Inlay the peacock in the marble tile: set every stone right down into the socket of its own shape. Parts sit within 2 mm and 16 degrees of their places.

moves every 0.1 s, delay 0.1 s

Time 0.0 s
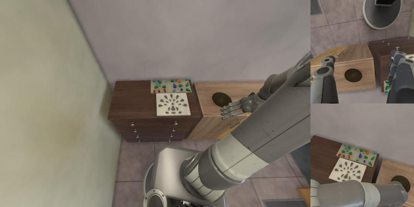C556 R635661337500600500402500519152t500408676i530590678m500590678r470590678e577528287

hold
B505500500
B518500500
B533500500
B542500499
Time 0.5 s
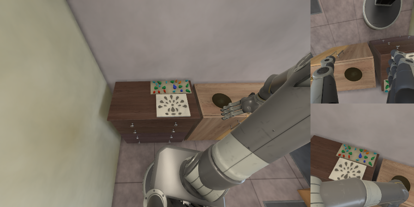C556 R635660338500600501402500519152t500408676i530590678m500590678r470590678e578528288

B540500499
B529500500
hold
hold
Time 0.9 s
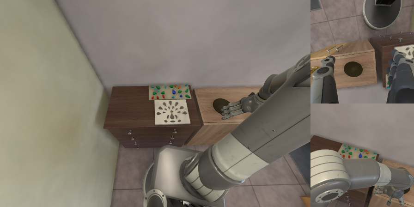C556 R635661337500600499402500519152t500408676i530590678m500590678r470590678e577528286

hold
hold
hold
hold
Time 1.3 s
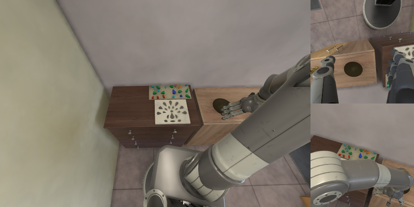C556 R635661337500600500402500519152t500408676i530590678m500590678r470590678e577528287

hold
hold
hold
hold
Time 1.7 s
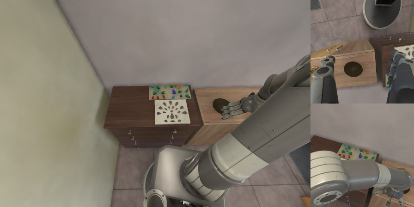C556 R635661337500600500402500519152t500408676i530590678m500590678r470590678e577528287

hold
Ri500506497r500506497
Ri500517492r500517492
Ri500522488r500522488
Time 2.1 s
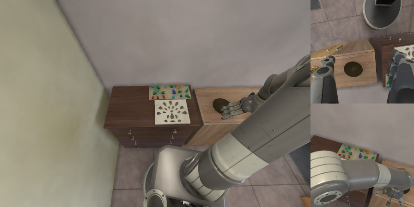C556 R635661337500600500402500519152t500408676i530597675m500590678r470597675e577528287

Ri500522487r500522487
Ri500517488r500517488
Ri500512490r500512490
hold
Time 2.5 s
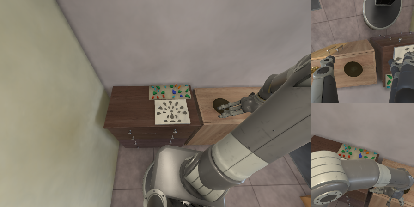C556 R635661337500600500402500519152t500407676i530620661m500590678r470620661e577528287

hold
R496495504500503500500t500504500i500505495m500496500r500505495
R489490510500508500500t500512500m500488500
R478486520500517500500m500489500
R468485529500525500500t500510499m500490499
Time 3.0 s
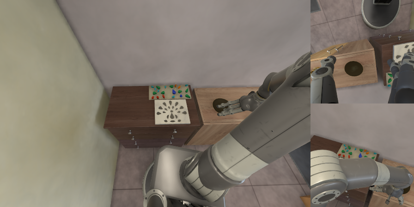C556 R631658341500600500404500528143t500415677i530619662m500581679r470619662e574527288

R461487535500531500500t500508499m500490499
R458490538500533500500t500507500m500489500
R457494539500534500500t500507500m500488500
R457497540500534500500t500507500m500488500
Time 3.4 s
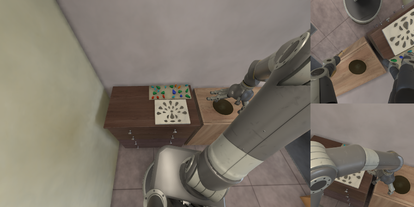C556 R614652357501600500428500569120t500425676i530619662m500568678r470619662e566526292

R455499540500535501500t500507500m500488500
R455499541500536501500t500508500m500488500
R455500541500536501500t500508500m500488500
R454500542501536500500t500509500m500488500
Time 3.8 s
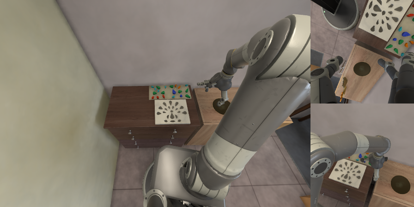C556 R594652375500600499475501597097t500433676i530619662m500553678r470619662e559529301

R455500541501536500500t500509500m500488500
R455500541501536500500t500510500m500488500
R458500538500533500500t500510500m500488500
R462500534500529501500t500510500m500489500
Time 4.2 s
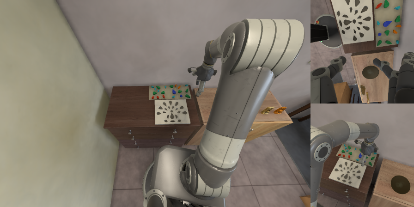C556 R574652394500600499531501595072t500443676i530619662m500539678r470619662e550535313

R474500524501521501500t500511500m500495500
R485500514501512500500t500511500m500496500
R494499506501506500500t500512500
R499500501t500512499m500498500
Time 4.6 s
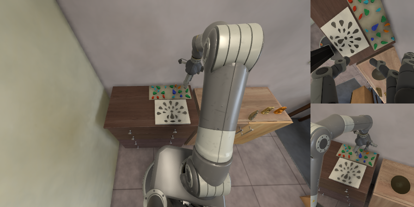C556 R563652403500600499556501583052t500455676i530619662m500531678r470619662e546539317

Rt500504500
Rt500503499i500504497m500494499r500504497
Rt500505500i500506495m500499500r500506495
Rm500501500
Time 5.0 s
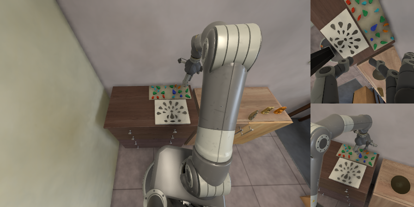C556 R563652403500600499556501583041t500463676i530621661m500527678r470621661e546538317

Rt500505500
R500502500t500501499i500500499m500498499r500500499
R500507500t500502500m500501500e498508500
R500514500i500501499r500501499e498515500
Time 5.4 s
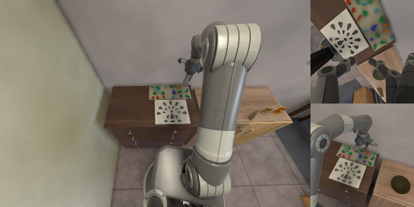C556 R563652404500600499556501583037t500467676i530623659m500528677r470623659e546539317

R500519500i500505496r500505496e499519500
R500523500i500505496r500505496e500520501
R500525499e500521501
R500523500e500521501
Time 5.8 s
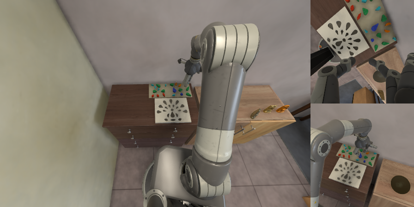C556 R563653403500600499556501583037t500468676i530625657m500529678r470625657e545540318

R500520500e500520500
R500517500e500519499
R500518500e500519499
R500520500e500520500
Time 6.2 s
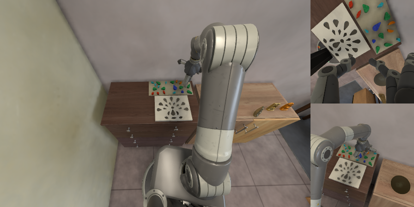C556 R563653403500600499556501583037t500469676i530623658m500529678r470623658e546540318

R500520500e500520500
R500519500e500520500
R500520500e500520500
R500519500e500520499
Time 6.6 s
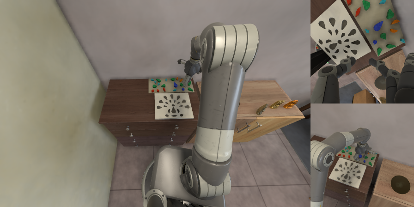C556 R563654403500600499556501583037t500469676i530623658m500529678r470623658e546540318

R500520500e500520499
R501520500e500520500
R501519499e500519500
R500515500e500518498
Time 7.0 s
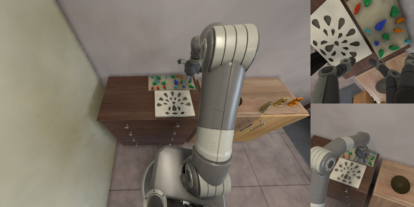C556 R564654403500600499556501583037t500469676i530623658m500529678r470623658e546540318

R499510500e500515497
hold
hold
hold
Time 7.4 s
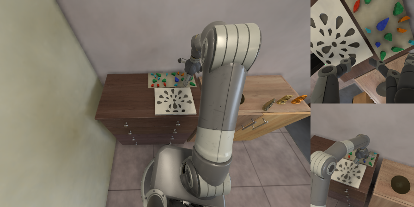C556 R563651403500600499556501583037t500469676i530623658m500529678r470623658e546538317

hold
hold
R504503502
R508507507
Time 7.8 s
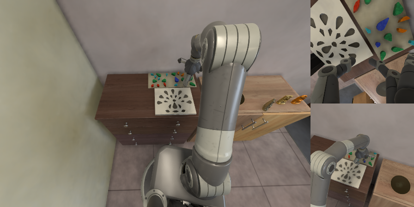C556 R563652404500600499556501583037t500469676i530623658m500529678r470623658e546539318

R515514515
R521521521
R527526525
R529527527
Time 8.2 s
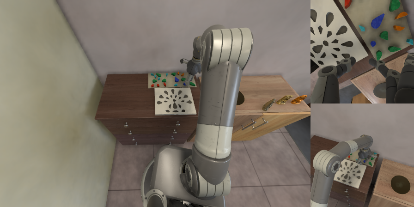C556 R571659411500600499556501583037t500469676i530623658m500529678r470623658e550548328

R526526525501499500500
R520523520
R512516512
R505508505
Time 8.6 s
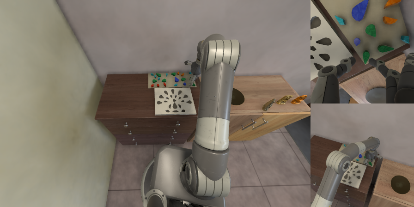C556 R581670420499600498556502583037t500469676i530623658m500529678r470623658e555559336

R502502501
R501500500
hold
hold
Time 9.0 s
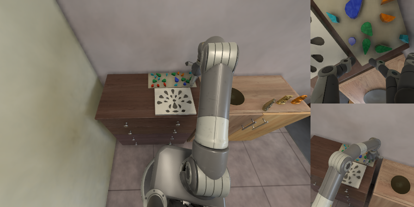C556 R582671421500600499556501583037t500469676i530623658m500529678r470623658e556559337

R499496500500501500500
R498493500500503500500
R495491500500509500500
R490491500500516500500
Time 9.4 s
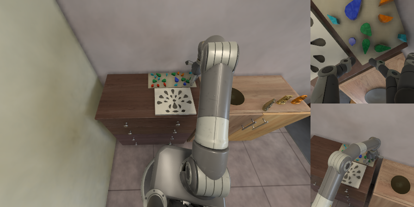C556 R581669421499600499561501579037t500469676i530623658m500529678r470623658e554558336

R484493501500524500500
R480496501500531500500
R478500501500534500500
R479503501500534500500
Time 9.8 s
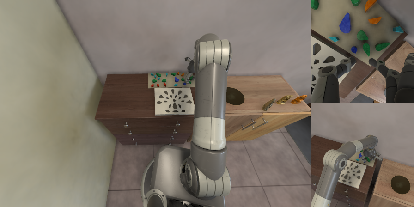C556 R573667422499600500590501544037t500469676i530623658m500529678r470623658e547557336

R482508501500529500500
R486511501500523500500
R491509500500514500500
R496505500500506500500
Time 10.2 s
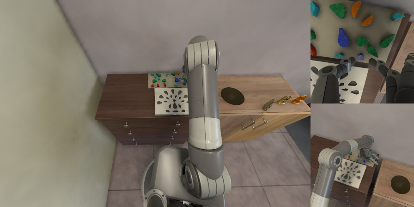C556 R567671422500600500599500510037t500469676i530623658m500529678r470623658e540559337

R499502500
R500501500
hold
hold
R501505499500498501500t500504500m500497500
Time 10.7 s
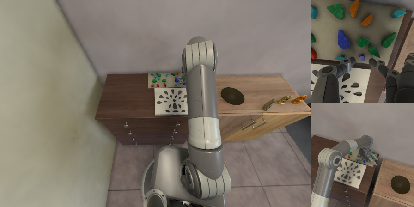C556 R566671422500600500600500509037t500469676i530623658m500529678r470623658e540559337

R501510499500496501500t500505500m500496500
R501511499t500505500m500496500
R500508500t500505500m500496500
Rt500505500m500496500
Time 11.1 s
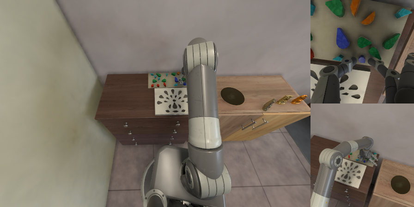C556 R566675422499600500599501512029t500473676i530623658m500526678r470623658e541561338

Rt500505500m500496500
Rt500505500m500496500
Rt500505500m500496500
Rt500505500m500496500
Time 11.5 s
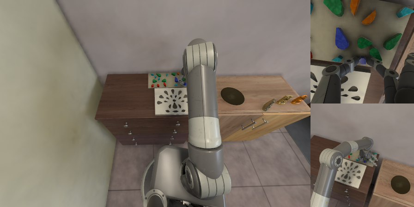C556 R566676422499600500599501512019t500479676i530623658m500521678r470623658e541561338

Rt500501499i500501499m500497499r500501499
R500496500t500503499i500498502m500494498r500498502
R499491499i500495504r500495504
R498487497500498500500t500505499i500494505m500493498r500494505
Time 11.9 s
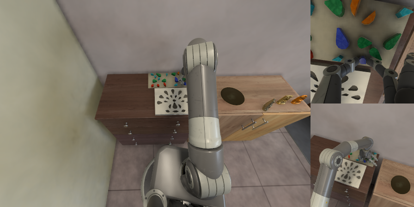C556 R566674422499600500599501512017t500480676i530620661m500520678r470620661e541560337

R496486492500496500500i500495504r500495504
R489487482500492500500
R483489471500487500500i500499500r500499500
R478493463500483499500
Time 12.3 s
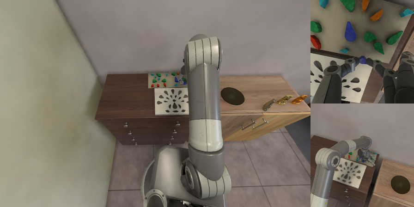C556 R562668414499600500597501525017t500480676i530613667m500520678r470613667e539551330

R475497459499481499500
R474500458499481500500
R474501458499481500500
R475503458499481500500
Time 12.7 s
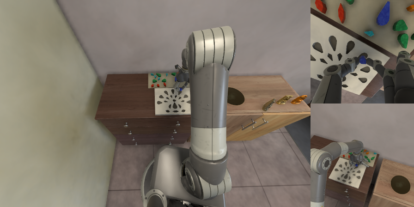C556 R550668396499600500585500552017t500480676i530608670m500520678r470608670e536539317

R476505460499482500500
R481507468499485500500
R486508477499489500500
R492506487499494500500
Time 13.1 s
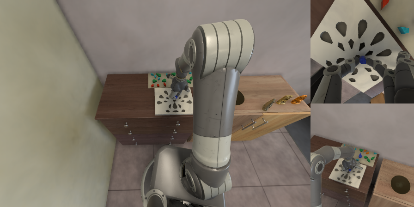C556 R541671381500600500571500571017t500480676i530608670m500520678r470608670e536534309

R497503495
R500502499
R500501500500500501500
hold
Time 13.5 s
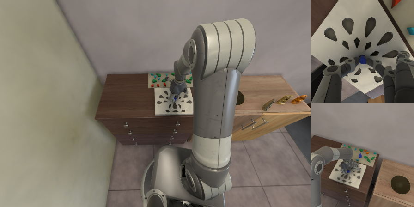C556 R540672380499600499569501572017t500480676i530608670m500520678r470608670e536534309

hold
R500501500
R500502500499500500500
R500503499
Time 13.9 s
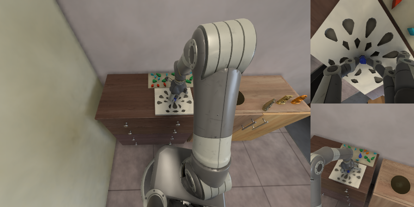C556 R540672380499600499569502572017t500480676i530608670m500520678r470608670e536534310

R500503500
hold
hold
R501501500t500503499i500505497m500495499r500505497
Rt500501500i500502499m500498500r500502499
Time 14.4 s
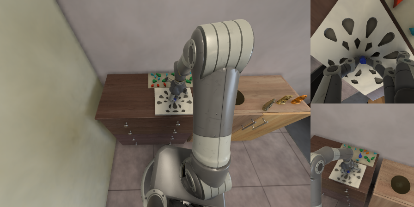C556 R540673380499600499569502572017t500480676i530609670m500520678r470609670e536534310

Rt500499500i500499500m500501500r500499500
Rt500498500i500498501m500503500r500498501
Rt500496500i500498501m500504500r500498501
Rt500495500i500497502m500505500r500497502
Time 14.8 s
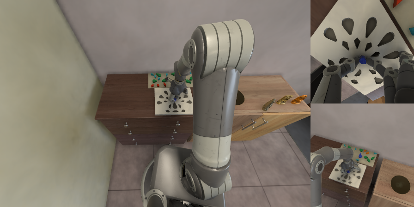C556 R540673380499600499569502572020t500479676i530608670m500522678r470608670e536534310

R500497500t500492500i500507495m500506500r500507495
R500493500t500492500i500513491m500506500r500513491
R498489504501501500500t500496500i500514490m500502500r500514490
R496488509501502501500t500499500i500510492m500499500r500510492
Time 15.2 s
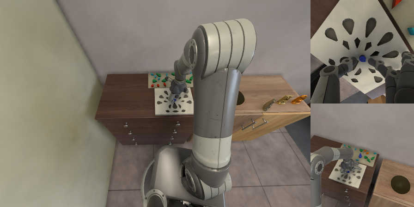C556 R540670380499600499570501572034t500471676i530619662m500528678r470619662e536533309

R492489522501505501500i500505495m500498500r500505495
R487491535502509502500t500501500i500503497r500503497
R483495544503512503500i500503497r500503497
R481499549504513503500i500503497r500503497
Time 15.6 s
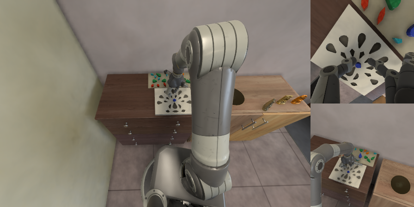C556 R535666395496600502578501562031t500472676i530620661m500526678r470620661e533537314

R481503551504514502500
R481507550504513502500
R484509542504511502500i500503497r500503497
R489509531504508502500i500503497r500503497
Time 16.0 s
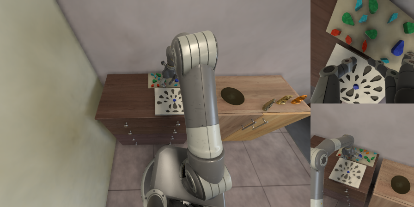C556 R527669416494600508589501546031t500472676i530619662m500526678r470619662e528548326

R494506517503505501500i500503497r500503497
R498504507i500503497r500503497
Ri500503497r500503497
R500500500i500504496r500504496
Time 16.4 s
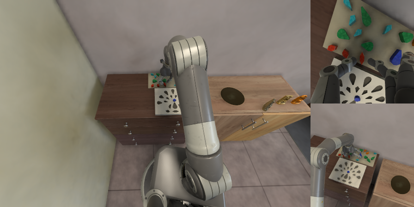C556 R525671421494599510591501542031t500472676i530616664m500526678r470616664e527552329

hold
Ri500506495r500506495
R500501500t500505500i500509492m500496500r500509492
R500506500t500506500
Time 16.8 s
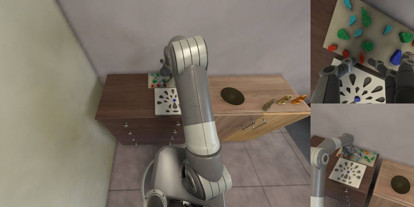C556 R525671421494599511591501542029t500473676i530617663m500525678r470618663e527552328

R500511499t500506500m500495500
R500510499t500506500m500495500
R500507500t500506500m500495500
R500504500t500506500m500495500
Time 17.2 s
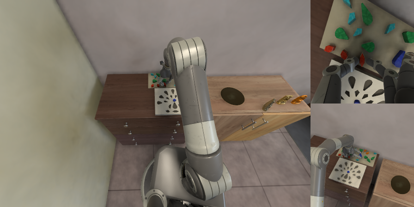C556 R525675421494599511591501542016t500480676i530619662m500519678r470619662e527553330

Rt500506500m500495500
Rt500501500m500499500
Rt500503498i500504496m500495498r500504496
Rt500504498i500500499m500494497r500500499
R500499500t500505498i500498502m500493498r500498502
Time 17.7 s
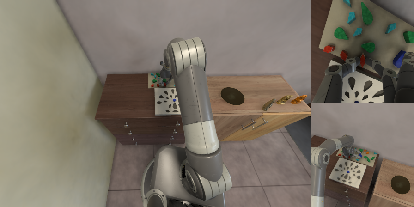C556 R525675421494599511591501542012t500483676i530619662m500517678r470619662e527553330

R500495500i500498501r500498502
R500491500i500499500r500499501
R501487496500498500500
R503486490500495500500
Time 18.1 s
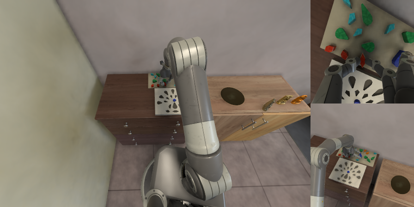C556 R525673420494599511591501542011t500483676i530611668m500517678r470615665e527551328

R506487478500488500500i500504497r500499501
R509490465500482500500
R512493455500477500500
R514497450499474500500
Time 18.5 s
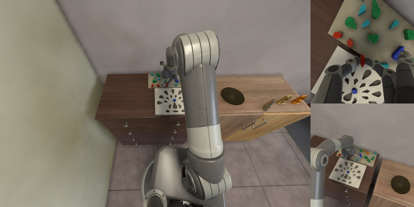C556 R528668408492599510579500561011t500483676i530610669m500517678r470614666e534541319

R514499448499473500500
R514500448499473500500
R514500447499473500500
R513501448499473500500
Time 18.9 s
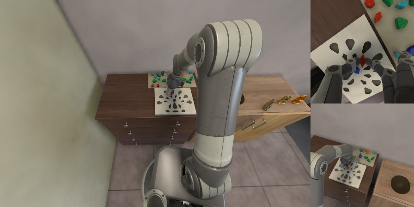C556 R534667385489599506547500588011t500483676i530610669m500517678r470614666e542531306

R513503449499474500500
R513506451499475500500
R511507460499479500500
R508508471499485500500
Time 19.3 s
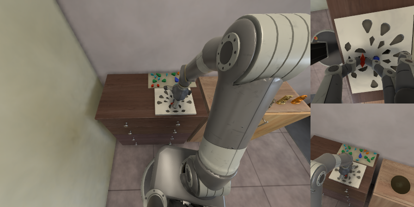C556 R539669363487599501509500600011t500483676i530610669m500517678r470614666e547526296

R504507484499492499500
R501504495499497499500
R500501499
hold
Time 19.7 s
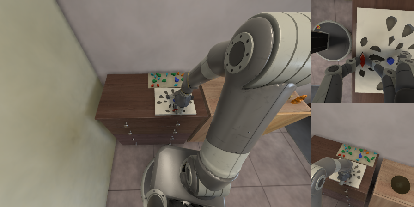C556 R541671356488599499498501600011t500483676i530610669m500517678r470614666e548526295

hold
hold
R500501500501501500500
R500503499503502499500
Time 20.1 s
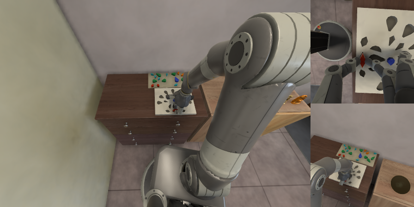C556 R541672356488599500499500600011t500483676i530610669m500517678r470614666e548526295

R500503499
R500503500
hold
hold
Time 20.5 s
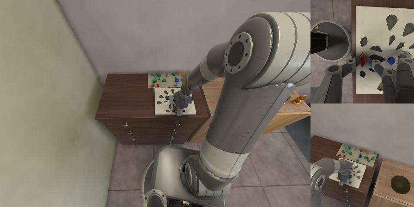C556 R541673356489599502500498600011t500483676i530610669m500517678r470614666e548526295

R500501500
hold
Rt500503499i500503498m500495498
R500502500t500501500i500501499m500498500
Rt500499500i500501500m500501500
Rt500497500i500499501m500502500
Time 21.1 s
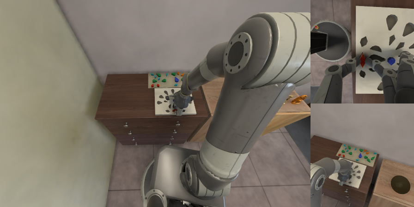C556 R541673356489599502500498600012t500483676i530611668m500519679r470614666e548526295

Rt500496500m500503499
Rt500495500m500504499
Rt500484501i500507495m500512500r500505496
R500498499t500481501i500509493m500510500r500508494
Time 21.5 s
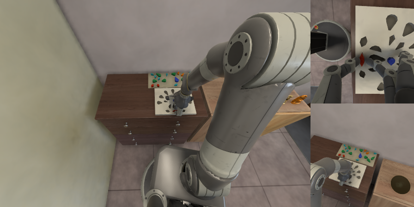C556 R541673356489599502500498600022t500479675i530612668m500524678r470615665e548526295

R500493500500499500500i500508493r500507494
R500489505500497499500t500495500i500508493m500502500r500506495
R499488512500494498500i500507494r500505496
R498489527501487497500t500502500
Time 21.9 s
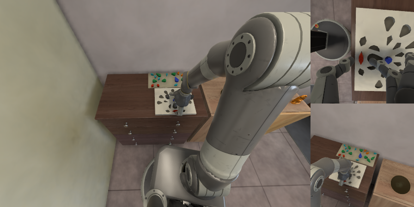C556 R540669359490600501495498600042t500465676i530622659m500531678r470622660e547525293

R498491542502479495500e493509522
R497495555503472493500
R496498562504468493500r500501499
R497500565505467493500
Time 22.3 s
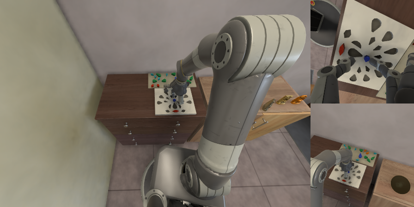C556 R540666382499600503456497590041t500467676i530624657m500531678r470624657e545531306

R498500565507467494500
R497500564508468495500
R497500564509468496500
R498500565510467497500
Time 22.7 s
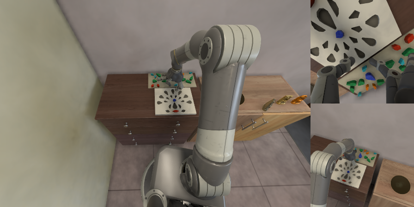C556 R538666411503599513417495556040t500467676i530624657m500531678r470625657e546542321

R499500564510467498500
R499500563510468499500
R499500561509469500500
R499500551508474501500
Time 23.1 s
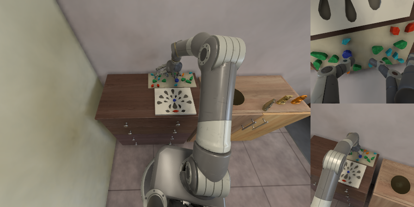C556 R538666439495597525401493508040t500467676i530624657m500531678r470625657e554556334

R500501538507481502500
R500500522505489502500
R500499509503495501500
R500499502
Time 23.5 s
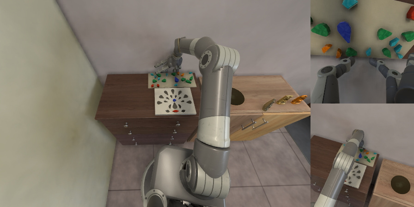C556 R537667451488595529401491487040t500467676i530624657m500531678r470625657e559564340

hold
R500500500
hold
R500501500
R500505500
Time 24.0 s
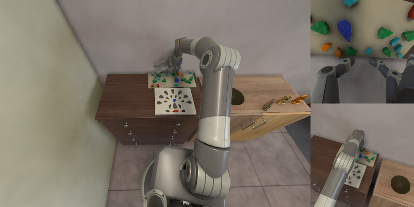C556 R537667451488595530401491487040t500467676i530624657m500531678r470625657e559564340

R500510500
R500511500
R500508500
R500504499
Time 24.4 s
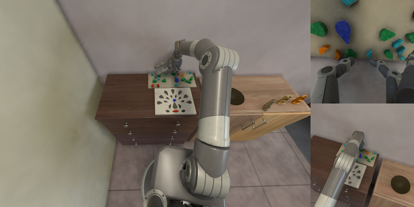C556 R537671451488595530401491488040t500467676i530624657m500531678r470625657e559566341

R501501497
R504501495
R505500493
R506500492
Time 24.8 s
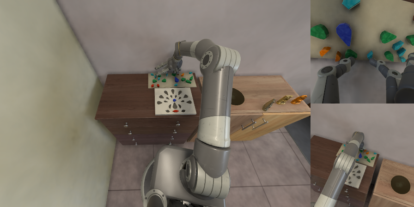C556 R539671449488595530401492487040t500467676i530624657m500531678r470625657e560564339

R506500492
R506500492
R506500492
R505500492
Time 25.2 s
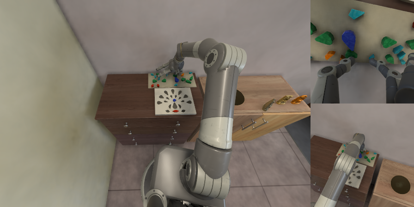C556 R541671445488595530401491488040t500467676i530624657m500531678r470625657e562561337

R505500493
R504501494
R502500496
R501497498
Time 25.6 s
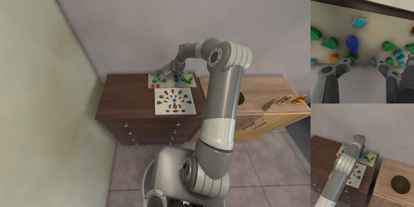C556 R543671443488595530401491487040t500467676i530624657m500531678r470625657e563559336

R500494500
R500494501
R500496500
R500497500
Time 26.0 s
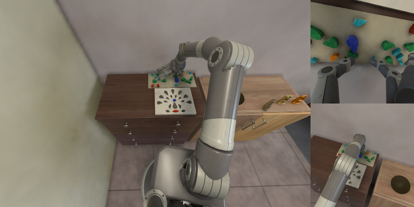C556 R543669443488595530401491488040t500467676i530624657m500531678r470625657e563558335

R501497500499501500500
R505499501497505498500
R509501502494509496500
R513504503490513495500
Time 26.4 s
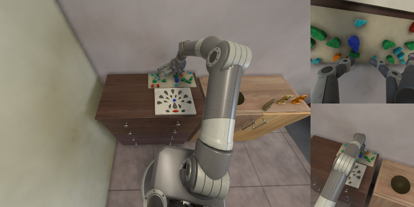C556 R545668443493596526400494495040t500467676i530624657m500531678r470625657e560559336

R516506503488515495500
R513506502491512496500
R509505501494508497500
hold
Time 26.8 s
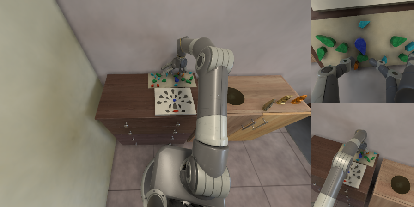C556 R551671444502599513401500514040t500467676i530624657m500531678r470625657e555567342

hold
R500500500500500500500
hold
Rt500496500m500504500
R500500501t500493500m500507500
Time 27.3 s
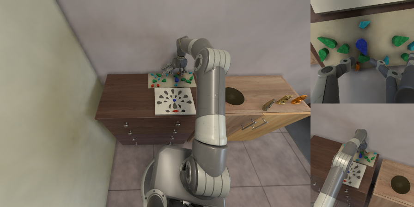C556 R551671444502599512401500515040t500467676i530624657m500531678r470625657e555568343

R499499502500498500500m500506500
R497500503500497500500
R496500504500497500500
hold
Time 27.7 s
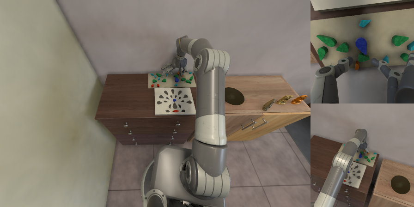C556 R550671445502599512401500512053t500461676i530624657m500537678r470625657e555570344

R499499501500499500500
hold
hold
R500506500500501500500t500504500m500495500
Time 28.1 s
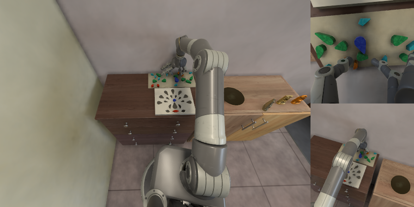C556 R550671445502599512400500510053t500461676i530624657m500537678r470625657e555570344

R500511500t500505500
R499511500500501500500t500505500m500495500
R499508500t500505500m500495500
R500504500t500505500m500495500
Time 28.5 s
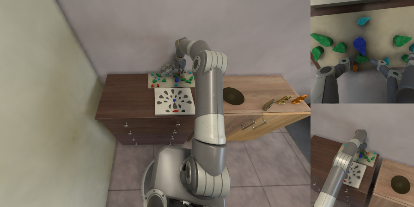C556 R550675445502599512401500511044t500465676i530624657m500532678r470625657e554572345

Rt500505500m500495500
Rt500505500m500495500
Rt500505500m500499500
Rt500502499i500499501m500496498r500498501
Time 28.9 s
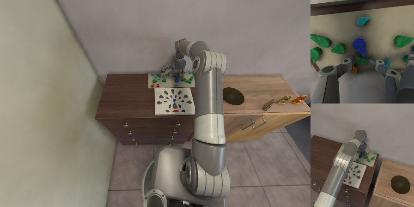C556 R550676445502599512401500511035t500470676i530624657m500528679r470625657e554572345

R500498500t500503499i500494505m500493498r500494505
R500493500i500493506r500493506
R500487500t500504499i500492506m500493499r500492506
R500482499i500492506r500492506
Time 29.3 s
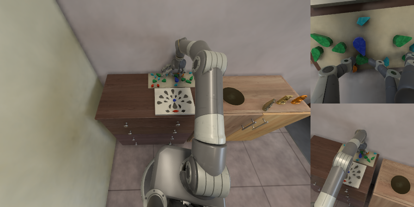C556 R550673445502599512401500511034t500470676i530618663m500527678r470617663e554571344

R501479496500499500500i500493505m500493498r500492506
R503481488500496500500i500493505r500492505
R505485480500493500500
R508490470500489500500i500496502r500495503
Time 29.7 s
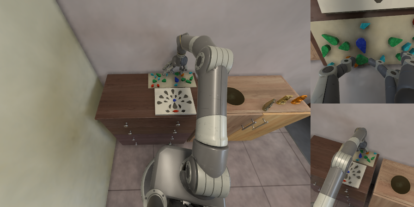C556 R551665440501599512400501505034t500470676i530609669m500527678r470607669e556562339

R509495463500487500500
R510498460499486500500i500498501
R510500459499485500500
R510500458499485500500
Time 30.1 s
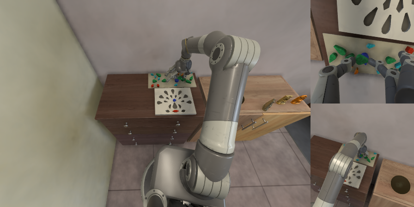C556 R555664423499599513401501483034t500470676i530607670m500527678r470605671e562549327

R510499458499485500500
R510500459499485500500
R510502459499486501500
R510506459499486501500
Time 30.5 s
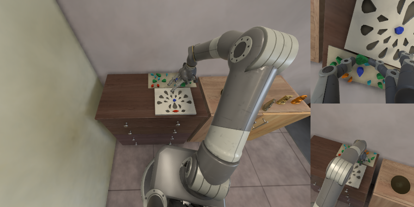C556 R559664404496599512408501461034t500470676i530606670m500527678r470605671e568539314

R510510462499486500500
R507514469499489500500
R505515477500492500500
R503512487
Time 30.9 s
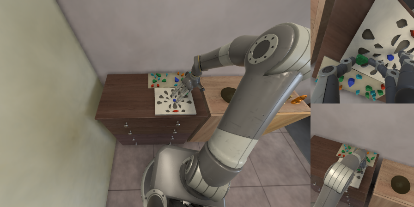C556 R562670390494599511416501445034t500470676i530606670m500527678r470605671e571536308

R502507496499499500500
hold
R500501500
hold
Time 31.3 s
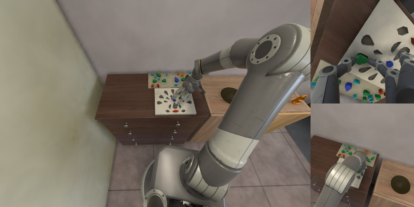C556 R563672389494599510417500444034t500470676i530606670m500527678r470605671e572536308

hold
R500501500500498500500
R499502500499497499500
R499503500499498499500
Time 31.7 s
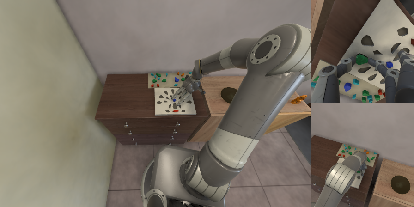C556 R563672389494599509418500442034t500470676i530606670m500527678r470605671e572537309

R500503501500499500500
hold
hold
hold
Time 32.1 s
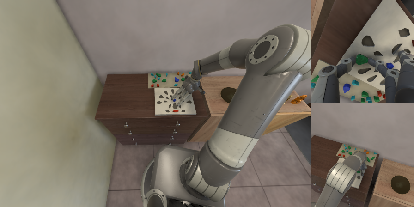C556 R563673389494599509419501442034t500470676i530606671m500527678r470605671e573537310

R499501500t500503499i500499500m500495499
Rt500501500i500499500m500498500
Rt500499500i500501500m500501500
Rt500498500i500501500m500503500
Rt500497500m500504500
Rt500495500m500505500
R500497500t500493500i500509494m500507500r500509494
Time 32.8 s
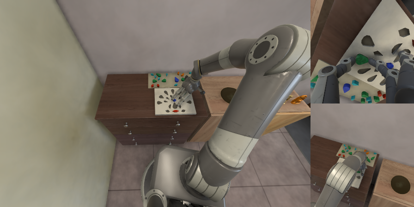C556 R563673389494599509419501442038t500468676i530606671m500529678r470605671e572537310

R500493500t500493500i500513491m500508500r500514490
R499489504t500497500i500514490m500504500r500514490
R497488510499499500500i500510492m500501500r500510492e494500502
R493490525498498499500t500501500m500499500r500507495
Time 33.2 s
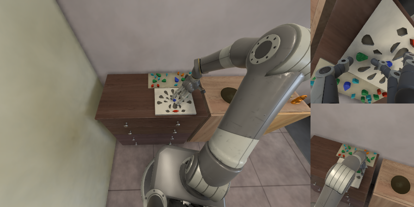C556 R562669390494599509419500441051t500462676i530620661m500536678r470619662e571536309

R489492539498497498500i500502498
R487495550497496498500i500503497m500499500r500502498
R485499555497496497500i500504496
R483503556498496497500
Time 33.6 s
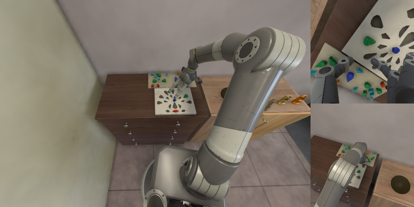C556 R557666409496600504422500437050t500462676i530621660m500535678r470624658e568547324

R483506553498496497500r500501499
R487509545499496498500i500503497
R490510535499497498500
R495507521
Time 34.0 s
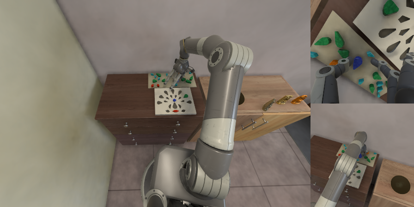C556 R551669430499600500426499433049t500462676i530621660m500535678r470624657e562565340

R498504509
R500501503i500503497
hold
hold
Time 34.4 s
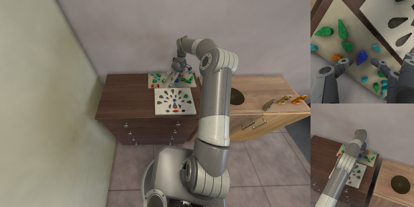C556 R550671434500600500426500432049t500462676i530620661m500535678r470624657e561568342

Ri500503497
Rt500503500i500505495m500497500
R500505499t500505500m500495500
R500511499t500505500
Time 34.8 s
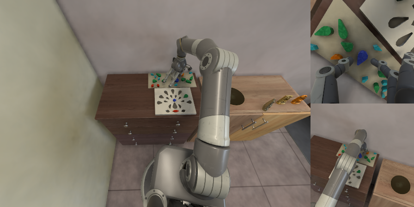C556 R550671434500600500426500432047t500464676i530619662m500534678r470624657e561568342

R500511500t500505500m500495500
R500507500t500505500m500495500
R500503500t500505500m500495500
Rt500505500m500495500
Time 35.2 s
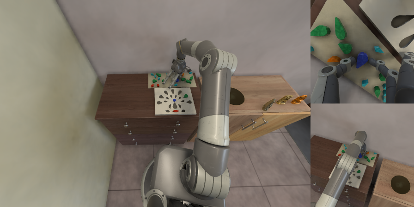C556 R550675434500600500426500432035t500470676i530619662m500528678r470624657e561569343

Rt500505500m500495500
Rt500501500m500499500
Rt500503499i500504497m500495498r500497503
Ri500500499m500494498r500494505
R500494500t500505499i500497502m500493498r500493506
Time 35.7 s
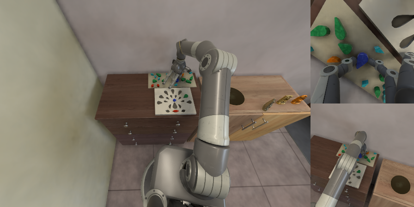C556 R550675434500600500426500432030t500472676i530620661m500525678r470623658e561569343

R500487500i500494505r500492506
R500481497i500492506r500492506
R499479493500501500500r500492506
R498481483500502500500i500497502r500492505
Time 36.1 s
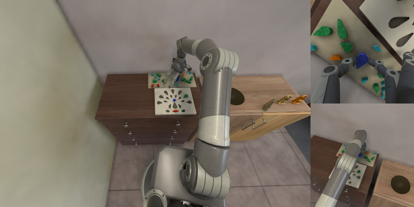C556 R550669433500600501426501432029t500473676i530613667m500525678r470614666e561565340

R496484473500503500500i500497502r500493504
R495489465500504500500
R494495460499505500500
R494499458499506500500
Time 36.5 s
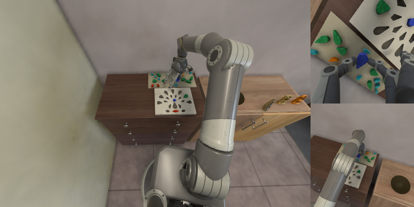C556 R548664420500600501423501437029t500473676i530609669m500525678r470606670e561551330

R494499458499506500500
R493499457499505500500i500498501
R493500458499505500500
R494500458499505500500
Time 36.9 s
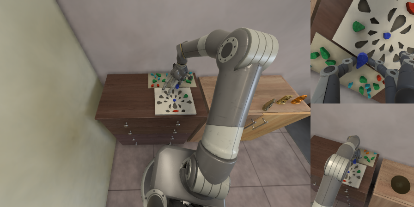C556 R545663401501600501417501444029t500473676i530608670m500525678r470606670e560540317

R494499458499505500500i500498501
R494500458499505500500
R494501458499505501500
R494505461499505501500
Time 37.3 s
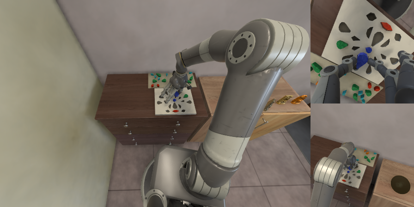C556 R542664382501600501413501450029t500473676i530605671m500525678r470606670e558531305

R495509465500504500500
R496513474500503500500
R497515483499502500500
R499513492
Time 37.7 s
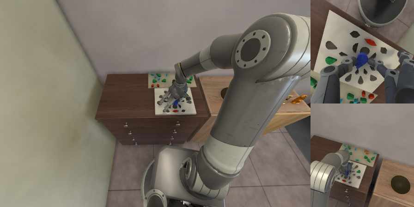C556 R540668369500600501410501456029t500473676i530605671m500525678r470606670e556529301

R500508498
hold
R500500500
hold
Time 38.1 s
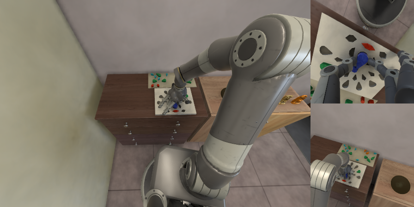C556 R539671367500600500410500456029t500473676i530605671m500525678r470606670e556530302

hold
R500501500
R500502500
R500503500
R500503500
hold
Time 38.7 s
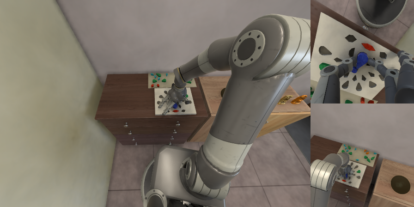C556 R539673367500600500410500456029t500473676i530605671m500525678r470606670e556530303

hold
R500501500t500503499m500495499
Rt500501500m500498500
Rt500499500m500501500
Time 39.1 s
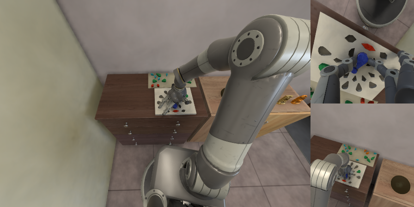C556 R539673367500600500410501456029t500473676i530605671m500526678r470606670e556530303

Rt500497500m500502500
Rt500496500m500503500
Rt500495500m500505500
R500497500t500487500i500509494m500513500r500509494
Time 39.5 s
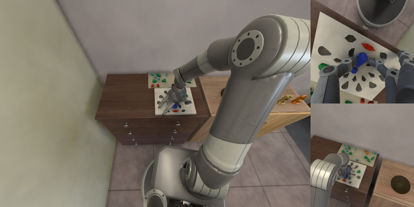C556 R539673367500600500410500456035t500470676i530605671m500528678r470606670e556530303

R501493501t500486500i500514490m500514500r500512492
R502489504500501500500t500492500i500515490m500507500r500512492
R504488510t500498500i500511492m500501500r500509493
R508489523500503500500t500501500i500506495m500498500r500507494
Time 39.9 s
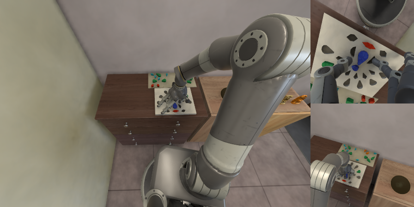C556 R540669370500600500410500457057t500459676i530621660m500539678r470619662e556529302

R514491537500505500500i500503497r500505496
R518495547499505500500
R520498553500506500500r500502499
R521500556501507500500
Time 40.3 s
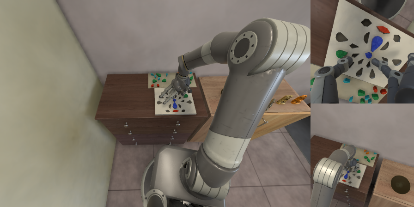C556 R548666389500600499407500464055t500460676i530624657m500538678r470625657e560536312

R521500556501506500500
R520500555501506500500
R521501555501507499500
R520504555501506499500
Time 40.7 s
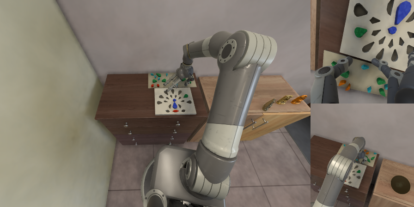C556 R557666414500600499403500474055t500460676i530624657m500538678r470625657e563550328

R519507552501506500500
R516509543501505500500
R512509533501503500500
R507507519502502499500
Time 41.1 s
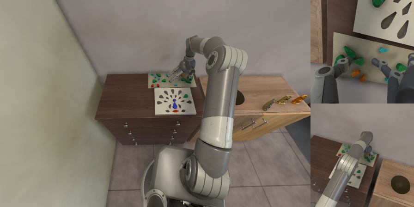C556 R565670433500600499402499481055t500460676i530624657m500538678r470625657e564568341

R503504507
R500501502501500500500
hold
hold
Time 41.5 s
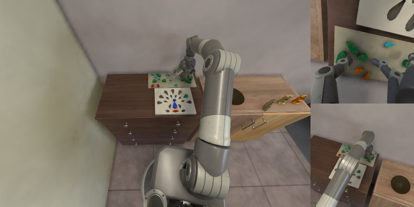C556 R566671436500600500402500482055t500460676i530624657m500538678r470625657e564570342

R500499499
R500500499t500505500m500496500
R500506500m500495500
R501511500500499500500t500506500m500495500
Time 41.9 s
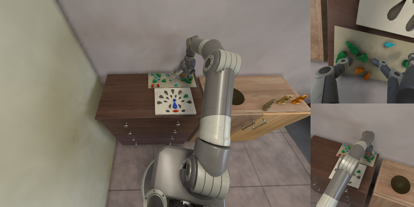C556 R566672436500600500402500482049t500463676i530624657m500535678r470625657e564570342

R501510500t500506500m500495500
R500507500t500506500m500495500
Rt500506500m500495500
R500501500t500506500m500495500
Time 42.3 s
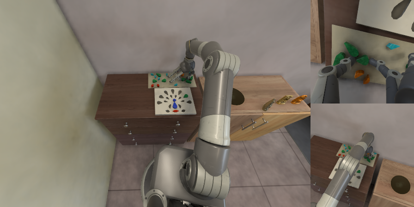C556 R566675435500600500402500481037t500469676i530624657m500529678r470625657e565571343

Rt500502500m500495500
Rt500503499i500499501m500496499r500499501
Rt500504499i500494505m500493498r500496504
Ri500493506m500494498r500493506
R500495499t500506498i500492506m500493498r500493506
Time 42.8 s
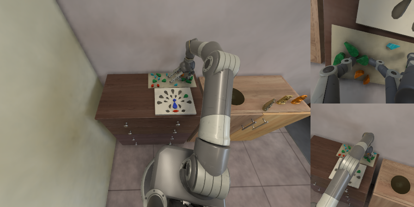C556 R566675436500600500402500481034t500470676i530620661m500528678r470621660e565571343

R500490499i500492506r500494505
R498487498500501500500i500492506r500495503
R494487494500503500500t500505499i500493505r500497502
R485487486500506500500i500493505r500498501
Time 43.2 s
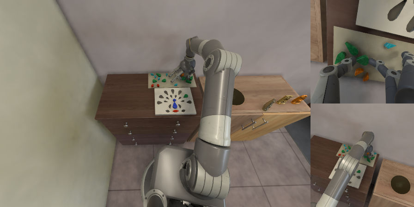C556 R565670434500600500401500484034t500471676i530611668m500528678r470614666e564568341

R477489478500510500500r500494504
R471493472500513500500
R468497468499514500500
R466498467499514500500r500496502
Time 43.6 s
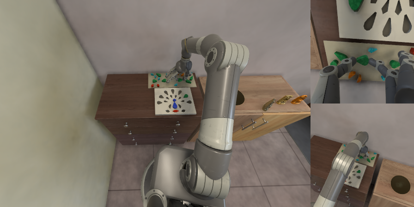C556 R552667422500600500400500502034t500471676i530606671m500528678r470609669e559555333

R466499467500515500500
R466500467500515500500
R466500467499515500500
R466500467499514500500
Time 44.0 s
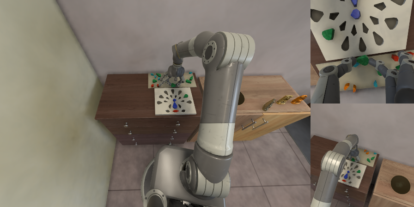C556 R537667408501600500403501525034t500471676i530606671m500528678r470606671e551545325

R466500467499514501500
R468502467499514501500
R469505469500514500500e480489486
R474508475500511500500e482493490
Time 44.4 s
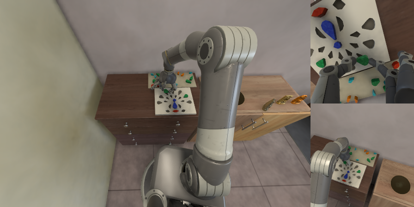C556 R522669394501600500411500546034t500471676i530606671m500528678r470606671e542539318

R481508482499508500500
R491506490499505500500
R497503496
R499501499500500501500
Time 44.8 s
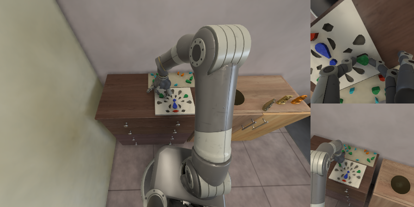C556 R517671388501600500415501553034t500471676i530606671m500528678r470606671e539538316

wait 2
R500500500
hold
R500501500500501500500
R501503500
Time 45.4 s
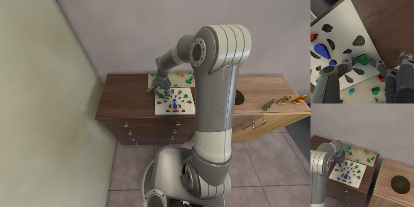C556 R517671388500600500415500553034t500471676i530606671m500528678r470606671e539538317

R500503500500501499500
R500503500
hold
hold
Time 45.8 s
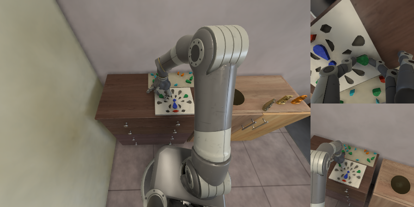C556 R517673388501600500416501555034t500471676i530606671m500528678r470606671e539539317

hold
R500501500t500502499m500496499
Rt500501500m500500501
Rt500499500m500502500
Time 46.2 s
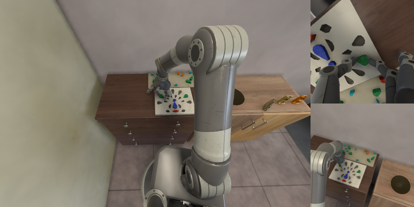C556 R517673388501600500416501554034t500470676i530606671m500528678r470606671e539539317

Rt500497500m500503500
Rt500496500m500505500
Rt500491500i500505497m500509500r500505497
R500497500t500489500i500512492m500511500r500512492
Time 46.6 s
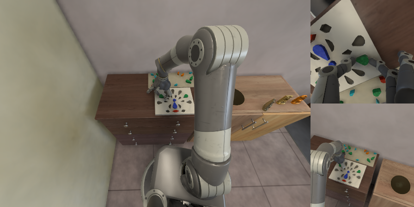C556 R517673388501600500416501554039t500468676i530606671m500531678r470606671e539539317

R500493500t500490499i500513491m500510500r500513491
R499489504500499500500t500497499i500510492m500503500r500512491
R497488510500497500500i500506495m500499500r500508494
R493489523500493500500t500502500i500505496m500497500r500505496
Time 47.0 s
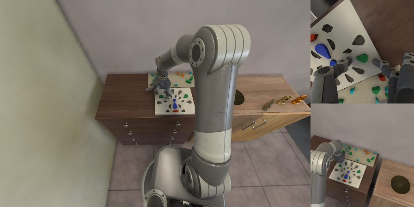C556 R516669390501600500415501553058t500459676i530619662m500540678r470620661e539538317

R489491536500489500500r500503498
R486495547500486500500i500504496
R484499552500485500500
R484503553500484501500i500504496
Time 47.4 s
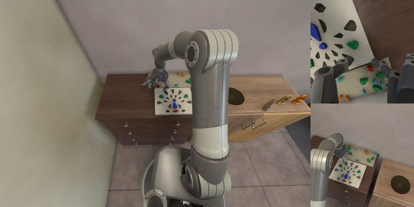C556 R511666407501600500407501537054t500460676i530621660m500538678r470624658e537549328

R484506551500484501500
R487509543501487500500
R490510533502491500500
R494506519502495500500
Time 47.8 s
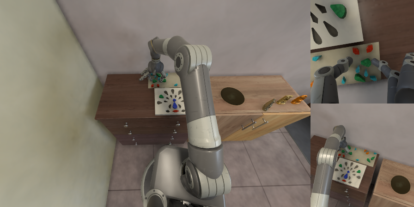C556 R505669427501600499401501516054t500460676i530621660m500538678r470624657e534567341

R498503508501498500500
R500501502
hold
hold
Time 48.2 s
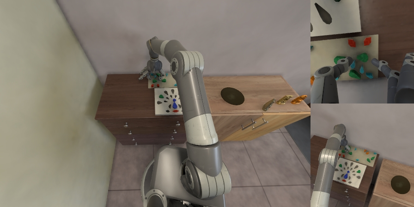C556 R504671431501600499401501513054t500460676i530621660m500538678r470624657e533570343

R500505500501499501500t500504500i500503497m500496500
R500511500500498501500m500495500
R501511499500498500500t500505500m500495500
R500508500t500505500m500495500
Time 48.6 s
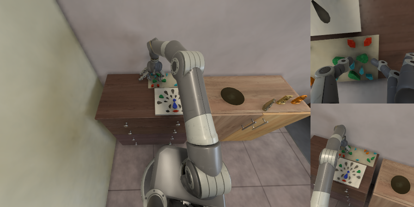C556 R504674431500600500401500511047t500463676i530621661m500534678r470624657e533571343

Rm500495500
Rt500504500m500495500
Rt500504500m500495500
Rt500504500m500495500
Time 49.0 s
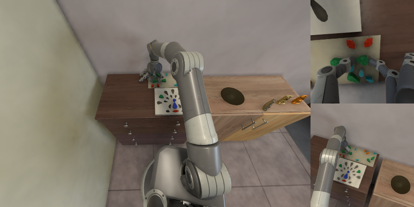C556 R504675431500600500401500510037t500468676i530620661m500528678r470624657e533571343

Rt500500501m500499500
R500499500t500502499i500503498m500495498r500497502
R500495500t500503499i500499501m500494498r500494505
R500490499t500505498i500496503m500493498r500493506
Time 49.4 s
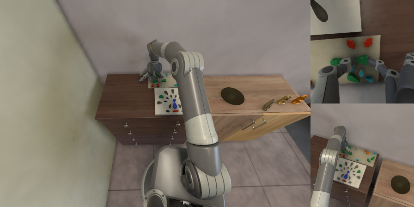C556 R504675431500600500401500510034t500469676i530621660m500526678r470621660e533571343

R501485496t500505499i500494505m500494499r500492506
R502483492i500495504r500492506
R504485481i500495503r500492505
R505488469i500498502r500492505
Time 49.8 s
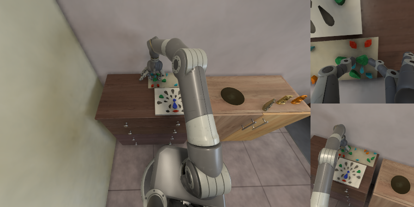C556 R505668427500600500401500510034t500469676i530614666m500527678r470612667e535563339

R506492460499499500500i500497502r500494504
R507496456499498500500i500495503
R508499455i500497502r500498501
R508499454500499500500i500497502
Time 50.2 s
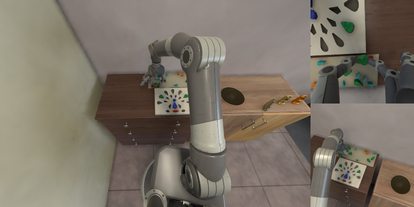C556 R508666408500600501400500509034t500469676i530610669m500527678r470606671e539548327

R507500453i500497502
R507501454499499500500
R507504455499498500500
R507507458
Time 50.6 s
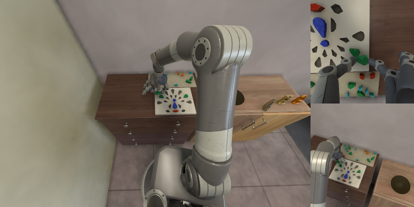C556 R510667387500600501400500507034t500469676i530607670m500527678r470605671e542537315

R506509465499499499500
R504510475
R502508486
R501505495
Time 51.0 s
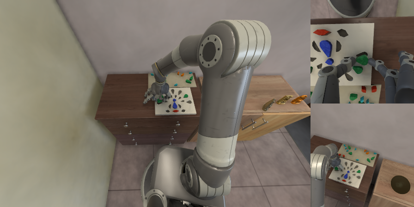C556 R512671375501600501400501506034t500469676i530607670m500527678r470605671e542533310

hold
hold
hold
hold
R499501500500501499500
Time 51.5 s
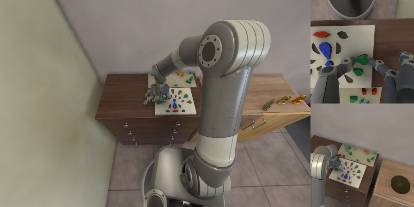C556 R512671375501600500400501506034t500469676i530607670m500527678r470605671e542534310

R498502501500502498500
R499503501
R500503500
hold
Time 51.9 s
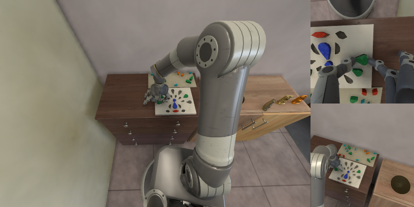C556 R512673375503600500400503507034t500469676i530607670m500527678r470605671e541534311

hold
R500501500t500503500m500495499
Rt500501500m500498500
Rt500499500m500501500
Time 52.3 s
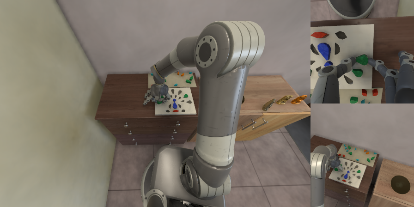C556 R512673375502600500400502507034t500469676i530607670m500527678r470605671e541535311

Rt500498500m500503500
Rt500497500m500504500
hold
R500497500m500504500
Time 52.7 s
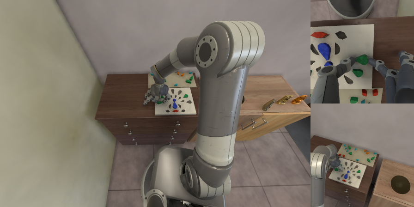C556 R512673375502600500400502507038t500466676i530607670m500528678r470605671e541535311

R500493500t500500499
R499489504500499500500i500506496m500503500r500507496
R498487511502498500500i500512492m500501500r500512492
R495489526504495500500i500514490r500513491
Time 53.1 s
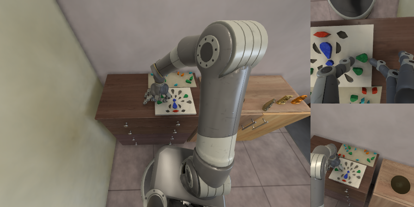C556 R512669377502600501400502506042t500466676i530610668m500532678r470609669e541534310

R492491539506492500500i500510492r500511491
R489495550509490501500i500506495r500508494
R488498557510489501500i500504496r500505496
R488499560511488502500
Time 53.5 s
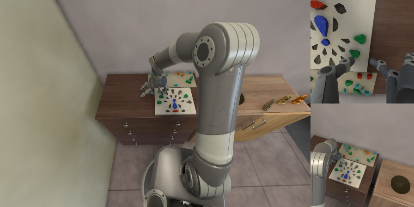C556 R508666396501599512400502493042t500466675i530622660m500532678r470623658e540539318

R488500561511487502500i500503497
R488500560511488503500i500503497r500503497
R488501560511488504500
R488504560511488504500
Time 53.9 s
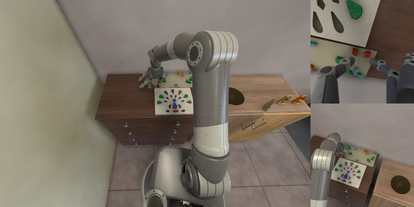C556 R503666423494597526403501475042t500466675i530621660m500532678r470621660e541550330

R489506557511488504500i500503497
R491508547509490504500
R494508536507493504500
R496506521505496503500i500503497
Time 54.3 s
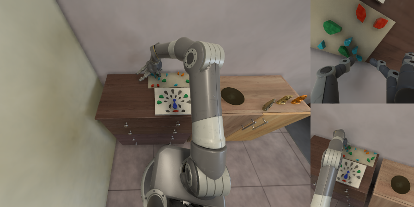C556 R498669446485592536408500460042t500466675i530620661m500532678r470622659e544564340

R498504508
Ri500503497
Ri500503497
R500500501i500503497
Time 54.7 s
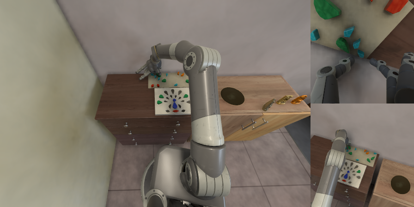C556 R497670450482591538409500458042t500466675i530618663m500532678r470622659e545565341

Ri500503497
R500501500500499500500i500504496
R500505499
R500510499i500506495
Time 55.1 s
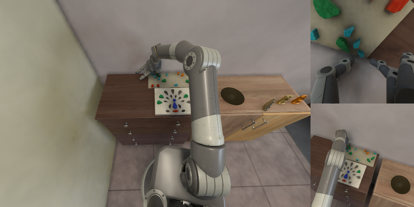C556 R497671450482591538410500457042t500466675i530615665m500532678r470622659e545566342

R500511500
R500507500
R501503499i500505496
R502501499i500505496
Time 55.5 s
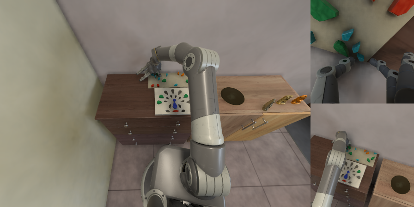C556 R497675450482591538410500457042t500466675i530618663m500532678r470622659e545567342

R504500499i500505496
R506500498i500504496
R506500498t500499501i500503497
R505500498
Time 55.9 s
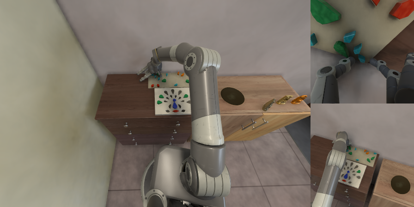C556 R499675449482591538410500457042t500466675i530623659m500532678r470622659e546567342

R504500499
R503499499
R501498500
R499496500
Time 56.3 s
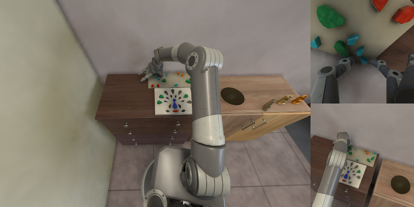C556 R501675449482591538410500457043t500465676i530625657m500532678r470622659e547566342

R499492500
R500488500
R501485500
R502486500
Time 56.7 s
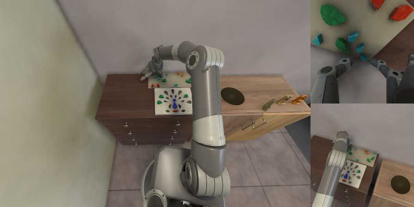C556 R500671449482591538410500457043t500465676i530625657m500532678r470622659e547564340

R509491499497499498500
R519497497493497496500
R528503496491496495500
R532507496490496494500
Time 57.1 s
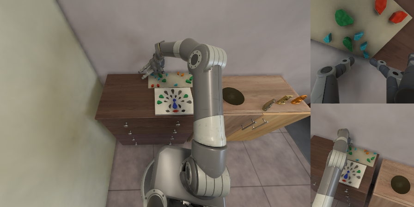C556 R506668448484594532411500454043t500465676i530625657m500532678r470622659e550565341

R526508497491496495500
R516507498494498497500
R508504498497499498500
hold
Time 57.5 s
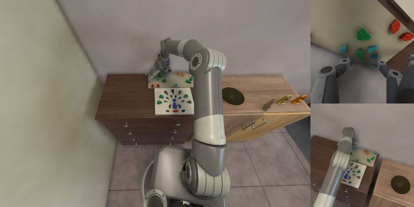C556 R516671446489597520413500450043t500465676i530625657m500532678r470622659e551569343

hold
hold
R502503501t500505500m500496500r500503498
R503505500500499500500t500506500m500495500
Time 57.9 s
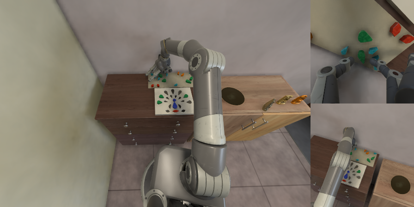C556 R517671446489597520413501450043t500465676i530625657m500532678r470622659e551570344

R502507500t500506500
R501507500t500506500m500495500
R500507500t500506500m500495500
R500506500t500506500
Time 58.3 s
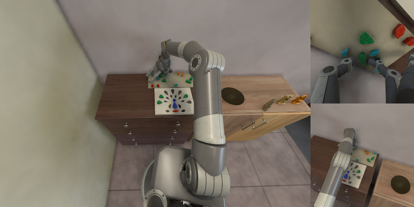C556 R517674446489597520414501449030t500473676i530625657m500526678r470624657e552571344

Rt500506500m500495500
Rt500506500m500496500
Rt500501500m500499500
Rt500503498i500498502m500495498r500498502
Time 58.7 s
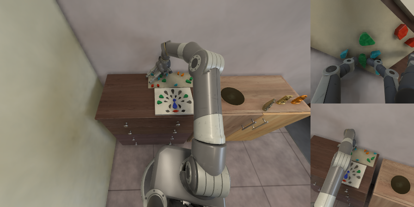C556 R517675446489597520414501449022t500478677i530625657m500523678r470625657e552571345

R500500500t500504498i500493506m500494498r500493506
Rt500505498i500493506m500493498r500493506
R500495500i500492506r500492506
R500490499i500492506r500492506
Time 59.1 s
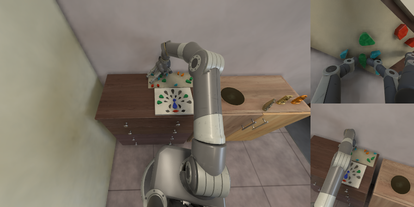C556 R517675446489597520414501449020t500478676i530617663m500522678r470617663e552571344

R501487496i500492506r500492506
R502486491500501500500i500492505r500492505
R504487481500505500500
R505489469500509500500r500496502
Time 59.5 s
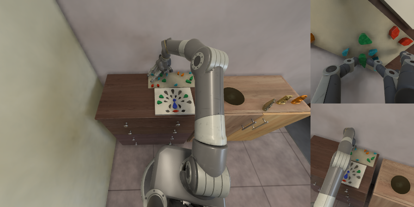C556 R518669442490597520412501452020t500478676i530607670m500522678r470607670e553564340

R507493460500516500500i500498501r500498501
R508497455499522500500
R507499454499525500500
R508499454499527500500
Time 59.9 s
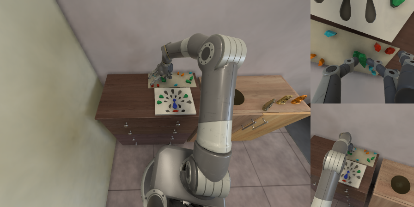C556 R521667423496597523402501481020t500478676i530606670m500522678r470606670e550547327

R508500454499528500500
R507500457499528500500e478478472
R505500464499528500500
R504500473499528500500
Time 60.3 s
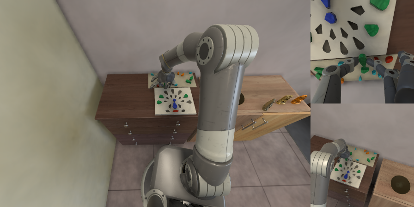C556 R525667404505597523403500525020t500478676i530606670m500522678r470606670e542537315

R502500485499528499500
R500500495499528499500
R499500500499528500500
R499500501499528500500
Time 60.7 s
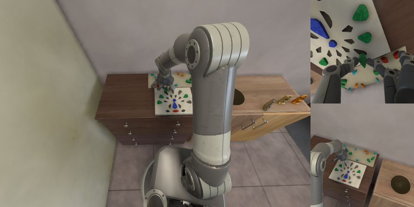C556 R525667400514597517423500564020t500478676i530606670m500522678r470606670e534537313

R499500501499527500500
R499500501500527500500
R500500500500527499500
R500499501500527499500
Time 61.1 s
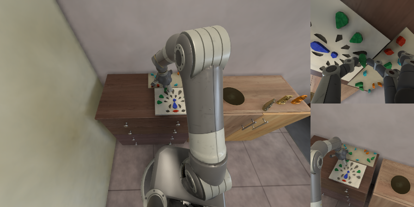C556 R525667400520597509457501590020t500478676i530606670m500522678r470606670e528540316

R499500501500528500500
R500500501500528500500
R501500501500527500500
R500500500500527500500
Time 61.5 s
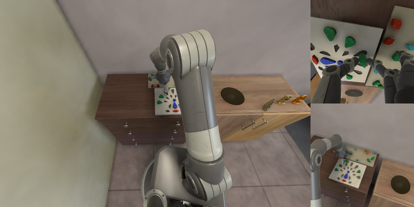C556 R525667400523597500499501600020t500478676i530606670m500522678r470606670e524544320

R500500500500527500500
R500500501500527500500
R500500501500527500500
R501500501500527500500
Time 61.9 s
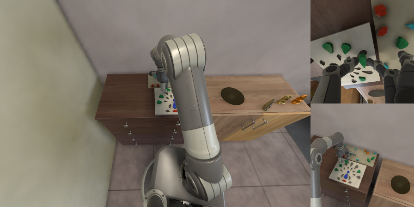C556 R525667400521597490541500591020t500478676i530606670m500522678r470606670e521548323

R501499501500527501500
R501500501500528501500
R501500501500528500500
R501501500500527500500
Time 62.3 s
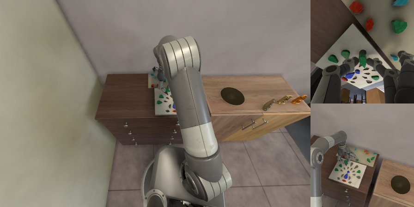C556 R525667400514597483576501565020t500478676i530606670m500522678r470606670e521551326

R501503500500526500500
R501505500500525500500
R500508500500521500500
R501508500500515500500
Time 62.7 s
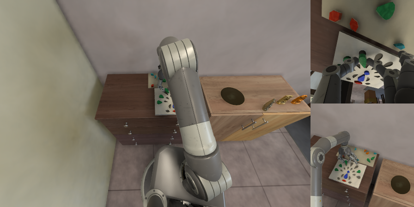C556 R525669400507597479595500532020t500478676i530606670m500522678r470606670e520554328

R501505500500508501500
R500503500500503501500
R500502500500501500500
hold
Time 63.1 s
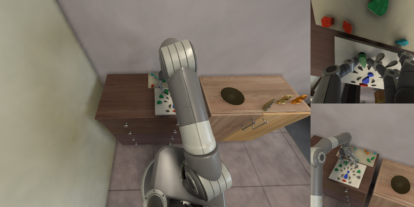C556 R525671400504597478597501524020t500478676i530606670m500522678r470606670e521555329

hold
hold
R499500500500499500500
R499502499499499500500
R500503499499499500500
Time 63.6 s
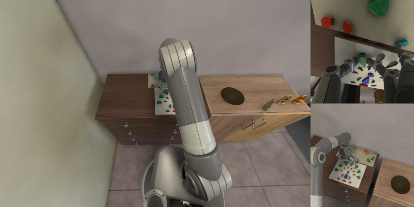C556 R525672400505597477597501525020t500478676i530606670m500522678r470606670e521556330

R500503500
hold
R500500500
hold
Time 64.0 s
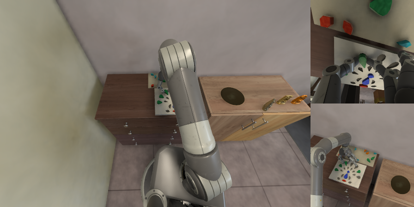C556 R525673400505597477597501525020t500478676i530606670m500522678r470606670e520556330

hold
R500500500t500502500m500496499
R500501500t500501500m500499500
Rt500498500m500502500
Rt500497500m500503500
Rt500495500m500504500
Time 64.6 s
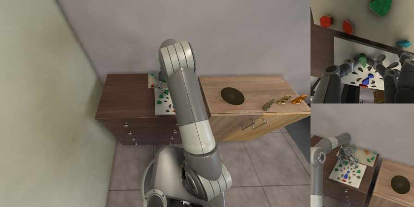C556 R525673400505597477597501525023t500477676i530606670m500523678r470606670e520556330

R500500500t500490500i500505497m500509500r500505497
R500496500t500481500i500512492m500517500r500512492
R500491500t500482500i500513491m500518500r500513491
R500487504501500500500t500491500i500512491m500507500r500511492
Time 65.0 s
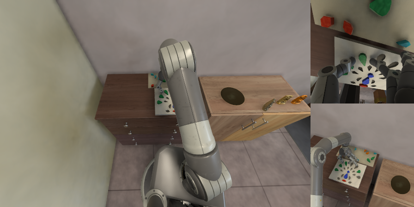C556 R525671400505597477597501525053t500462676i530616664m500538678r470616664e521555329

R500487510502500500500t500498500i500508494m500499500r500508494
R499490524505499501500i500505496r500505496
R498494537507499502500i500502498r500503498
R498499547509499503500t500501500
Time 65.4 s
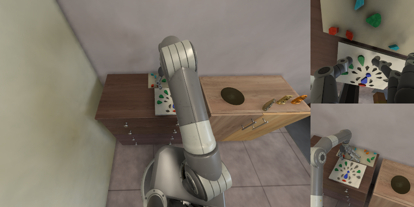C556 R524666411503599484596501526055t500460676i530623659m500538678r470624658e522557332

R498504551511499503500i500503497
R498508544510500503500i500503497r500501499
R499510534508500502500
R499509520506500501500
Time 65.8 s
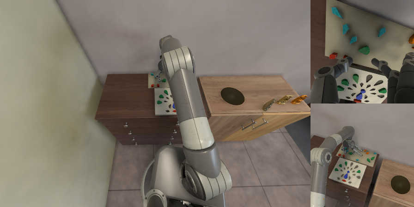C556 R523669430500600497596501528054t500460676i530620661m500537678r470623659e524567339

R500506508i500503497
hold
R500501500501500501500i500503497
Ri500503497
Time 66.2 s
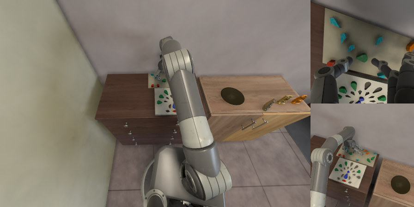C556 R523671432499600500596501527054t500460676i530619662m500537678r470623658e524568340

Ri500503497
R500500500t500504500i500506494m500496500
R500505500500499500500t500505500m500495500
R500511499t500505500m500495500
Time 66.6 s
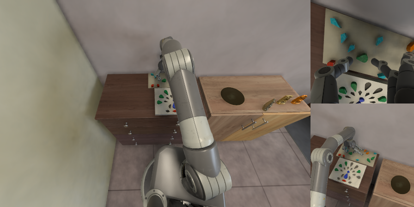C556 R523672432499600500596501528049t500462676i530618663m500535678r470623658e524568340

R500511499500499500500t500505500m500495500
R500507500t500505500m500495500
R500503500t500505500m500495500
Rt500505500m500495500
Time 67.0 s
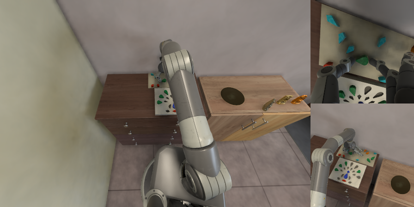C556 R523675432499600500596501529037t500468676i530619662m500529678r470623658e524569340

Rt500505500m500495500
Rt500502499m500497499r500501499
Rt500503499i500503498m500494498r500498501
R500499500i500499500r500495504
R500494500t500505499i500497502m500493498r500495504
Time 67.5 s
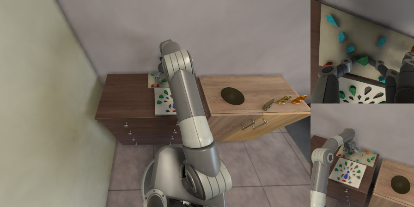C556 R523675432499600500596501529034t500469676i530619662m500527678r470618663e524569340

R500489500i500495504r500498502
R502485497i500492506
R505484494r500500499
R512485486500502500500
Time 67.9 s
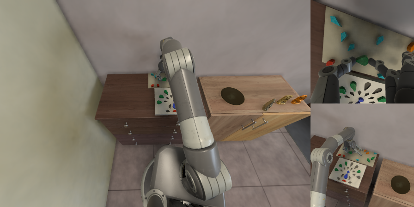C556 R524669431499600500596501529034t500470676i530611668m500527678r470614666e525565338

R518488478500503500500i500497502r500497502
R523492471499503500500r500493505
R526497468499503499500
R527499467500504499500r500496502
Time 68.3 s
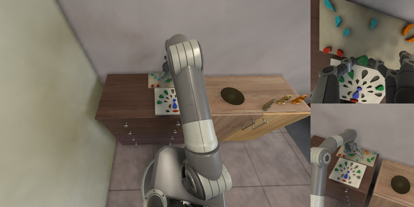C556 R534666419499600500597501524034t500470676i530609669m500527678r470608670e528553330

R526499466500504500500
R527499466499503500500i500499500r500499500
R527500467499503500500
R527500467499504500500i500498501r500499501
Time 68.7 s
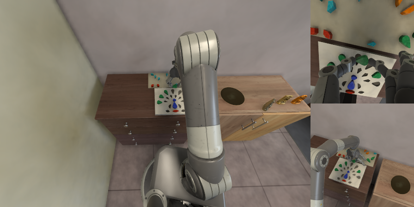C556 R546666404499600501598501519034t500470676i530607670m500527678r470606670e532543321

R527500466499504500500
R527500466499504500500
R526501467499504499500
R526504468500503499500
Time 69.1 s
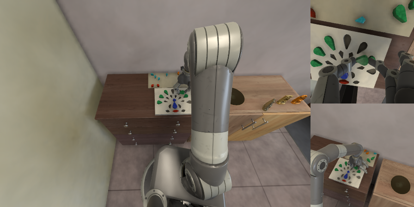C556 R557666388499600500599501513034t500470676i530606671m500527678r470606671e537536313

R525507469500503500500
R521509474499503500500
R515510481499502500500
R508508490
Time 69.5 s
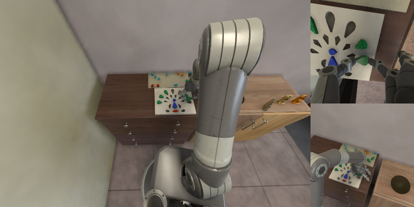C556 R567670377499600500600501509034t500470676i530606671m500527678r470606671e541533309

R503505497
hold
hold
hold
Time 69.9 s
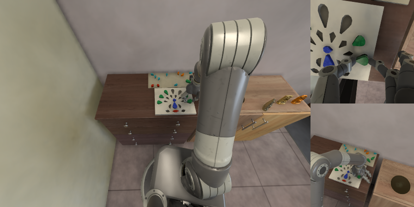C556 R567671376499600500600501509034t500470676i530606671m500527678r470606671e541534310

hold
R500501500500501501500
R501502500500502501500
R501503500
R500503500
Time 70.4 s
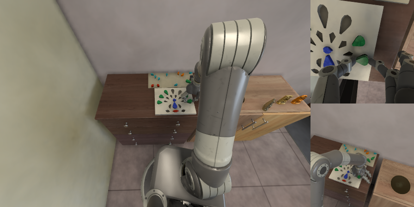C556 R568672376498600500600502507034t500470676i530606671m500527678r470606671e541534311

hold
R500500499500500501500
hold
hold
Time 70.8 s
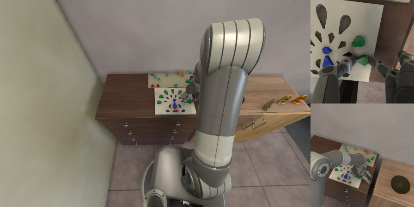C556 R568673376498600500600502507034t500470676i530606671m500527678r470606671e542534311

R500501500t500503499i500499500m500495499
Rt500501500i500499500m500498500
Rt500499500i500501500m500501500
R500502500t500498500i500501500m500502500
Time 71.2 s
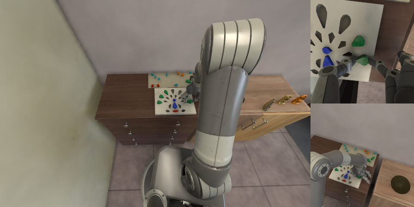C556 R568673376498600500600502507035t500469676i530606671m500527678r470606671e542534311

Rt500497500m500504500
R500500500t500497500
R500497500m500505501
R500493501
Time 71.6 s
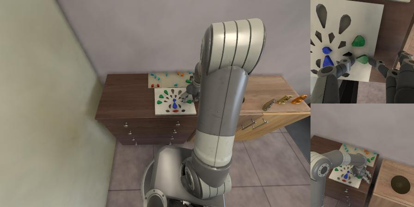C556 R568672376498600500600502507041t500466676i530606671m500530678r470606671e542534311

R501489505500502500500i500507495r500508495
R503488511500505500500i500513491r500513491
R506489525500510500500i500514490r500514490
R510491540499516500500t500501500i500511492r500511492
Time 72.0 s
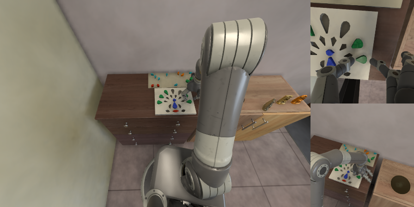C556 R569667382498600500600502498043t500465676i530618663m500532678r470617663e541535312

R513495553499520499500i500506495r500507494
R514498559500522499500i500503497
R515500561501524500500i500502498r500503497
R515501561501524500500i500503497
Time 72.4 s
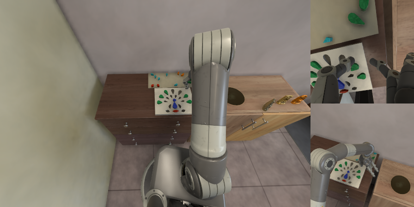C556 R575666407498600499594501465043t500466676i530621660m500532678r470622660e540549329

R514504557501522499500i500505496
R512506552501520499500r500504496
R512507545501518500500i500502498
R511509538502515500500
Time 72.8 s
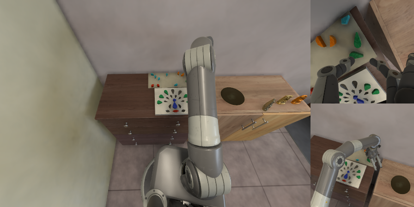C556 R581668430499600499578500437043t500466676i530625657m500532678r470622659e545570344

R508508526502510499500
R503505513501505500500
R501502504
R501501501501500500500
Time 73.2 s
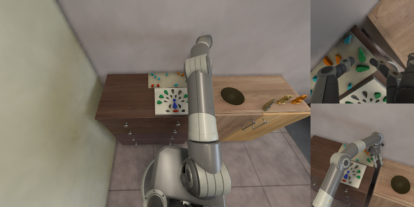C556 R583671438499600500571500430043t500466676i530624657m500532678r470622659e548579348

hold
hold
R500501500t500502500m500499500r500503497
R500506499t500506500m500495500
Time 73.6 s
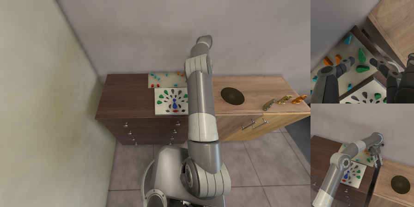C556 R583671438499600500571501430042t500466676i530624657m500532678r470622660e548579348

R500511499
R500510500t500506500m500495500r500503497
R500507500t500506500m500495500
Rt500506500m500495500
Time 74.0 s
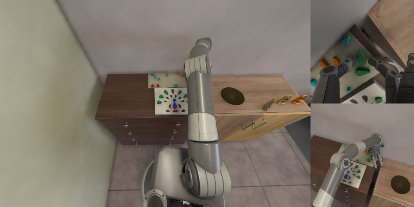C556 R583675438499600500571501430029t500473676i530624657m500526678r470621660e548580349

Rt500506500m500495500
R500500500t500506500m500495500
Rt500503500m500499500
Rt500503498i500498501m500495498r500503497
Rt500504498i500493506m500493498r500499500
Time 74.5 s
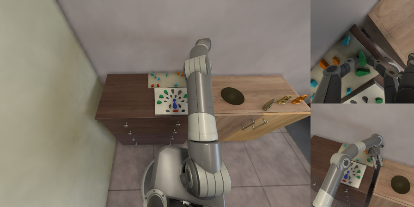C556 R583675438499600500571501430021t500478677i530624658m500523678r470620661e548580349

R501496500t500505498i500493506m500492498r500497502
R500491499i500492506r500497502
R499486499500498500500i500492506
R498485498500495500500i500492506r500502499
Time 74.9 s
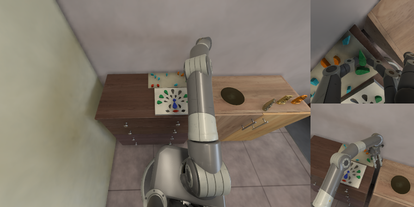C556 R583672437499600500572501431020t500478676i530614665m500522678r470611668e548578348

R496487495500488500500i500492505
R494490492500481500500
R493493491500476500500
R491497489500474500500
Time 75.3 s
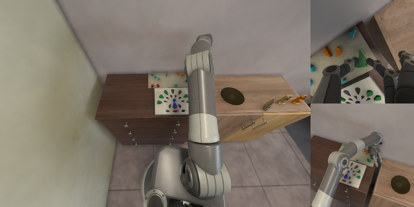C556 R580667435499600501588501452020t500478676i530606670m500522678r470614666e547572345

R491499488500473500500i500499501r500499500
R491499488500472500500
R492500488499472500500r500497502
R491500489499472500500r500494504
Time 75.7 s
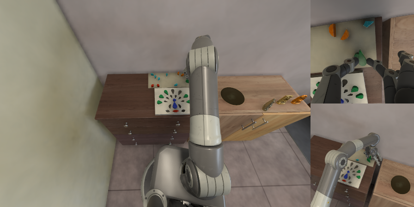C556 R576667429499600500600501494020t500478676i530606671m500522678r470613666e546565341

R491499489500472500500
R491499488500472500500
R491500488500472500500
R491500489500473500500
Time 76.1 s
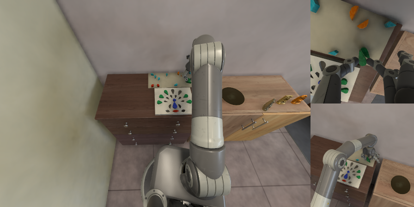C556 R572667424499600500593501538020t500478676i530605671m500522678r470607670e547559337

R491499488499473500500
R492500488499472500500
R491500489500472500500e500489492
R491500488500472500500e500489492
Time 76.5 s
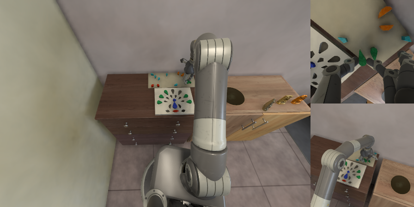C556 R568668419500600500568500573020t500478676i530605671m500522678r470607670e547554333

R490499488500472500500e503490491
R492500489500472500500e504491492
R492499489499473500500e504492492
R491500488499473500500e504492492
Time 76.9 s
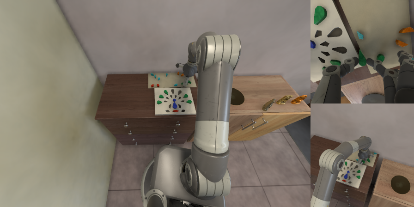C556 R564667414500600499530501595020t500478676i530605671m500522678r470607670e549549329

R491500488500472501500
R491500488500472500500
R491499489500472500500
R490499489499472500500
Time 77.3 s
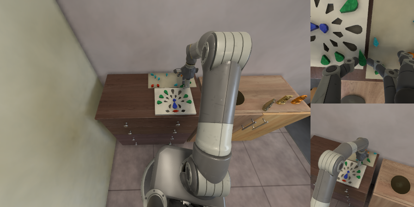C556 R560667409500600500486500599020t500478676i530605671m500522678r470607670e551546325

R492500488499473500500
R492501488500473500500
R491503489500473500500
R492505490500474500500
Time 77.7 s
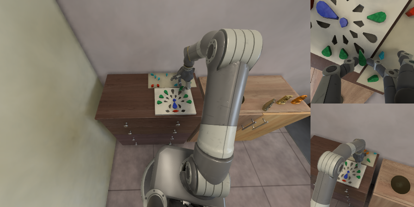C556 R556668404501600500446501584020t500478676i530605671m500522678r470607670e553543322

R493507491500479500500
R495508493500485500500
R497506497500492500500
R499504499499497500500
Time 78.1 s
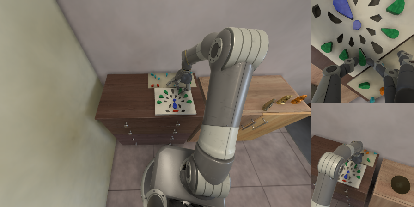C556 R553671401501600500427501568020t500478676i530605671m500522678r470607670e554542322

hold
R500500499500500500500
hold
R500500500
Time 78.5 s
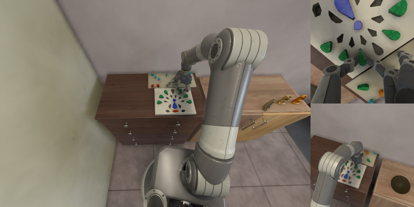C556 R553671400501600499426501567020t500478676i530605671m500522678r470607670e554543322

hold
R501501500501499500500
R501502499
R500503499501500499500
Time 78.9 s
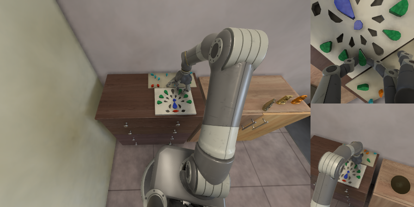C556 R554672400501600500425500567020t500478676i530605671m500522678r470607670e554543322

R500503500
hold
R500500500
hold
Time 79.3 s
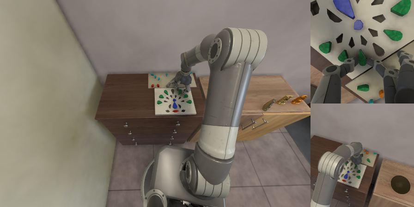C556 R553673400502600501426501567020t500478676i530605671m500522678r470607670e554543322

hold
R500501500t500502500m500496499
Rt500501500m500500501
Rt500498500m500502500
Rt500497500m500503500
Rt500496500m500505500
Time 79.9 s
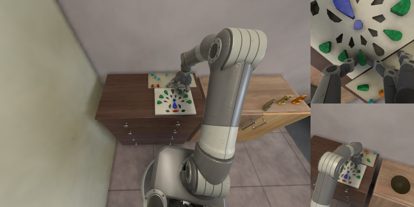C556 R553673400502600501426501567022t500477676i530605671m500523679r470607670e554543322

Rt500494500i500505497m500505500r500505497
R500497500t500494500i500512492m500505500r500511492
R500493500500499500500t500494500i500515490m500504500r500513490
R498489503501498500500t500498500i500512491m500501500r500511491
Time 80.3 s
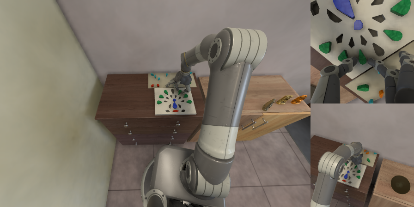C556 R553672400502600501425501567033t500472676i530613666m500528678r470614665e554542321

R496488509501495500500i500508493m500498500r500507494
R491489521502489499500t500501500r500504496
R485491533503483497500i500503497r500503498
R480495541504477497500
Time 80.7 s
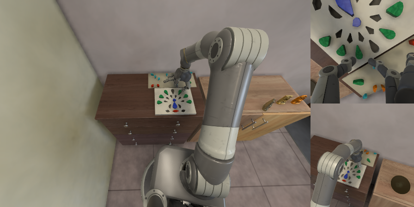C556 R550667407503600504418500557033t500470676i530623658m500527678r470623658e553544324

R478498546505474498500
R478500549506473498500
R477501549507473498500
R477503548507474499500
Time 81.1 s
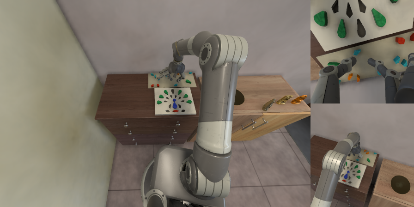C556 R541666428503599512402501520032t500471676i530624657m500526678r470625657e551555334

R480506546507475500500
R484509539506479501500
R488509529505484501500
R493506517504490501500
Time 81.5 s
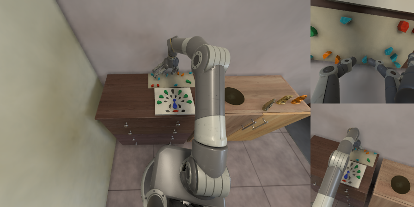C556 R532669447498598520401501485032t500471676i530624657m500526678r470625657e551568343

R497504507
hold
R500500500
hold
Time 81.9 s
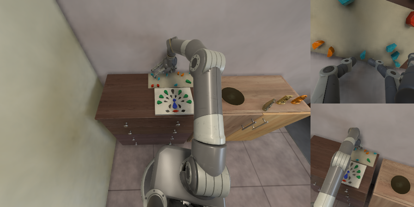C556 R531671450496597522402501479032t500471676i530624657m500526678r470625657e552570344

hold
R500506500500501500500t500505500m500495500
R500511500500502500500
R500511500t500505500m500495500
R500508499t500505500m500495500
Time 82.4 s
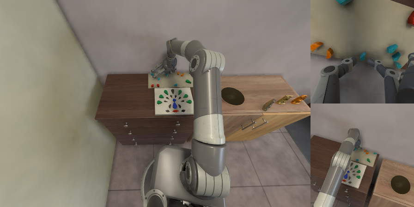C556 R531674450496597522402501481024t500475676i530624657m500522678r470625657e551571344

Rt500505500m500495500
Rt500505500m500495500
Rt500505500m500494500
Rt500505500m500494500
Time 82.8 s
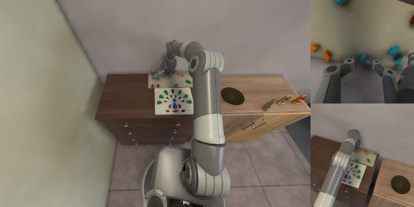C556 R531675450496597522402501481014t500480676i530624657m500517678r470625657e551571345

Rt500502499i500499501m500496498r500499501
R500499500t500503498i500494505m500494497r500496504
R500494500i500493506r500493506
R501487500t500506498i500492506m500492497r500493506
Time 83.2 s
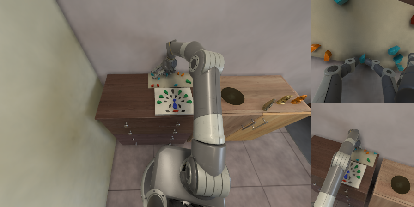C556 R531675450496597522402501481012t500480676i530621660m500516678r470622659e551571344

R502481496500501500500i500492506r500494505
R503480490500503500500i500492506
R507481478500506500500i500493505r500497502
R511485465500509500500i500493504
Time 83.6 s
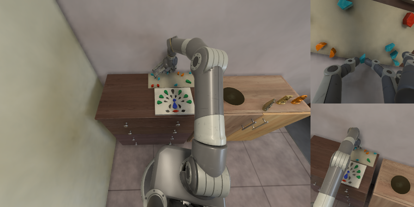C556 R532667447497597523401501484012t500481676i530612667m500516678r470615665e552562339

R515490455500512500500
R517496449499514500500i500497502r500497502
R517499447499515500500r500496503
R517500446499515500500
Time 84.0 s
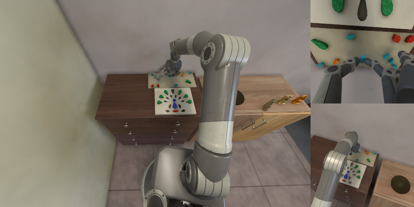C556 R539663426501597523400500503012t500481676i530606670m500516678r470613667e553544324

R517500446499514500500
R517502447499514500500
R516506448499514500500
R516511451498514500500
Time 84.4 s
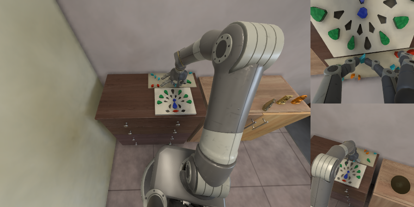C556 R547664402506597523403500526012t500481676i530606671m500516678r470610669e551533309

R513515460498511500500
R509516471499508499500
R505512484
R502507494499501500500
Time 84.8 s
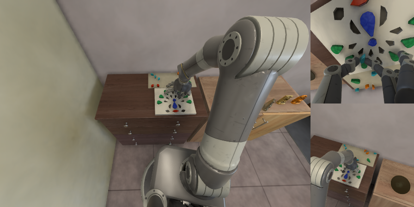C556 R551670386510597521408501540012t500481676i530605671m500516678r470610669e550530305

hold
hold
hold
R499501500
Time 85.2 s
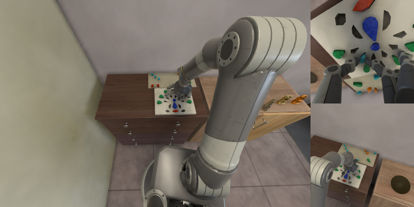C556 R552671386510597520409501541012t500481676i530605671m500516678r470610669e550531305

R500503500500500501500
R500503500
R500503500
hold
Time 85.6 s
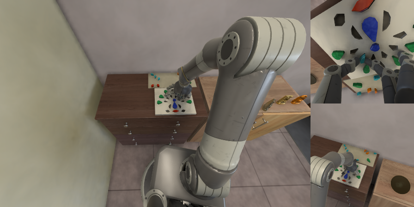C556 R552673386509598520409500541012t500481676i530605671m500516678r470610669e550531306

hold
hold
Rt500503499m500496499
R500502500t500499500m500499500
Rt500498500m500501500
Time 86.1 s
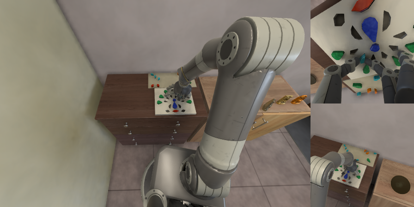C556 R552673386509598520409500541012t500481676i530605671m500516679r470610669e550531306

R500502500500500501500t500497500m500503499
Rt500496500m500504499
R501501500t500491501i500505497m500509500r500504497
R500498500t500480500i500512492m500515500r500509493
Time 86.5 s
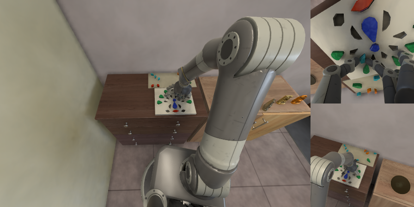C556 R552673386508598520409499541017t500480675i530606671m500520678r470610669e551531306

R501493501t500476500i500514490m500515500r500511492
R501489505501498500500t500486500i500512491m500510500r500510492
R502488511501494500500t500496500i500508493
R506490526500488500500t500502500i500505496m500501500r500504497
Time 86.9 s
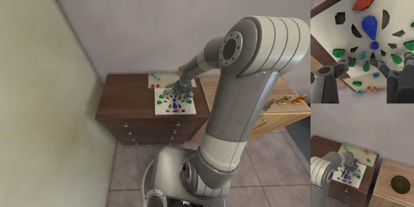C556 R552669387508597521408499538052t500459676i530621660m500535678r470622660e552530305

R510492541501482499500t500503500
R512495553501477499500r500501499
R513497560502474500500r500502498
R514500563502472500500
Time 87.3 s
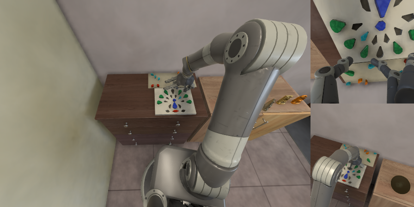C556 R556666407502597523400500509051t500462676i530624657m500535678r470623659e563539316

R515501562502472500500
R513503560503474500500i500500499r500503497e525541534
R512505556503475500500e520545533
R510508548502478501500i500502498e516546530
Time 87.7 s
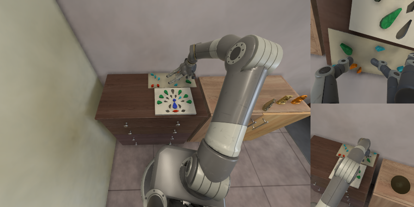C556 R562667434492597524405500467050t500462676i530623659m500535678r470623659e574558331

R509510539502483501500i500503497
R505507525503490500500i500503497
R502504511502496499500i500505496
Ri500503497
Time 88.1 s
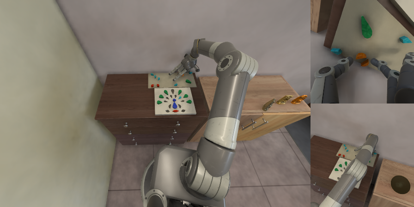C556 R566670448486596523415500447050t500462676i530620661m500535678r470623659e577571339

R500500500501500500500i500505496
R500500500i500504496
hold
hold
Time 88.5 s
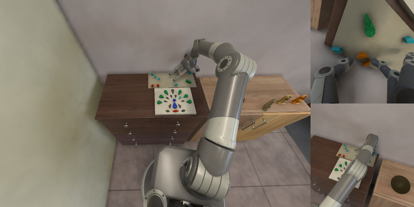C556 R566671449486596524415501447050t500462676i530622659m500535678r470623659e577571339

Ri500504496
R500502500t500505500i500503497m500495500r500502498
R500507500
R500511499t500505500m500495500
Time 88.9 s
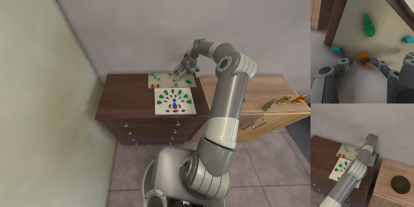C556 R566671449486596524415501447046t500464676i530621660m500533678r470622659e577571340

R500510499t500505500m500495500
R500506500500499500500t500505500m500495500
Rt500505500m500495500
R500501500500500500500t500505500m500495500
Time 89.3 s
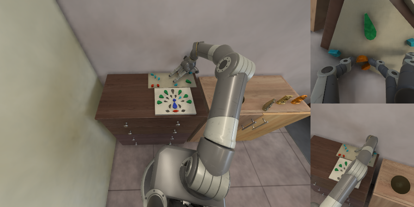C556 R566675449486596524416501446034t500470676i530621660m500527678r470621660e577573340

Rt500501500m500499500
Rt500502499i500503497m500496498r500502498
Rt500503499i500499501m500494498r500498501
R500498500t500504499i500497502m500493498r500496503
R500493500i500496503m500494499r500496503
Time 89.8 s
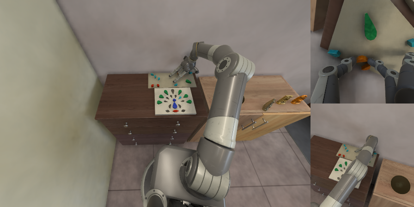C556 R566675449486596524416501446031t500471676i530619662m500525678r470618663e577573340

R500488499500501500500i500496503
R499485496500503500500i500494505r500501499
R496484491500508500500
R492485483500516500500i500497502
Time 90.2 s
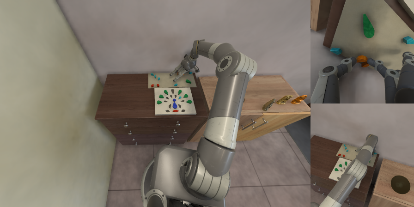C556 R565670447487596524413501450031t500471676i530614666m500525678r470611668e576567337

R489488474500523500500i500501499r500503498
R486493468500528500500
R485498466499531500500i500499501
R484500466499532500500
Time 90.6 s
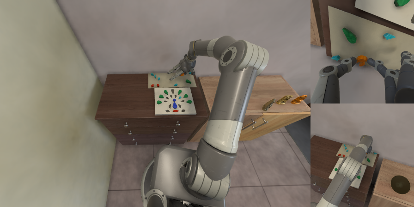C556 R560666436496596528401500485031t500471676i530613666m500525678r470612667e566551328

R485500465499532500500
R485499465499532500500i500501499
R484499466499533500500
R484500466499533500500
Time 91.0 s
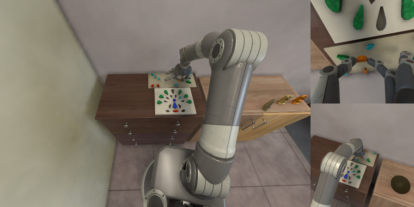C556 R553666420510596526406500535031t500471676i530611668m500525678r470613667e549541321

R484500466499532499500
R485500466499532499500
R485500466499532500500
R485501466499532500500
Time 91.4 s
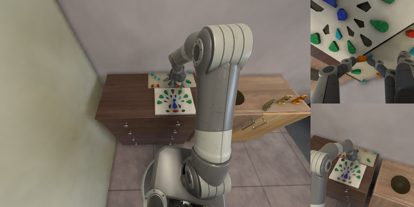C556 R547666405521596518435500576031t500471676i530609669m500525678r470613667e537537314

R485500466499533500500
R484500466499533500500
R485501467499532500500
R486501467499532500500
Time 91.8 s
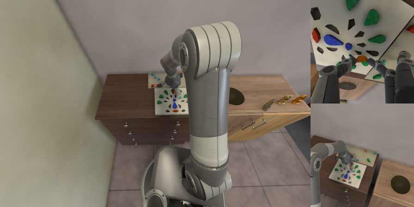C556 R540666389527596506480500598031t500471676i530609669m500525678r470613667e529535309

R486502467499532500500
R486505467499531500500
R487508470499528500500
R490510477499523500500
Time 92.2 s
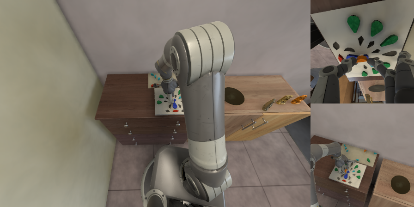C556 R534667374526596492528500596031t500471676i530609669m500525678r470613667e524534306

R494510484499516500500
R497508492500508500500
R499504497
hold
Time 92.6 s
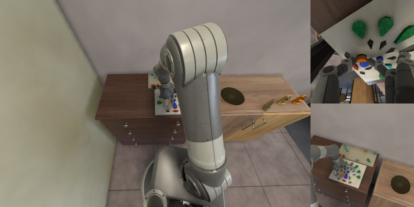C556 R531671368524596487547500588031t500471676i530609669m500525678r470613667e523535307

R500500500
hold
hold
R501501500499500500500
R501503501498499500500
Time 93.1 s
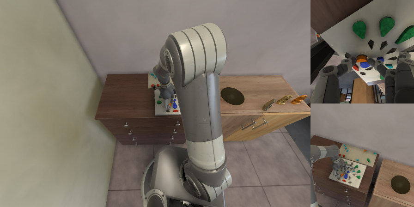C556 R531671368524596486547501588031t500471676i530609669m500525678r470613667e523536307

R500503501
R500503500
hold
hold
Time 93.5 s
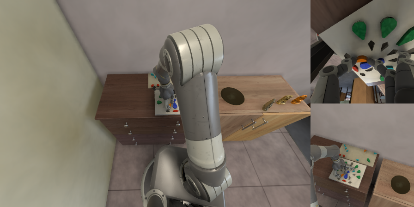C556 R531673368524596485546502589031t500471676i530609669m500525678r470613667e522536309

Rt500503499m500496499
R500501500t500501500i500501499m500499500
Rt500499500i500501500m500501500
Rt500498500m500502500
Rt500497500i500502499m500504500
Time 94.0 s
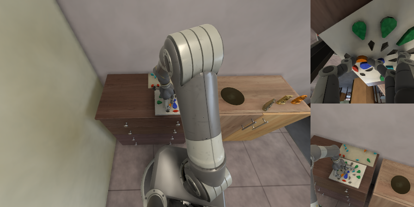C556 R531673368524596486546502589032t500470676i530608670m500525678r470613667e522536309

Rt500497500i500501500
R501497500i500499501
R500493500i500499500m500503501
R499490504500501501500i500506496m500502500r500504497
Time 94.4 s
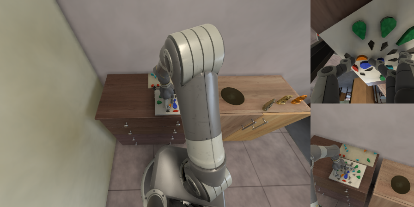C556 R531671368524596485546502589038t500467676i530608670m500529678r470613667e523536308

R496488510501502501500i500507495r500507494
R492489522501505501500i500515489m500501500r500506495
R486491534502507502500i500510492r500505496
R482495543502509503500i500509493r500509493
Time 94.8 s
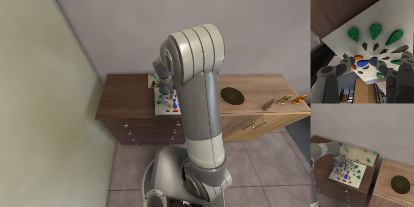C556 R527667378521597486552501585039t500467676i530617664m500530678r470617663e522538311

R480498549502511504500i500505496
R480500551503512504500i500505496r500505496
R479501551504511504500i500504497
R479504550504511504500
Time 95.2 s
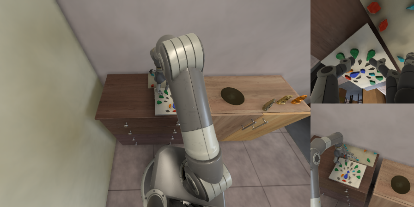C556 R518666400514598486566501575040t500467676i530623659m500530678r470624658e520550324

R480507548504511504500
R483509540504508503500
R487509530504506502500
R492507517503504501500
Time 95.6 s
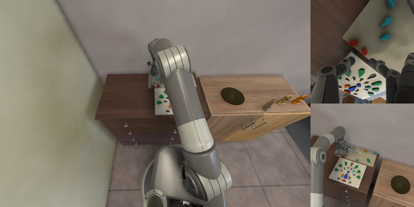C556 R510670418508599489576501565040t500467676i530624658m500530678r470625657e518563335

R498504508
R500501502501500501500
hold
hold
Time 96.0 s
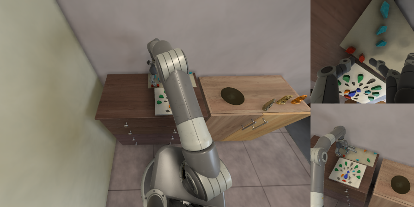C556 R510671420507599490577501564040t500467676i530624658m500530678r470625657e518565336

R500503499500498500500t500504500m500496500
R500506498500495500500t500505500m500495500
R501507498t500505500
R501507499t500505500m500495500
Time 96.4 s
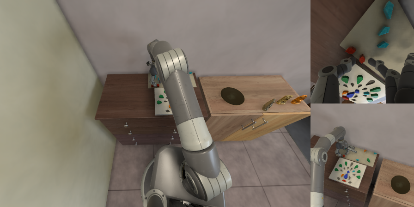C556 R510673419508599491574501568031t500471676i530624658m500526678r470625657e518565336

R500507500t500505500m500495500
R500506500t500505500m500495500
R500503500t500505500m500495500
Rt500505500m500495500
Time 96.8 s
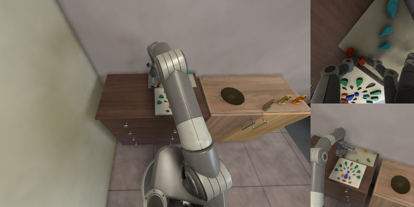C556 R510675419508599490574501568020t500477676i530624658m500520678r470625657e518566336

Rt500505500m500495500
Rt500502500m500499500
Rt500502499i500500499m500496498r500498501
Rt500503498i500496503m500494497r500494505
R500495500t500504499i500495504m500493498r500493506
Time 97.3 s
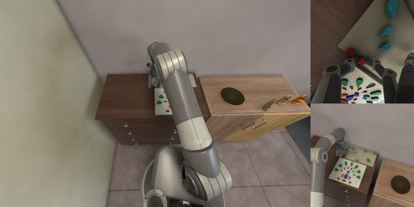C556 R510675419508599491574501568016t500479676i530622660m500518678r470623658e518566336

R501489499t500504499i500496503r500492506
R501485496500499500500i500499501r500492506
R502484491500497500500r500492506
R505485479500494500500i500502499r500492505
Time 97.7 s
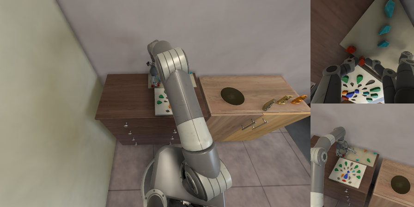C556 R510670418508599491573501568015t500479676i530613667m500517678r470614666e518562334

R509488466499491500500
R511492456500489500500
R512496451500487499500i500499500r500498501
R512499449499486499500
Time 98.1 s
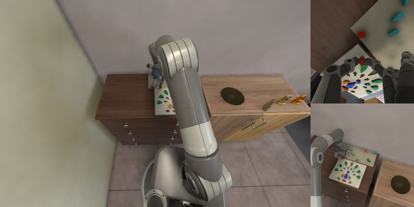C556 R514666402509599493562500579015t500479676i530614666m500517678r470606670e521546320

R512500449499486500500i500497502
R513500450499486500500i500494504
R513500449499487500500
R512504450499487499500
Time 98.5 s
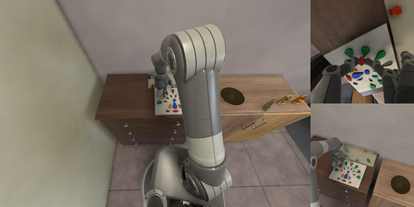C556 R520666379510599495543500590015t500479676i530609669m500517678r470606670e527533306

R511508453499487499500
R509510462499490500500
R508510472499493500500
R505508485499496500500
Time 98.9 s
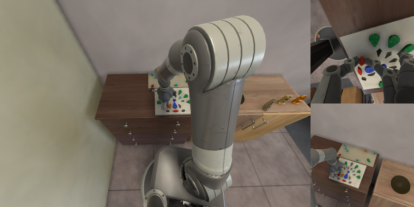C556 R524670360511599497527500596015t500479676i530607670m500517678r470606670e530528297

R501505494
hold
hold
hold
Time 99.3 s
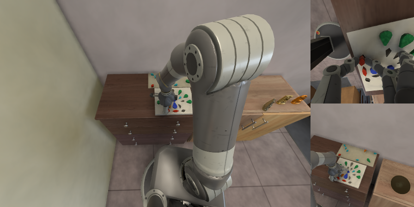C556 R525671357511599496524501597015t500479676i530607670m500517678r470606670e530528297

R501501501499501499500
R501502501499502499500
R501503501
R501503500
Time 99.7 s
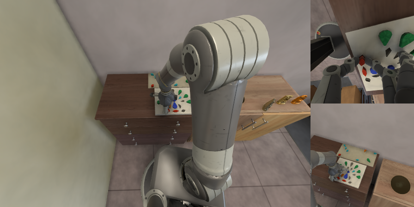C556 R525672358512599495526502597015t500479676i530607670m500517678r470606670e530529298

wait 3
R500501500t500502499m500497499
Rt500499500m500499500
Rt500498500m500502500
Rt500497500m500503500
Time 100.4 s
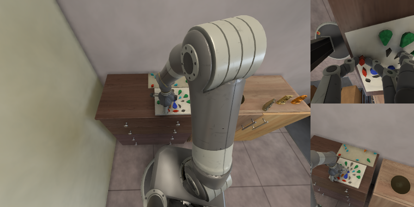C556 R525673358512599495526502597016t500478676i530607670m500517678r470606670e530529298

Rt500497500m500504500
Rt500497500
R500497500t500497500m500503500
R500493500m500503500
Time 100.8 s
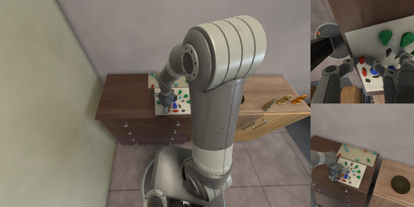C556 R525673358512599495526502597021t500476676i530607670m500520678r470606670e530529298

R499490504500497500500t500499500i500507496r500507496
R498488511500493500500t500501500i500512492r500512492
R494489525500484500500t500501500i500511491r500513491
R490491539500475500500i500509492r500511491
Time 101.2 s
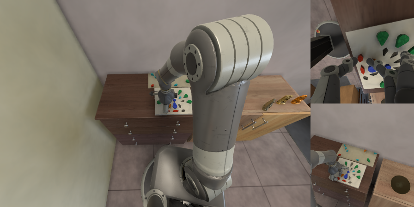C556 R524668362512599496518502598024t500475676i530616665m500523678r470614665e530529298

R488495550500468500500i500505496r500508494
R487498556500464500500i500504497r500505496
R487499558500463500500i500505496e496519531
R486500559501462501500i500505496
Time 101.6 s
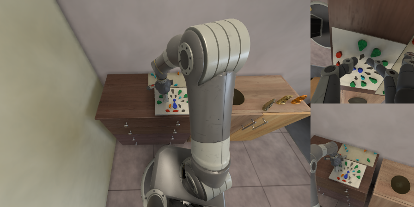C556 R519666384513599502467503594024t500475676i530620661m500523678r470624658e529536311

R486500559501462501500i500504496r500503497
R487500560501462501500
R487500560501461501500
R487501559501462501500
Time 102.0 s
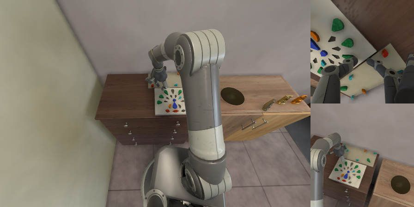C556 R513666411509599508420502560024t500475676i530624658m500523678r470622659e532548326

R487504558502463501500
R488506555502465501500
R490508546501471501500
R492510536501477501500
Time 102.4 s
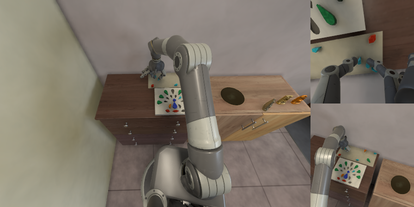C556 R507668436502599511400501508024t500475676i530624657m500523678r470622659e534567341

R495508522502486500500
R498504509501494500500
R498501502
hold
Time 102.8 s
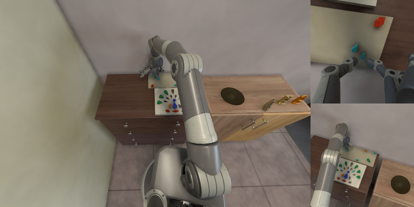C556 R506671444500599511401501490024t500475676i530624657m500523678r470622659e534575346

hold
R500499500
hold
hold
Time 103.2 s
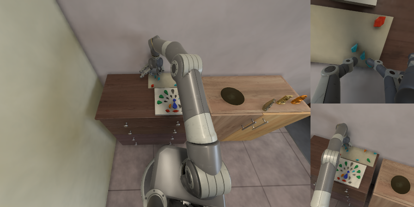C556 R505671444500599512400501490024t500475676i530624657m500523678r470622659e534575345

R500503499501498500500
R500505499501496500500
R500507499
R500508500
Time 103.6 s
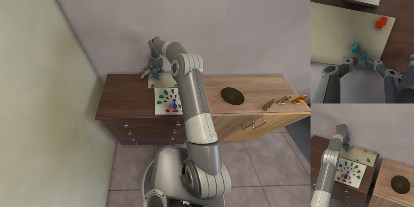C556 R505673444499599513401501487024t500475676i530624657m500523678r470622659e534575345

R500506500
R500504499
hold
hold
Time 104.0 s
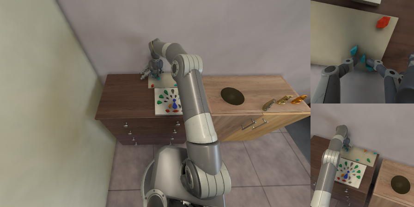C556 R505675444499599513401501487024t500475676i530624657m500523678r470622659e534575346

hold
R500500500t500504500m500496500r500503498
R500501500
Rt500504500m500496500
Rt500504500m500496500
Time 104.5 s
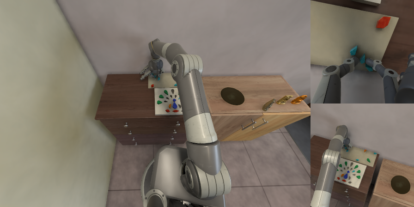C556 R505675444499599513401501487017t500479676i530624657m500519678r470624657e534575346

Rt500504500m500496500
R500499500t500504500m500496500
R500493500t500501499m500498499
R501487499t500503499i500495505m500495498r500494505
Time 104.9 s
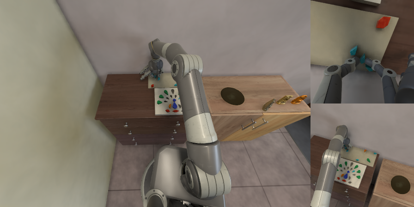C556 R505674444499599513401501487013t500481676i530624657m500517678r470625657e534575345

R503481496i500493506r500493506
R507480491t500504499i500493506m500494498r500492506
R515482481499501500500i500493505r500492506
R523485469499502500500i500493505r500492506
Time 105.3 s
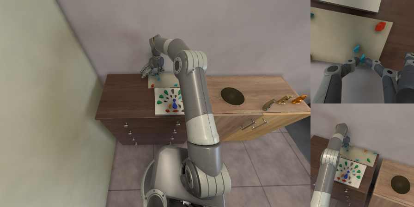C556 R509666439499599512401501487012t500481676i530617664m500517678r470616664e537566341

R530490460500503500500i500493505r500493505
R533495455500503500500i500493505r500493505
R534499453499503500500
R535500453499503500500
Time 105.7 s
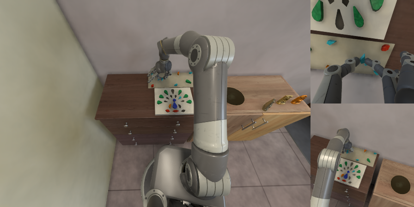C556 R523663420500599513400501492012t500481676i530609669m500517678r470608670e546547327

R535500452499503500500
R534501453499503500500
R532506456499503500500
R529511461498503500500
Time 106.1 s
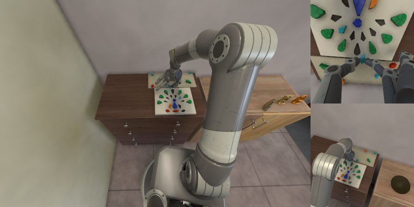C556 R538664399500599514400500496012t500481676i530608670m500517678r470606671e553536313

R521515471
R513516483499501499500
R506512492
R501507498
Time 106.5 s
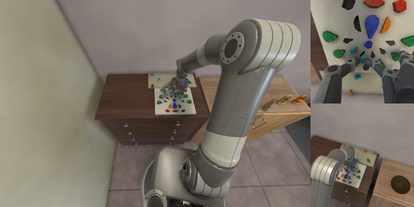C556 R544671390501599512400501498012t500481676i530607670m500517678r470606671e555534310

hold
R500501500
hold
hold
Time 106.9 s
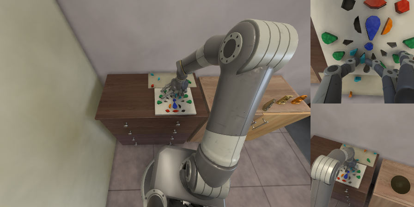C556 R544672390501599512400501498012t500481676i530607670m500517678r470606671e555534311

R499501500500499500500
R499502501500498501500
R500503501
R500503500
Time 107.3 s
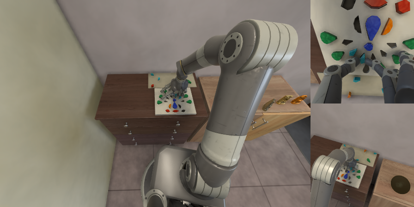C556 R544672390500599512400500497012t500481676i530607670m500517678r470606671e555535312

hold
hold
R500501500t500503499i500499500m500496499r500499500
Rt500501500i500499500m500499500r500499500
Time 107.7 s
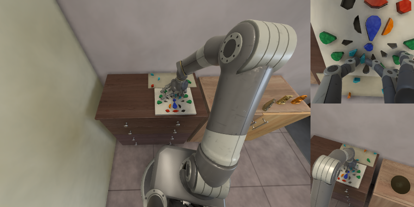C556 R544673390500599512400500497012t500481676i530607670m500517678r470606671e555535312

R500501500t500499500i500501500m500501500r500501500
Rt500497500i500501500m500502500r500501500
Rt500496500m500503499
hold
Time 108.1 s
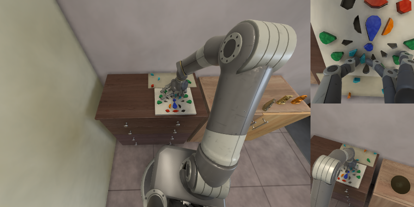C556 R544673390500599512400500497016t500480675i530607670m500519678r470607671e555535312

R501497500
R500493501t500497501
R498489504i500507495r500507495
R495488508499501500500i500509494r500509494
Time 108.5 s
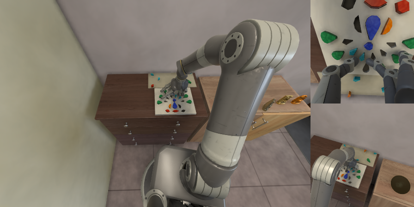C556 R544670391500599512400500497020t500477676i530609670m500521677r470608670e555534311

R487489520498502499500i500511491m500500501r500512491
R479492532498502499500i500510492r500510492
R473495541497503500500i500505496r500508493
R470498546497504500500r500506495
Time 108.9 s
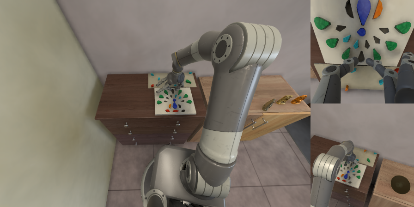C556 R535666404501600508400501500021t500477676i530619662m500521678r470621660e552540319

R469500548497504500500i500505496
R469501547497504500500i500504496
R471503544498504500500
R474505540498503501500i500504496
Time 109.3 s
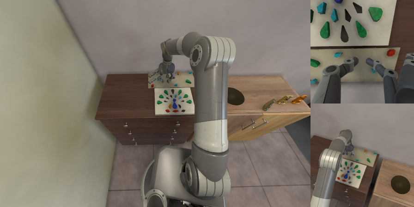C556 R522667424501600503400501507020t500477676i530621660m500521678r470624657e543557335

R477507536498503501500
R481508531499503500500
R487507521
R494505510
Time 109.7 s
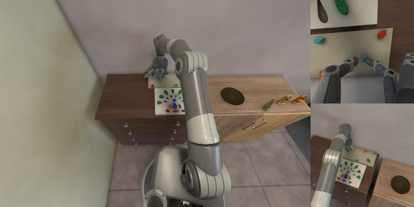C556 R514670437501600499401501511020t500477676i530622660m500521678r470624657e537574345

R499502503i500505496
R500500501
Ri500502498
hold
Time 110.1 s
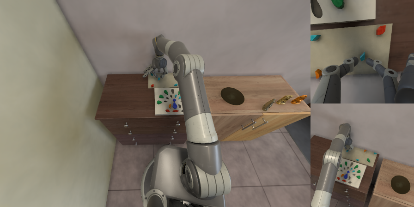C556 R513671438501600500401501511020t500477676i530625657m500521678r470624657e536575346

hold
R501501500t500498500m500502500
R500504500
R500506499
R500508499
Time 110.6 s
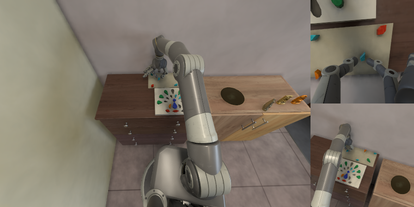C556 R513673438501600500401501510024t500475676i530625657m500523678r470624657e536576346

R500507500
R500505500
R500503500
hold
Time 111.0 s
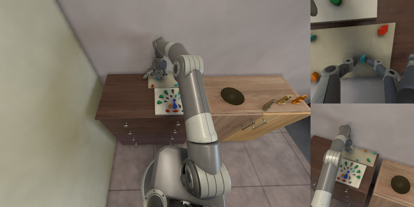C556 R513675438501600500401501510024t500475676i530625657m500523678r470624657e536577347

hold
Rt500502500m500499500
Rt500506500m500494500
R500501500
Rt500506500m500494500
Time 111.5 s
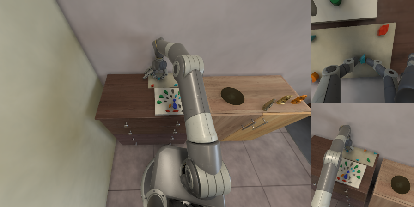C556 R513675438501600500401501510016t500479676i530625657m500519678r470624657e536577347

Rt500506500m500494500
Rt500502499m500497499
R501499500t500503498i500495504m500493497r500495504
R501494500t500503498i500493506r500493506
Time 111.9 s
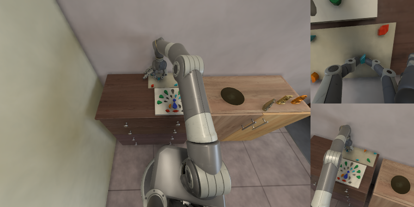C556 R513675438501600500401501510013t500481676i530623658m500517679r470623658e536577347

R500487499t500505498i500493506m500492497r500492506
R501481496500499500500i500492506r500492506
R504479491499496500500i500492506r500492506
R510481480499491500500i500493505r500492505
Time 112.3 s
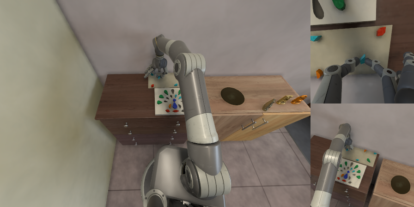C556 R514668436501600500400501508012t500481676i530614666m500516678r470613666e537572344

R516485468500486500500i500494504r500493505
R520490459500482500500
R522495454500480500500
R523499452499479500500i500497502r500498501
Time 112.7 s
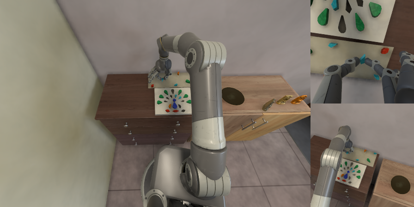C556 R522664419501600501402501481012t500481676i530608669m500516678r470607670e546553332

R523501451499479500500
R522506453499480500500
R521511455499481500500
R518514463499484500500
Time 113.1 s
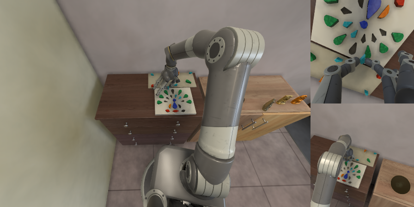C556 R532666398501600501413501452012t500481676i530606671m500516678r470605671e554540319

R513515473499488500500
R506512486499494500500e501498497
R502507495499498500500
R500503499
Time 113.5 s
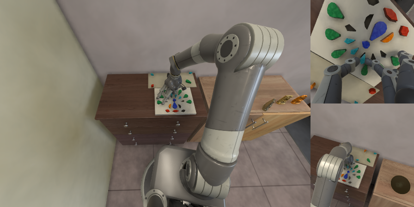C556 R535671390500600501419501441012t500481676i530606671m500516678r470605671e556539317

hold
R501500500
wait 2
R500501501
R500502501499500501500
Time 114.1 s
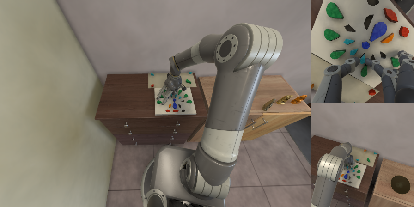C556 R535672390500600500419500442012t500481676i530606671m500516678r470605671e556539317

R500503500
R501503500
R500502500
hold
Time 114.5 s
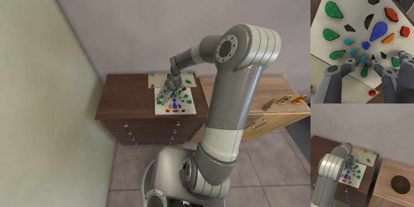C556 R535673391499600499419499442012t500481676i530606671m500516678r470605671e556540318

hold
R500501500t500503499m500496499
Rt500499500m500499500
Rt500498500m500501500
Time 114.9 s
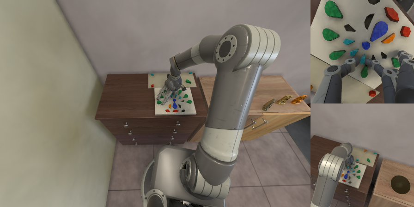C556 R535673391500600500419499442012t500481676i530606671m500517679r470605671e556540318

Rt500497500m500503500
Rt500496500m500504500
Rt500491500i500505497m500509499r500505497
R500497500t500484500i500512492m500515499r500512492
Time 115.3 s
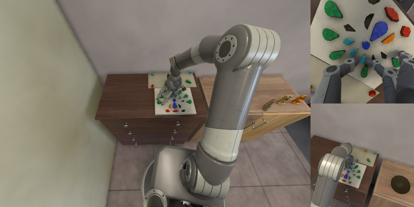C556 R535673391499600499419499441020t500478675i530607670m500521678r470606671e556540318

R500493500t500484500i500513490m500512500r500515490
R498489503500500501500t500492500i500511491m500505500r500512491
R493487508501500501500t500499500i500508493r500508494
R484489519502500502500t500502500
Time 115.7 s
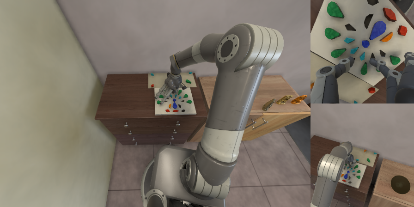C556 R534669392499600500419499442043t500465676i530621660m500531678r470622659e556539317

R475491529503500504500i500503497r500502498
R470495538504500505500t500502500r500502498
R466498542505500506500i500501499r500503497
R463500544505500506500
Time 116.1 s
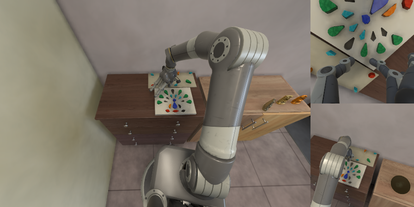C556 R521666408492599505419496441041t500467676i530624657m500531678r470622660e554545325

R463500544505500506500i500501500r500504496
R464500544506499507500
R464500544506499507500
R465500544506500506500r500504496
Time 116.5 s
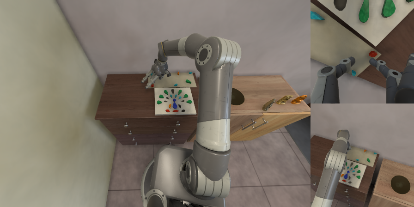C556 R505666428482598512420493440041t500467676i530625657m500531678r470622659e550558336

R465501542506500506500
R471501535505500505500
R479501527504500504500
R487500516503500503500
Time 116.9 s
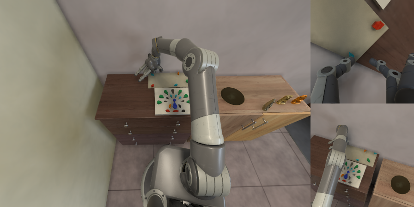C556 R492666444476595518420491440041t500467676i530625657m500531678r470622659e544570344

R495500506
R499499501
hold
R500500500501500500500
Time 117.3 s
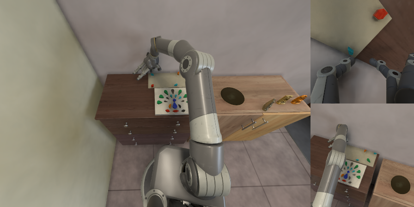C556 R490666446475595519421491440041t500467676i530625657m500531678r470622659e543572345

hold
hold
R500506500
R500511500
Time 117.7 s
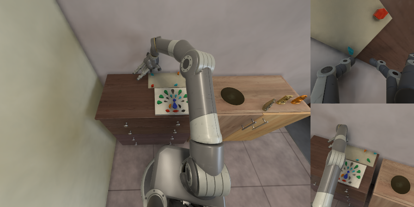C556 R490667446475595520421491440041t500467676i530625657m500531678r470622659e543572345

R500511499
R500507499
R501504499
R501501498
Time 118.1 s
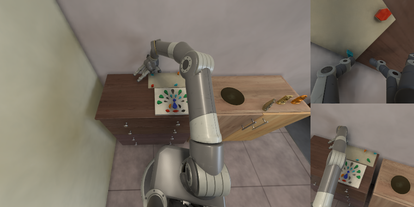C556 R491671446475595520421491440040t500467676i530625657m500531678r470622659e543573345

R502500494
R503500491
R504500491
R504500491
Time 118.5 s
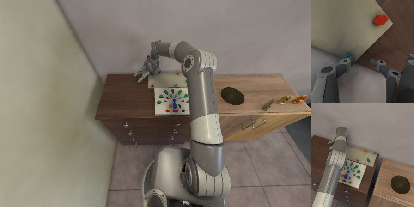C556 R492671442475595520420491440040t500468676i530625657m500531678r470622659e545569344

R504500490
R503499490
R503500491
R503500492
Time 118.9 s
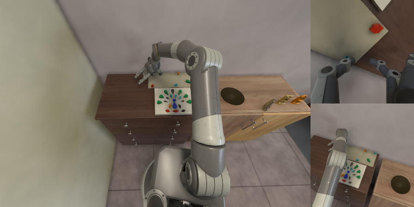C556 R493671438475595520421491440040t500468676i530625657m500531678r470622659e547565342

R503499494
R502499496
R500497498
R499494500
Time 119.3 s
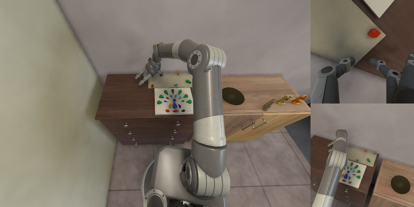C556 R494670436475595520420491440040t500468676i530625657m500531678r470622659e548564340

R500495500
R500498500
hold
R500500501
R504500503498498497500
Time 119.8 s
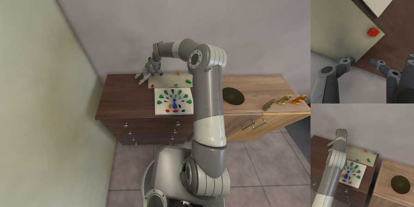C556 R494669436475595520421491440040t500468676i530625657m500531678r470622659e548563340

R508500507497496493500
R511503510496495490500
R512504511495495488500
R510503509496496490500
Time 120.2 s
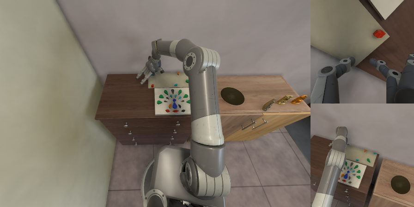C556 R498670439485598513424497435040t500468676i530625657m500531678r470622659e541570344

R506503506498497494500
R503501503499499497500
hold
R500500500
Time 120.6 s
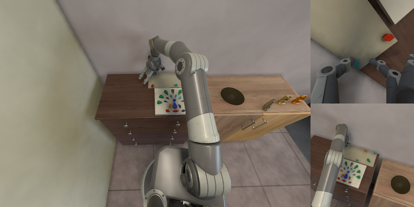C556 R500671442492599509426500433040t500468676i530625657m500531678r470622659e538574346

hold
R500499500
R499495500
R498490501501500502500
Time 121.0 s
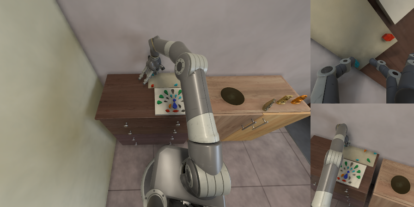C556 R500670442492599510426501433040t500468676i530625657m500531678r470622659e538574346

R492489503502499506500
R487492505503499509500
R483496506504500511500
R483499506504500512500
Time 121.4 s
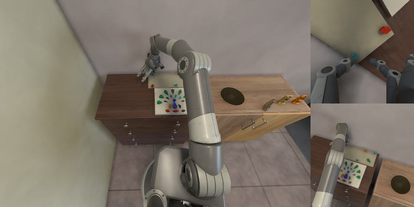C556 R494666444480597514427495432040t500468676i530625657m500531678r470622659e542572345

R489500504503500508500
R496500501502500504500
hold
hold
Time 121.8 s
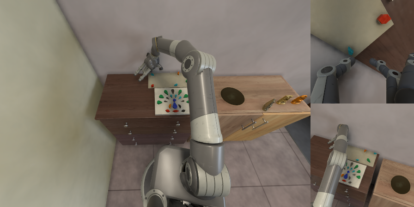C556 R491666445473595517427491432040t500468676i530625657m500531678r470622659e545572345

hold
hold
R500506500
R500511500
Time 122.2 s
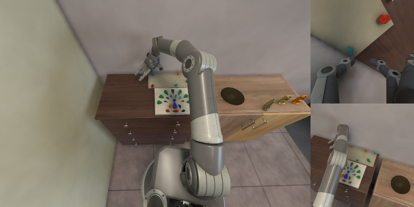C556 R491667445473595517427491432040t500468676i530625657m500531678r470622659e545573346

R500511501
R500508500
R501504499
R502501497
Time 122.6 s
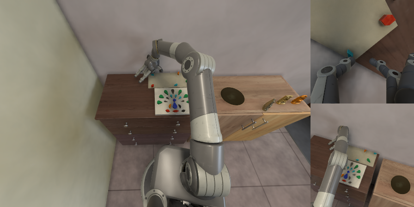C556 R491671445473595517427491432040t500468675i530625657m500531678r470622659e545574346

R503500495
R505500493
R506500492
R506500492
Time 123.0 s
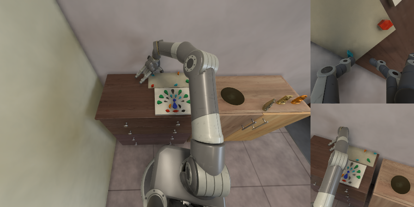C556 R493671442473595517427491432040t500468675i530625657m500531678r470622659e548571345

R506500492
R506500491
R506499492
R505499493
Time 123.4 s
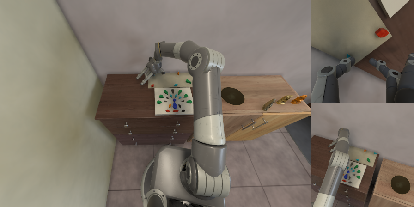C556 R496671438473595517427491432040t500468676i530625657m500531678r470622659e550567342

R503500495
R502499497
R501496498
R500494499
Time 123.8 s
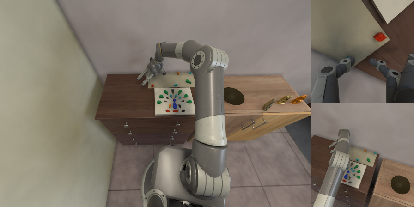C556 R497670437473595517427491432040t500468676i530625657m500531678r470622659e551565341

R500496500
hold
hold
R501500501500500499500
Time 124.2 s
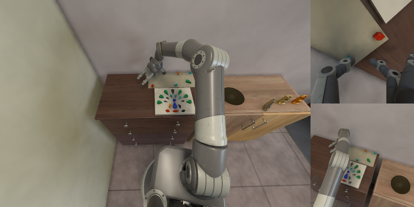C556 R497669437473595517427491432040t500468676i530625657m500531678r470622659e551565341

R504500504499500496500
R507500507497500493500
R509502511496500490500
R512503513496500489500
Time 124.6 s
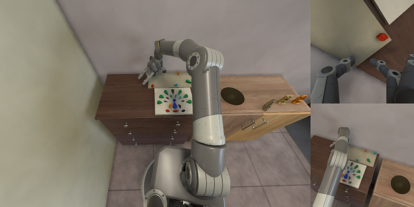C556 R500669440482597513427496432040t500468676i530625657m500531678r470622659e546569344

R510504511496500490500
R506503507498500493500
hold
R501499500500500499500
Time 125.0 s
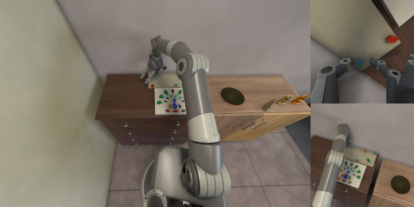C556 R503671443492599510427501432040t500468676i530625657m500531678r470622659e540575346

R501500500
hold
R500499500
R500494500
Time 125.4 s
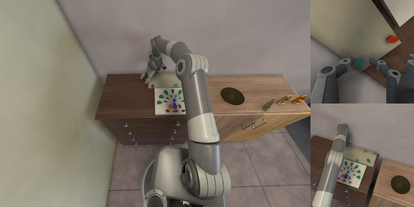C556 R503671443492599509427501432040t500468676i530625657m500531678r470622659e540575346

R498490500501500502500
R490490499502500506500
R484492499503500510500
R480496500504500511500
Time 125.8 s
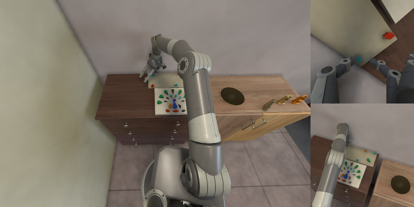C556 R499667443484598512427497432040t500468676i530625657m500531678r470622659e542572345

R481499500504500511500
R487499500503500508500
R495499500502500504500
hold
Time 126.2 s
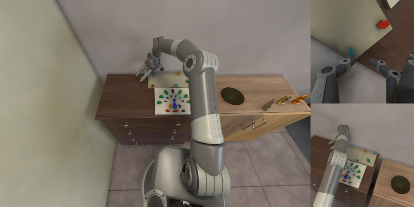C556 R493666443473595517427492432040t500468676i530625657m500531678r470622659e546570344

hold
hold
R501506499
R500511499
R500511500
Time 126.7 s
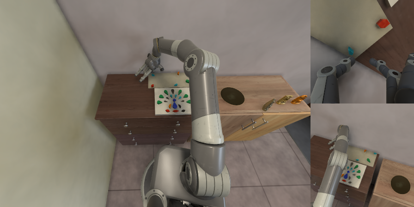C556 R493668443473595517427491432040t500468676i530625657m500531678r470622659e547571345

R500507500
R501503499
R502501497
R502500494
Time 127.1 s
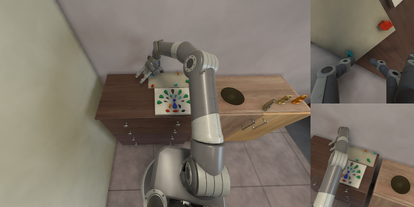C556 R493671443473595517427491432040t500468676i530625657m500531678r470622659e547571345

R503500492
R503500492
R503500492
R503500491
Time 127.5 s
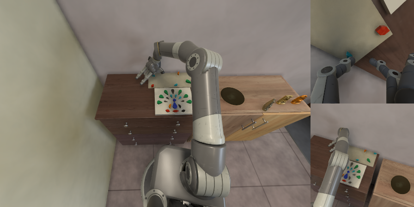C556 R494671439473595517427492432040t500468676i530625657m500531678r470622659e549568343

R503499492
R502500494
R501499496
R500496498
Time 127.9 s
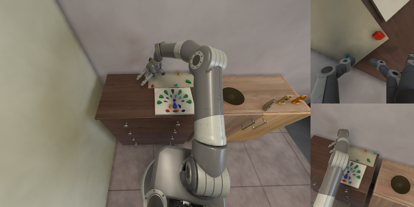C556 R495671436473595517427491432040t500468676i530625657m500531678r470622659e550565341

R500494499
R500496500
hold
R500500500
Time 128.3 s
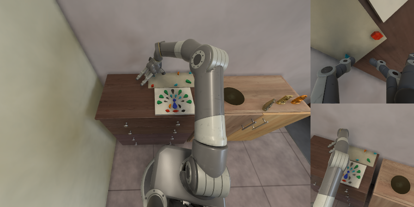C556 R495669436473595517427491432040t500468676i530625657m500531678r470622659e550565341

R501500500
R504500504499500497500
R507501508497499493500
R509502511496499490500
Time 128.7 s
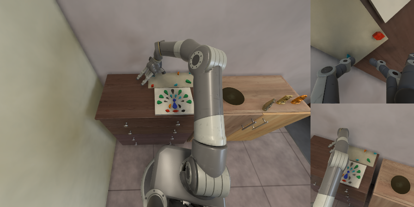C556 R497669438478596515427493431040t500468676i530625657m500531678r470622659e548567342

R511503513496499488500
R510503510497500490500
R506503506498500493500
R503501503
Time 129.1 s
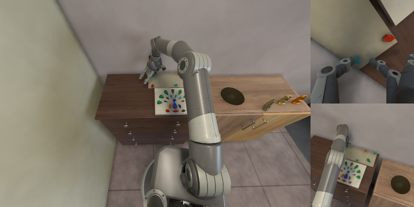C556 R502671442491599510428500431040t500468676i530625657m500531678r470622659e540574346

R501500501
hold
hold
R498500501501503501500t500495500m500504500
R496499503501506501500
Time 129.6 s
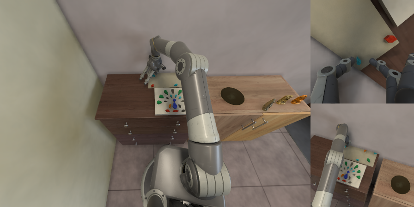C556 R502671442492599510427501431040t500468676i530625657m500531678r470622659e539575346

R494498507502512502500
R490499509504516504500
R489500509505516504500
R491499508504514503500
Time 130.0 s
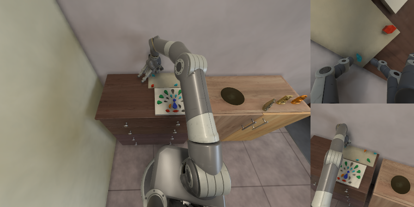C556 R498671446490598516415500447049t500463676i530625657m500535678r470622659e537574345

R495500505503509502500
hold
R500500500500501500500
hold
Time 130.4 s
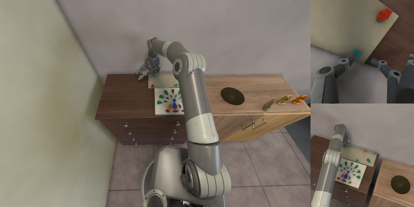C556 R496670448490597520410500457049t500463676i530625657m500535678r470622659e536574345

hold
hold
R500505499
R500511499
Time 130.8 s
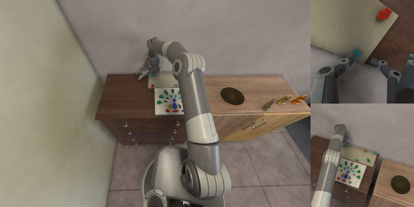C556 R496671448490597520409500458049t500463676i530625657m500535678r470622659e536574345

R500511500
R500507500
R499503498
R499501497
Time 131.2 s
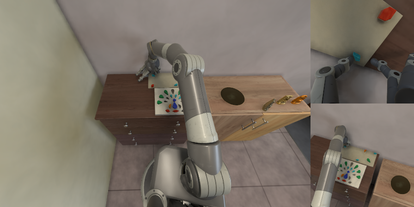C556 R496675447490598520409500458049t500463676i530625657m500535678r470622659e536575346

R498499495
R498499493
R498499492
R498500492
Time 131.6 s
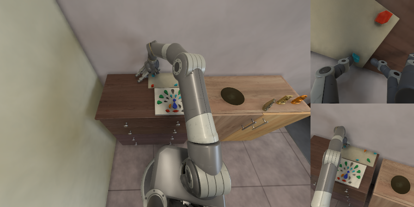C556 R495675445490597520409500457049t500463676i530625657m500535678r470622659e536572345

R498500494
R498499496
R499498499
R500497501
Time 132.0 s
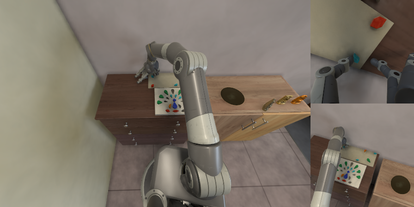C556 R494675443490597520410500457049t500463676i530625657m500535678r470622659e536571344

R501496501
R501494500
R500493500
R500493500
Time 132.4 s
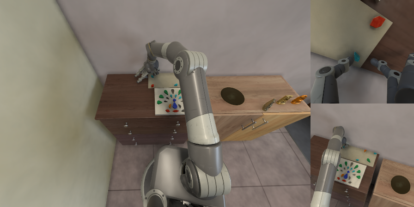C556 R494672443490597520409500457049t500463676i530625657m500535678r470622659e536570343

R502495502499501499500
R505497503497503498500
R506500504495505497500
R506501505495506497500
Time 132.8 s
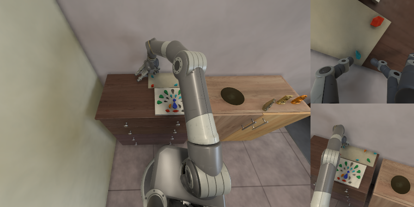C556 R496671444493598517408500460049t500463676i530625657m500535678r470622659e534573345

R505500504496505498500
R503499502497503499500
R502500500
hold
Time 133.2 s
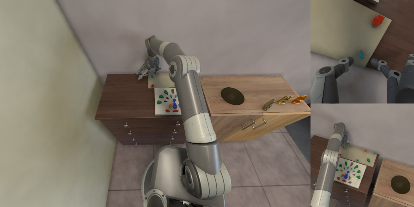C556 R498671445496599512406500466049t500463676i530625657m500535678r470622659e532578346

hold
R501499500
hold
hold
R500501500500498500500t500504500m500495500r500503497
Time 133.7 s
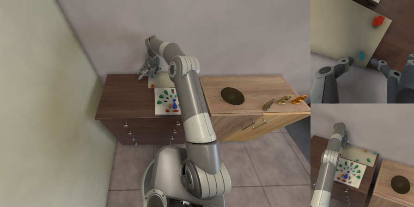C556 R498671445496599512406500466049t500463676i530625657m500535678r470622659e532577346

R500503501500496500500
R501504501500497500500t500504500
R501503500t500504500m500496500r500503497
R500503499t500504500m500496500
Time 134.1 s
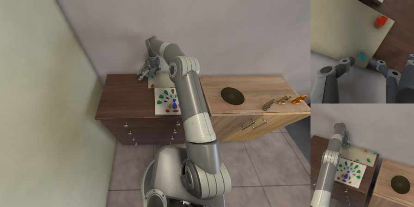C556 R498672445496599512407501462039t500467676i530625657m500530678r470621660e533578347

R499503499t500504500m500496500
R500504500t500504500m500496500
R500504500t500504500m500496500
R500504500t500504500m500496500
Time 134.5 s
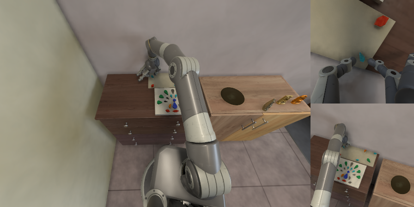C556 R498674445496599512407500462030t500472675i530625657m500525678r470621661e533579347

R500505500t500504500m500496500
R500504500t500504500m500496500
Rt500504500m500496500
Rt500504500m500496500
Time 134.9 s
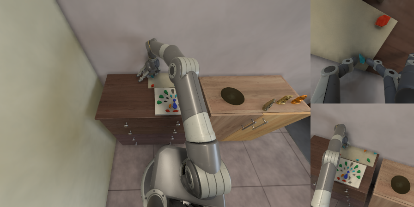C556 R498675445496599512407500462021t500476675i530625657m500520678r470621661e532580347

Rt500504500m500496500
Rt500504500m500496500
R500499500t500504500m500496500
R500493500t500499500m500500501
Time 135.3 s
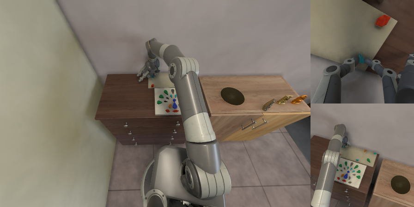C556 R498675445496599512407500462014t500480676i530625657m500517678r470621661e532580347

R501486499t500502499i500499501m500496498r500503497
R502481496500499500500i500495504m500494497r500499501
R504480491500498500500t500504499i500493506m500493497r500497502
R508481480500496500500i500493506m500495499r500496503
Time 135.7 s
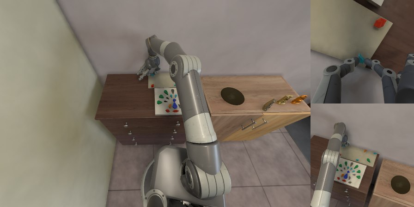C556 R499668443496599512408501461012t500480675i530620661m500515677r470618663e534574345

R512485467499493500500i500492506
R516490457499491500500i500495504r500494504
R519496452500490500500m500495498r500494504
R519499450500489500500i500497502r500494504
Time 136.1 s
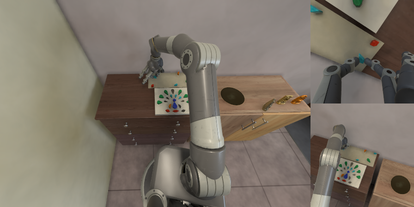C556 R505664426494599512414501449012t500480676i530614666m500516678r470612667e543554333

R519499450499489500500i500499501r500494503
R519500451499490499500
R519500451499490500500i500499500r500497502
R519501450498489500500i500501499
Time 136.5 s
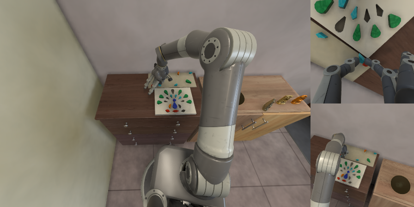C556 R514663403492599511423501436012t500480676i530612667m500515678r470606670e551540319

R520502451498489500500i500500499r500499501
R518506454499490500500i500497502
R516510459499492500500e505487478
R511514470499494500500i500494504
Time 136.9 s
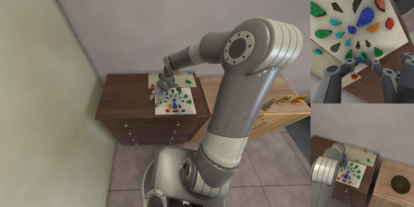C556 R521666383491599510434501425012t500480676i530610668m500515678r470605671e555532307

R506516482499496500500i500497502
R504512492
R501507498
R500503500
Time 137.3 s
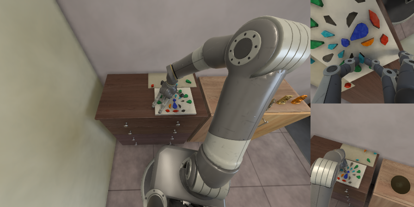C556 R523671378491599509437501423012t500480676i530607670m500515678r470605671e556532307

hold
hold
R499501500500499499500
R498502500
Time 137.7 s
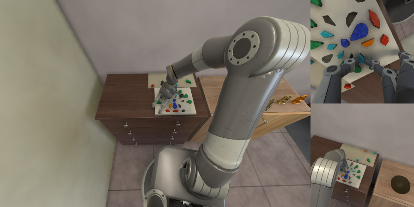C556 R523672378491599508437501422012t500480676i530607670m500515678r470605671e556533308

R499503499500500499500
R500503499
R500502500
hold
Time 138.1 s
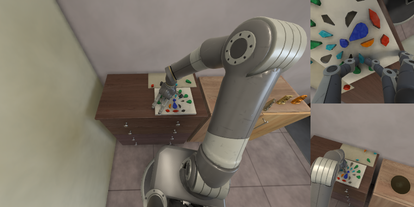C556 R523673377492599508437502422012t500480676i530607670m500515678r470605671e555533308

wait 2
Rt500502499m500498499
R500501500t500501500m500499500
Rt500498500m500501500
Rt500497500m500503500
Rt500497500
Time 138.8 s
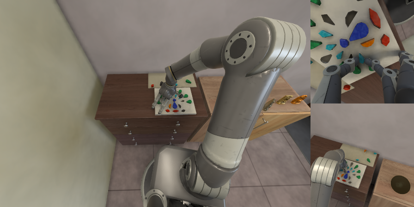C556 R523673378492599508437502422014t500479675i530607670m500517678r470605671e555533309

R500500499t500497500
R500497499m500502500
R500493501
R501489505501501500500t500500501i500508495m500502500r500509494
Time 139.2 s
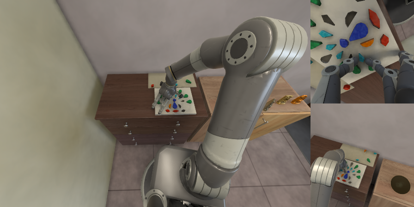C556 R523671378492599508437501422019t500476676i530607670m500519678r470605671e555532308

R503488511501503501500t500501500i500512491r500514491
R506489526501507502500i500511491r500514490
R510491542502511503500i500505496m500501500r500510492
R512495553503514503500i500506495
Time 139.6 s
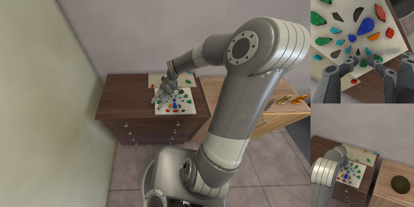C556 R525666389490599511429501429020t500477676i530616665m500520678r470619662e557534310

R513498558503515503500i500504497
R514500561504516503500i500505496r500505496
R514500562505516503500i500505496r500505496
R514500562505516503500i500505496
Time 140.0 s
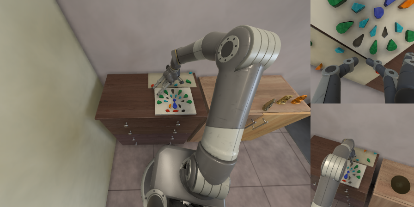C556 R532666416489598518414500449020t500477676i530621660m500521678r470623658e559544323

R514501562506516503500i500504496
R513504561506516502500i500502498
R513505558506515502500i500503497
R510507549505513501500
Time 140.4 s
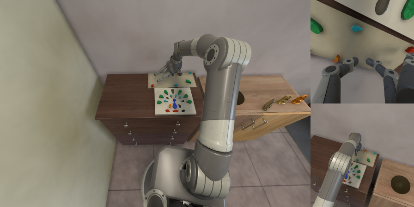C556 R538667443491596527404500471020t500477676i530622660m500521678r470623658e557558336

R508508537504510501500
R503506521503505501500
R502504508502502500500
R500501502
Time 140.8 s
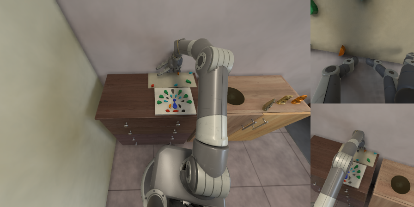C556 R540670454493595531402499480020t500477676i530622659m500521678r470623658e556566342

hold
R500500500501500500500
hold
hold
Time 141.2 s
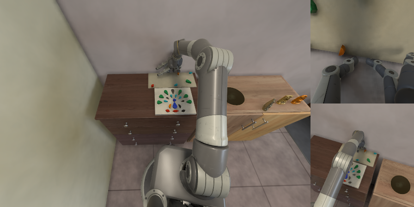C556 R541670454493595532402500481020t500477676i530622659m500521678r470623658e556566341

R499506500t500495500m500505500
R499511500t500487500m500513500
R500511500t500486500m500514500
R500507500
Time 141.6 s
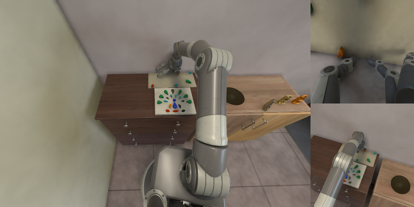C556 R540674454493595532402500481040t500468676i530622659m500531678r470623658e556568342

R501504499
R503501500
R506500500
R508500500
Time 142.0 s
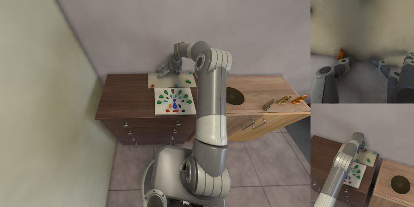C556 R542675454493595532402500481050t500463676i530622659m500536678r470623658e557568343

R511500500
R513500500
R514500499
R514500498
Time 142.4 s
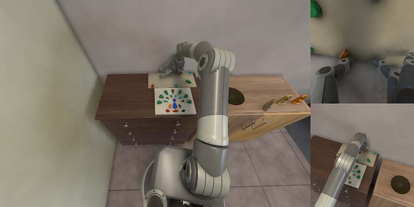C556 R547675454493595532402500480050t500463676i530622659m500536678r470623658e559568342

R514499498
R514499498
R513500497
R513500496
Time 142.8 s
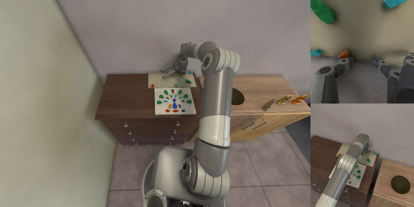C556 R553675453493595532402500480050t500463676i530622659m500536678r470623658e563567341

R513500495
R512500495
R511499496
R508499496
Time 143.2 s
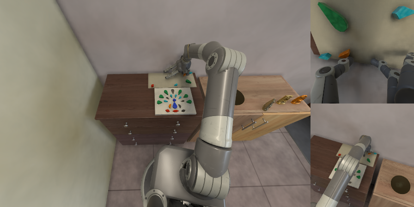C556 R558675451493594532402500480050t500463676i530622659m500536678r470623658e566566340

R505500497
R503500498
R501499500
R499497501
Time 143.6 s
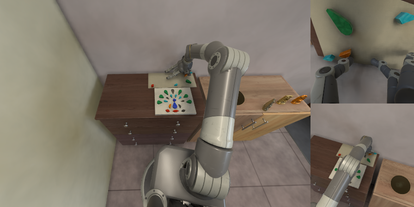C556 R560675450493595532402500481050t500463676i530622659m500536678r470623658e567565339

R499495501
R500494500
R500493499
R501493499
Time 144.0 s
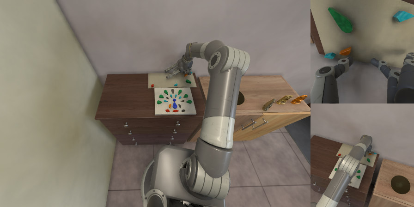C556 R560672450493595532402500481050t500462676i530622659m500536678r470623658e567564338

R507495499498498499500
R515498498496495499500
R522500497495493499500
R525500496495492498500
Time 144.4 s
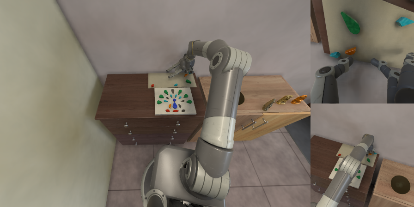C556 R566671449493596527403500474050t500462676i530622659m500536678r470623658e570566339

R519499496495494498500
R511499498497496499500
R505500499
R502500500
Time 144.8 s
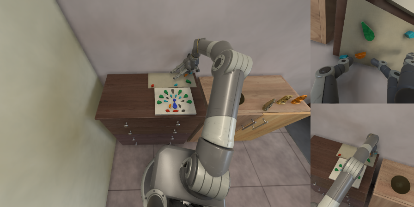C556 R572671447493597522405500467050t500462676i530622659m500536678r470623658e572569340

hold
R500500500
R501499500i500502498
R501494500t500503499i500501499m500496499r500500499
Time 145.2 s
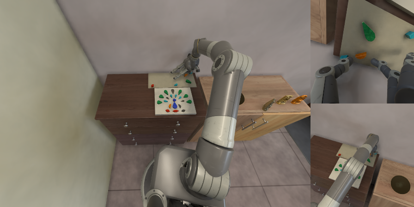C556 R572671447493597522405500467050t500462676i530622659m500536678r470623658e572569340

R504490502501501500500t500501500i500503497m500498500r500502498
R512489507504504501500t500503500i500502498m500497500r500501499
R522493512507506502500t500499501i500504497m500501501r500504496
R526500515508507503500t500500501i500505496m500500501r500505496
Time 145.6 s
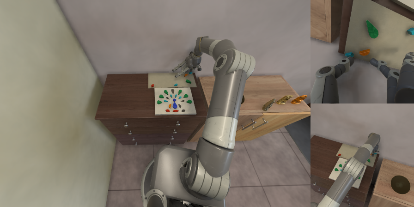C556 R577666451493596528404501473046t500464676i530621660m500533678r470621660e575568338

R525508514508507503500i500503497
R516511510506504501500r500503497
R507509504504502500500i500501499
R501505501
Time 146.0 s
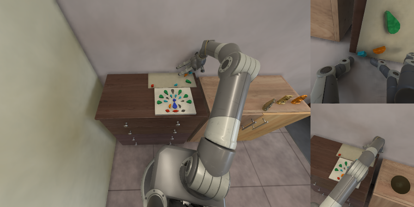C556 R585670455493593536402501480045t500465676i530622660m500534678r470624657e579570338

Rt500499500i500504496
Ri500503497
Rt500498500
R499502501t500504500i500502498m500495500
R499507501500501500500t500505500m500494500
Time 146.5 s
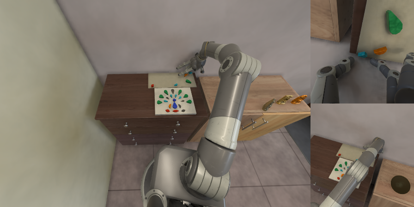C556 R585671455493593537402501480043t500466676i530622659m500532678r470625657e579570338

R499512500m500494500
R499512500499501500500t500505500m500494500
R500507500t500505500m500494500
R500503500t500505500m500494500
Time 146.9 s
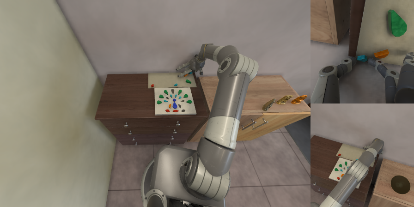C556 R585675455494593536402501482030t500472676i530621660m500525678r470625657e579572339

Rt500505500m500494499
Rt500501499m500496498r500499501
Rt500503499i500499501m500493498r500493506
Ri500496503
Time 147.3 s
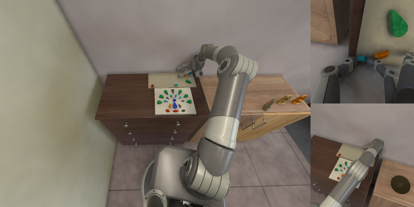C556 R585675455494593537402501482027t500473676i530621660m500523678r470623659e579572339

R500499500t500504499i500495504m500493498r500492506
R500495500i500496503r500492506
R500490500i500494504r500492506
R499485498r500492505e496490496
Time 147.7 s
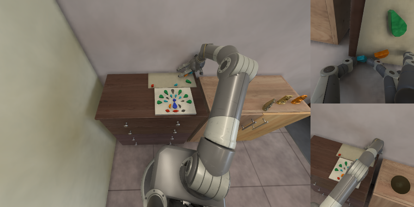C556 R585673455494593537402501482026t500473676i530615665m500523678r470613666e579571339

R498483494500501500500i500494504e495485493
R495485488500505500500i500494504r500496502e493479490
R493488482500510500500e488473487
R491492477500518500500e477470486
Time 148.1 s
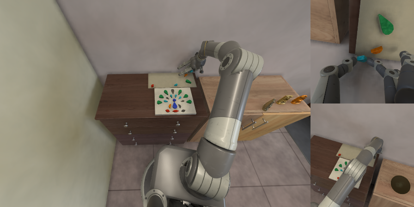C556 R583667450497593537400501490026t500473676i530608670m500523678r470607670e575562334

R489496474500526500500
R487499472499530500500
R488500472499532500500
R489500473500533500500
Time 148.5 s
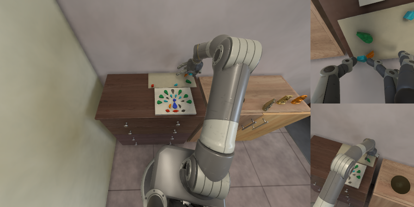C556 R578666438513593535406500534026t500473676i530607670m500523678r470606670e558551330

R489500474500534499500
R488499474499534499500
R488500473498534499500
R489500474499533499500
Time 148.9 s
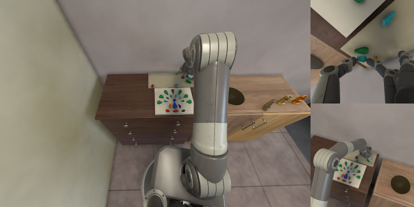C556 R573666426529593524436500577026t500473676i530607670m500523678r470606670e539548327

R489501474499533500500
R488500474499534500500
R489500474499534499500
R489501474499533499500
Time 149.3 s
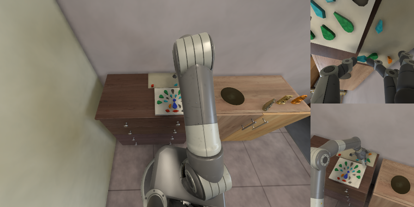C556 R569666413537593507482499598026t500473676i530607670m500523678r470606670e527549326

R489501474499533500500
R489500474498533500500e484509503
R490501474498534500500e486509503
R490501474499534500500
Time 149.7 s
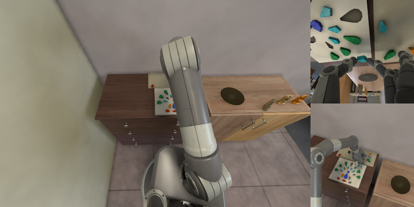C556 R564666401535593487534500594026t500473676i530607670m500523678r470606670e520552326

R491500474499533500500
R491501474499533501500
R490502474499533501500
R491504474499532500500
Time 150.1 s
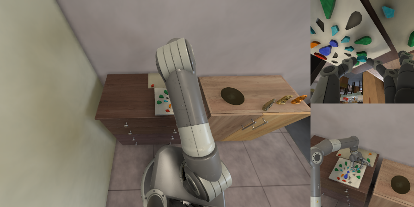C556 R559666389524593472576500565026t500473676i530607670m500523678r470606670e519553326

R492507475499531500500
R493510480500525500500
R495511485500518500500
R497508492499510501500
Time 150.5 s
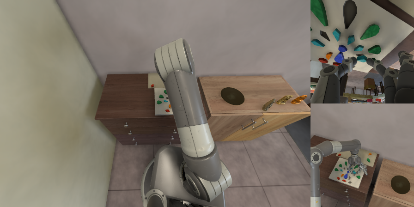C556 R556670380512593464595500531026t500473676i530607670m500523678r470606670e518553326

R500504497500504501500
R501502499500501500500
hold
hold
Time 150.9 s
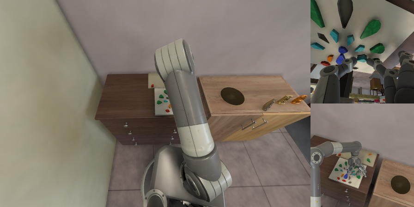C556 R556671379510593464596501527026t500473676i530607670m500523678r470606670e518553327

hold
R501501500
R501502500
R500503500499500501500
R500503500
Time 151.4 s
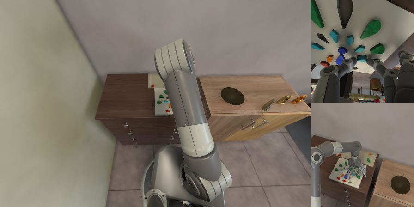C556 R556672379510593463596501527026t500473676i530607670m500523678r470606670e518554328

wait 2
R500500500
hold
Ri500499500m500496499r500499501
R500501500t500501500m500499500r500499500
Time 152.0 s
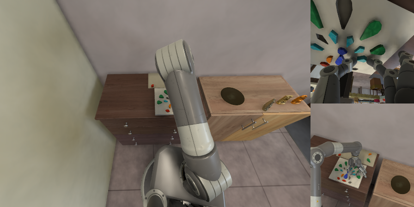C556 R556673379509592463596502527026t500473676i530606671m500522678r470606670e519554328

Rt500499500i500501500m500501500r500500499
Rt500498500m500502500r500501499
Rt500496500m500504500
Rt500496500i500499500m500504500
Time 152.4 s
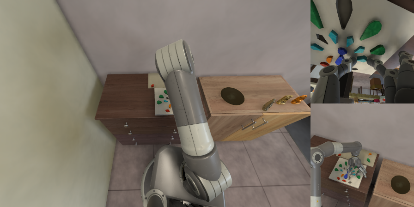C556 R556673379509592463596502527029t500471676i530608670m500524678r470607669e518555328

Rt500496500m500504500
R500497500t500496500m500504501
R500493500m500504501
R501489503501498500500t500501500i500507496r500506496
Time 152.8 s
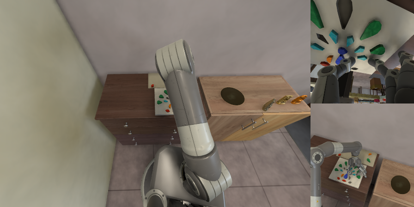C556 R556671379509592463596502527038t500467676i530606670m500528678r470607669e519554327

R504488509502496500500i500512492m500501500r500512492
R508489521503492501500i500513490r500514491
R512491533504488502500i500510492r500511492
R515495542506485503500i500507494r500506495e510510513
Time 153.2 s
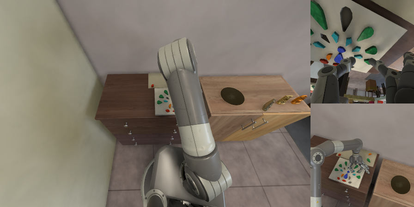C556 R559667388512594468592502539037t500469676i530620661m500529678r470622659e522554329

R518498546507483503500
R519500549507481503500i500502498
R520501550507481504500
R520503549507482505500i500501499r500505496
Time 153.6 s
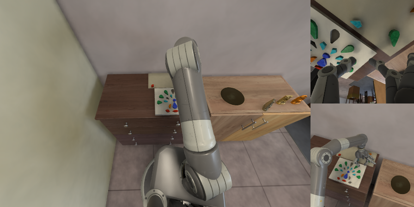C556 R567666410513597481577502563037t500469676i530624657m500529678r470620661e529561337

R518506546507483505500
R515509539506485504500
R511510530504489504500
R506507517503494503500
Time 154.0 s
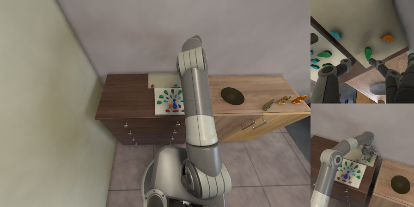C556 R574670427510599490561502579037t500469676i530624657m500529678r470625657e540571344

R503504507502497501500
R500502503i500502498
Ri500505496
Ri500506495
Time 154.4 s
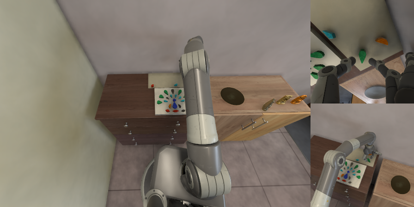C556 R575671429509599492560500580037t500469676i530619661m500529678r470625657e541571345

Ri500507494
Rt500504500m500495500
R499506501t500505500i500506495m500494500
R499511501499498500500i500505496m500494500
R499512501t500505500m500494500
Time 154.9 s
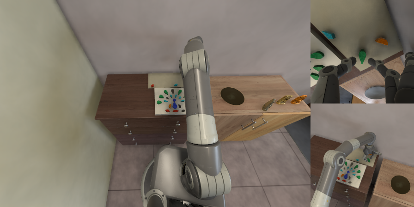C556 R575672429510599493560500580029t500472676i530620661m500525678r470625657e541572345

R499510502t500505500m500494500
Rm500494500
Rt500505500m500494499
Rt500501500m500498499
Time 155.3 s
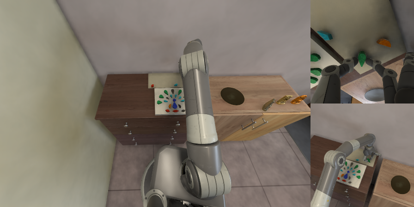C556 R575675429510599493560500580018t500477676i530619662m500518679r470625657e541573346

R498502501t500502499i500504496m500495498r500498502
Rt500503499i500500499m500493498r500494505
R498501501t500504499i500497503r500493506
R499497501i500492506r500493506
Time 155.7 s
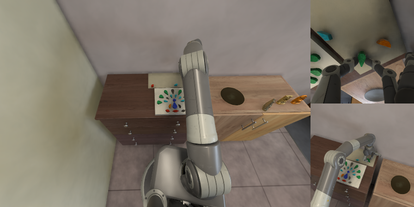C556 R575675429510599492559500580016t500477676i530618662m500517678r470620661e541573345

R499492500i500492506r500492506
R497488497500501500500t500503499m500495498r500495504
R494486494500504500500i500496502m500496499r500498501
R485486488500511500500i500498501r500499500
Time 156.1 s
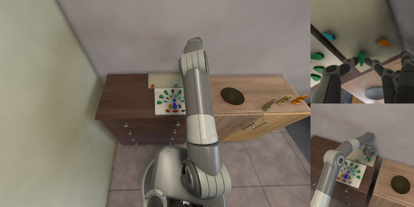C556 R573670428509599492561501579016t500477676i530610668m500517678r470614666e540570344

R477489483500518500500
R470493477500522500500i500501500r500497502
R466497474499525500500
R465499473499527500500
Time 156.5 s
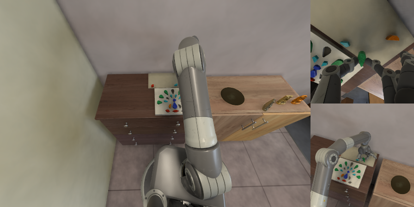C556 R561667419506599490584500555017t500477676i530610668m500517679r470611667e530562337

R465501473499527500500t500504499m500494498e472488483
R466503473499526500500r500498501
R467506475499524500500t500505499i500499500m500493498r500497502
R474507480500520501500r500497502
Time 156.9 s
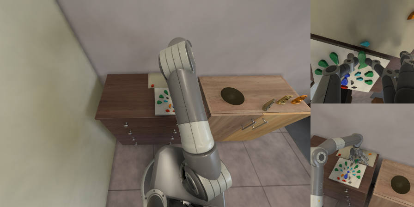C556 R545669407502599488599500517016t500478676i530610669m500517679r470609669e519557330

R481508485500515501500i500498501r500497502
R489506491499508500500i500497502
R496503497499503500500
R500502499m500494498
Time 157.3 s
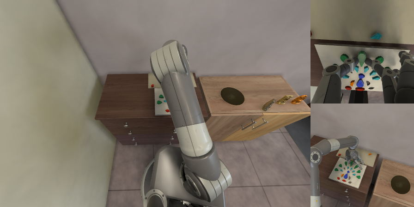C556 R540671402500599488600501502016t500478676i530607670m500517679r470606671e515556328

Rt500503499i500501499m500495498r500501499
Ri500503498r500503498
hold
Rr500503498
R501498500501500499500
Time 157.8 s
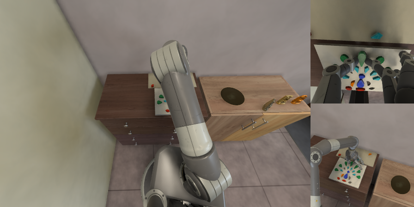C556 R539671402499599487600501502016t500478676i530609669m500517679r470609669e515556328

R501498500501501499500
R500501499
R500505500i500501499
hold
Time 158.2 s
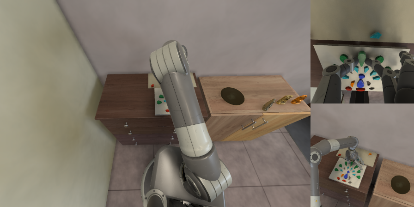C556 R540672402500599488600500501016t500478676i530609669m500517679r470610668e515556327

hold
hold
hold
R500501500t500502499m500497499
Rt500499500m500499500
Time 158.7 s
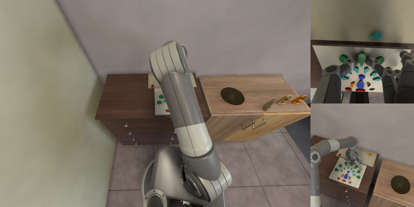C556 R540672402500599488600500501016t500478676i530610668m500517679r470610668e515556328

Rt500498500m500502500
Rt500497500m500503500
Rt500496500m500504500
Rt500493500i500504497m500509500r500504497
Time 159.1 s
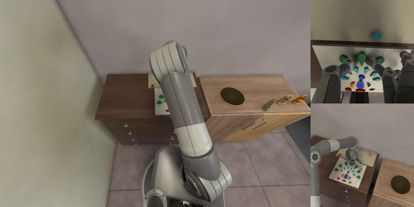C556 R540673402500599488600500501021t500475676i530610668m500520679r470610668e515556328

R500495500t500487500i500509494m500514500r500509494
R501489501t500491499i500510493m500511499r500511492
R502486504501498500500i500509493r500509493
R504486510502495500500t500498500i500506495r500506495
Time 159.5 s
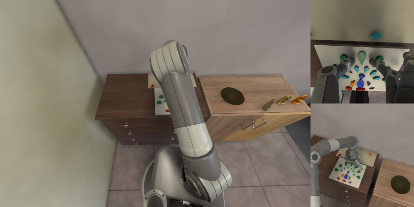C556 R540669403500599489600500501044t500465676i530619662m500532678r470619662e515554327

R510492521504490500500i500505496
R514499531506485501500r500502498
R515506533506484502500
R514510529505486502500
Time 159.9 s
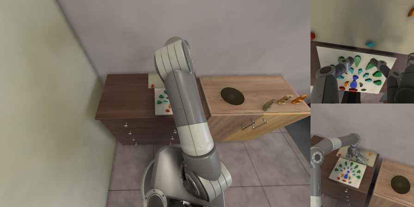C556 R545667413501600495598500519047t500464676i530625657m500534678r470624658e521557331

R508510517504492501500
R503507507503497501500
R500504501
hold
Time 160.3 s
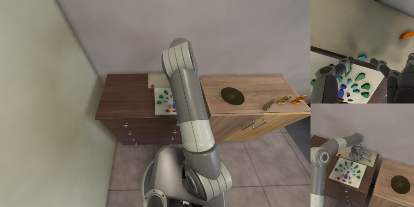C556 R548671420499600500595501530047t500464676i530625657m500534678r470624657e524559334

R501500500500500500500
hold
R500501500t500505500m500496500
R500506500
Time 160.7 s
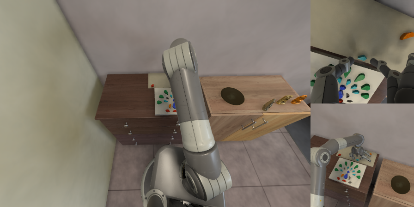C556 R548671420499600500595501530046t500464676i530625657m500534678r470624657e524560334

R500511499500501500500t500506500m500495500
R500510499t500506500m500496500
R500507499t500505500m500496500
Rt500505500m500496500
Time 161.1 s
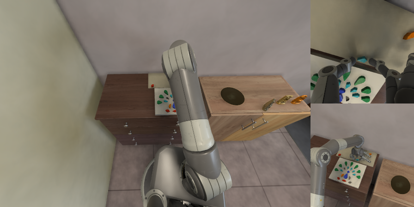C556 R548675420499600500596501529034t500471676i530625657m500528678r470624657e524561335

R500501500t500505500m500496500
Rt500505500m500496500
Rt500502499m500498499
Rt500503498i500496504m500494498r500495505
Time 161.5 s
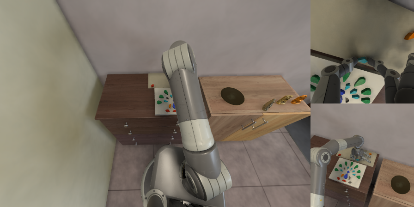C556 R548675420499600500596501529028t500475676i530625657m500526678r470624657e524561335

R500499500i500493506r500493506
R500495500t500504499i500493506m500493499r500493506
R500489500i500493506r500494505
R500485499500498500500i500494505
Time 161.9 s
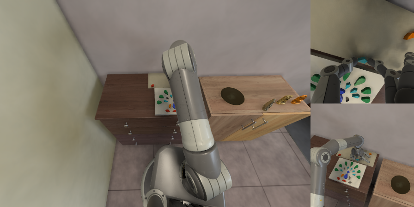C556 R548673420499600500596501529027t500474676i530617663m500525678r470614666e524560334

R499484497500494500500i500496503m500494498
R496486492500487500500
R493488487500479500500r500499500
R491492484499474499500e500485487
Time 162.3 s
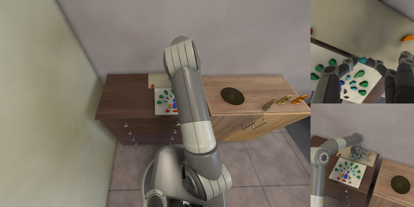C556 R546667416499600500588501548027t500474676i530611668m500525678r470614666e525554330

R490497483500470499500e500486487
R489500482500469500500r500495503
R491499481499469500500r500493505
R491499481499469500500
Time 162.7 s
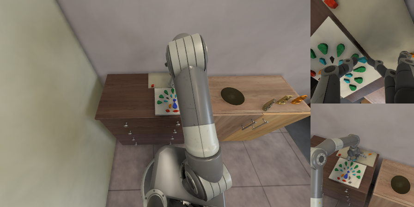C556 R541666408500600500556500583027t500474676i530610669m500525678r470610668e526547324

R489500482499469500500
R489500482500469500500
R490500482500469500500
R490500481499469500500
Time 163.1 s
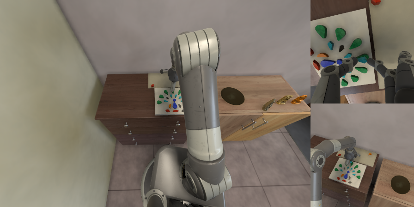C556 R537666400500600500510500599027t500474676i530610669m500525678r470606671e529542319

R490500482499469500500
R490500482500469501500
R490500481500469501500
R490503482499469500500
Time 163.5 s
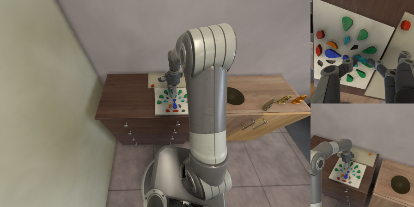C556 R532666392500600500461500592027t500474676i530610669m500525678r470606671e533537313

R490507483499471500500
R492511486500477500500
R495510490500483500500
R497507495500490500500
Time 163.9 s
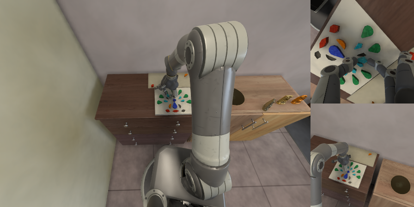C556 R528670386500600499430501572027t500474676i530610669m500525678r470606671e534536312

R499505498
hold
R500500500500500500500
hold
R500500500
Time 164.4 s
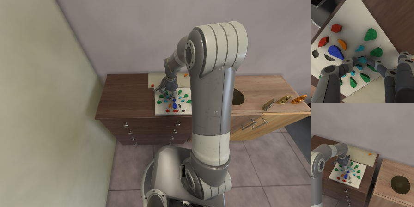C556 R528671385500600499428501570027t500474676i530610669m500525678r470606671e535536312

hold
R501501500
R501503500500501499500
R500503500
R500503500
hold
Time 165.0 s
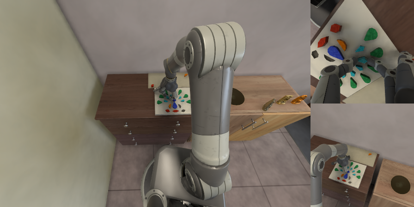C556 R528672385501600499429501570027t500474676i530610669m500525678r470606671e534537313

hold
R500500500
hold
Rt500503499i500503498m500495498r500500499
R500501500t500501500i500501499m500498500r500500499
Rt500499500i500499500m500501500r500501500
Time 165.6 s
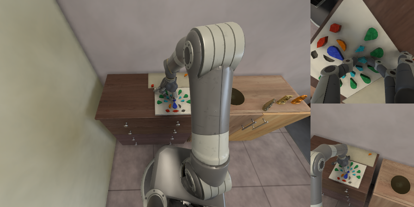C556 R528673385501600499429501570027t500474676i530611668m500525678r470606671e534537313

Rt500498500i500499501m500502500r500501500
Rt500496500m500504500
hold
hold
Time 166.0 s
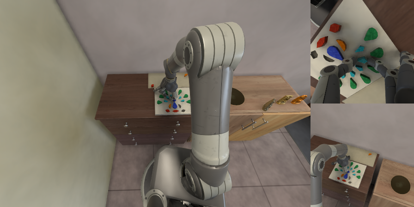C556 R528673385501600499429501570031t500472676i530611668m500527678r470607671e534537313

R500497500t500497500m500503500e497499498
R501493501m500503501e498497496
R503489504500498500500i500505496m500501500r500507496e501497496
R506487509500495500500i500510492m500499500r500512491
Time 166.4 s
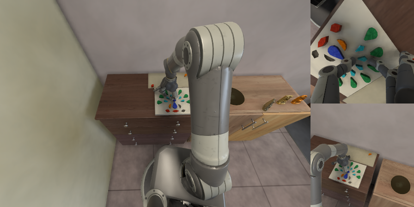C556 R529671386501600500428501570037t500469676i530610669m500530678r470607671e534536312

R515488521501489499500i500510492r500511492
R523491534503482499500i500509493r500510492
R530495543503476499500i500506495
R535498548503474498500r500505496
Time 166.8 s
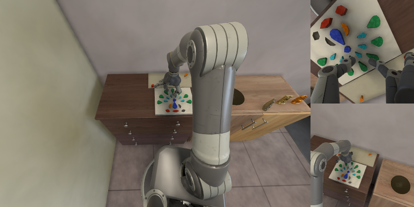C556 R536666397502600502415501553036t500469676i530622660m500529678r470620662e539539317

R536500551504473499500i500502498r500504496
R536500552505472500500
R537500551505472500500
R537501551505472500500
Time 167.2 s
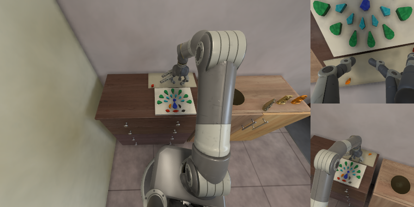C556 R553666420501600508401500512036t500469676i530624657m500529678r470624658e551550330

R535504550505473501500
R534507548505474501500
R529508540505478501500
R521509530504484501500
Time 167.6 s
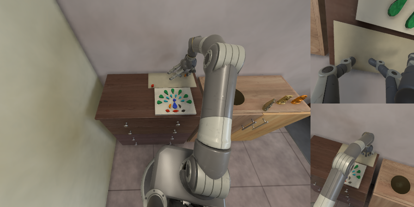C556 R568668441495599513404499472036t500469676i530624657m500529678r470625657e564567341

R511507518503491501500
R504504508502496500500
R501501502501499500500
hold
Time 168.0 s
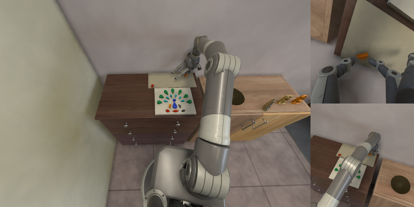C556 R573671448493599515409499460036t500469676i530624657m500529678r470625657e567574344

hold
hold
R499502499t500498500m500503500
R500505499
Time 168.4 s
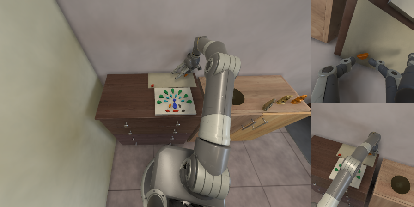C556 R573671448492598516408499460036t500469676i530624657m500529678r470625657e567573344

R500507500t500498500
R500508500
R500507500
R500504500
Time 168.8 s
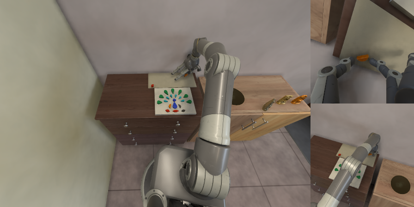C556 R573674448492598515408499460041t500467676i530624657m500531678r470625657e568575344

hold
R500500500
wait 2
R500500500t500505500m500495500
R500501500
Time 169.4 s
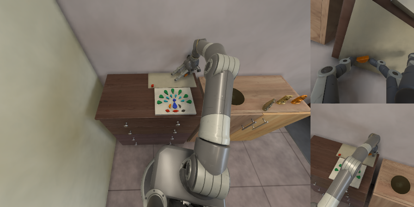C556 R573675448492598516408499460040t500467676i530624657m500531678r470625657e568575344

Rt500505500m500495500
Rt500505500m500495500
Rt500501500m500499500
R500499500t500503499i500498502m500495499r500498502
R500495500i500493506m500495498r500494505
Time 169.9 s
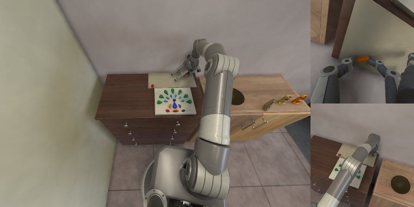C556 R573675448492598516408499460032t500472676i530624657m500527678r470624657e568575344

R500489499t500504499m500493498r500493506
R499485496500502500500t500504499i500493506r500492506
R497484491500506500500i500493505r500492506
R493486479500514500500i500495504r500492506
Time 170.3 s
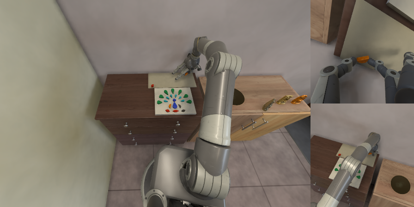C556 R572669446493598516407499464031t500472676i530616665m500526678r470615664e567570342

R490488467500522500500t500505499r500493505e481457477
R488492458499529500500i500497502r500494504e475456473
R486496453499533500500i500499500
R486499451499534500500
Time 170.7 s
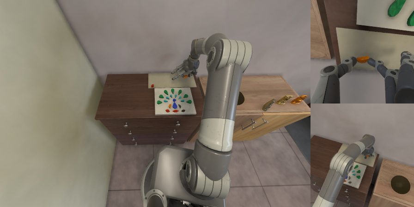C556 R567666429500598518400499506030t500472676i530611668m500526678r470608670e557551330

R485499450499534500500i500497501r500498501
R485500450499534500500i500494503
R485501451499534500500
R485501452498534500500
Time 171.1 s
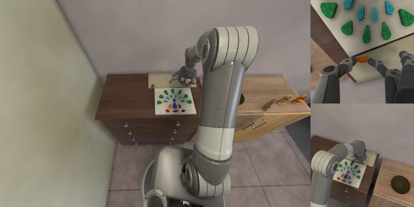C556 R561666407509598516417498556030t500472676i530607670m500526678r470606671e544538317

R485500452498534500500
R485500452499535500500
R485501451499535500500
R486504453498533500500
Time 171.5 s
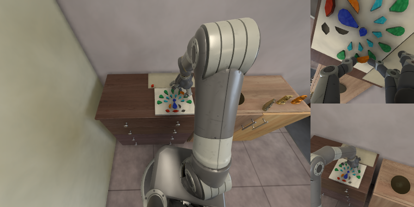C556 R554666385515598509457498590030t500472676i530606670m500526678r470606671e534532305

R487508456498531500500e481495483
R489510464499526499500e484498489
R491510473499519499500e490499495
R496508485499511500500e494501500
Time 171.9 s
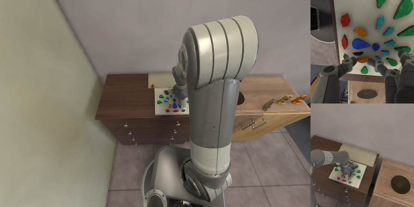C556 R549670368518598502496499600030t500472676i530606670m500526678r470606671e528530300

R499506495499504500500
R500503499499501500500
hold
hold
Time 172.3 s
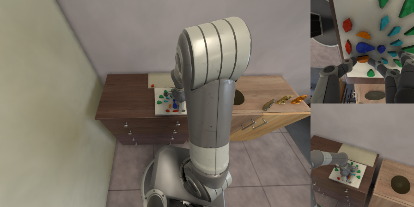C556 R549671367518598500500500600030t500472676i530606670m500526678r470606671e527530300

hold
R501502500499501500500
R501503500
R500503501
R500502500
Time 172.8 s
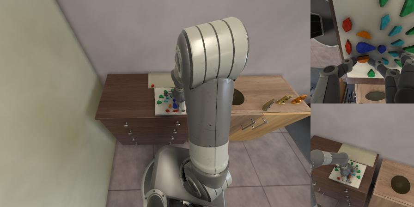C556 R549672367518598499501501600030t500472676i530606670m500526678r470606671e527531301

hold
hold
Rt500503499m500495499
R500501500t500501500m500498500
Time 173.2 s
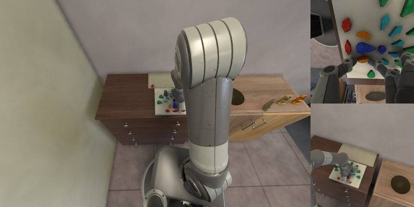C556 R549673367518598499501501600030t500472676i530606670m500526678r470606671e527531302

Rt500499500m500501500
Rt500498500m500502500
Rt500496500m500503500
Rt500496500m500503500
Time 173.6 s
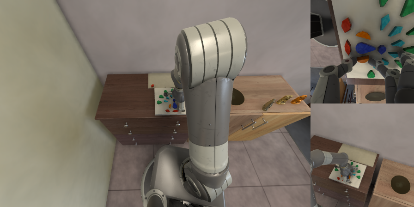C556 R549673367518598499501501600033t500471676i530606670m500528678r470606671e527531302

R500497500t500496500m500503500
R499493500t500496500m500503500
R497489503t500498500i500507496m500501500r500507496
R493488507500500501500i500511493r500513491
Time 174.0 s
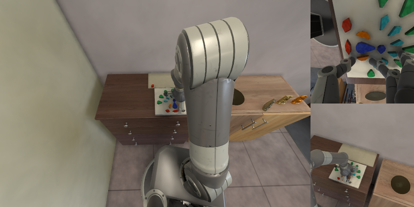C556 R548671367518598499501501600040t500467676i530606670m500531678r470606671e527530300

R483490517500498502500i500512492r500514490
R474492528500496503500i500511492r500511491
R465495535500496503500i500508494r500507494
R461498539500496504500i500505496r500504496
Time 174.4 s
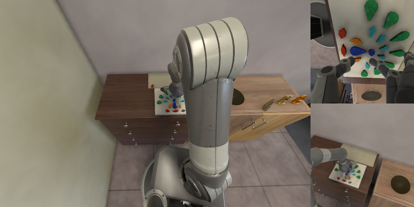C556 R540666377514599500497500600040t500467676i530621660m500531678r470621660e525533304

R459499541500495505500i500502498
R459500542500494505500i500501499r500502499
R459500542500494504500
R460501541500495504500i500501499
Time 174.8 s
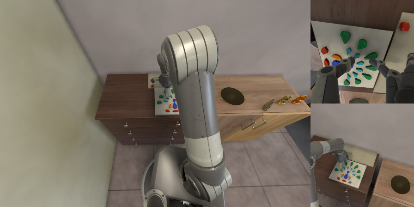C556 R521666395508600500489501599040t500467676i530624658m500531678r470625656e520542316

R460504540500495505500
R462507539500495505500
R469509533500496504500
R477509524500497503500
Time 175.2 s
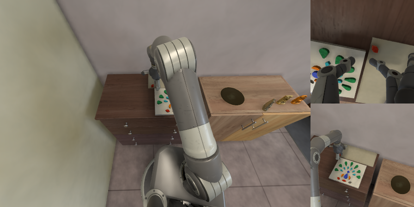C556 R504668413502600499482502598040t500467676i530625657m500531678r470625657e516555328

R487506514e494515509
R496504506
hold
R500500500
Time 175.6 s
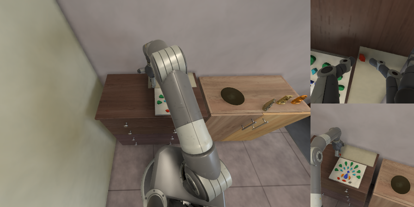C556 R499671418501600498480502598040t500467676i530625657m500531678r470625657e514560331

R500500500
hold
Rt500504500m500496500
R500503499500504500500t500505500m500495500
R500506499500507500500t500505500m500495500
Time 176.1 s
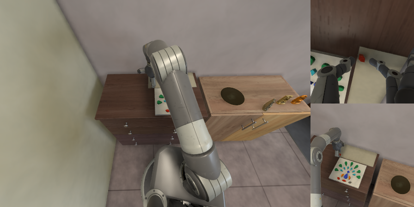C556 R498671418500600499481501598037t500469676i530625657m500529678r470625657e514560331

R500507499500505500500t500505500m500495500
R500506499t500505500m500495500
R501506500t500505500m500495500
R500506500t500505500m500495500
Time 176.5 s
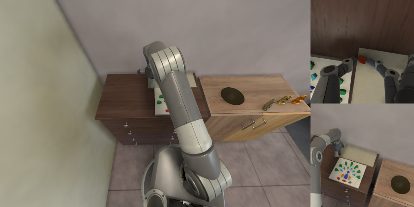C556 R498674418500600499487501599025t500474676i530625657m500523678r470625657e513561331

R500504500t500505500m500495500
Rt500505500m500495500
Rt500501499m500497499
Rt500503498i500494505m500494497r500496503
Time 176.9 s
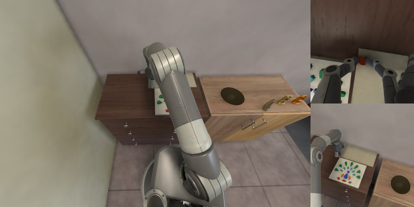C556 R498675418500600499487501599018t500478676i530625657m500519679r470625657e513561331

Ri500493506r500493506
R500499500t500505499i500492506m500493498r500493506
R500493500i500492506r500492506
R501486500i500492506r500493505
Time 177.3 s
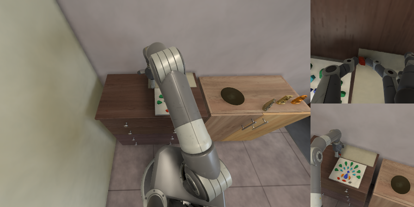C556 R498674418500600499487501599017t500478676i530616664m500519678r470617664e514561331

R503481497501501500500i500493505r500494504
R507480493500502500500i500492505r500494504
R515481484500503500500r500494504
R524485475500505500500
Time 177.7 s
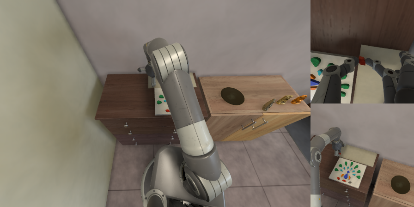C556 R502666414500600500490500599017t500478676i530607670m500519678r470609669e516554326

R530490468500507500500
R533496464499508500500r500498501
R535499463499509500500
R536500463499509500500
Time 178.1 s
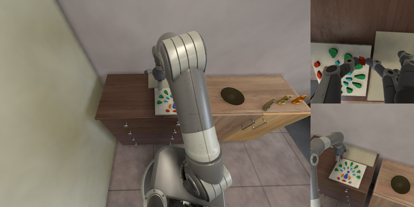C556 R516663398500600500502500600017t500478676i530606671m500519678r470606671e522541315

R535500462499508500500
R535500463499508500500
R535499463499508499500
R535500462499509499500
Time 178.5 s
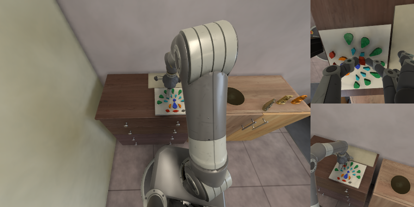C556 R532663381500600500515500599017t500478676i530606671m500519678r470606671e529532305

R535500463499509500500
R535501463499508500500e512488479
R533506465499507499500
R528511469500507499500
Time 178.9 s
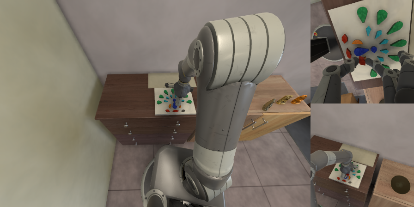C556 R547665365499600500527501596017t500478676i530606671m500519678r470606671e535527295

R521514478500505500500
R514515487499503500500
R506512494
R501507499
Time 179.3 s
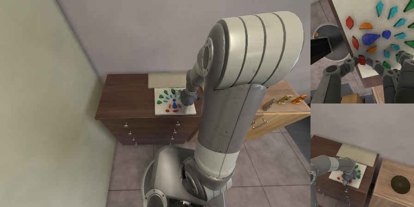C556 R554671358499600499533501595017t500478676i530606671m500519678r470606671e537527296

R500503500
hold
R500500500
hold
hold
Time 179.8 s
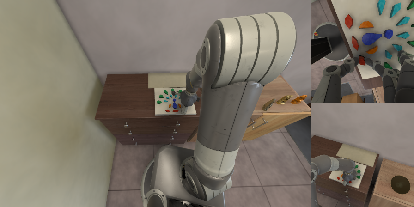C556 R554672358500600499532501595017t500478676i530606671m500519678r470606671e537527297

R500501500499500500500
R500502500
R501503501499499500500
R501503501
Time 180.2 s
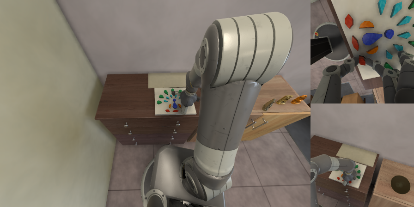C556 R554672358500600498532502595017t500478676i530606671m500519678r470606671e537528298

R500502500500500500500
hold
hold
hold
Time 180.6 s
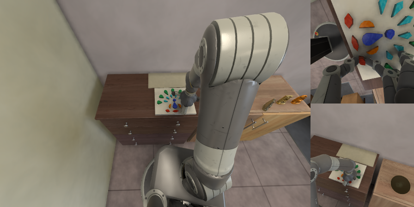C556 R554673358500600498532502595017t500478676i530606671m500519678r470606671e537528298

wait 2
Rt500502499m500497499
R500501500t500500501m500499500
Rt500498500m500502500
Rt500497500m500503500
Rt500496499m500505500
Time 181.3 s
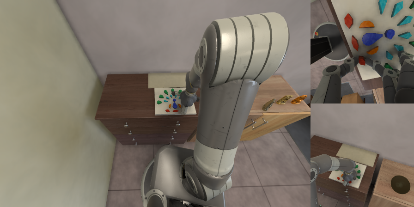C556 R554673358500600498532502595019t500477676i530606671m500520678r470606671e537528298

Rt500492499i500505497m500509500r500505497
R500499500t500488500i500512492m500516500r500510494
R500495500t500491500i500514491m500516500r500517488
R500489501i500512491m500509500
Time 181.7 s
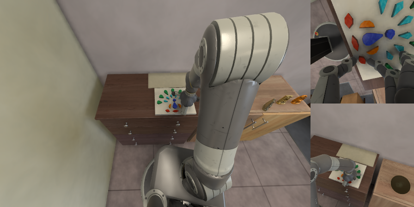C556 R554672358500600498532502595039t500468676i530613666m500531678r470614666e537527297

R498483501i500508494m500501500r500506494
R496478500m500497500r500504496
R495475500i500503498r500504496
R492474501r500503497
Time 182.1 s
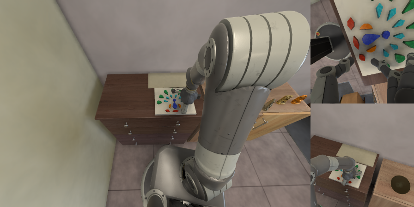C556 R553664358500600498532502595046t500465676i530624658m500534678r470620661e538524290

R490475502r500503497
R489478503i500501499
R490481502r500503497
R493487501r500503497
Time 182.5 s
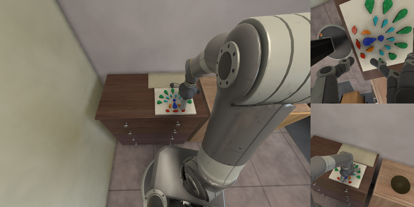C556 R548653359500600498532502595045t500465676i530623659m500534678r470619662e540522283

R496493501r500503497
R498497501r500503497
Rr500504496
hold
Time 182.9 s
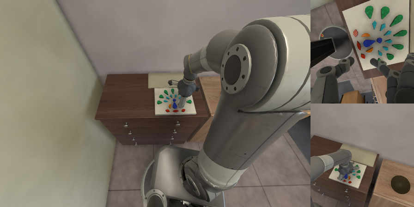C556 R546650359500600498532502595045t500465676i530623659m500534678r470616665e540522282

Rr500506495
hold
hold
Rr500505496
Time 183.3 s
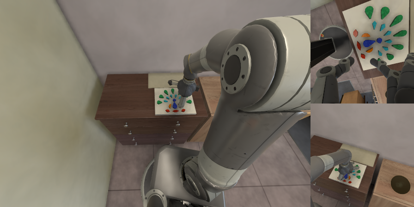C556 R546650359500600498532502595045t500465676i530623659m500534678r470618663e540522282

Rr500505496
Rr500505496
Rr500504496
hold
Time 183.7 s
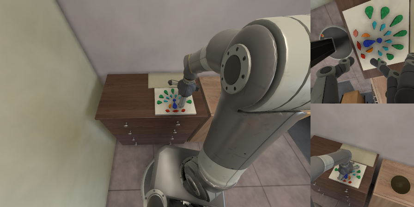C556 R546650359500600498532502595045t500465676i530623659m500534678r470623659e540522282

hold
hold
hold
hold
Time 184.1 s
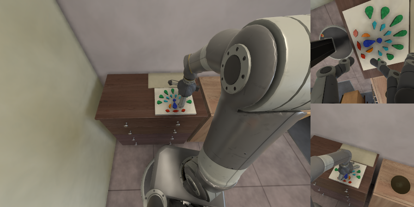C556 R546650359500600498532502595045t500465676i530623659m500534678r470624657e540522282

hold
hold
hold
hold
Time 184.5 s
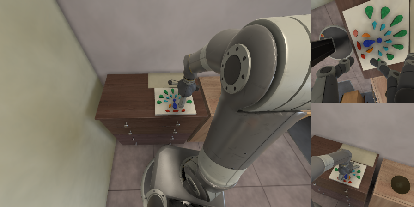C556 R546650359500600498532502595045t500465676i530623659m500534678r470624657e540522282

done
